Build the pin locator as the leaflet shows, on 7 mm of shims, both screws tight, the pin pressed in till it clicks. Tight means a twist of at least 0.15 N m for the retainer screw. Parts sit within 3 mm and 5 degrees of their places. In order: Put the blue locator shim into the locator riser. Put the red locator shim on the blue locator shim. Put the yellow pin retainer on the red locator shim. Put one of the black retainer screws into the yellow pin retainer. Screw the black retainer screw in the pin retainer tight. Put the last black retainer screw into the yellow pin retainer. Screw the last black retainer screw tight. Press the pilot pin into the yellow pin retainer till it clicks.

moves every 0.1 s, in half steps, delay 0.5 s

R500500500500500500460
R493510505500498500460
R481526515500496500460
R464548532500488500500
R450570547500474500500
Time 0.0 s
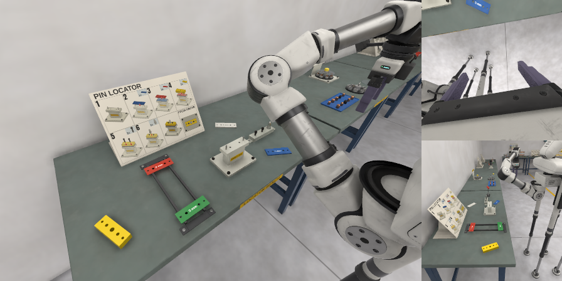C539 R616563373501600500574499567110e534542356

R440588555500460500465
R432598562500452500500
R428602565500448500500
R428604565500448500500
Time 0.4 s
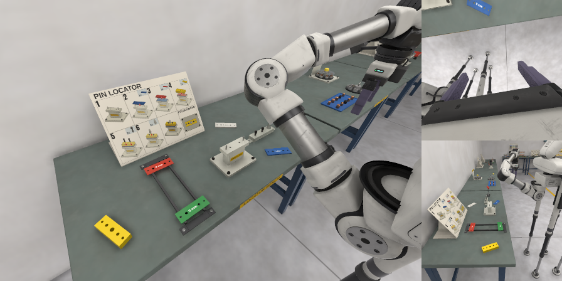C539 R613567375501600500572499569104e533543356

R432606562502448501500
R434610561502448501500
R443610552500450500500
R455606542500454500500
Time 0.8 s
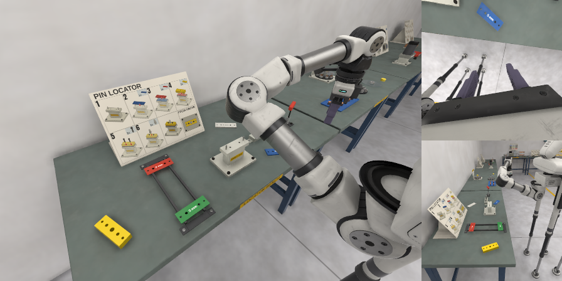C539 R600586388501600500549500587062e522552352

R470596530502464501500
R481582520502474501500
R490564511502484501500
R496546504502492501500
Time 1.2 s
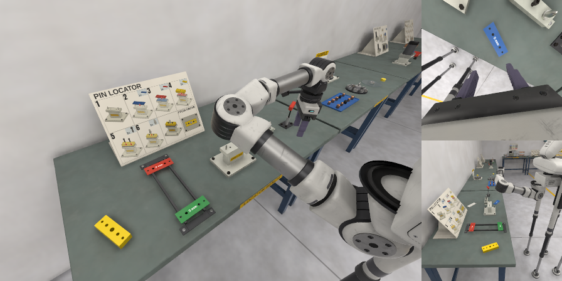C539 R586609401500600500512500599062e514562348

R499526502
R500510500
hold
hold
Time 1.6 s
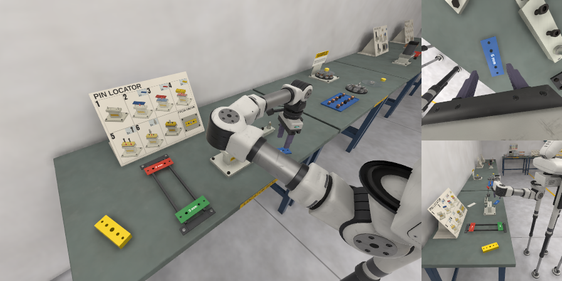C539 R579629407500600500488500599062e511570348

hold
hold
hold
R499518502498500499491
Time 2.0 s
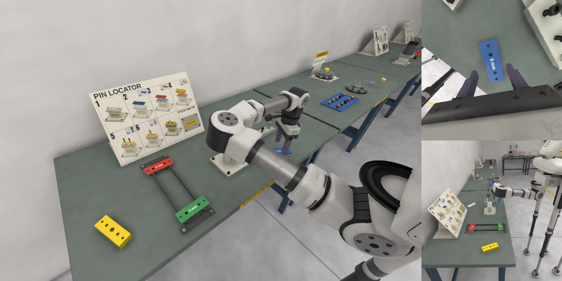C539 R579634407500600500486500599062e511573348

R496536503
R496542504500498500500
R496534503
R499520502
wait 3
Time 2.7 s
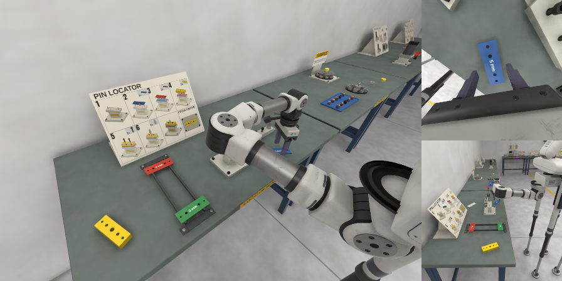C539 R579637407500600500486500599054e510575349

R500500500500500500480
hold
hold
hold
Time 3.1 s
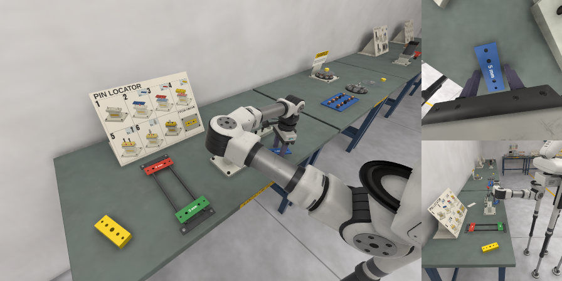C539 R578642408500600500485500599053e510577349

hold
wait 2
R500500500500500500490
hold
hold
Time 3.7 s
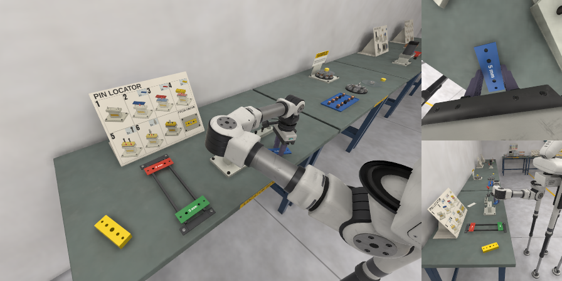C539 R578642408500600500485500599039e510577349

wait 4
R500480500
R498458499
R494428499500494500500
R486406497500486500500
R470394492500478500500
R450394484500472500500
R425412476499470502500
R403436470499470502500
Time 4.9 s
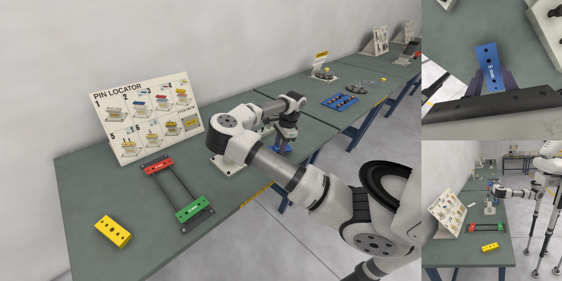C539 R578636408500600500485500599039e510575348

R390464466500472500500
R386482464498472499500
R392494467497474501500
R401498469499476502500
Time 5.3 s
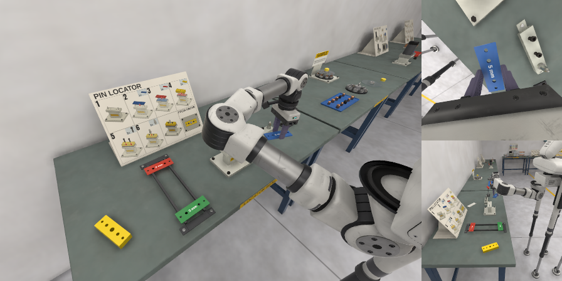C539 R570614405500600501468499595039e509564341

R418504473499480502500
R435510479500486500500
R455516487500492500500
R473516491
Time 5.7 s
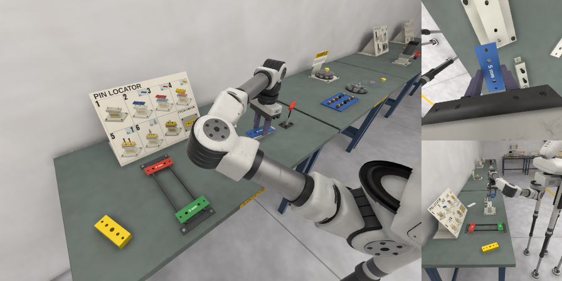C539 R547607398500600500449500586039e502561323

R487510496
hold
hold
hold
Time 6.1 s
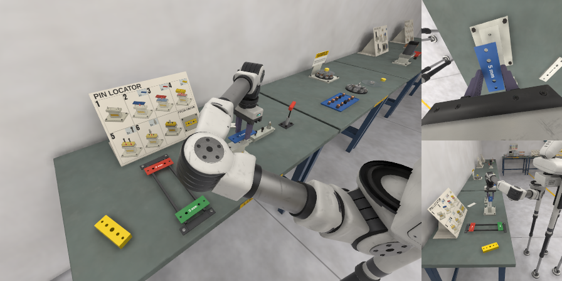C539 R531609393500600500439500579039e498563311

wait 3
R493504501
R487510500
R487516500
R493520501
R497522501
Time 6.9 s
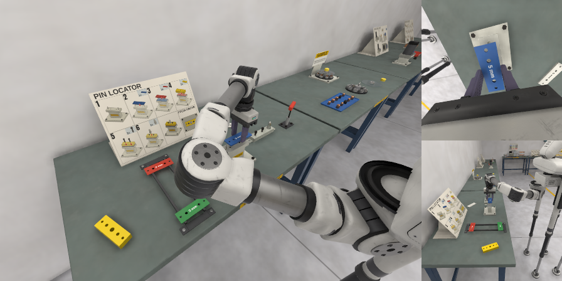C539 R528611392500600500438500578039e497564308

R500522500
R500520500
R500518500
R500512500
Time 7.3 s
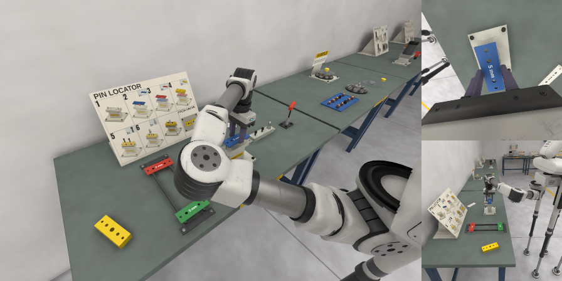C539 R526613392500600500438500579039e497566308

hold
hold
R500500500500500500523
hold
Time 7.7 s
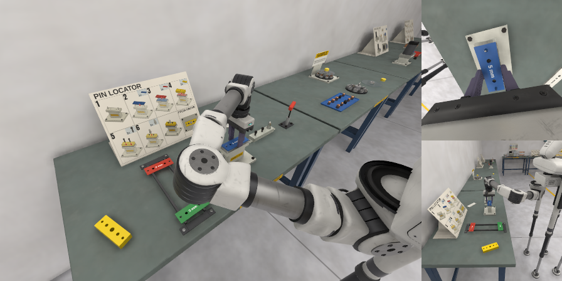C539 R526618392500600499438500578039e496568308

hold
hold
hold
hold
R500496500
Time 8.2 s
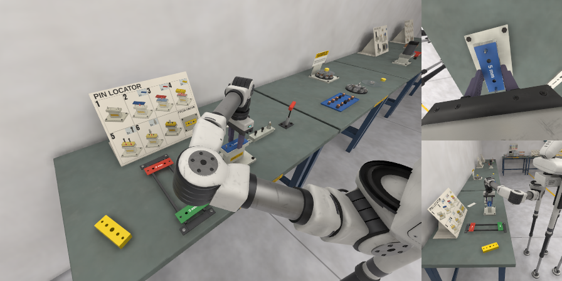C539 R526619392500600500438500578039e496569307

R500478500
R496458500
R470440497
R442436491
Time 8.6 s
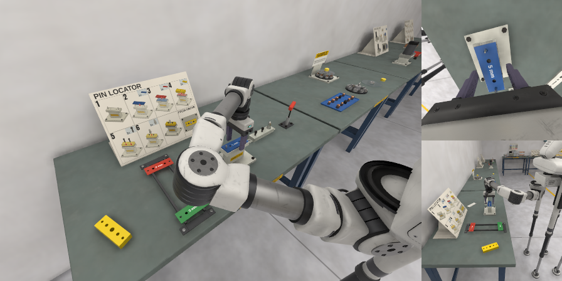C539 R526619392500600500438500578062e496569307

R408458488500502500500
R384488483
R371504481
R369506480
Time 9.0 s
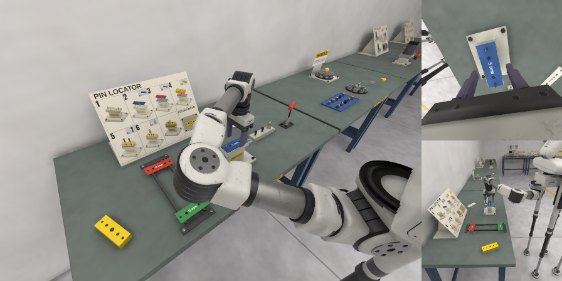C539 R525613392500600500438500579062e497567307

R369506480
R369512480499502502500
R373524482
R381540484
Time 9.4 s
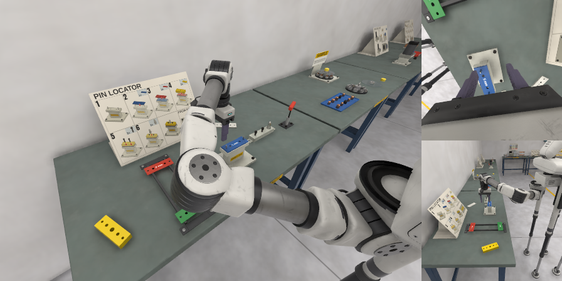C539 R504606389500600500439500579062e497565302

R397560487502502501500
R417574488
R441576493
R462568497
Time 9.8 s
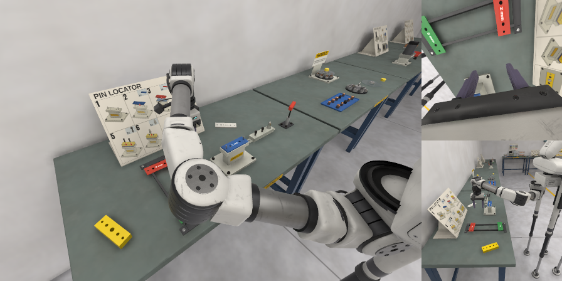C539 R477608385501600500439501580062e496568299

R479554498
R487538498
R494520499
hold
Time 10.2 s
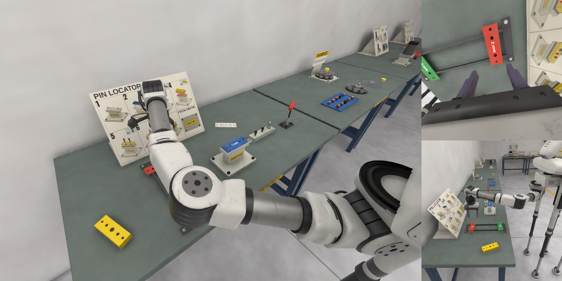C539 R457621381501600500440501580062e494575300

hold
hold
hold
hold
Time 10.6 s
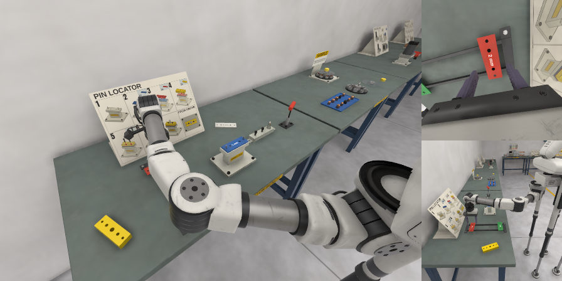C539 R452631381501600500440500580062e494581301

hold
R491508496500502500493
R484518492
R486528493
R495530497
R499528497499502502500
R501524498
R500514500500500500500
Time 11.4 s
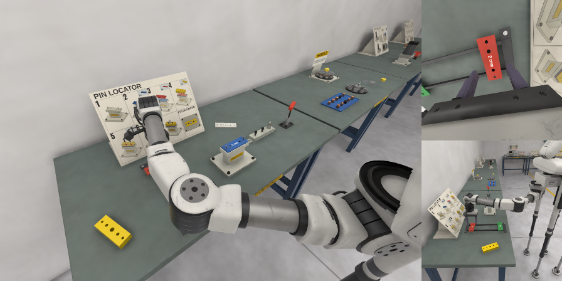C539 R452632381500600500441500580062e493581301

R500506500
hold
hold
R500500500500500500478
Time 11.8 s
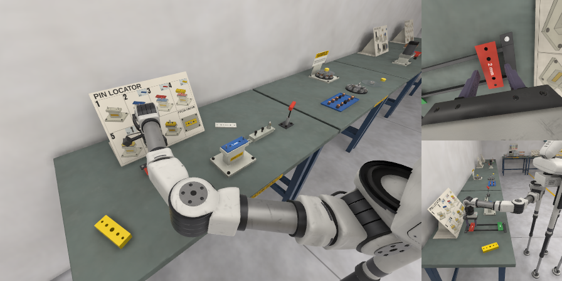C539 R450638380500600500441500581055e493584301

hold
hold
hold
hold
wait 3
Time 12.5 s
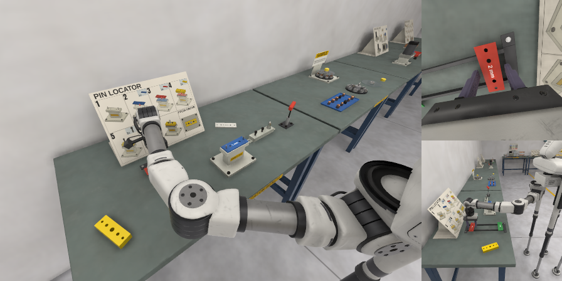C539 R450640380500600500441500581055e493585300

hold
R500498500500500500490
hold
hold
R500500500
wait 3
R500478500
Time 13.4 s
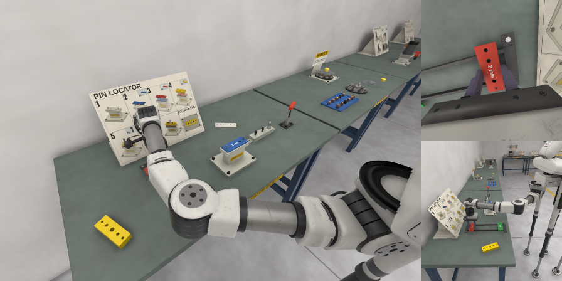C539 R450640380500600500441500581039e493585300

R502452501
R510420503
R522400504e504454504
R549396509500498500500e506454496
R579408512
R606434516
R622462520498498499500
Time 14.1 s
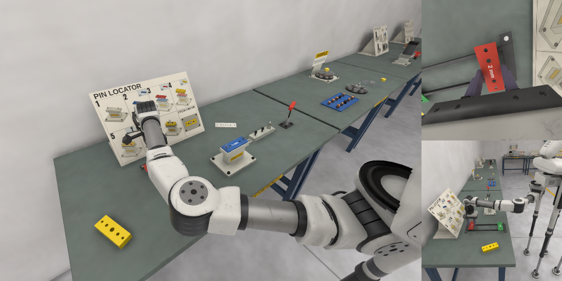C539 R450633380500600500441500581039e493583301

R630484522
R634494522
R634498522
R633500521501498498500
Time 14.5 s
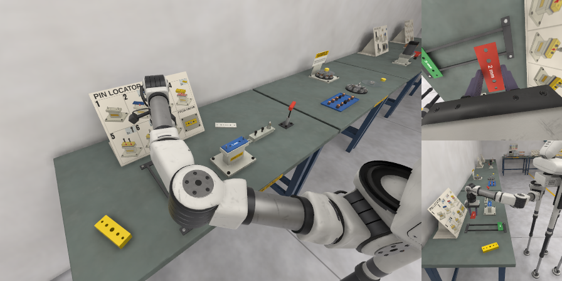C539 R463613382499600500440499580039e495573299

R626500520
R617500520
R599504515
R581510513
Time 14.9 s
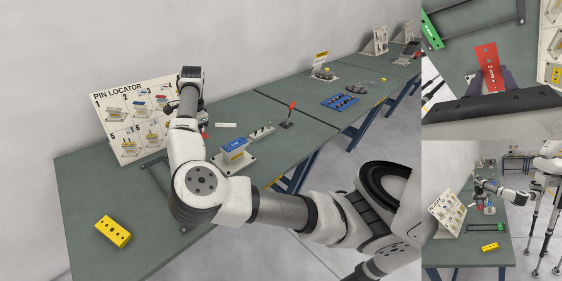C539 R490609386499600500440500580039e495569298

R556516509
R533520505
R516514503
R505506503500498500500
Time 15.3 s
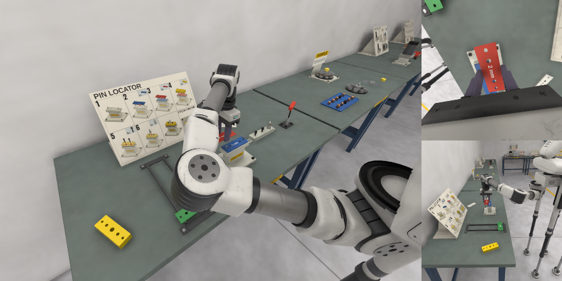C539 R515609390499600500439499579039e496566303

R500500500
hold
hold
hold
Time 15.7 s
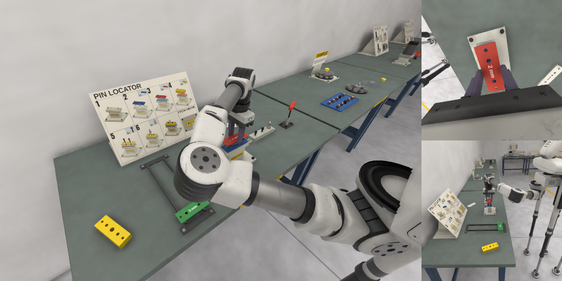C539 R526612392500600500439500579039e497566307

hold
R500512500
R500522500
R500528500
R500524500
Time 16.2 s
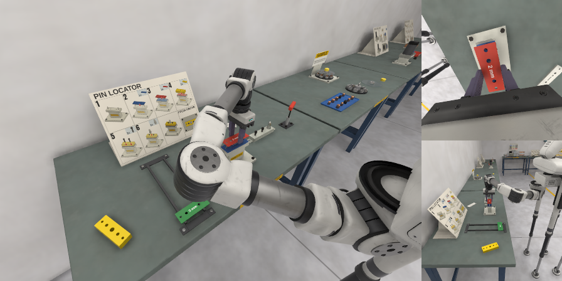C539 R526613392499600500438500579039e497566308

R500514500
hold
hold
R500500500500500500523
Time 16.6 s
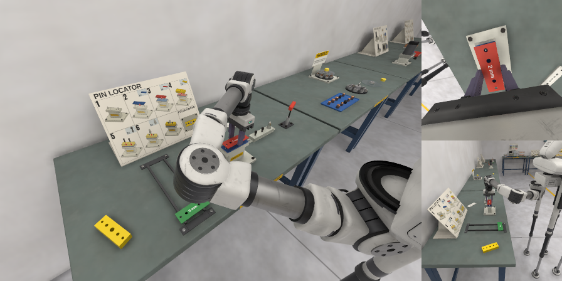C539 R526616392500600500438500579039e497567308

hold
hold
hold
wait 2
R500496500
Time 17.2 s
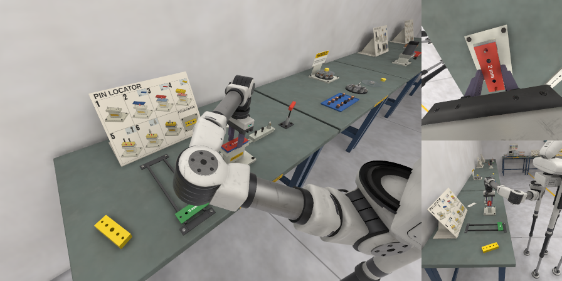C539 R526618392499600500438500579039e496569308

R500480500
R496460498
R479442483500492500500
R456438463500480500500
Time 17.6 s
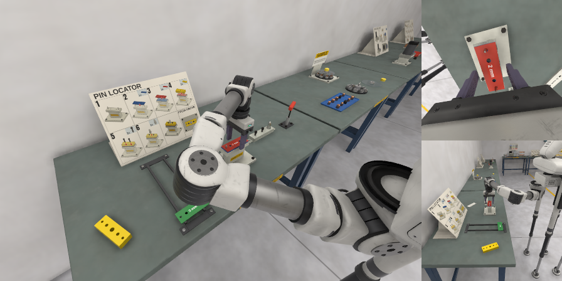C539 R526618392499600500438500579062e496569308

R429464441500462500500
R409496426498448499500
R401512420500440500500
R400514417500438500500
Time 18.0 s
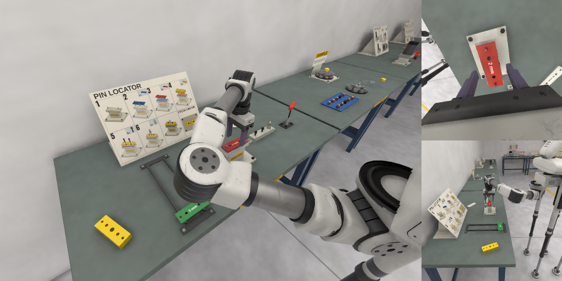C539 R525613392499600500438500579062e497567308

R403514417500438500500
R402514418500438500500e513514424
R399514419499438502500
R400514417499438502500
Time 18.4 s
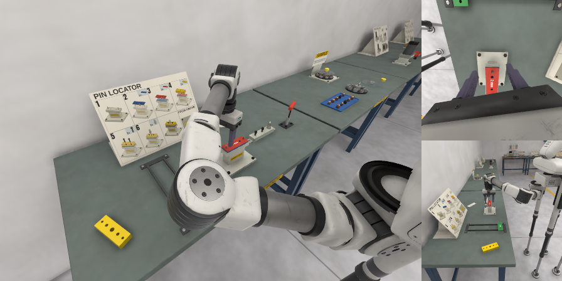C539 R509607379500600500418500557062e497563293

R400514417500436500500
R402514418500436500500
R399514419499438502500
R399512419499438502500
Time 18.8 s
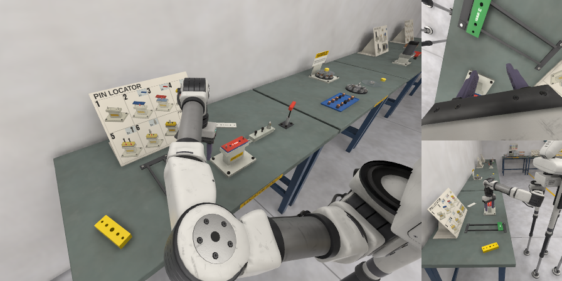C539 R488610361500600500401500514062e499565275

R402514418499438502500
R404516419499438502500
R409528426499444502500
R422540437500452500500
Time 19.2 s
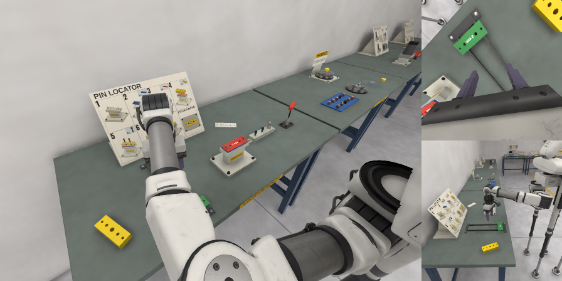C539 R467613344501600500405501468062e503567263

R442550454500466500500
R461554470499480502500
R478548485499490502500
R488536492
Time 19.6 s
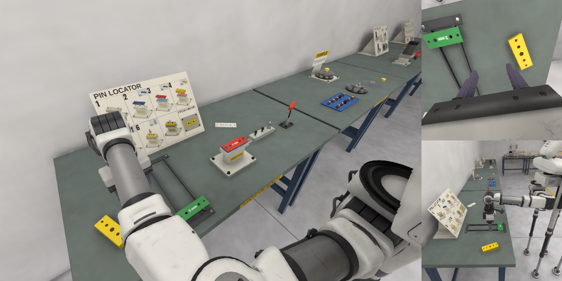C539 R446616326500600500429500429062e505568258

R495520497
hold
hold
hold
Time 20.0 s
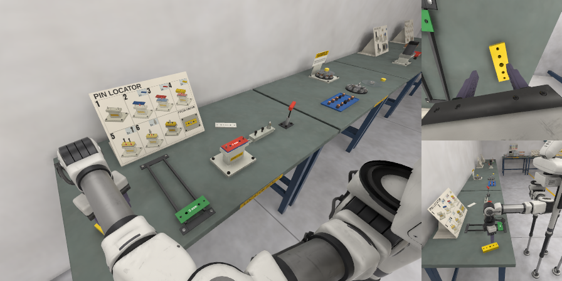C539 R435626317501600500447501415062e504573258

hold
hold
hold
R491504496500498500500
R480510490500496500500
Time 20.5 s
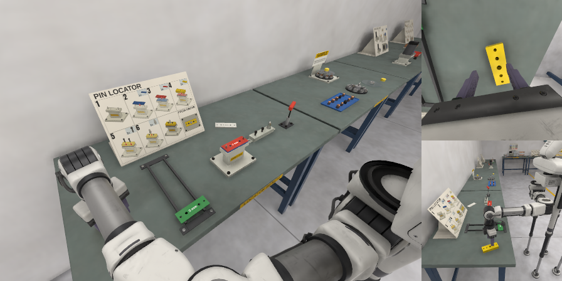C539 R434630316500600500448500415062e503575258

R479512488
R483510489499498502500
R489506495
R496502498
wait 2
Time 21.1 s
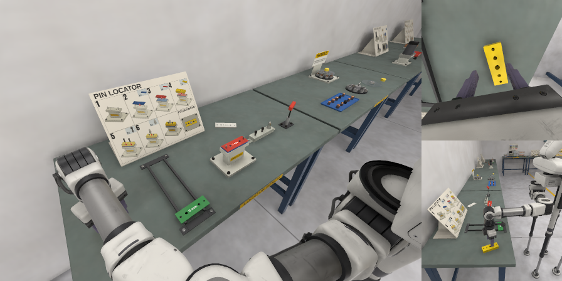C539 R432631315500600500449500414062e503576259

hold
hold
hold
R500518500501500498491
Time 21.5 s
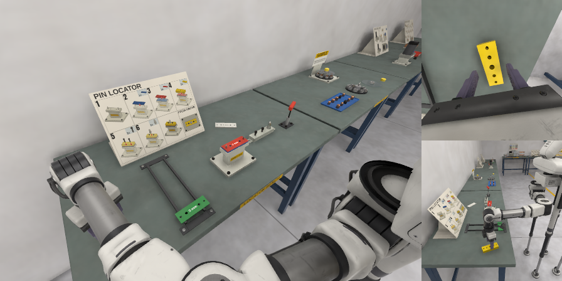C539 R430632314500600500449500414062e502577260

R500536500
R498542499
R500534500
R500520500
R500508500
hold
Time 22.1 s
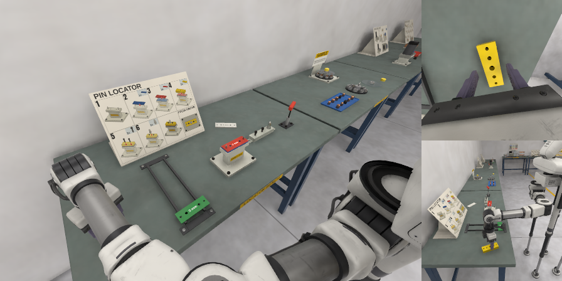C539 R430635314500600500450500414062e502577260

hold
hold
hold
R500500500500500500479
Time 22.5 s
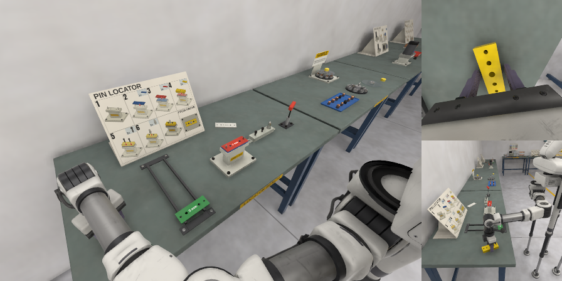C539 R430641314500600500450500414053e502581260

hold
hold
hold
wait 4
R500480500500500500490
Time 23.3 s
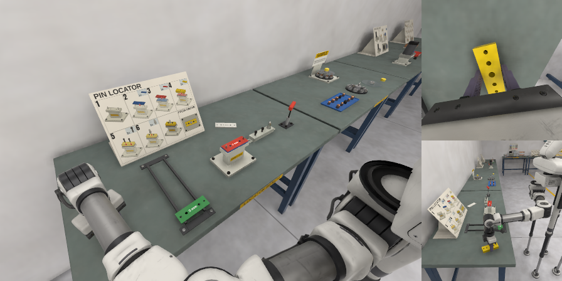C539 R430641314500600500450500414040e502581259

R502456501
R504420504499494502500
R513394511499488502500
R530384526500480500500
R549392540500472500500
R568416556500466500500
R583440567500464500500
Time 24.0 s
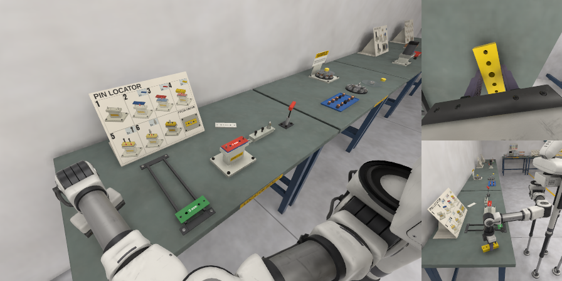C539 R430637314501600500450500414040e502579260

R594466575500466500500
R599482580500466500500
R601492581501466498500
R601494581501464498500e498482521
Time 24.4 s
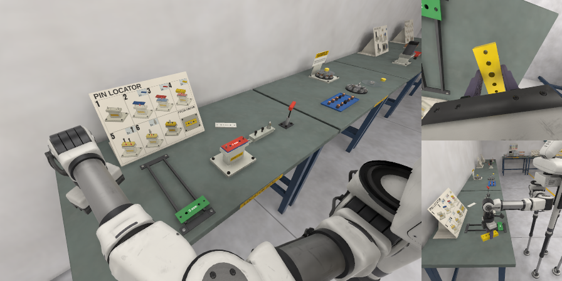C539 R436616319500600500462500407040e504567260

R599496580501464498500e491494527
R601496581500466500500e483506534
R601496581500466500500
R600496583500466500500e482500551
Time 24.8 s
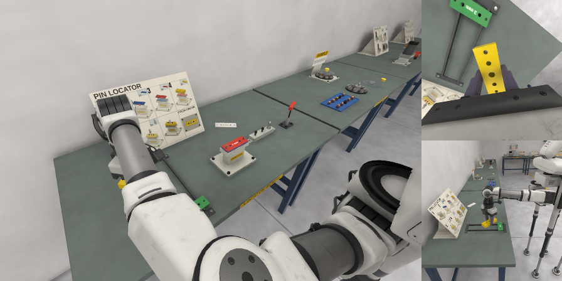C539 R455608334500600500487500401040e506559261

R598494582500464500500e480504559
R598496582501464498500
R599494580501466498500e483500574
R600494578500466500500e485504580
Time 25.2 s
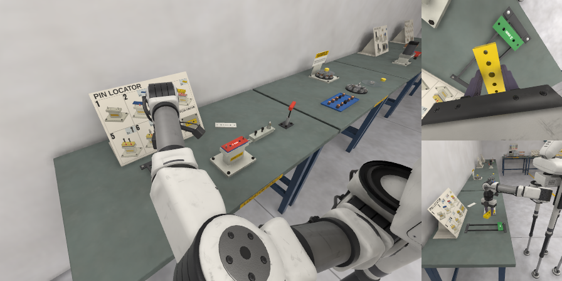C539 R476607351500600500513500401040e505558267

R593496575502470501500
R583498567502474501500
R570500557500482500500e494508571
R556504545500490500500e490526562
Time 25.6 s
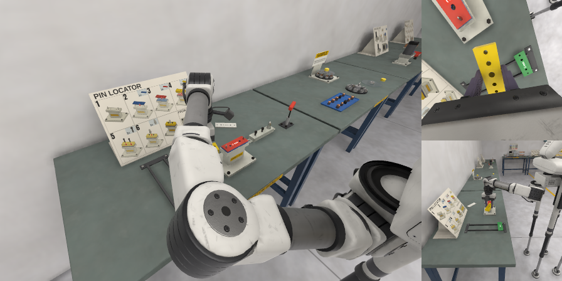C539 R497607369500600500538500407040e501557279

R538512532501494498500
R524514519
R512508508
hold
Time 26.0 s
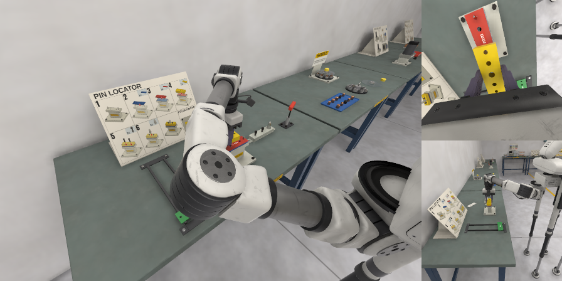C539 R516607385500600501557500418040e500555296

hold
hold
hold
hold
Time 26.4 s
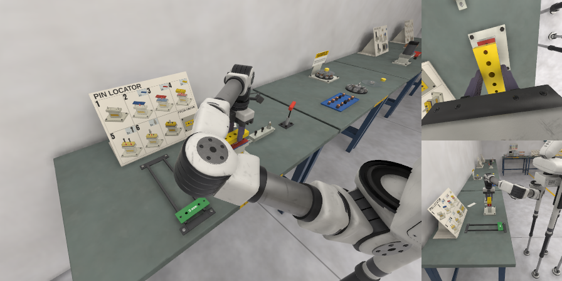C539 R525610392501600500562500421040e499559305

hold
R500508500
R503518499499500502500
R503524499
R503522499
hold
R500500500
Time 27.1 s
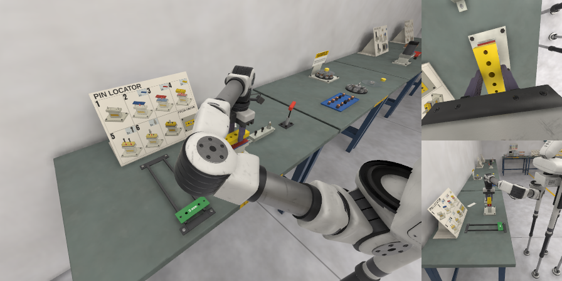C539 R526611392501600501562500421040e499559306

R500496500
hold
R500500500500500500512
hold
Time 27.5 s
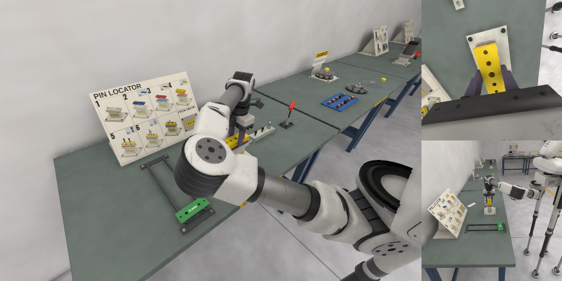C539 R526616392500600500562500421040e498561306

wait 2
R501496498
R500480500
R503458504500502500500
R516440521500506500500
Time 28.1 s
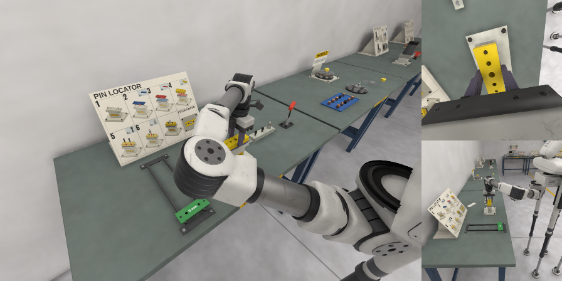C539 R526616392500600500562500421041e498561306

R535436546500510500500
R558462573500516500500
R573492592500520500500e530498611
R579512601500522500500e537510621
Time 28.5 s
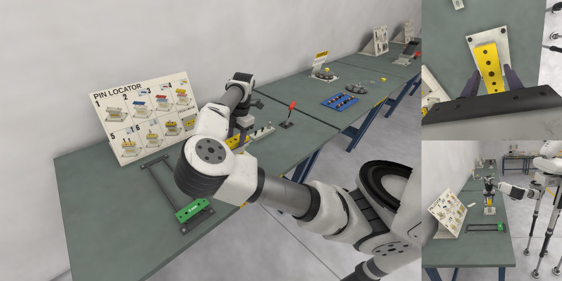C539 R526615392500600500562500421052e498560306

R579520601500522500500e543516617
R570538588502520501500e540524600
R558556573502518501500
R541566553502514501500
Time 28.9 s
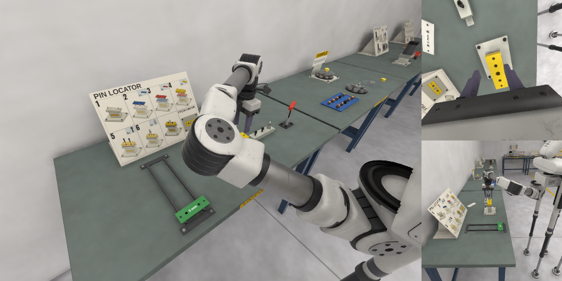C539 R533603401500600500556500417052e502555317

R527564536502510501500
R517552520502506501500
R508538511
R504520504501502498500
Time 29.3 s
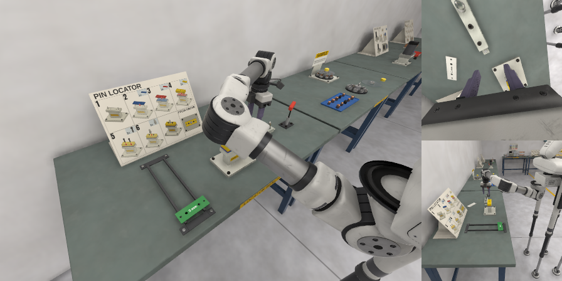C539 R549608421500600499542499409052e511558341

hold
R500500500500500500500
hold
hold
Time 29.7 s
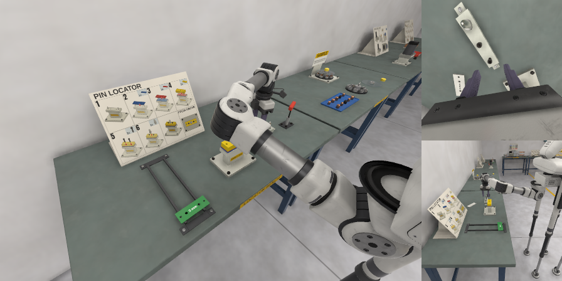C539 R556620430500600500535500406052e515564350

hold
hold
R497512501500500500474
R497524501
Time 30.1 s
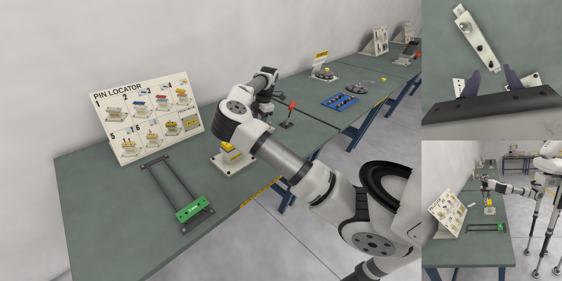C539 R556623431500600500534500406052e515566351

R499534502
R499536502
R500532500
R500524500
hold
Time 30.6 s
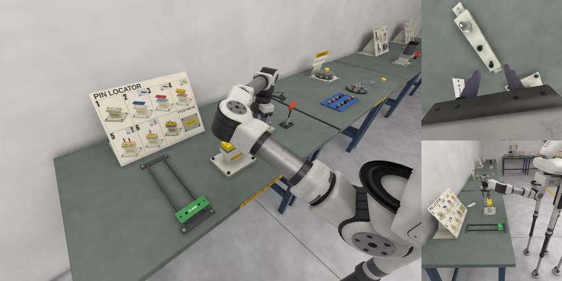C539 R556625431500600500534500406052e515566351

hold
R500500500
hold
R500500500500500500474
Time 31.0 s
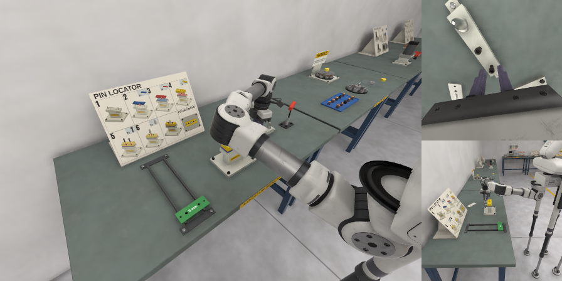C539 R556631431500600500534500406026e514569351

hold
hold
hold
hold
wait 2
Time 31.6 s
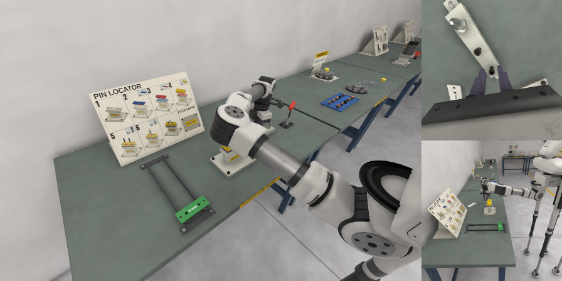C539 R556632431500600500534500406026e514570351

hold
R500484500
R500464500
R498444499
R496432498500498500500
R491414491500492500500
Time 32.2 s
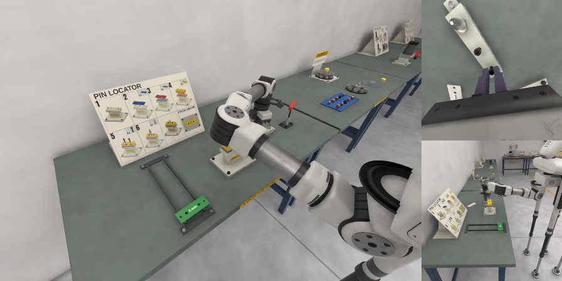C539 R556632431500600500534500406012e514570351

R486400480500486500500
R469402458500484500500e487456454
R455418438500482500500
R441448420498482499500
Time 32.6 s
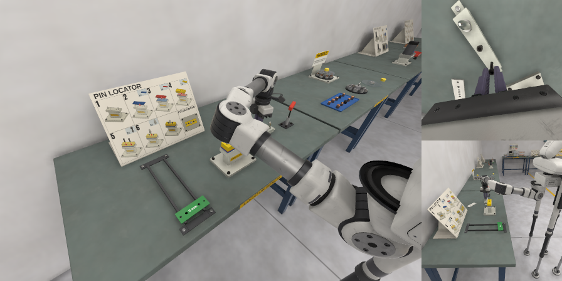C539 R556624431500600500534500406012e514567351

R436472413498482499500
R438490414498484499500
R443500421498486499500
R452506434498490499500e474508427
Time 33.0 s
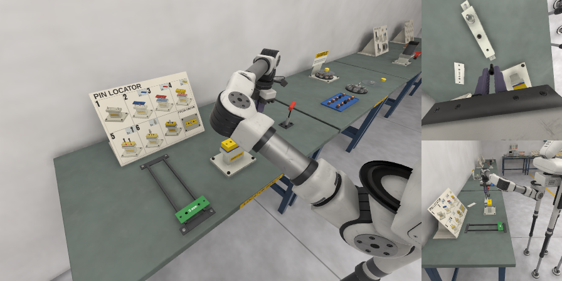C539 R551604424500600501543501410012e514557345

R461510447500492500500e479512443
R474516463
R485518477
R494512490
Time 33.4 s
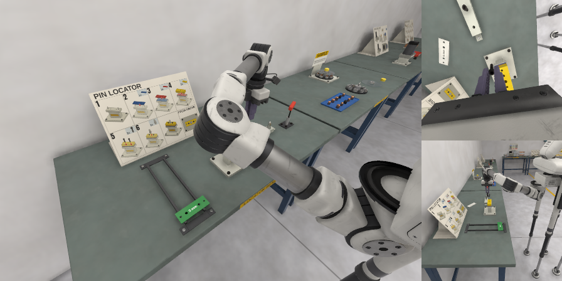C539 R538598407500600501554500416012e506552326

hold
hold
hold
hold
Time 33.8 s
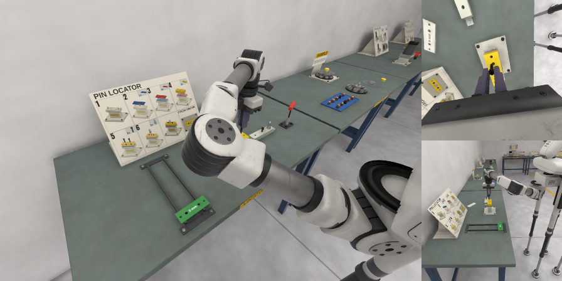C539 R531601397500600501558501419012e502554313

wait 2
R501510498
R501518498
R501522498
R500522500
R500524500
R500524500
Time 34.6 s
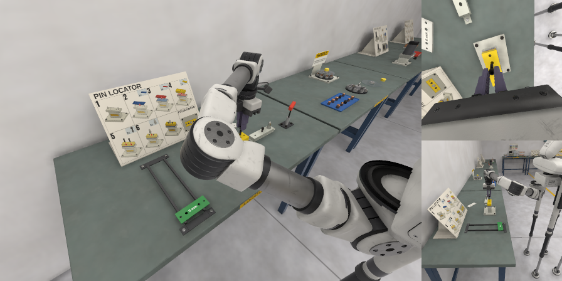C539 R531602396500600501558501418012e501555311

R500522500
R500518500
R500512500
R500504500
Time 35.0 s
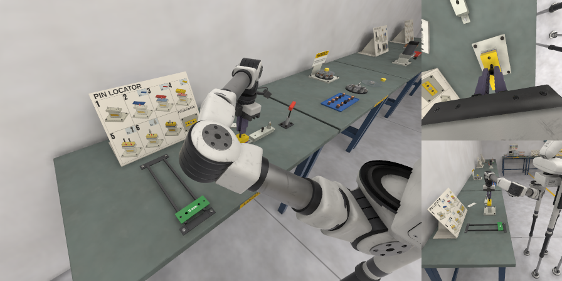C539 R531607396500600501558500419012e500556311

hold
hold
R500502500500550500500
R500502500500600500500
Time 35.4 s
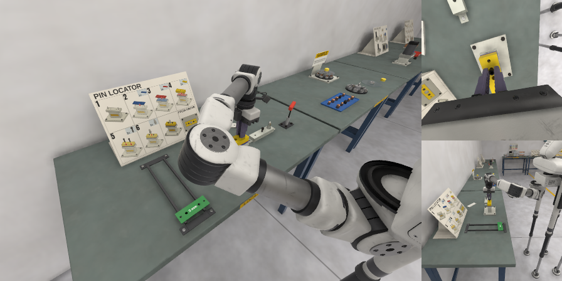C539 R531611396500600500558500419012e500558311

R500502500500622500500e488542510
R500502500500624500500
R501502503501624498500
R501502503501624498500
R501502503501624498500e498510504
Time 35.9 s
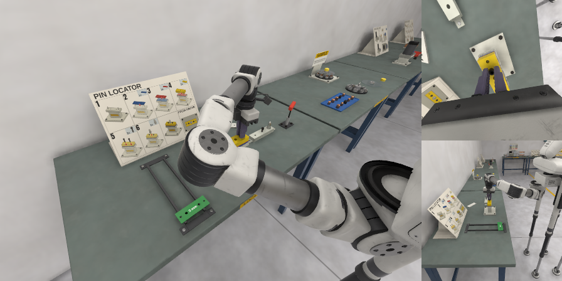C539 R531611396500600500537500407012e499560311

R501502503500624500500
R501502503500622500500e503490499
R501500503501622498500
R501500503501624498500e500500500
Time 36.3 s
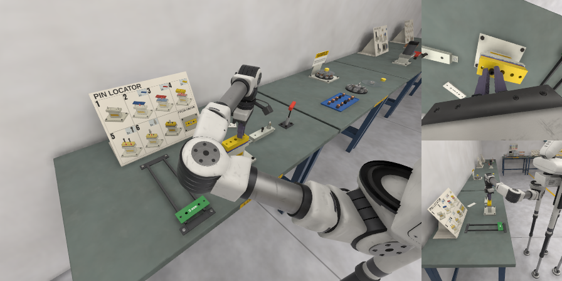C539 R531611396500600500451500413012e497567313

R501500503501624498500e500498500
R501500503501624498500
R502500501501624498500e501496498
R502500501501624498500e502494501
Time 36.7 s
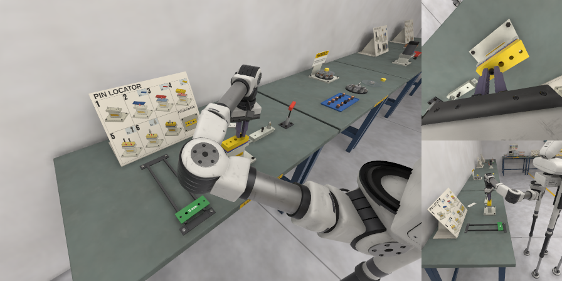C539 R531611396500600499401500484012e497569314

R504500502500624500500e501500503
R502500501498624499500e501498503
R502500501499624497500
R502500501499622497500e501496498
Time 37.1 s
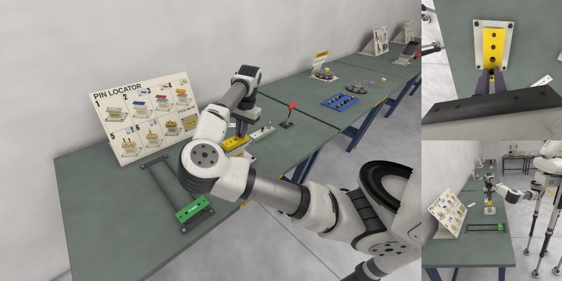C539 R531611396500600499426500568012e497569314

R502500501500622500500e503490499
R502500501500624500500
R502502501500624500500e500498500
R502500501498624499500
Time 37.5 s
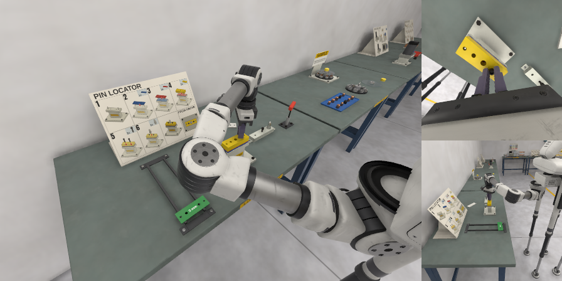C539 R531611396499600499507501600012e497568314

R502500501500616500500
R502500501501574498500
hold
R502500501500504500500
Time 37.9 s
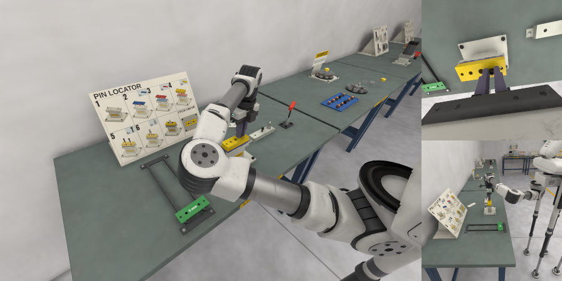C539 R531611396499600500583501556012e497569314

hold
R502500501500500500510
R502500501500500500509
hold
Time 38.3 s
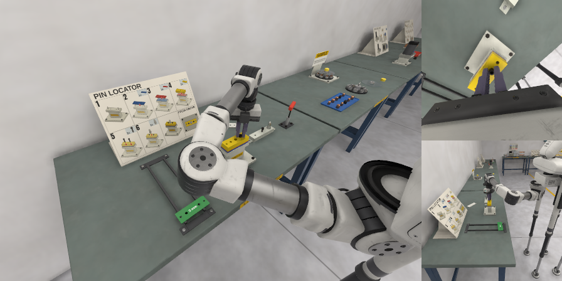C539 R531611396500600501600501494012e496571314

hold
R500500500500490500500
R498500499500450500500
R498498499500404500500e506468492
R498498499500382500500
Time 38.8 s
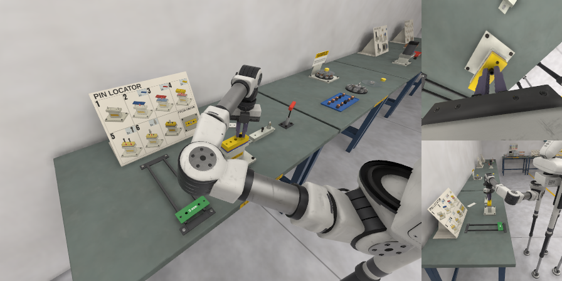C539 R531611396499600500600501493018e496572314

R498500499500378500500
R498500499500376500500
R500500500500376500500
R501500498500376500500e510470494
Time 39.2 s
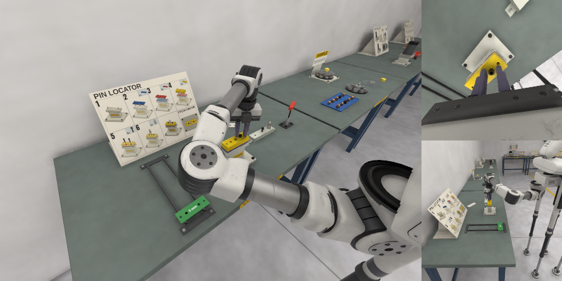C539 R531612396499600500599501517021e497571314

R501500498500376500500e504488496
R500500500500378500500e504490497
R500500500500378500500e498502499
R500500500499376502500e500498500
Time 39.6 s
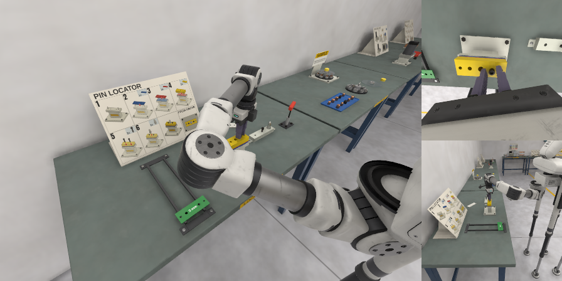C539 R531611396499600499548501588021e498563313

R500500500499376502500e497508501
R500500500501378503500
R500500500502378501500e499502497
R500500500500376500500e499500497
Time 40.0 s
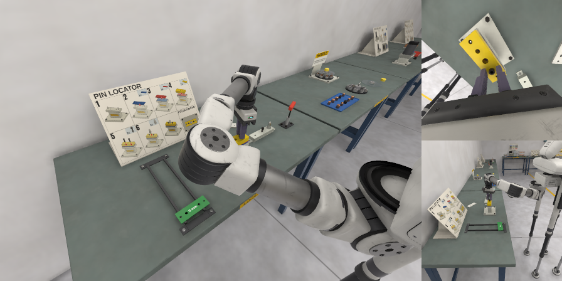C539 R531611396500600499462501592021e500558312

R500500500500376500500e497508501
R500500500499376502500e501496498
R500500500500378500500e498506499
R500500500502378501500e501498498
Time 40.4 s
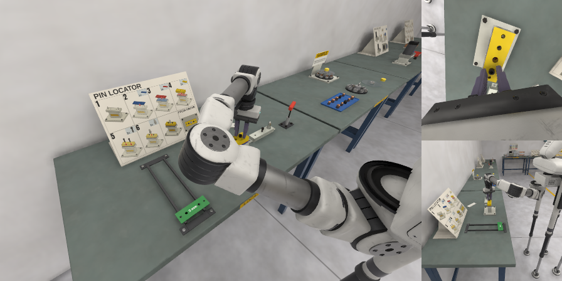C539 R531611396500600499404500527021e500558312

R500500500500376500500e497508501
R500500500499376502500e502496501
R500500500499376502500e502496501
R500500500499376502500e503492499
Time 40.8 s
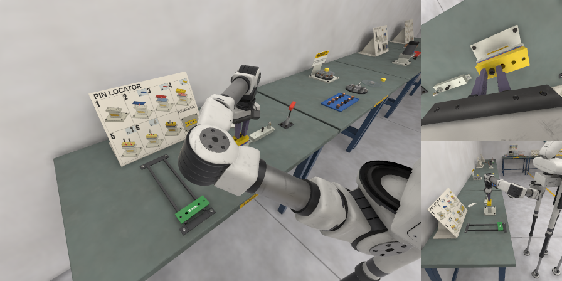C539 R531611396501600500419500441021e500559311

R500500500500386500500
R500500500500428500500
R500500500500472500500
R500500500e497506501
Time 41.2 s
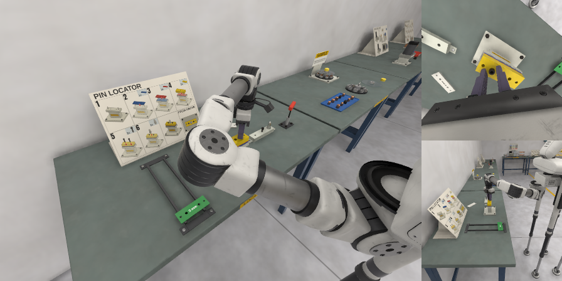C539 R531611396500600500495500400021e500559311

hold
hold
R500500500500500500479
hold
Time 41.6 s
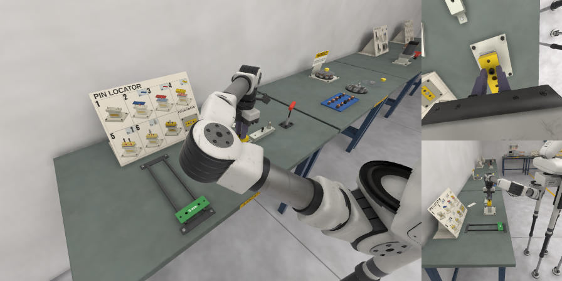C539 R531611396500600500557500418021e501556311

hold
hold
hold
hold
R500500500500508500500
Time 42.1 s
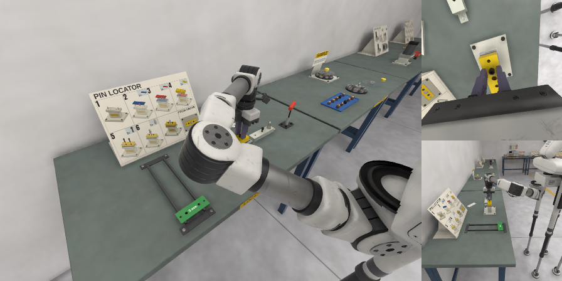C539 R531611396500600501558500419021e500556311

R500500500500550500500
R500500500500596500500
R502500501500618500500
R502500501501622498500
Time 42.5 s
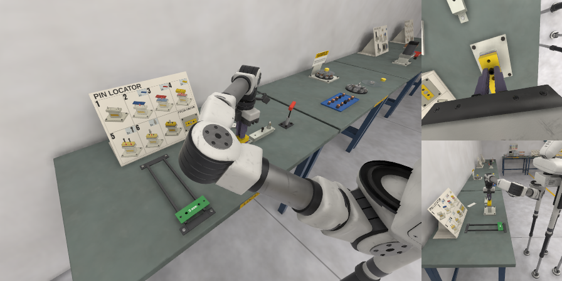C539 R531611396500600500558500419012e500556311

R502500501501624498500e488544510
R502500501501624498500
R502500501500624500500e495524506
R502500501500622500500e499504502
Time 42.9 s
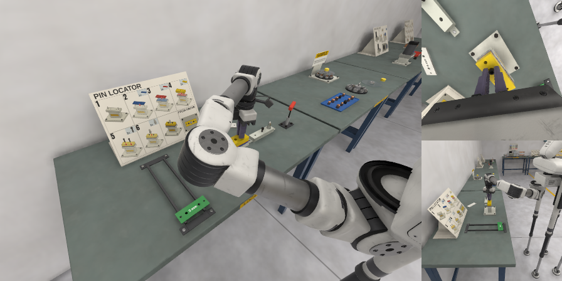C539 R531611396500600500516500401012e499559311

R502500501501622498500
R500500500499624497500e501496498
R500500500499624497500
R500500500500624500500e499504502
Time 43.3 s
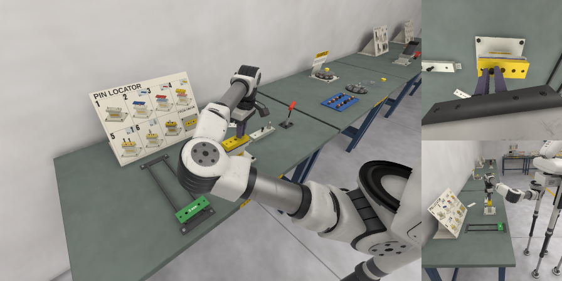C539 R531611396500600500432500426012e497568313

R500500500500624500500e501492498
R500500500500622500500
R500500500500622500500e501496498
R500500500499624497500e501496498
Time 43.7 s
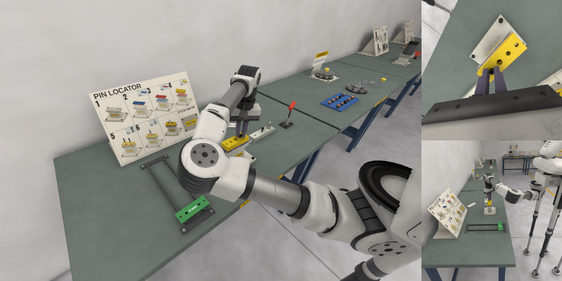C539 R531611396501600499400501507012e497569314

R500500500498624499500
R500500500500624500500e502494501
R500500500500622500500
R500500500500622500500e501496498
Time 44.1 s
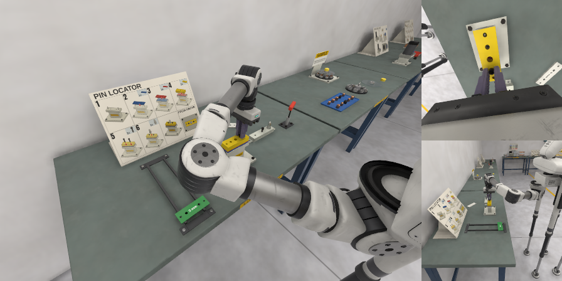C539 R531612396500600499443500582012e497569314

R500500500498624499500e500500500
R499500502500624500500
R499500502500624500500
R499500502500614500500
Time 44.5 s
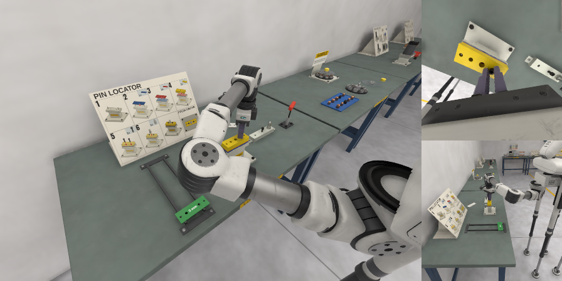C539 R531612396499600500530501596012e497569314

R501500503500572500500
R501498503500528500500
hold
hold
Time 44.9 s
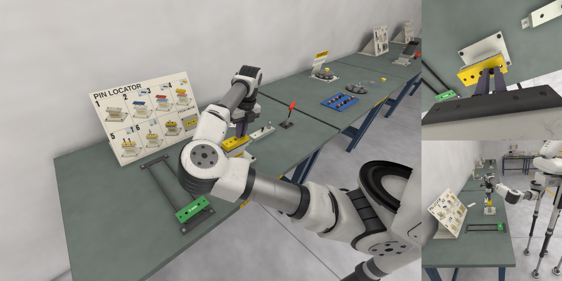C539 R531612396499600500593501536012e497570314

R499498502501500498510
R499498502501500498509
hold
R502500501
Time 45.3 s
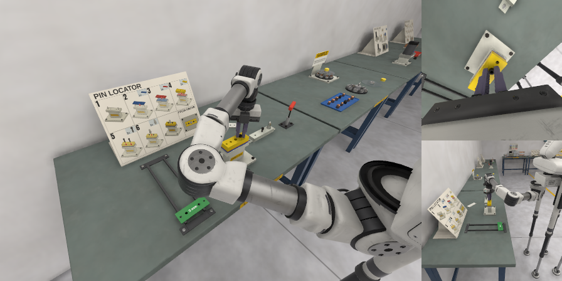C539 R531612396499600500600501493012e496574315

R502500501500490500500
R500500500499448502500
R500500500499404502500
R501502498502382501500e506464487
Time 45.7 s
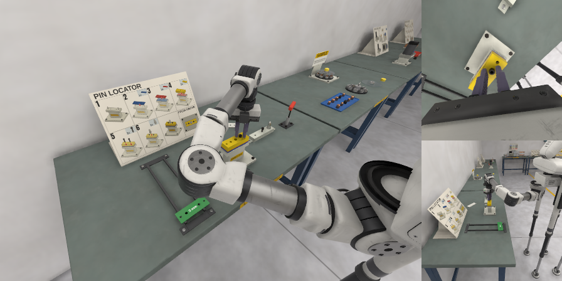C539 R530611396500600500600500493022e496574315

R499500497502378501500
R498500499500376500500
R500500500500376500500
R500500500500376500500
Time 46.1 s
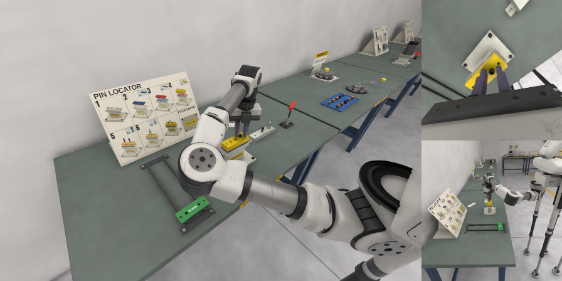C539 R531611396499600500598501518021e496573315

R501498498500378500500
R500500500500378500500e504482496
R500500500500376500500e502490496
R500500500500376500500e498504499
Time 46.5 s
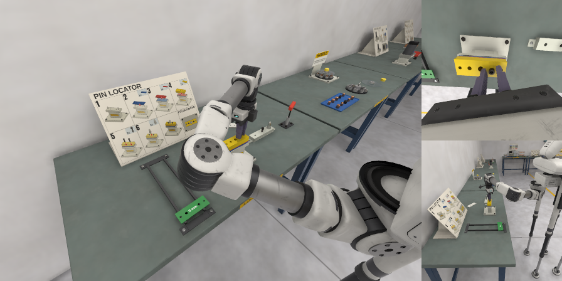C539 R531612396499600500548501588021e498565313

R500500500501376503500e501500498
R500500500501378503500e501498498
R500500500500378500500e499500497
R500500500500376500500e498504499
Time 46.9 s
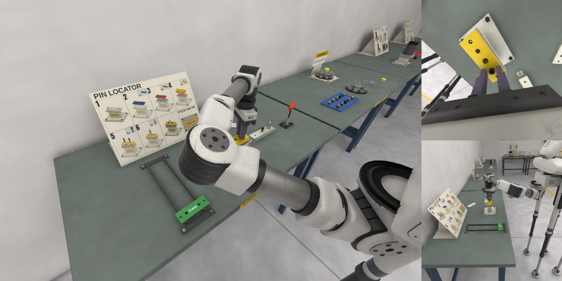C539 R531612396500600499462501592021e500559312

R500500500500376500500e498504499
R500500500500378500500e499502497
R500500500500378500500e499500497
R500500500499376502500e500500500
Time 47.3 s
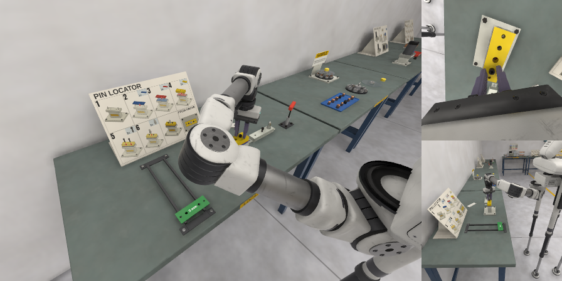C539 R531611396500600500404500527021e500558312

R500500500499376502500e500500500
R500500500499376502500e503492499
R499500502501376503500e500500500
R500500500502378501500
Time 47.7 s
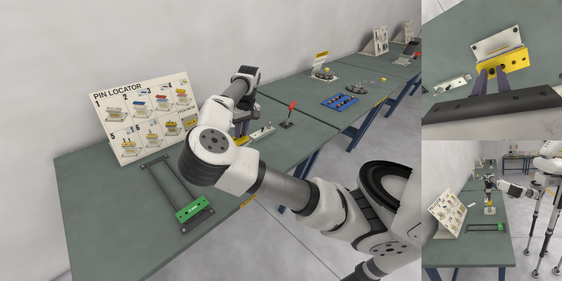C539 R531612396501600500419501442021e500559311

R500502500500386500500e509476495
R498500499500426500500
R500498500500472500500
R500500500
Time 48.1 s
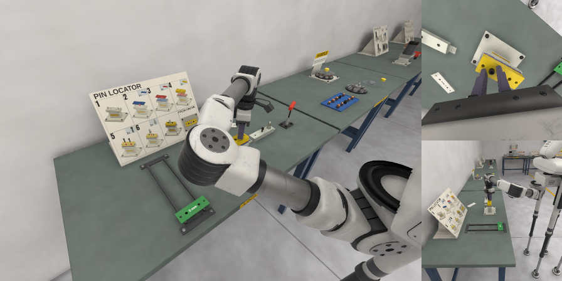C539 R531611396500600500496500400021e500558311

hold
R500500500500500500479
hold
hold
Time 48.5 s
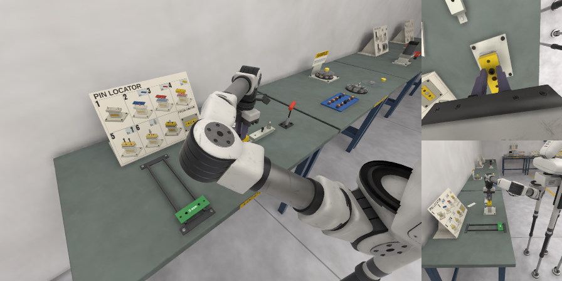C539 R531612396500600501558501418021e501555310

hold
hold
hold
R500500500500508500500
R500500500500550500500
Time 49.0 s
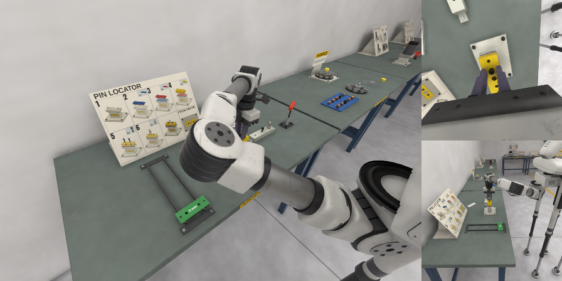C539 R531612396500600501558501419017e501555310

R502500501500596500500
R502500501500618500500
R502500501501622498500e486546511
R502500501499624497500
R502500501500624500500
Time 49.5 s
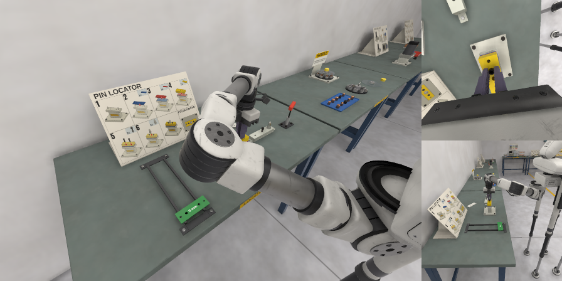C539 R531612396500600501556501417012e501555310

R502500501500624500500
R502500501501624498500e496522504
R502500501499622497500e499506502
R500500500501622498500e500502500
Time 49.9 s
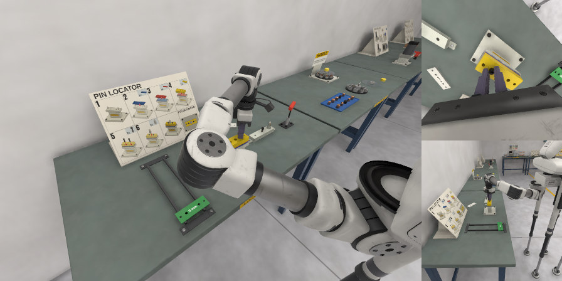C539 R531612396500600501483501402012e498563312

R500500500500624500500e501494498
R500500500500624500500
R500500500498624499500e500498500
R500500500498622499500e502494501
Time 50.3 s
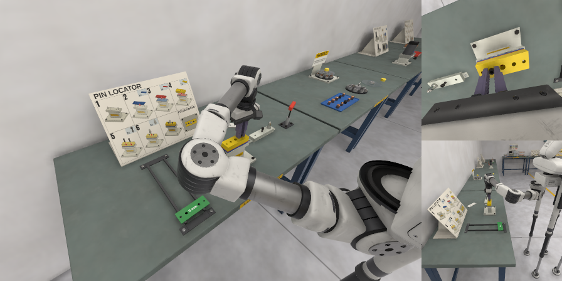C539 R531612396500600500412500453012e497569314

R500500500500622500500
R500500500501624498500e501496498
R500500500501624498500
R500500500500622500500e501494498
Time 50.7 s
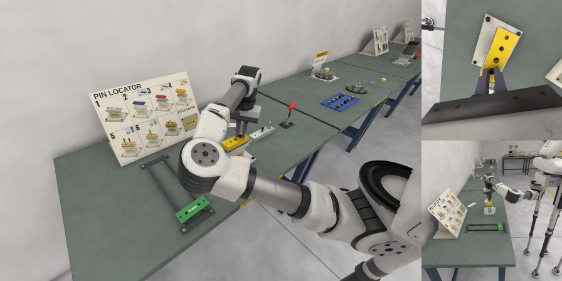C539 R531612396500600500408500540012e497569314

R500500500500624500500e502494501
R499500502500624500500
R499500502500624500500e500500500
R499500502500622500500e502496501
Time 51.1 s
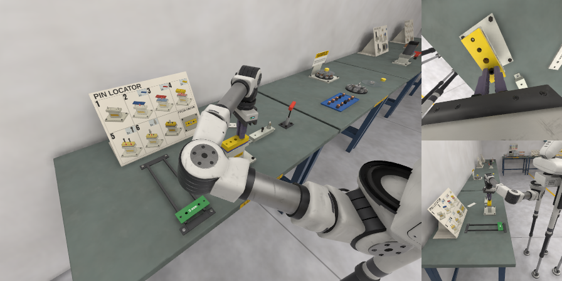C539 R531612396500600500474500597012e497569314

R499500502500622500500
R499500502500616500500
R499500502500574500500
R501500503500528500500
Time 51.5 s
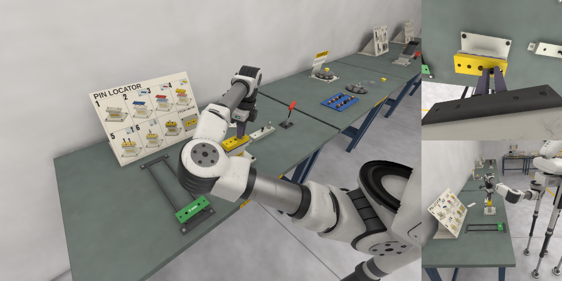C539 R531612396500600500559500580012e497569314

hold
hold
R499500502502498501510
R499500502502498501509
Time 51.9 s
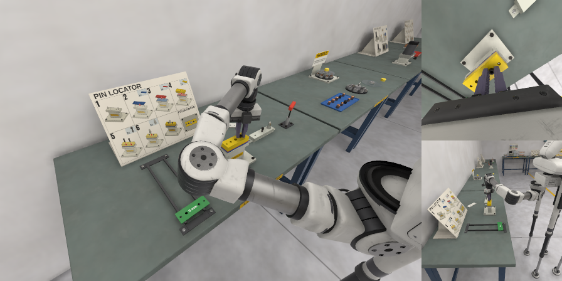C539 R531612396500600500600500506012e496572314

hold
hold
R502500501500500500500
hold
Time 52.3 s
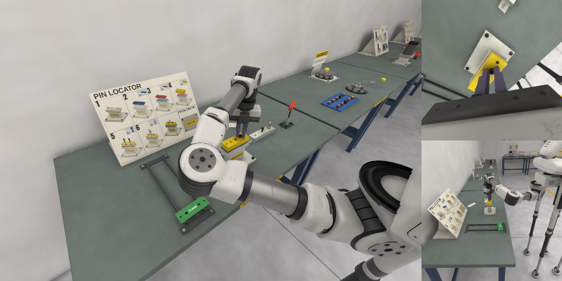C539 R531612396500600500600500493012e496573315

R500498500500492500500
R500500500500450500500
R498500499500404500500
R500500500500380500500
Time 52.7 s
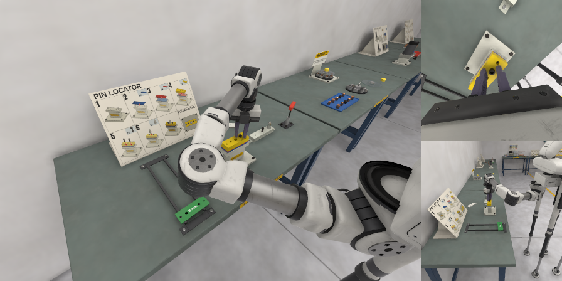C539 R531612396499600500600501493021e496573315

R500500500500376500500
R500500500500378500500
R499500497500378500500e512456490
R499500497500376500500
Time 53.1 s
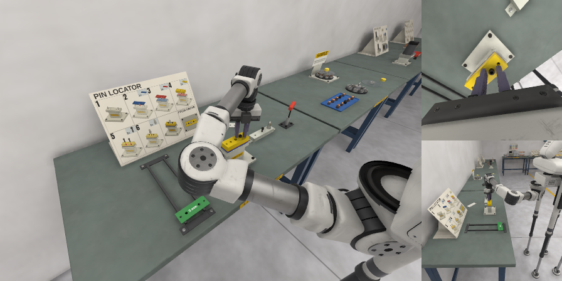C539 R531612396499600500599501517021e497572315

R501500498500376500500e511466492
R502500501500376500500e503492499
R499500502500378500500e500500500
R500500500500378500500e497508501
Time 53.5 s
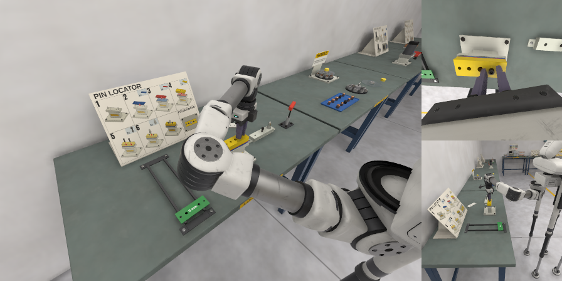C539 R531612396500600500549500587021e498565313

R500500500499376502500e498504499
R500500500499376502500e497506501
R500500500499376502500
R500500500502378501500e499502497
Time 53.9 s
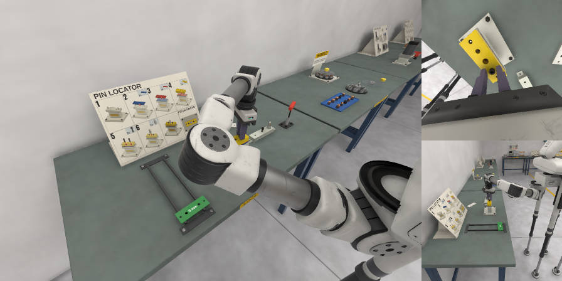C539 R531612396500600499461501592021e500558311

R500500500502378501500e500500496
R500500500500376500500e498506499
R500500500499376502500e501496498
R500500500500378500500e497508501
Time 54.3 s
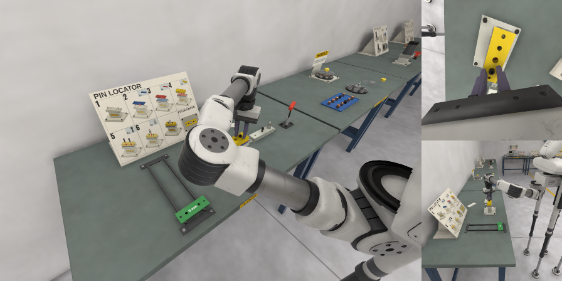C539 R531612396501600499404501527021e500559312

R500500500500378500500e501496498
R500500500500376500500e500502500
R500500500499376502500e502496501
R500500500499376502500e499504502
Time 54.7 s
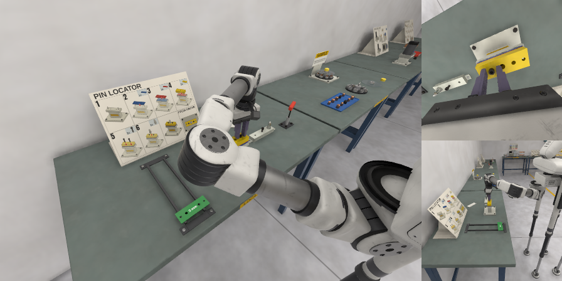C539 R531612396501600500419501441021e500559311

R499500502499384502500e500498500
R500500500500426500500
hold
R500500500500496500500
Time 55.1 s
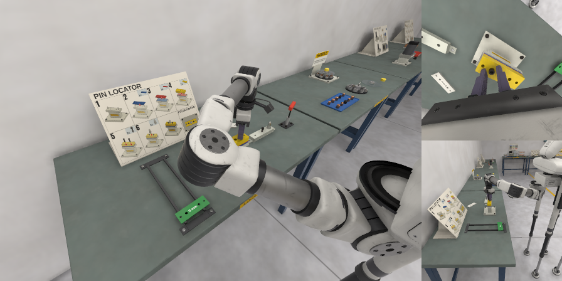C539 R531612396501600501495501400021e500559311

hold
R500500500500500500479
R500500500
hold
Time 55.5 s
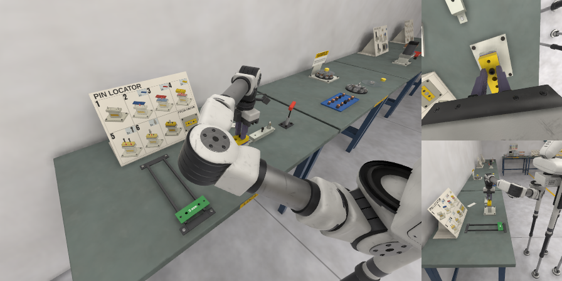C539 R531612396500600500558500418021e500558311

hold
R500500500500508500500
R500500500500550500500
R500500500500596500500
R500500500500620500500e487546509
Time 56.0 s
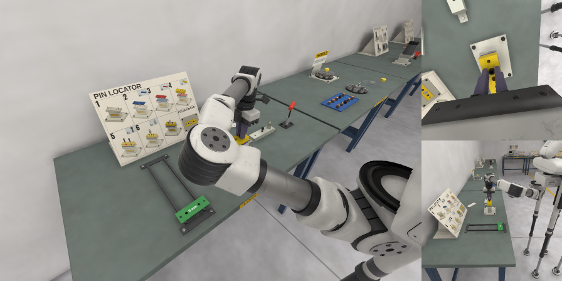C539 R531612396500600500558500419012e500558311

R502500501501624498500
R502500501501622498500
R502500501501622498500
R500500500500624500500e498508504
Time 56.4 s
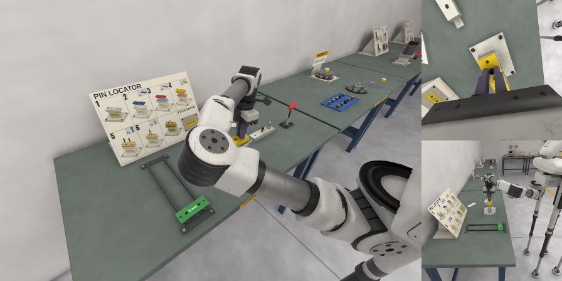C539 R531612396500600500537500407012e499559311

R500500500500624500500e500498500
R500500500500622500500e500498500
R500500500499622497500e500500500
R502500501499624497500
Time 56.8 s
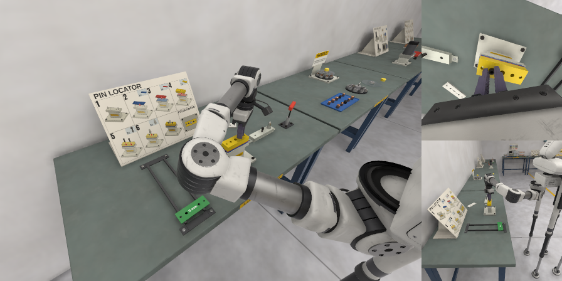C539 R531612396500600500451500413012e497568313

R500500500500624500500e502494501
R500500500500624500500e501494498
R500500500500624500500e500500500
R500500500499624497500e501496498
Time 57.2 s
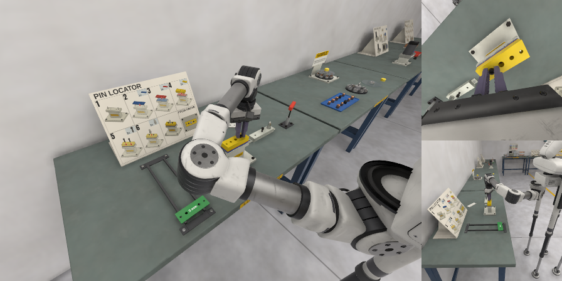C539 R531612396500600500401500484012e497569314

R500500500499622497500
R500500500500622500500e502494501
R500500500500624500500e501494498
R500500500500624500500
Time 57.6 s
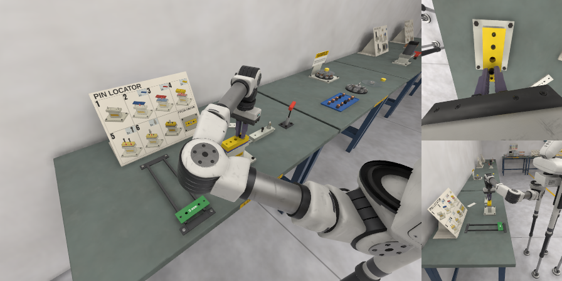C539 R531612396500600499426500568012e497569314

R500500500500624500500e501496498
R500500500500622500500
R500500500500622500500e499506502
R500500500498624499500e500498500
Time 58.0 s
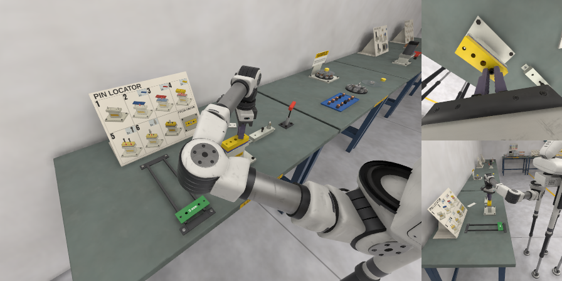C539 R531612396500600499507501600012e497569314

R500500500498616499500
R500500500500574500500
hold
hold
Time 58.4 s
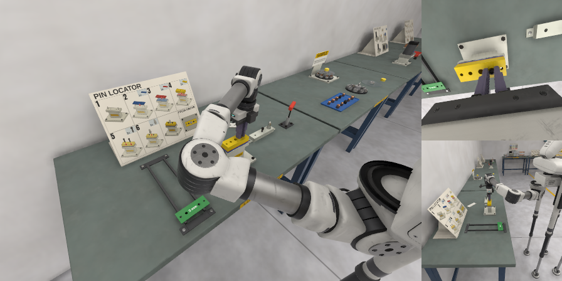C539 R531612396499600500582501557012e497569314

R500500500500500500500
hold
R500500500500500500510
R500500500500500500509
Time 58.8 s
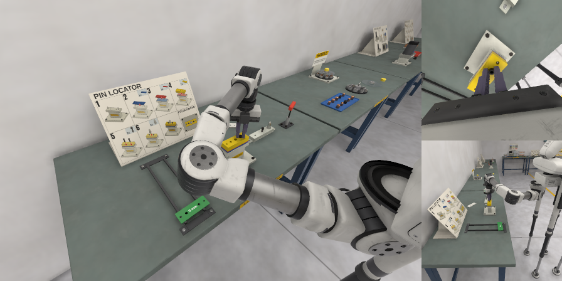C539 R531612396499600500600501494012e497571314

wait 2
R500500500500492500500
R500498500500450500500
R500496500500404500500e508464493
R500496500500382500500
R500498500500378500500
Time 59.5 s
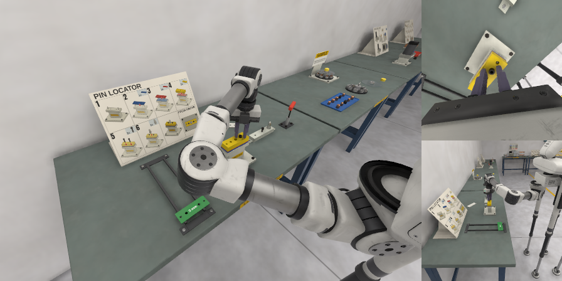C539 R531612396499600500600501493021e497571314

R500500500500376500500
R500500500500376500500
R500500500500376500500e504488497
R500500500500378500500
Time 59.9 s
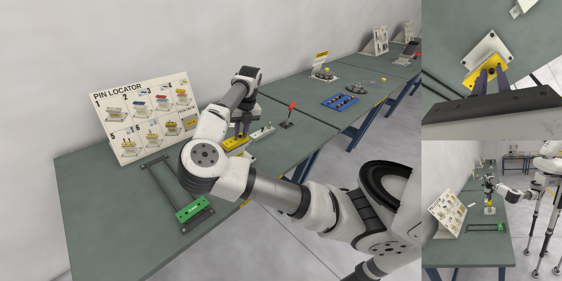C539 R531612396499600500596501528021e497567313

R500500500500378500500e500500500
R500498500499376502500e501498498
R500500500499376502500e497508501
R500500500499378502500e499500497
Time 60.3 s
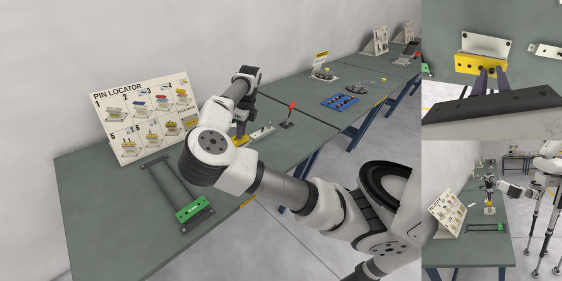C539 R531612396500600499538501593021e500559312

R500500500502378501500e499500497
R500500500502376501500e500498496
R500500500500376500500e499502497
R500500500500376500500e500502500
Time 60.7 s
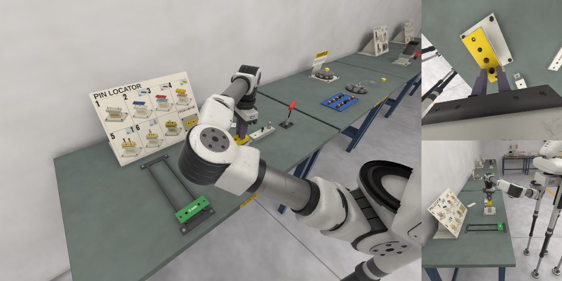C539 R531611396500600499451501587021e500559312

R500500500500376500500e498504499
R500500500499378502500e498502499
R500500500499378502500e500500500
R500500500500376500500e500502500
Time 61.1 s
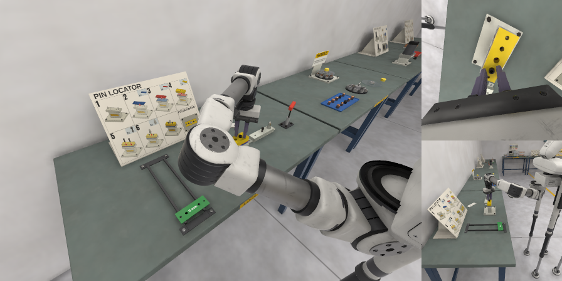C539 R531611396500600500401500516021e500559311

R500500500500376500500e502492496
R500500500500376500500e500498500
R500500500499378502500e503492499
R500502500499386502500
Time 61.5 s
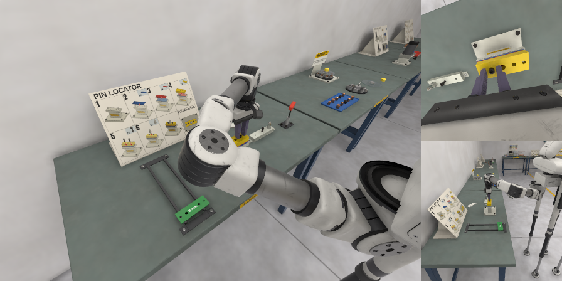C539 R531611396501600500426501433021e500559311

R500500500500426500500
R500498500500472500500
R500500500500496500500
hold
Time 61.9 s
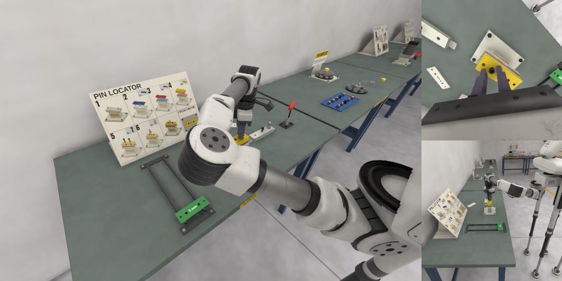C539 R531611396501600501507501400021e500558311

R500500500500500500479
hold
hold
hold
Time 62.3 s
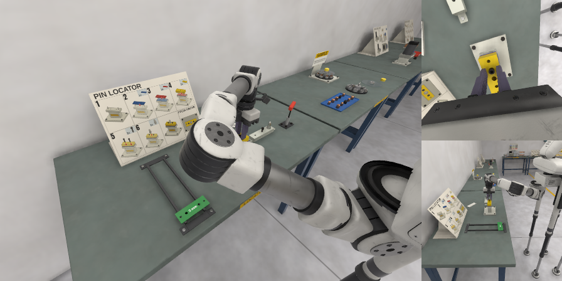C539 R531611396500600501558500419021e501555310

R500500500500508500500
R500500500500550500500
R500500500500596500500
R500500500501618498500
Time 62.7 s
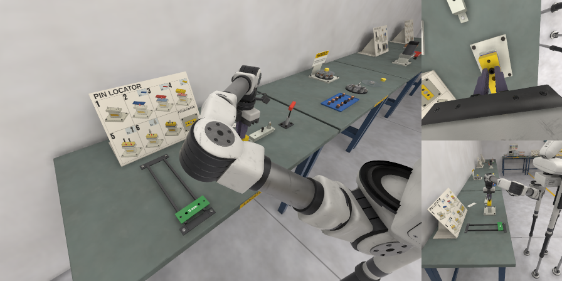C539 R531611396500600500558500419012e501555310

R500500500501622498500e487544509
R500500500500624500500
R500500500500624500500
R502500501500624500500
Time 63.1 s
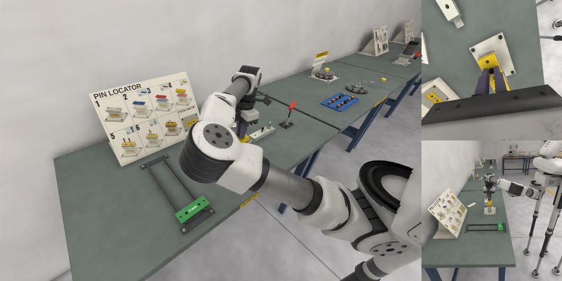C539 R531611396500600500537500407012e501556311

R502500501500624500500e496520507
R502500501501622498500e499506502
R500500500499622497500e499504502
R500500500498624499500e502492501
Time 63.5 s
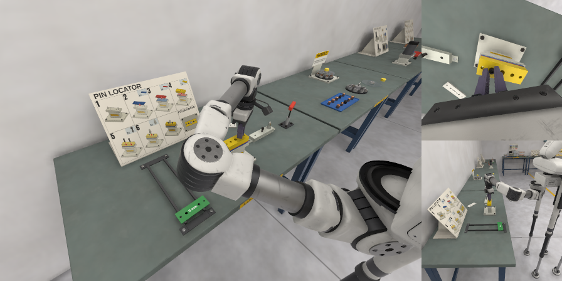C539 R531612396500600500451500413012e498565312

R500500500500624500500
R500500500501624498500e501496498
R500500500501624498500e501496498
R500500500500622500500
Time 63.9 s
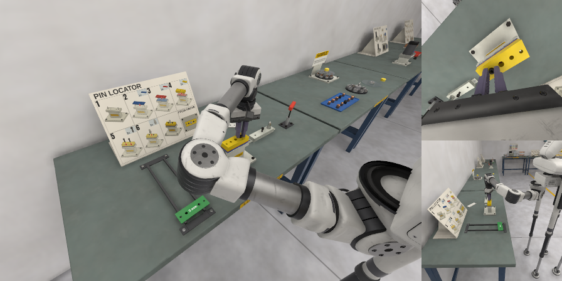C539 R531612396500600500401500484012e497569313

R500500500498622499500e501498503
R500500500498624499500
R500500500500624500500e502494501
R500500500500624500500e501494498
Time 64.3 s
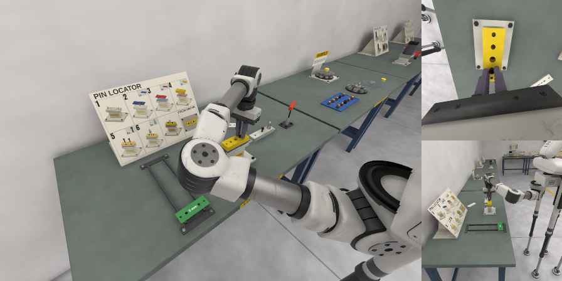C539 R531612396500600500427500568012e497569314

R499500502500622500500
R500500500498622499500e502496501
R500500500498622499500
R500500500500612500500e498512504
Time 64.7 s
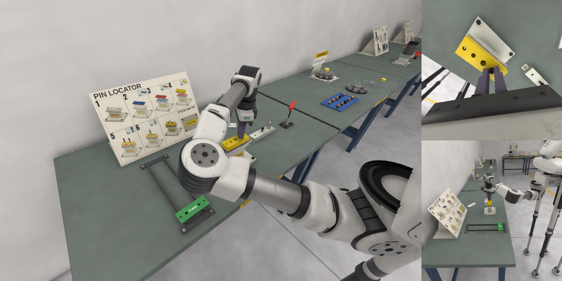C539 R531612396500600500507500600012e497569314

R499500502500596500500
R502500501500570500500
R502500501500544500500
R500500500500522500500
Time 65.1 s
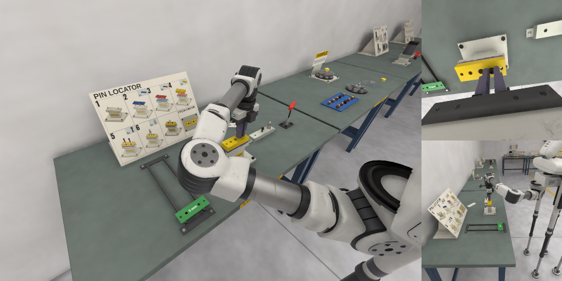C539 R531612396500600500582501557011e497569314

hold
hold
R500500500500516500500
R500500500500532500500
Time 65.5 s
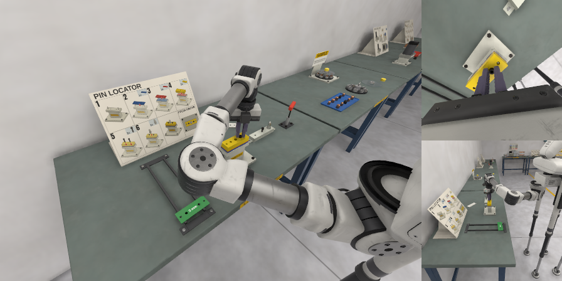C539 R531612396500600500600500499012e496572315

R500500500500524500500
hold
hold
R500500500500500500519
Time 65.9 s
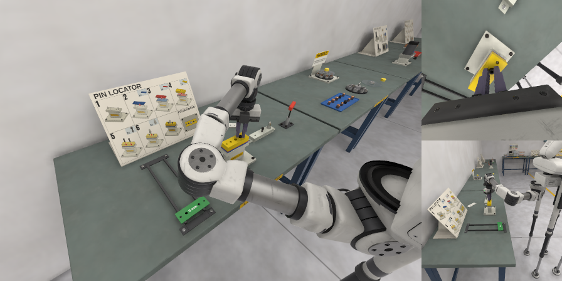C539 R531612396500600500600500492011e496573315

hold
hold
hold
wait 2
R500496500
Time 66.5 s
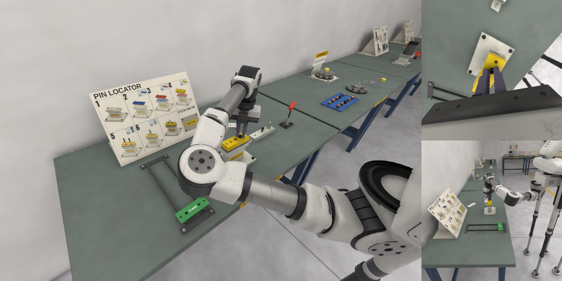C539 R531612396500600500598500478011e496574315

R500478500
R503460504500494500500
R517454520500468500500
R531460537499438502500
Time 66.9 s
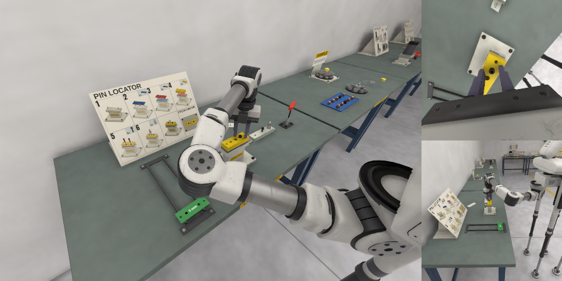C539 R531612396500600500598500478030e496574315

R538478550499414502500
R541496552500402500500
R541504552502398501500
R543504553502396501500e532462547
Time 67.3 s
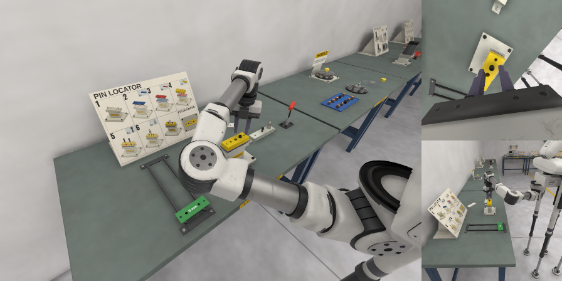C539 R531606396500600500598500482030e497572316

R543504553502396501500e535462546
R543504553502396501500
R541504552502396501500e531496555
R541506552503396499500e529506554
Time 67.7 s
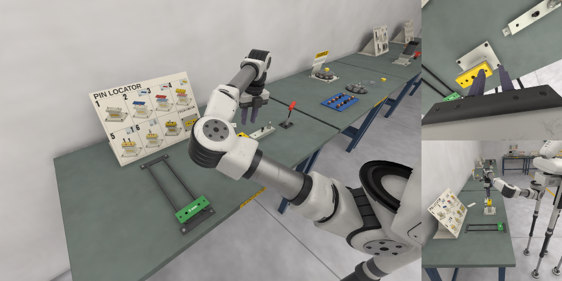C539 R540602407500600499590501544030e502563326

R541512552503396499500e532498549
R541516549502396501500e532510553
R540526546502396501500e529516550
R536536544502396501500e528512543
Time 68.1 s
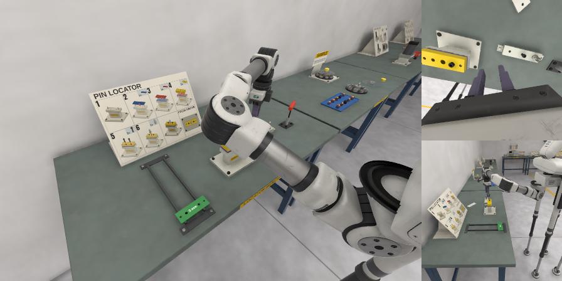C539 R549603418499600499535501594030e509555336

R531540537502402501500e526504533
R525542530503410499500e521504526
R518544522503424499500
R514544518500438500500
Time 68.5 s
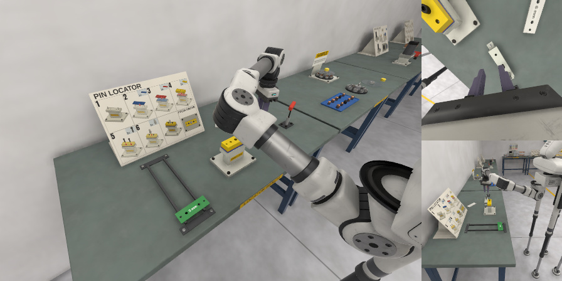C539 R558606428500600499461500592030e516556348

R512540512500460500500
R509532509500480500500
R504520504
hold
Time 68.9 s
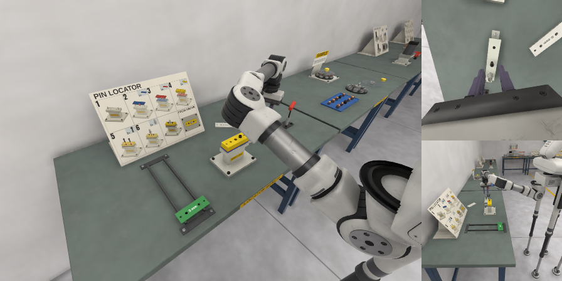C539 R564615436500600500411500546030e522558355

R500500500502500501500
hold
hold
hold
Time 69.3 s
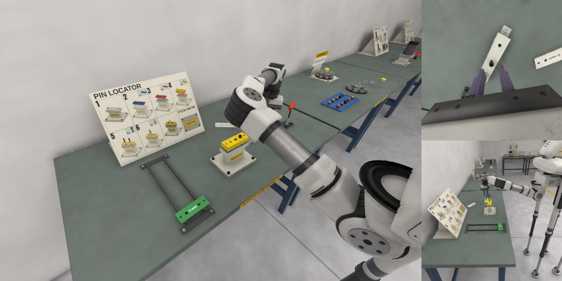C539 R566622439500600499402500522030e524561359

hold
R500512500500500500496
R500526500
R500536500
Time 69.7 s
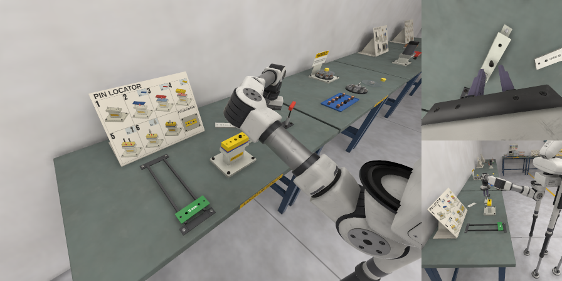C539 R566623439500600500402500522030e524561359

R503536499
R501530498
R500522500
R500512500
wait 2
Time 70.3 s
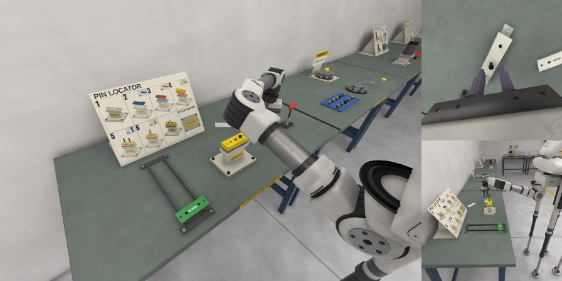C539 R566627439500600500402500522026e523563359

hold
R500500500500500500474
hold
hold
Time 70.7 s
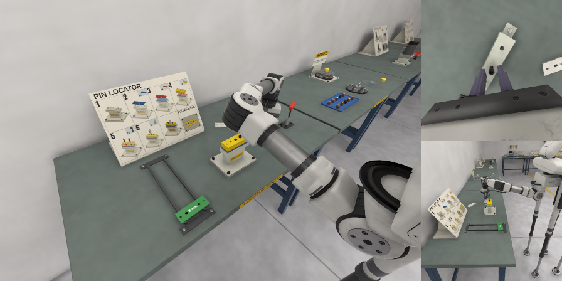C539 R566632439500600500402500522026e523565360

hold
hold
hold
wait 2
R500480500
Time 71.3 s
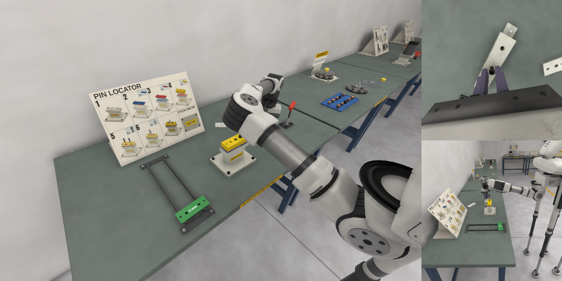C539 R566632439500600500402500522012e523565360

R500458500
R498434499500492500500
R495420497500478500500e503476490
R487406487500446500500e495474482
R475404474500414500500e485478472
R461414456500398500500e474470454
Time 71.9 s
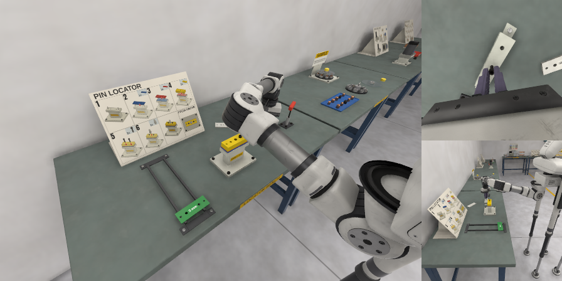C539 R566630439500600500402500522011e523565360

R449432441498396499500e463480444
R438454432498396499500e455482429
R432474426500396500500e451492422
R430488421499396502500e452498416
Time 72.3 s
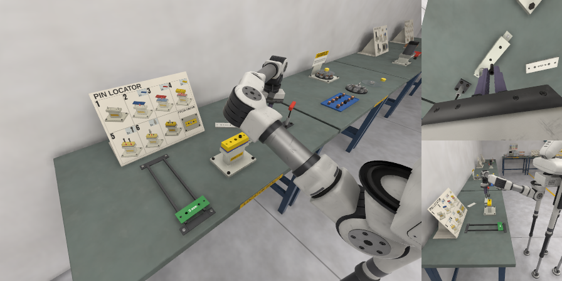C539 R564612437500600500400500494011e523559357

R428496420498396499500e457492410
R430500421498394499500e459504411
R430498421500396500500e466504410
R432500424499402502500e478492409
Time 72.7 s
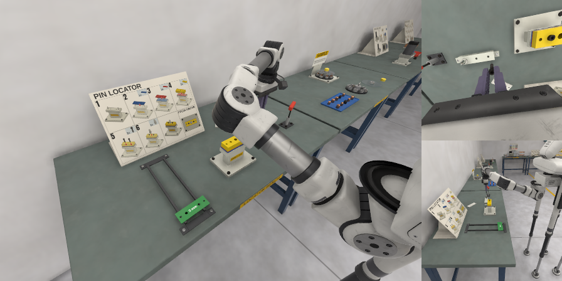C539 R553599424500600501432501427011e515554345

R439500430498410499500e489482414
R446504438498426499500e483508429
R452510448498446499500e482522442
R465516463500468500500e487520458
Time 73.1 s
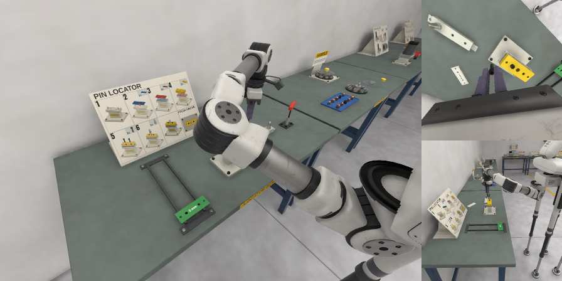C539 R538598407500600501502501400011e506553326

R478518476499486502500
R490512488
hold
hold
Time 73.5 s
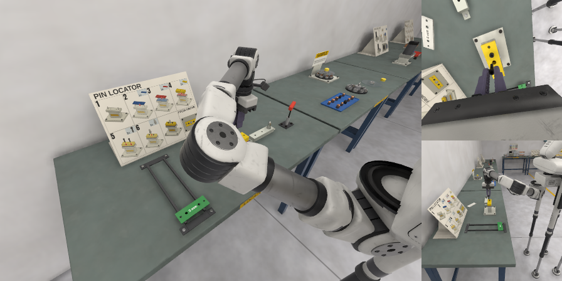C539 R525598393500600500558500418011e502553308

hold
hold
hold
hold
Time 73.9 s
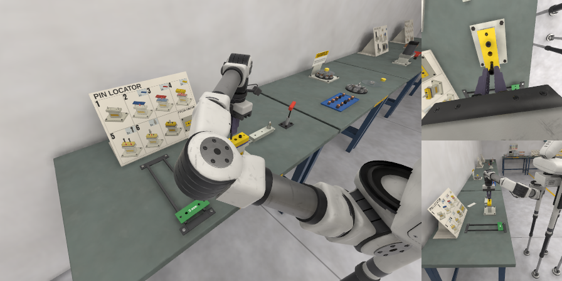C539 R521601388500600500566500425011e500556302

R500510500
R502520501
R502526501
R500526500
R500526500
R500524500
R500524500
R500522500
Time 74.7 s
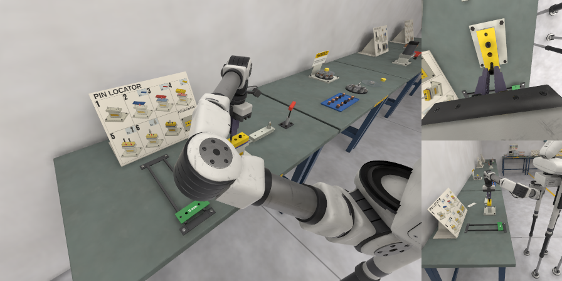C539 R521603388500600500566500425011e499557302

R500514500
hold
hold
R500504500500550500500
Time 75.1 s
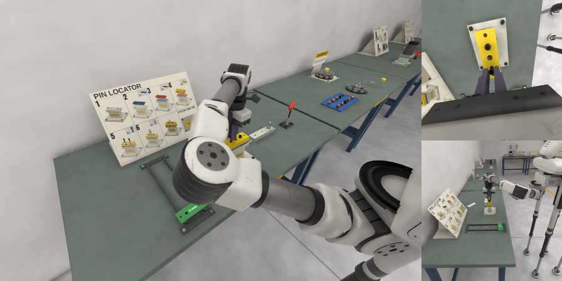C539 R521609389500600500566500425011e499559302

R499504502501600498500
R499504502501622498500e487546509
R501504503500624500500
R501504503500624500500
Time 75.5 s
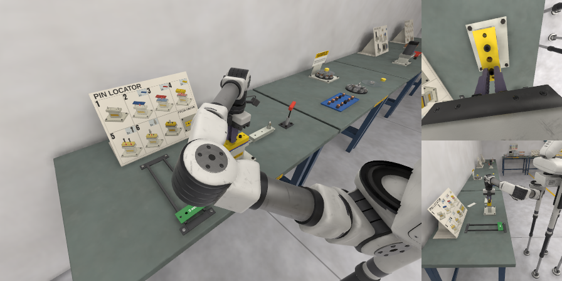C539 R521611388499600500566500425011e498560302

R500504504501624498500e497510501
R500504504501626498500
R500504504501626498500e499502497
R500504504501624498500e500502500
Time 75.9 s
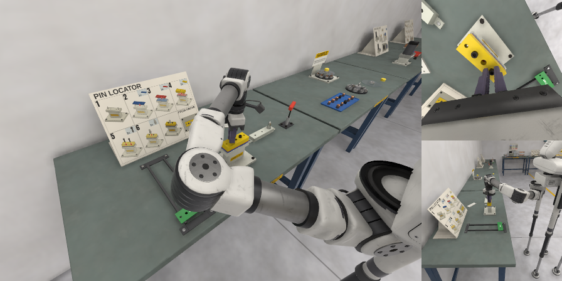C539 R521611388500600500504500400011e497565302

R502504505501624498500
R502504505501626498500e500500500
R502504505502626496500
R502504505502624496500e500500500
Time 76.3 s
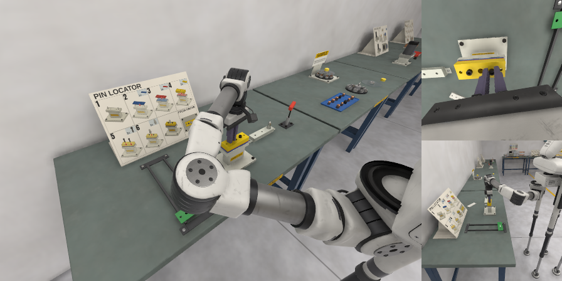C539 R521611388500600499424499435011e496569303

R504504506501624498500e501494498
R504504506501626498500
R504504504501626498500e500500500
R504504504502624496500
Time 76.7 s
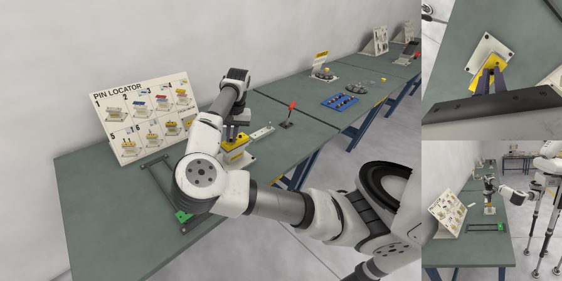C539 R521611388500600499402500519011e496569303

R504504504502624496500e501498498
R504504504499626497500e500498500
R505504503501626498500
R505504503501626498500e500498500
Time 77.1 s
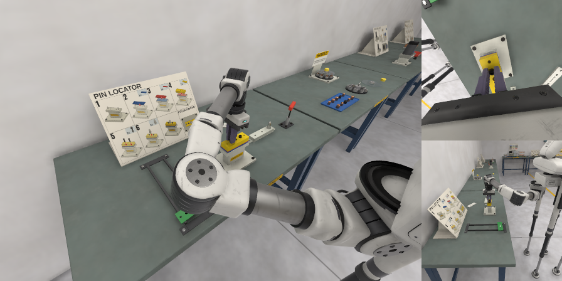C539 R520611388499600499453501588011e496569304

R504502502499626497500
R504502502498624499500
R504502502501616498500
R504502502501576498500
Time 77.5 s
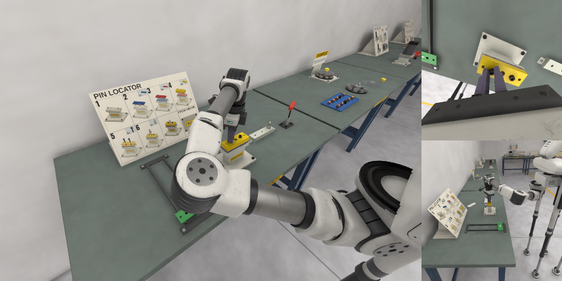C539 R520611388499600499540501592011e496568303

hold
hold
hold
R504502502500502500510
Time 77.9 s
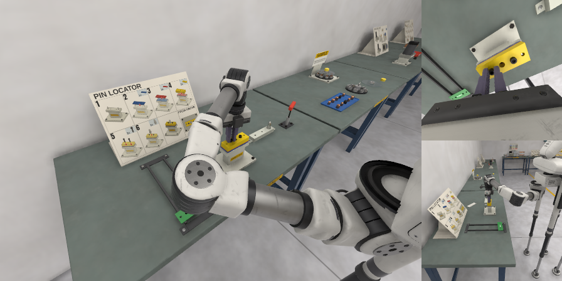C539 R521612388499600499596501526011e495571304

hold
hold
hold
R502502501
hold
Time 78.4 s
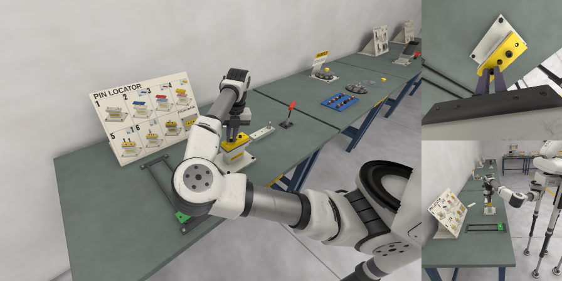C539 R521612388499600500600501504011e495573305

R498500499500472500500e503486495
R498498499500424500500
R498496499500390500500
R500496500500380500500
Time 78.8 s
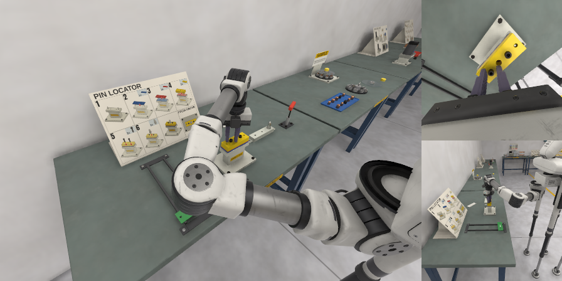C539 R521612389499600500600501503021e495573305

R500500500500378500500
R500500500500376500500
R499500497500376500500
R499500497500376500500
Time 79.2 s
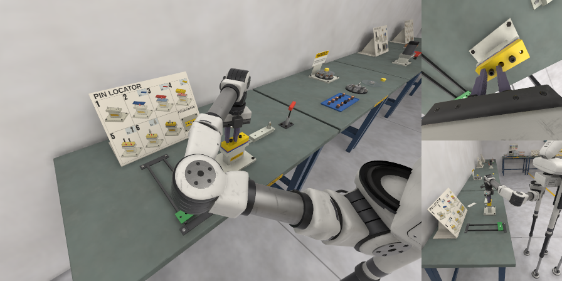C539 R521612388500600499593501538021e495571304

R500500500502376501500e505484494
R501500503502378501500
R500500500500378500500e500500500
R500498500500376500500e500498500
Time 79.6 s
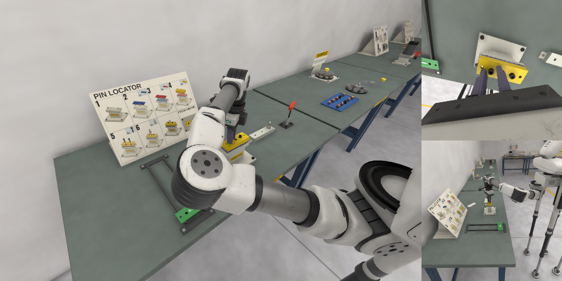C539 R521611388500600499528501596021e497564302

R500500500500376500500e497508501
R500500500499376502500e502498501
R500500500500378500500e498506499
R500500500500378500500e501496498
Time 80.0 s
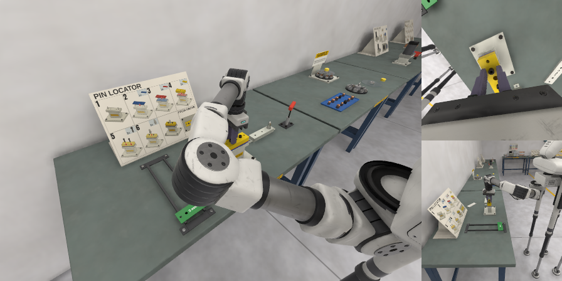C539 R521611388500600500443500582021e499558301

R500500500500376500500e497506501
R500500500499376502500e501498503
R500500500499378502500e498506504
R500500500499378502500e501496498
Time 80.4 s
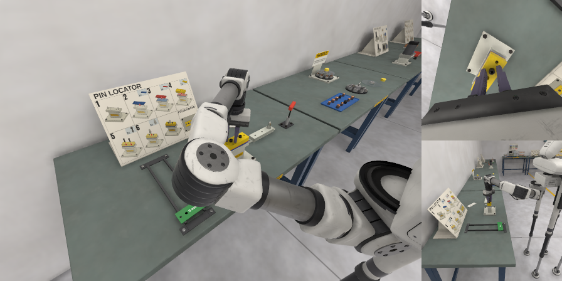C539 R521611388500600500400500506021e499559301

R500500500500376500500e501496498
R500500500500376500500e501496498
R500500500500376500500e500502500
R500500500499376502500e500500500
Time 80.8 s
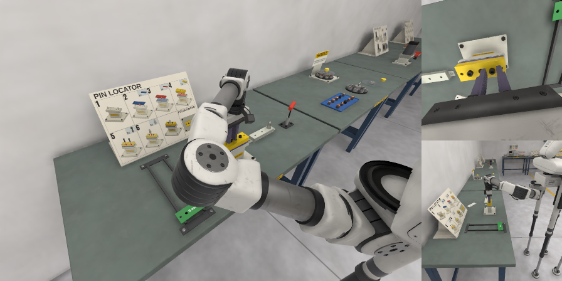C539 R521611388500600500433500426021e499559301

R500500500499404502500
R500500500500452500500
hold
hold
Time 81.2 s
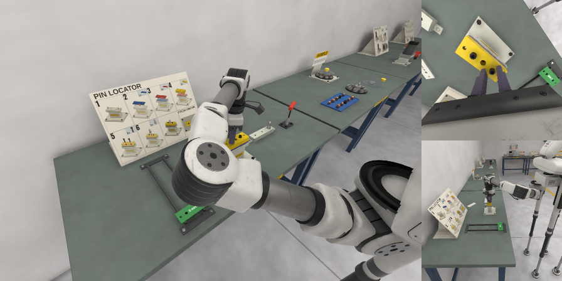C539 R521611388500600500517500401021e499558301

hold
R500500500500500500478
hold
hold
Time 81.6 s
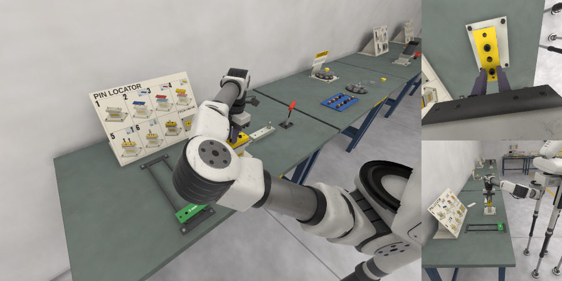C539 R521611388500600500566500425021e499557301

hold
hold
hold
R500500500500528500500
R500500500500574500500
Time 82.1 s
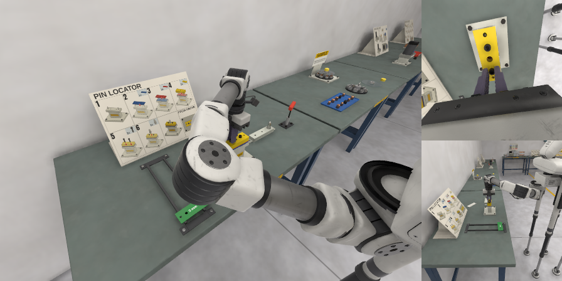C539 R521611388500600500566500425012e499557301

R499500502500610500500e486542506
R499500502500622500500
R499500502500622500500
R501500503503622499500
R501500503501624498500e494522504
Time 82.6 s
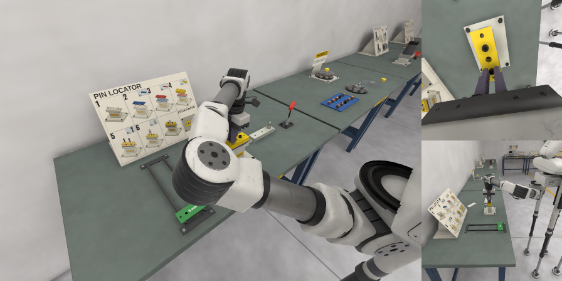C539 R521611388500600500554500416012e499558301

R501500503501624498500e499504502
R501500503501624498500
R501500503501624498500e499502497
R501500503501624498500e500500500
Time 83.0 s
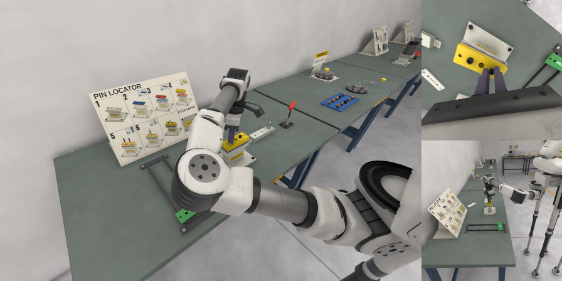C539 R521611388500600499471499404012e496566303

R501500503503622499500e500502500
R501500503501622498500e500500500
R501500503501624498500e499504502
R501500503501624498500e503490499
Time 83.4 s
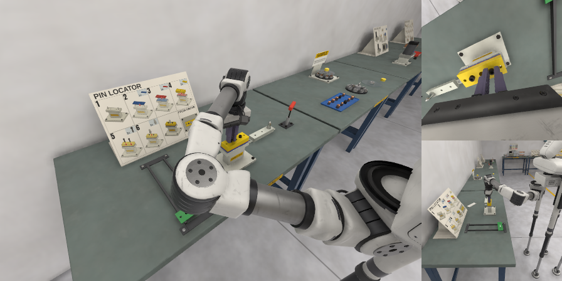C539 R521611388500600499407500464012e496569303

R501500503501624498500
R501500503501622498500e500500500
R501500503501622498500e501498503
R501500503500624500500
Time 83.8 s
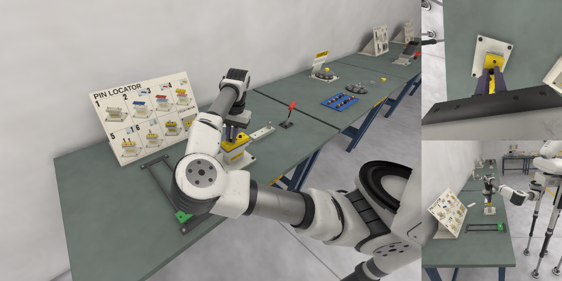C539 R521612388500600500414500550012e496569303

R501500503500624500500e500498500
R502500501501624498500e502494501
R502500501501624498500e501496498
R502500501500624500500e502496501
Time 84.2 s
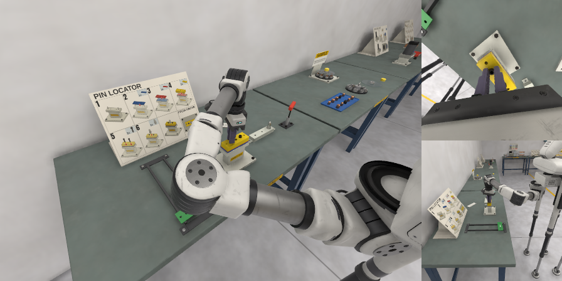C539 R521612388500600500486500599012e496569303

R502500501500622500500
R502500501500596500500
R502500501500548500500
R502500501500514500500
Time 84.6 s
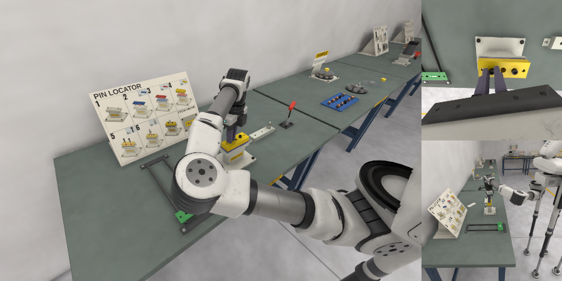C539 R521612388500600500569500573012e496569303

hold
hold
R502500501500500500510
R502500501500500500509
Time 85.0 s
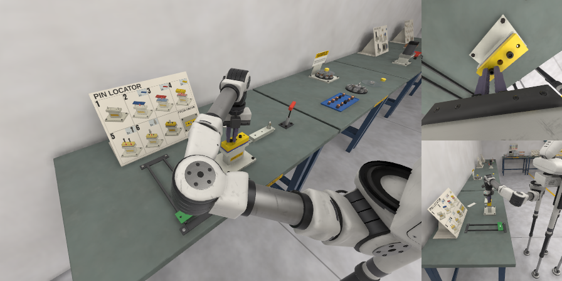C539 R521612388499600500600501505012e495571304

hold
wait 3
R500500500500472500500
R500500500500424500500
R498500499500390500500e507466490
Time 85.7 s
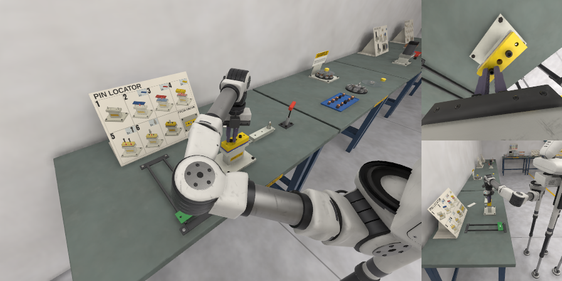C539 R521612388499600500600501503012e495571304

R498500499500378500500
R500500500500376500500
R500500500500376500500
R498500499500378500500
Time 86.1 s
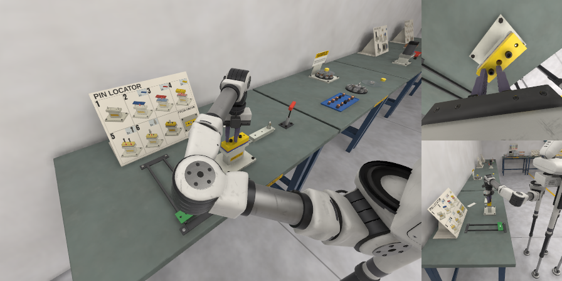C539 R521612388499600500599501510021e495571304

R498500499502378501500e506482492
R500500500502376501500e504488496
R500500500500376500500e499504502
R500500500500378500500e500500500
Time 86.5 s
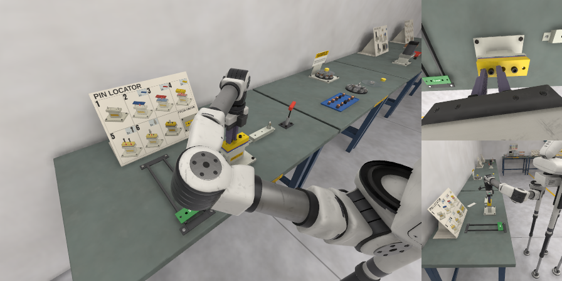C539 R521612388500600499558501581021e497563302

R500500500500378500500e497508501
R500498500499376502500e501496498
R502500501500376500500e497506501
R500500500500376500500e501496498
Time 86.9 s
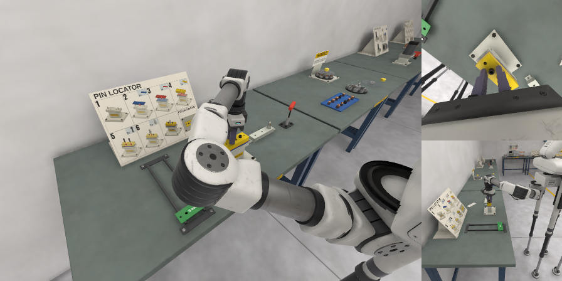C539 R521612388500600500473500596021e499558301

R500500500500378500500e500500500
R500500500499378502500e503494499
R500500500499376502500e499504502
R500500500499376502500e500498500
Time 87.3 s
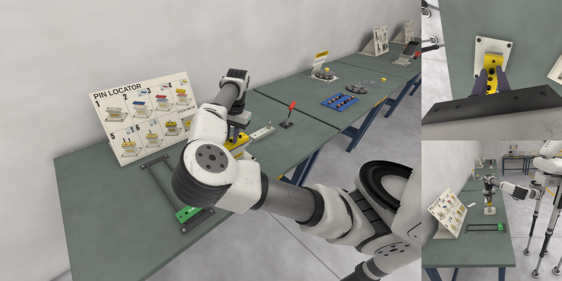C539 R521612388500600500408500539021e499559301

R500500500502376501500e498504499
R500500500500378500500e501498498
R500500500500378500500e499504502
R500500500499376502500e501500503
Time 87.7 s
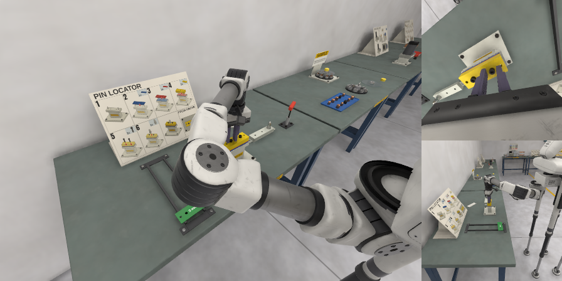C539 R521612388500600500412500452021e499559301

R500500500499376502500
R500500500500404500500
R500500500500452500500
R500500500500486500500
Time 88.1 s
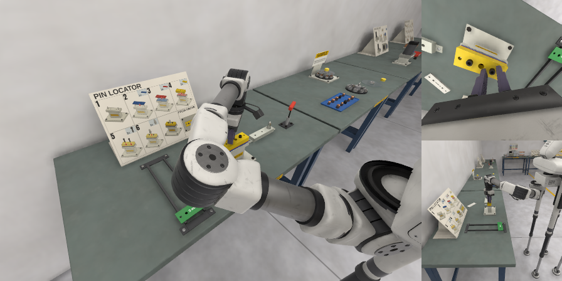C539 R521612388500600500483500401021e499559301

hold
hold
R500500500500502500479
hold
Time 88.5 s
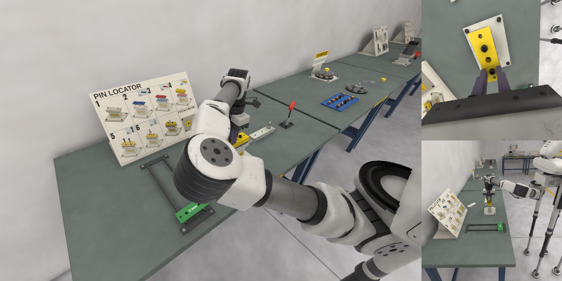C539 R521612388500600500561500421021e500556301

R500500500500500500500
hold
hold
hold
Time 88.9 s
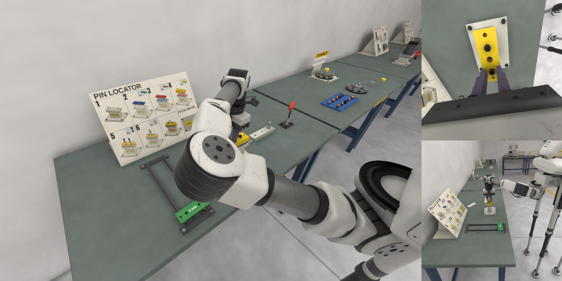C539 R521612388500600500566500425021e500555301

R500500500500526500500
R500500500500574500500
R500500500500610500500e483544507
R499500502501622498500
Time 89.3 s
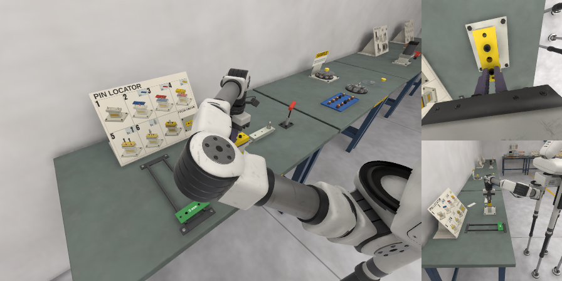C539 R521612388500600500566500425012e500555301

R499500502501624498500
R499500502501624498500
R499500502500622500500
R501500503503622499500
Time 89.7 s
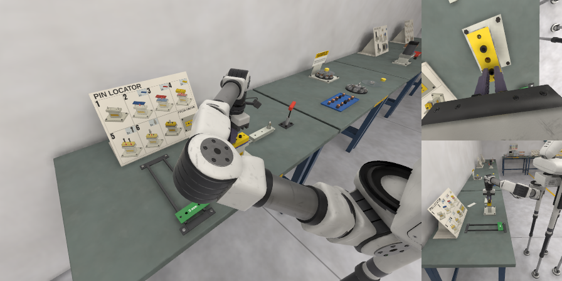C539 R521612388499600500546500411012e499557301

R501500503503624499500e498508499
R501500503501624498500
R501500503500624500500e502492501
R501500503501624498500e502494501
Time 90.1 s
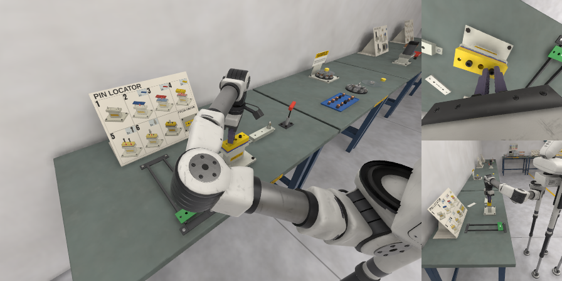C539 R521612388500600500459500409012e496566302

R501500503501622498500
R501500503501622498500e501496498
R501500503501624498500
R501500503501624498500e503490499
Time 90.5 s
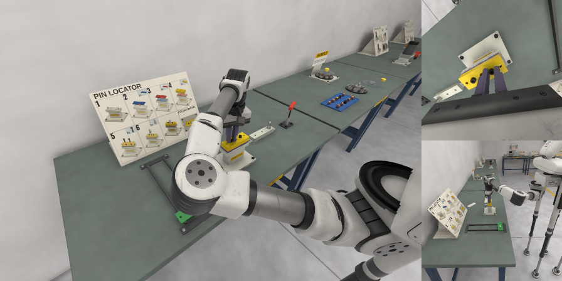C539 R521612388500600500403500474012e495570303

R501500503501624498500
R501500503500622500500e500498500
R501500503500622500500e502492501
R501500503501624498500
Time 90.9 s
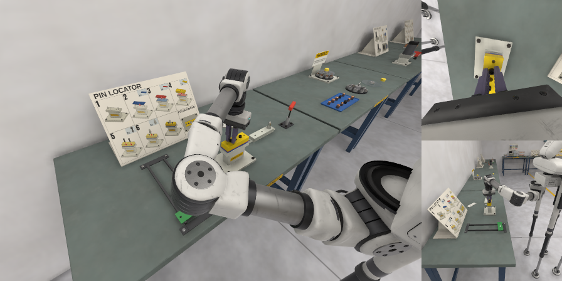C539 R521612388500600500420500560012e496569303

R501500503501624498500e500500500
R501500503501624498500e502494501
R501500503500624500500
R501500503500624500500
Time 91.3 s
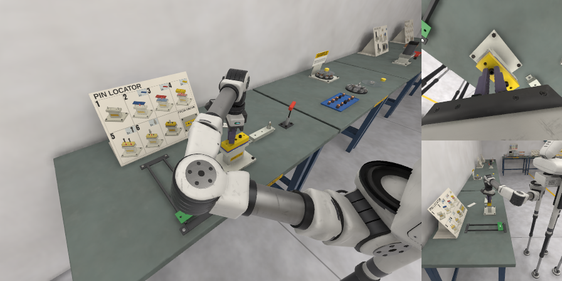C539 R521612388500600499497501600012e496569303

R501500503500596500500
R501500503503548499500
hold
hold
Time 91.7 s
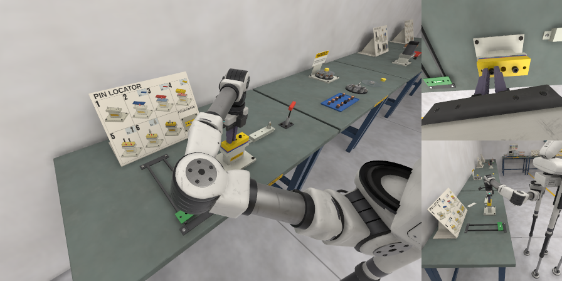C539 R521612388500600499576500564012e496569303

R501500503500500500510
R501500503500500500509
hold
hold
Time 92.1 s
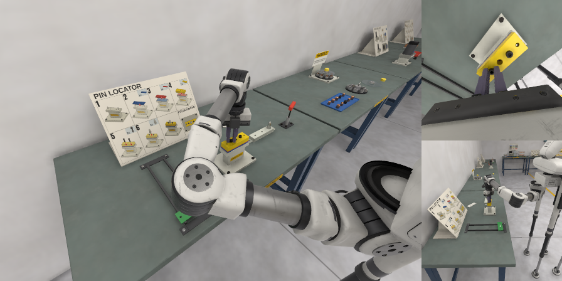C539 R521612388500600499600500504012e495573304

R500500500500490500500
R501500498500448500500
R500500500500404500500
R500500500500382500500
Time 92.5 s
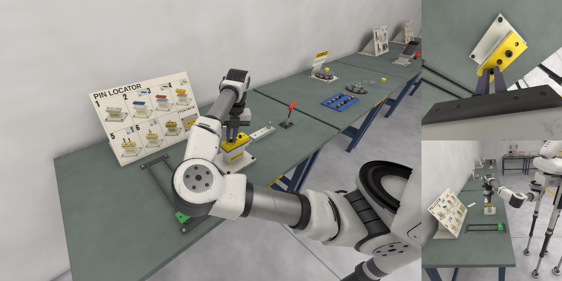C539 R521612388500600500600500503018e495574304

R500500500500378500500
R499500497500376500500
R501500498500376500500
R500500500500376500500e513454491
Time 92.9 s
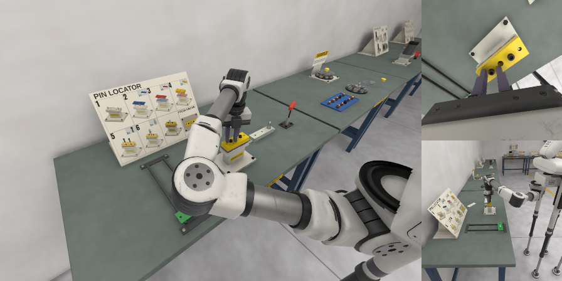C539 R521612388500600500596500528021e495572304

R500500500500378500500
R500500500499378502500e504486496
R500500500500376500500
R499500502500376500500e497508501
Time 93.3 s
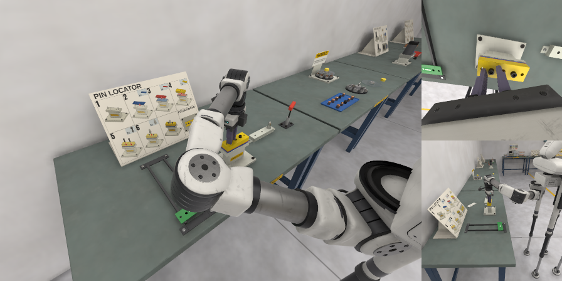C539 R521612388500600500539500592021e496566302

R500498500499376502500e499500497
R500500500500378500500e496512500
R500500500502378501500
R500500500502376501500e501500498
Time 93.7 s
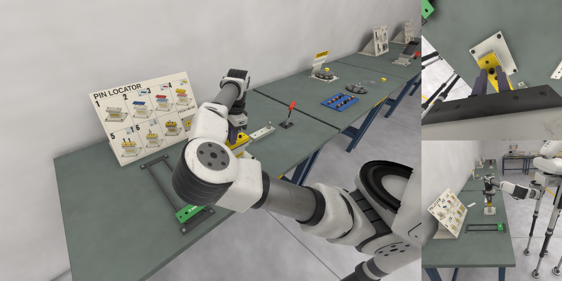C539 R521612388500600500452500588021e499558301

R500498500499376502500e502496501
R500500500500378500500e496508503
R500500500500378500500e500498500
R500502500500376500500e499504502
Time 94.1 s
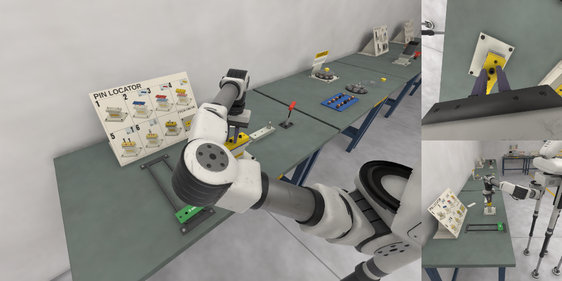C539 R521612388501600500402501517021e498559301

R500500500499376502500e502498501
R500500500499376502500e497506501
R500500500500376500500e500498500
R500500500500378500500e502496501
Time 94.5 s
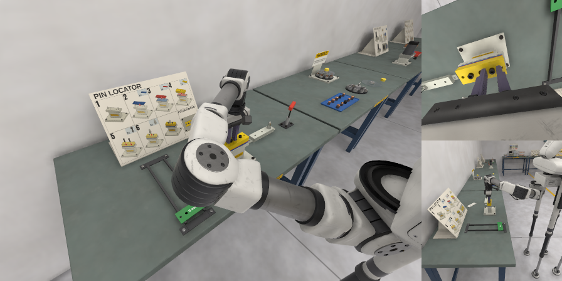C539 R521612388500600501425501434021e499559301

R500500500500386500500e500500500
R500500500500426500500
hold
hold
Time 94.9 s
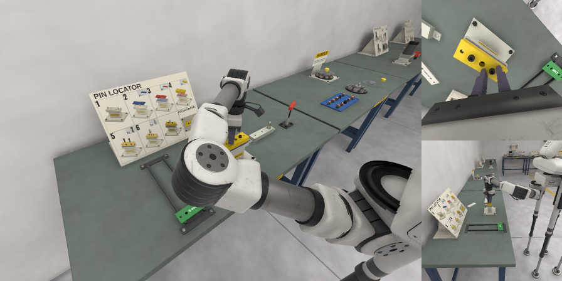C539 R521612388500600500506500400021e499559301

R500500500500500500500
hold
hold
R500500500500500500479
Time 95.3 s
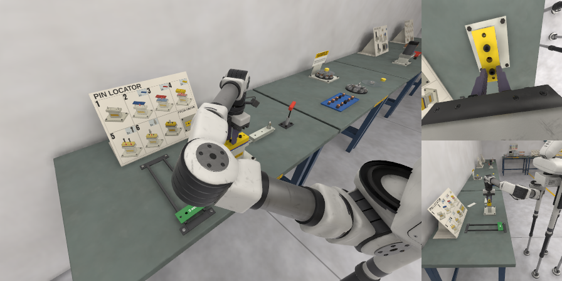C539 R521612388500600500566500425021e499559301

hold
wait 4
R500500500500508500500
R500500500500550500500
R499500502500596500500e488538507
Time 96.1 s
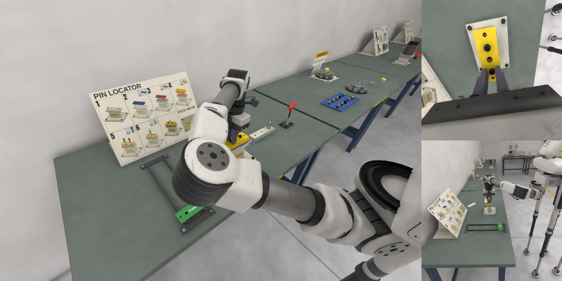C539 R521612388500600500566500425012e499558301

R499500502500618500500
R501500503500622500500
R501500503501624498500
R501500503501624498500
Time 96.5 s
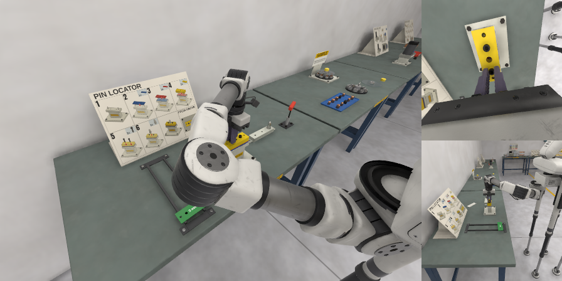C539 R521612388500600500561500421012e499559301

R501500503501624498500e498506499
R501500503503624499500
R501500503503622499500e501496498
R501500503501622498500e500500500
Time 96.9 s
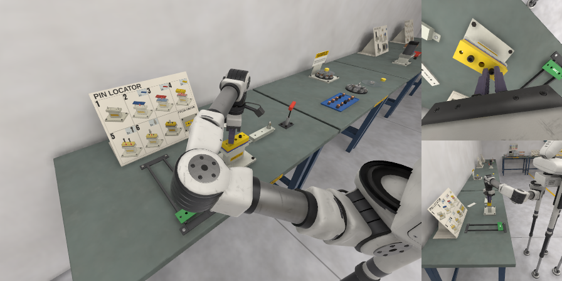C539 R521612388500600500481499402012e496566302

R501500503501624498500e499506502
R501500503501624498500e501496498
R501500503501624498500
R501500503500622500500e500498500
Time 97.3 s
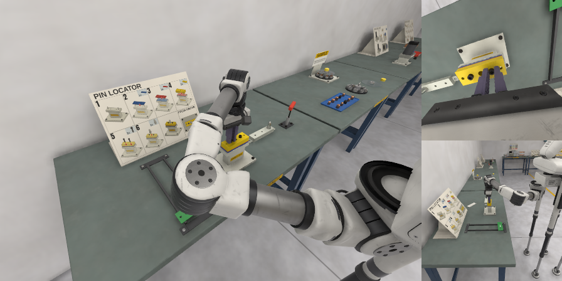C539 R521612388500600500411500454012e495569303

R501500503500622500500e500498500
R501500503501624498500
R501500503501624498500e501494498
R501500503501624498500
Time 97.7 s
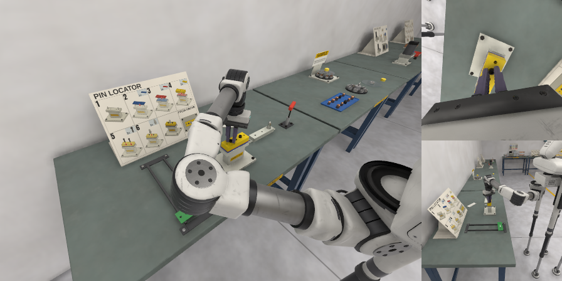C539 R521612388500600500409500541012e496569303

R501500503500624500500e501498503
R501500503500624500500e502494501
R501500503501622498500
R501500503501622498500e501494498
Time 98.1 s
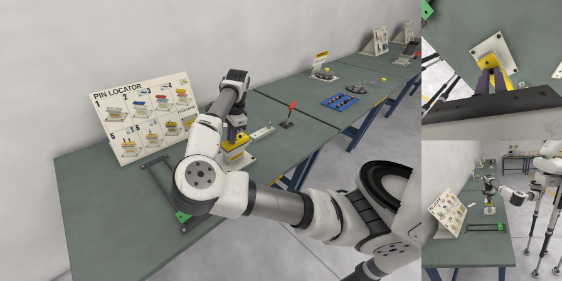C539 R521612388500600499475501597012e495571304

R501500503501624498500e501494498
R501500503502616501500
R501500503502574501500
hold
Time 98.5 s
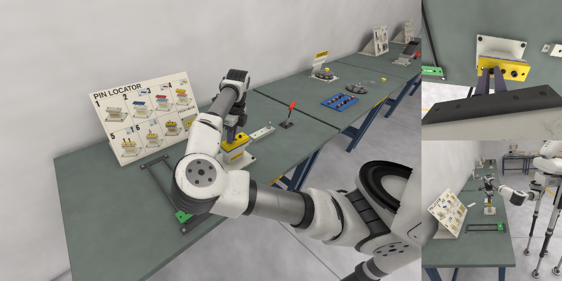C539 R521612388500600499560501580012e496569303

R501500503501504498500
hold
hold
R501500503500500500510
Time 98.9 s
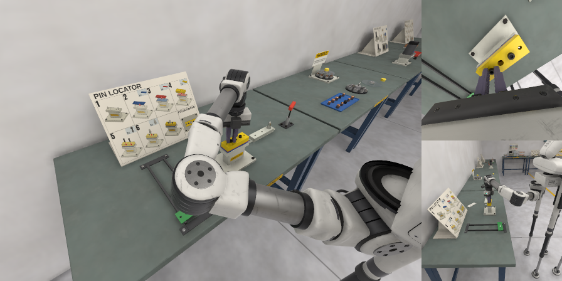C539 R521612388499600499600501508012e495570304

R501500503500500500509
hold
hold
R500498500502490501500
R500498500502448501500
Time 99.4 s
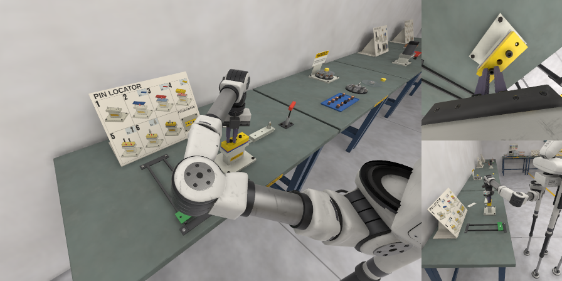C539 R521612388500600499600500503012e495571304

R500498500500404500500
R501498498500382500500
R500500500500378500500
R500500500500376500500e513456491
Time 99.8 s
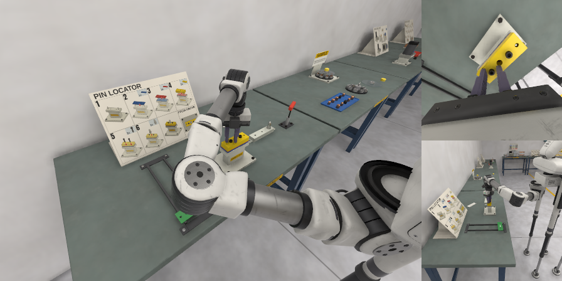C539 R521612388500600499600500503021e495571304

R498500499500376500500
R501498498500376500500e510472494
R500500500500378500500e503492499
R500500500500378500500e498502499
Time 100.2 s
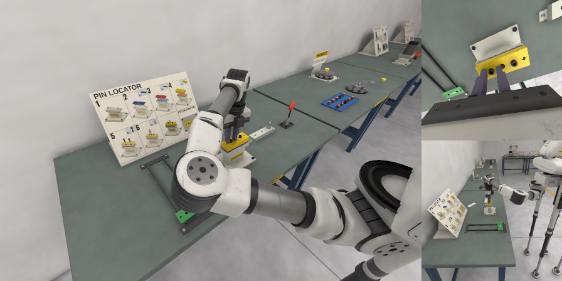C539 R521612388500600500582500557021e496567303

R500500500500376500500e498504499
R500500500500376500500e503494499
R500500500499376502500e500500500
R500500500499378502500e501496498
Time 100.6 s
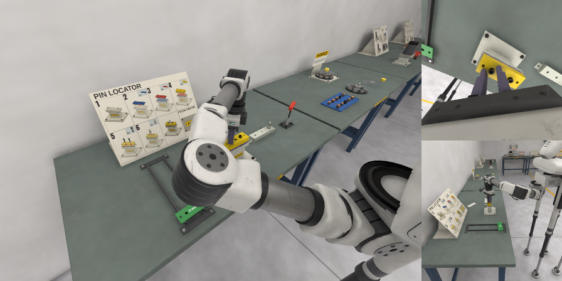C539 R521612388500600500506500600021e499559301

R500500500502378501500e498506499
R500500500502376501500e501498498
R500500500500376500500e497508501
R500500500500376500500e502498501
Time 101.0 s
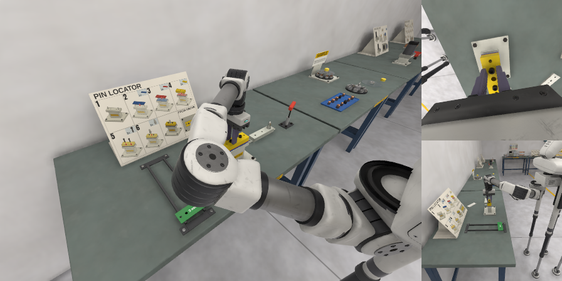C539 R521612388501600500426501567021e499559301

R500500500500378500500e499504502
R500500500499378502500e503490499
R500500500499376502500e499500502
R500500500499376502500e502496501
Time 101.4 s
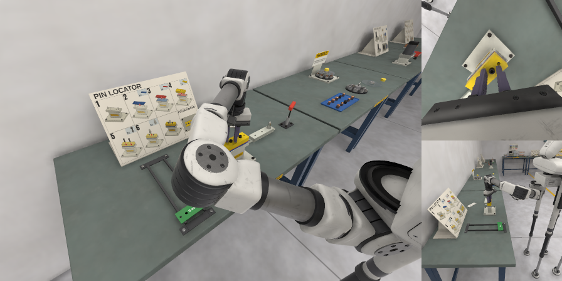C539 R521612388500600500401500484021e499559301

R500500500500378500500e498506499
R500500500500378500500e502496501
R500500500500384500500
R500500500499426502500
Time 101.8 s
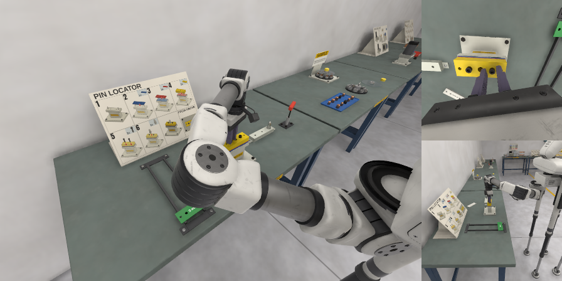C539 R521612388500600500451500413021e499559301

R500500500500472500500
hold
R498500499500500500500
R500500500500500500479
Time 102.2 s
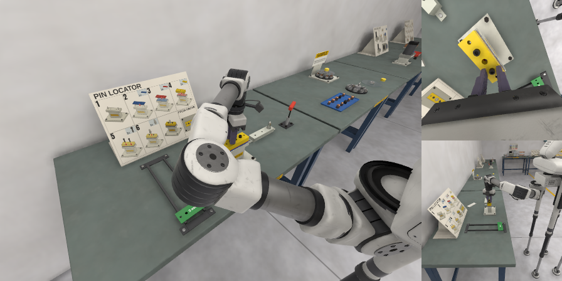C539 R521612388500600500538500407021e499559301

R500500500
hold
hold
hold
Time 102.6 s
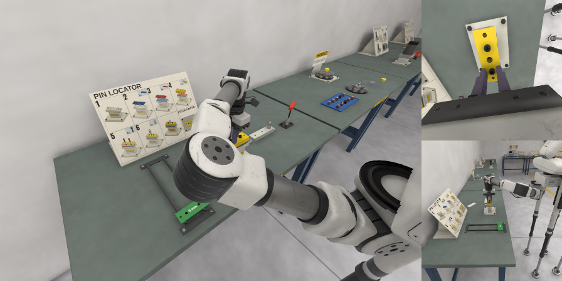C539 R521612388500600500566500425021e500555301

hold
R500500500500508500500
R500500500500550500500
R500500500500596500500e486538506
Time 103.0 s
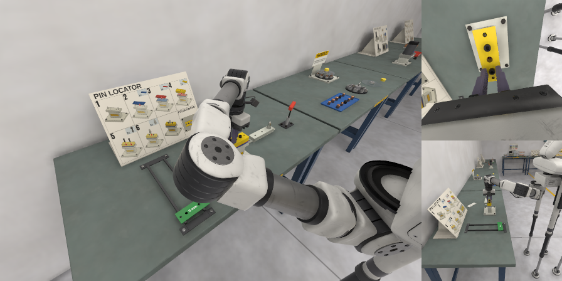C539 R521612388500600500566500425013e500555301

R499500502500618500500
R501500503500622500500
R501500503501624498500
R501500503501624498500
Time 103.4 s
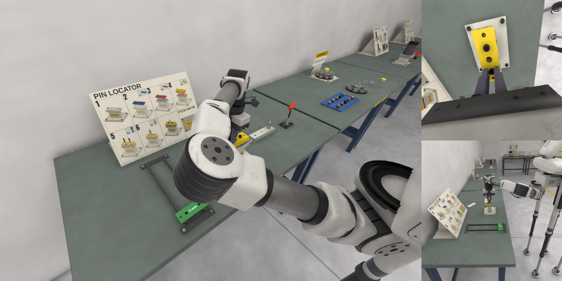C539 R521612388500600500561500421012e500555301

R501500503501624498500
R501500503503622499500e498508499
R501500503501622498500
R501500503501624498500e500502500
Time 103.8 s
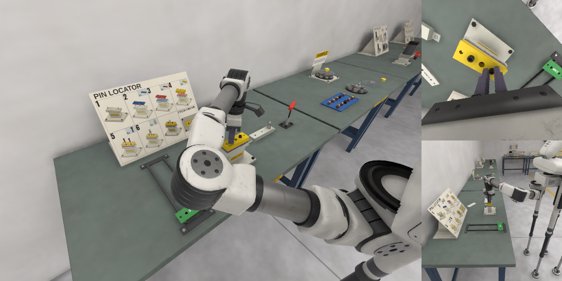C539 R521612388499600499481499402012e497563302

R501500503501624498500e500500500
R501498503501624498500
R501498503501624498500e501496498
R501498503501624498500
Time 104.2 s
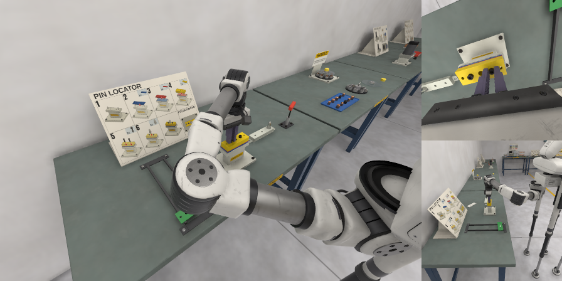C539 R521612388500600500412500453012e496568303

R501498503501622498500e500498500
R501498503501622498500e501494498
R501498503501624498500
R501498503500624500500e500498500
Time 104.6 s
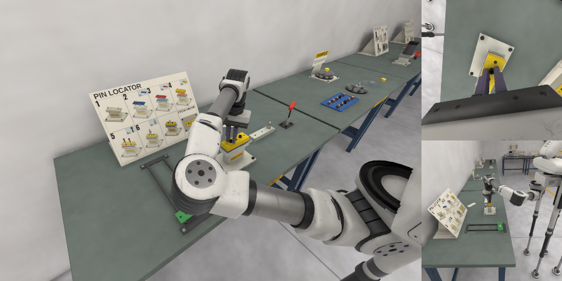C539 R521612388500600499409500541012e495570303

R501498503500622500500e501492498
R501498503503622499500e500500500
R501500503501624498500e501496498
R501500503501622498500
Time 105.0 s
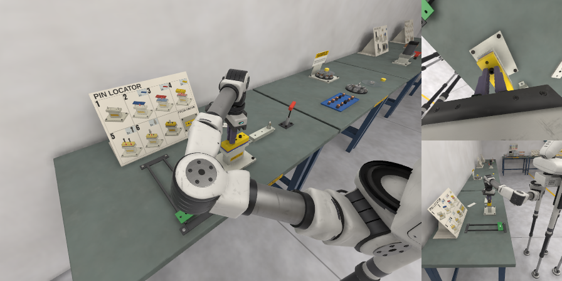C539 R521612388500600499475501597012e496569303

R501500503500610500500
R501500503500596500500
R502500501500570500500
R502500501500546500500
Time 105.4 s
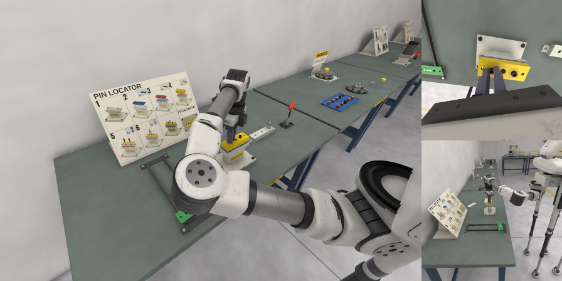C539 R521612388500600500560500580011e495570303

R502500501501522498500
hold
R502500501500500500500
hold
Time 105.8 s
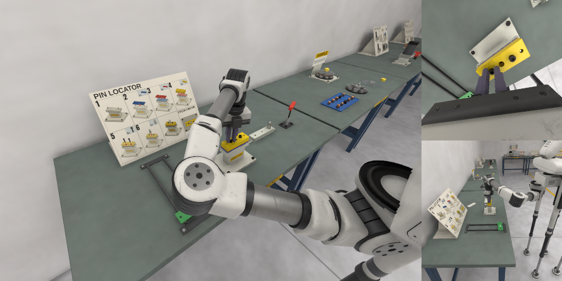C539 R521612388500600499598500518012e495572304

R500500500500504500500
R500500500500520500500
R500500500500536500500
R502500501500528500500
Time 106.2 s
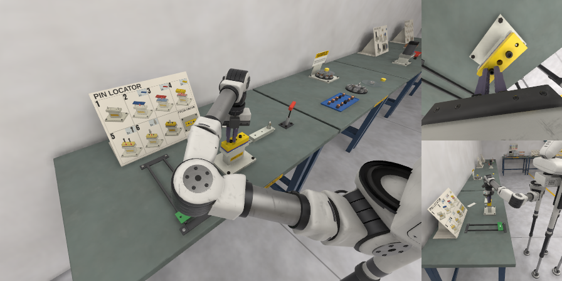C539 R521612388500600500600500503011e495574305

hold
R501500498500502500500
hold
hold
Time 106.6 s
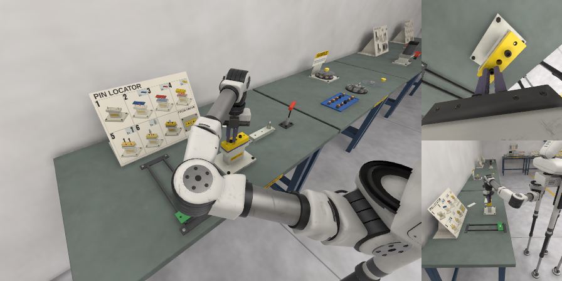C539 R521612388500600500600500493011e495574305

R501500498500498500522
hold
hold
hold
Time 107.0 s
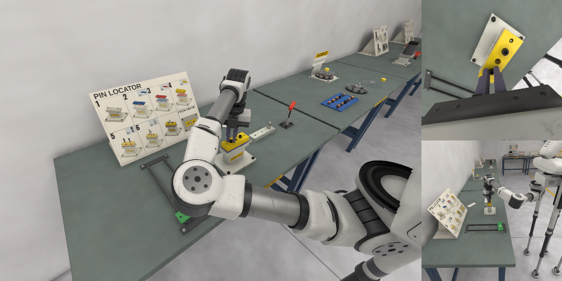C539 R521612388499600500599501484011e495575305

R500500500
hold
R500496500
R500478500
R504460504500498500500
R524454528500484500500
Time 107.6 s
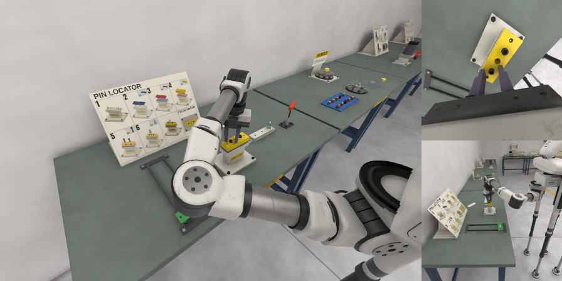C539 R521612388499600500599501485033e494575305

R550462553500466500500
R573480578500446500500
R585496591500430500500e536456598
R589504595500422500500
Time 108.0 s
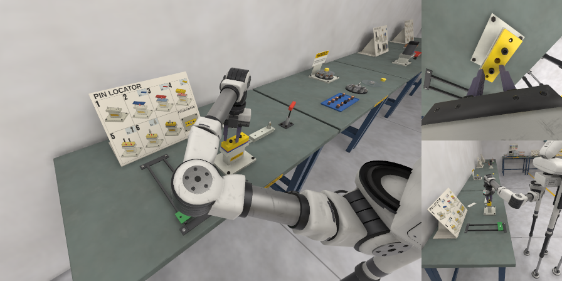C539 R521610388499600500599501485033e495574305

R590504593502420501500
R591506596502422501500
R591506596502422501500
R591512596502420501500
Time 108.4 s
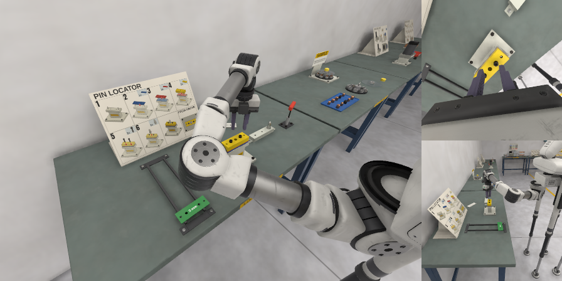C539 R530603398500600500600500508033e498567317

R587520594502420501500
R577538583503426499500
R564556569503432499500
R547566550502448501500
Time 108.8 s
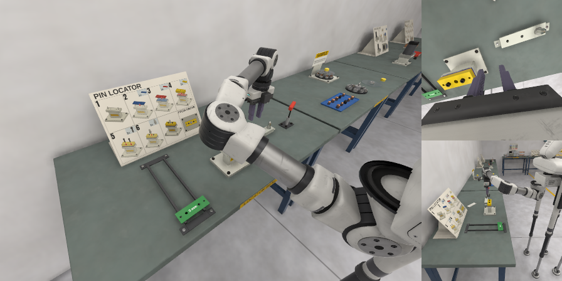C539 R549603418500600499580501560033e509559339

R531564533502464501500
R517552520502480501500
R508538511
R504522504
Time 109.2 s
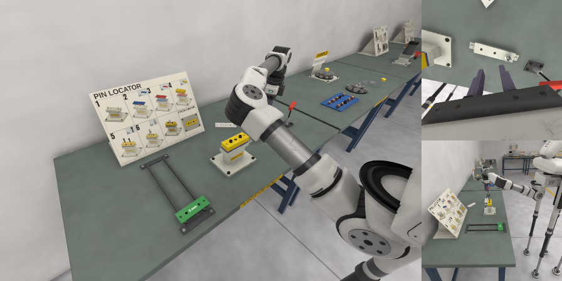C539 R568607437500600499535501594033e525558359

hold
hold
hold
hold
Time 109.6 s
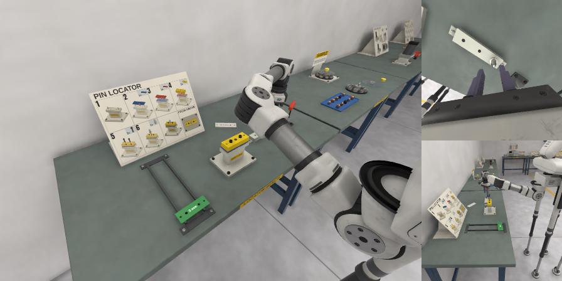C539 R575620445500600499506501600033e532564367

hold
hold
R500514500500500500496
R499532502
R499544502
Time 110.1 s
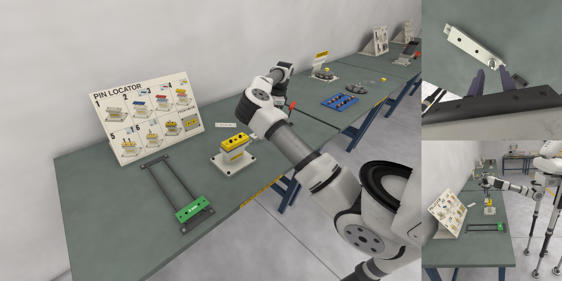C539 R576623446500600500506500600033e532565367

R500544500
R501538498
R501530498
R500516500
hold
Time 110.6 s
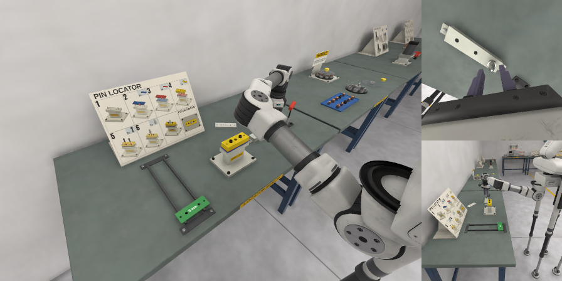C539 R576627446500600500506500600033e532566368

hold
R500500500
R500500500500500500471
hold
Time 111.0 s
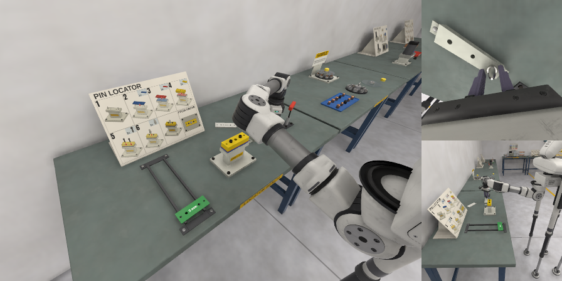C539 R576634446500600500506500600029e531570368

hold
hold
hold
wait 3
R500484500
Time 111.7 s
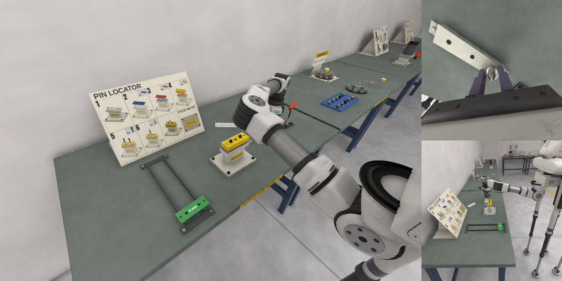C539 R576634446500600500506500600020e531571368

R500464500
R500442500
R497426496500498500500
R486408488500494500500
R475398474500490500500
R456406454500488500500
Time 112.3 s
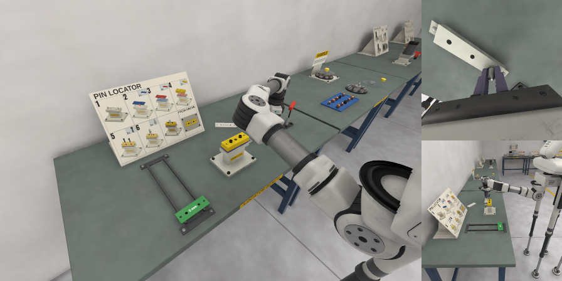C539 R576633446500600500506500600015e531570368

R441426435500488500500e446472438
R427454422498488499500e431490424
R420476414498486499500
R416490408498486499500
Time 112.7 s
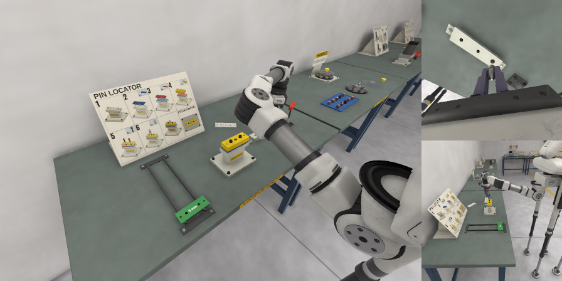C539 R575618445500600500504500600015e531563366

R416496408498488499500
R416498408498488499500
R417500410498488499500
R423500416500488500500
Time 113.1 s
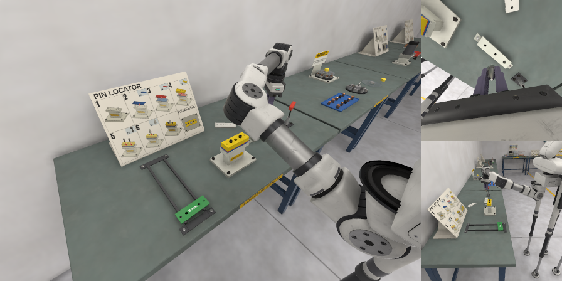C539 R563602433500600501496499600015e521556353

R431502424499490502500
R442506436497492501500
R453510450498494499500
R469516467
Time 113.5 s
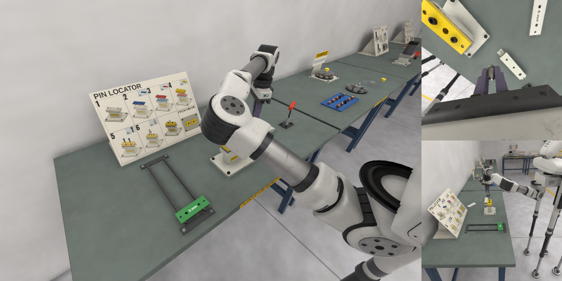C539 R546601414500600501486499599015e508555332

R481518480
R492512489
hold
hold
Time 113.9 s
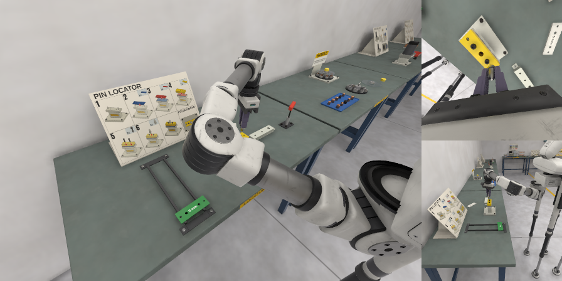C539 R531601397500600500479500598015e501556313

hold
hold
hold
hold
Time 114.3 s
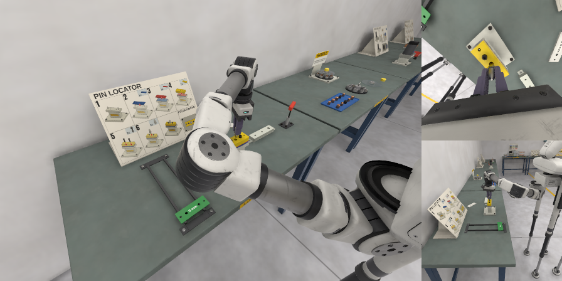C539 R526604392500600500477500597015e499558307

R497510501
R497518501
R500522500
R500520500
R500518500
R500518500
R500520500
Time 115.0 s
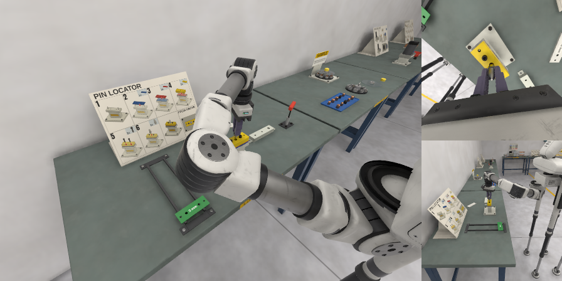C539 R526606392500600500477500597015e499558307

R500520500
R500524500
R500528500
hold
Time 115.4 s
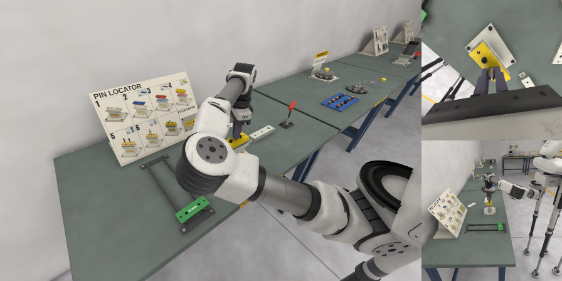C539 R526609392500600500477500597015e499560307

hold
R500512500
R500502500
R500498500
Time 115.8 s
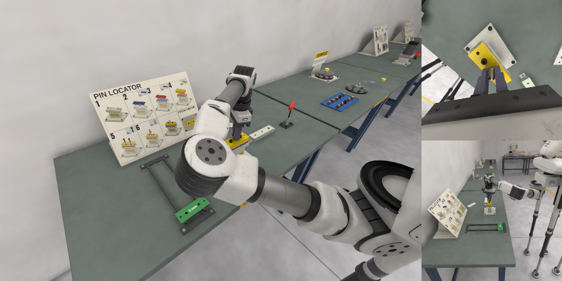C539 R526611392499600501477499597015e498561307

R500496500
R500494500
hold
hold
R500494500500500500530
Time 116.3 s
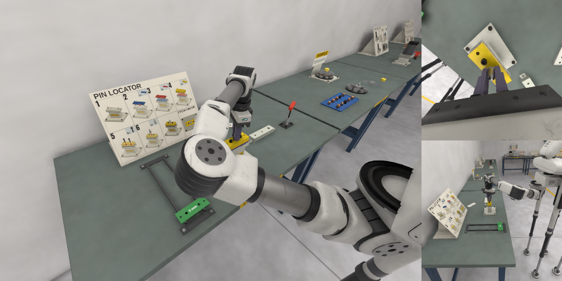C539 R526611392500600500477500597015e498561307

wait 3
R500500500
hold
R500490500
R500470500
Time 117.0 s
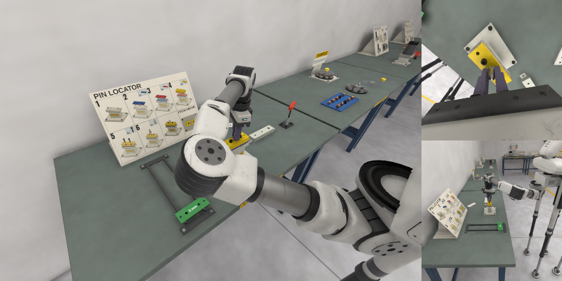C539 R526610392500600500477500597020e498561307

R500444500
R500422500
R500412500
R499418502
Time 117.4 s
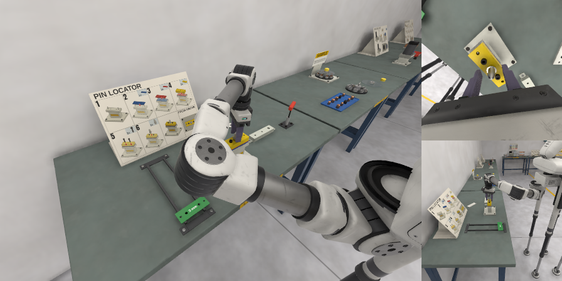C539 R526610392500600500477500597045e498560307

R499436502
R500454500
R500472500
hold
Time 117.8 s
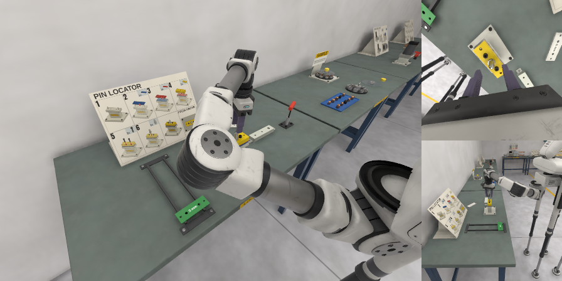C539 R526597392500600500477500597045e500556307

R500498500
hold
hold
hold
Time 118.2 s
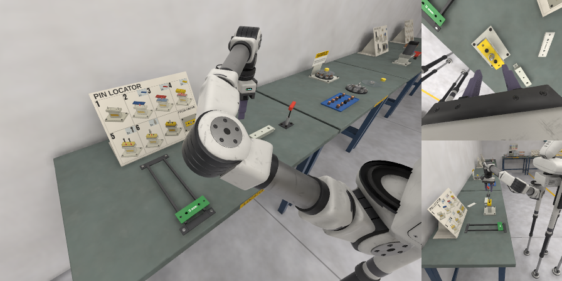C539 R526584392500600500478500597045e503550308

hold
hold
hold
hold
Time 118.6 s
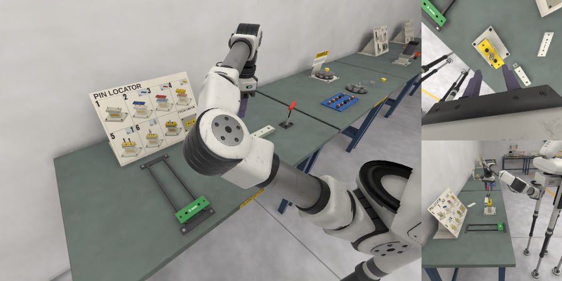C539 R526583392500600500478500597045e503549308

hold
hold
hold
hold
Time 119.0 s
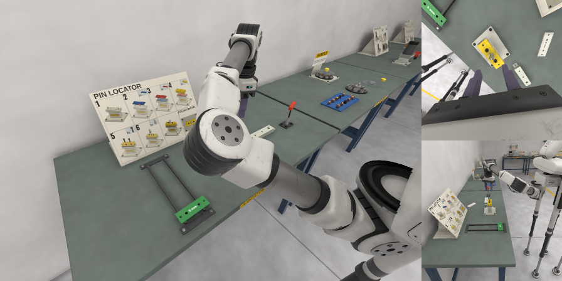C539 R526583392500600500478500597045e503549308

done
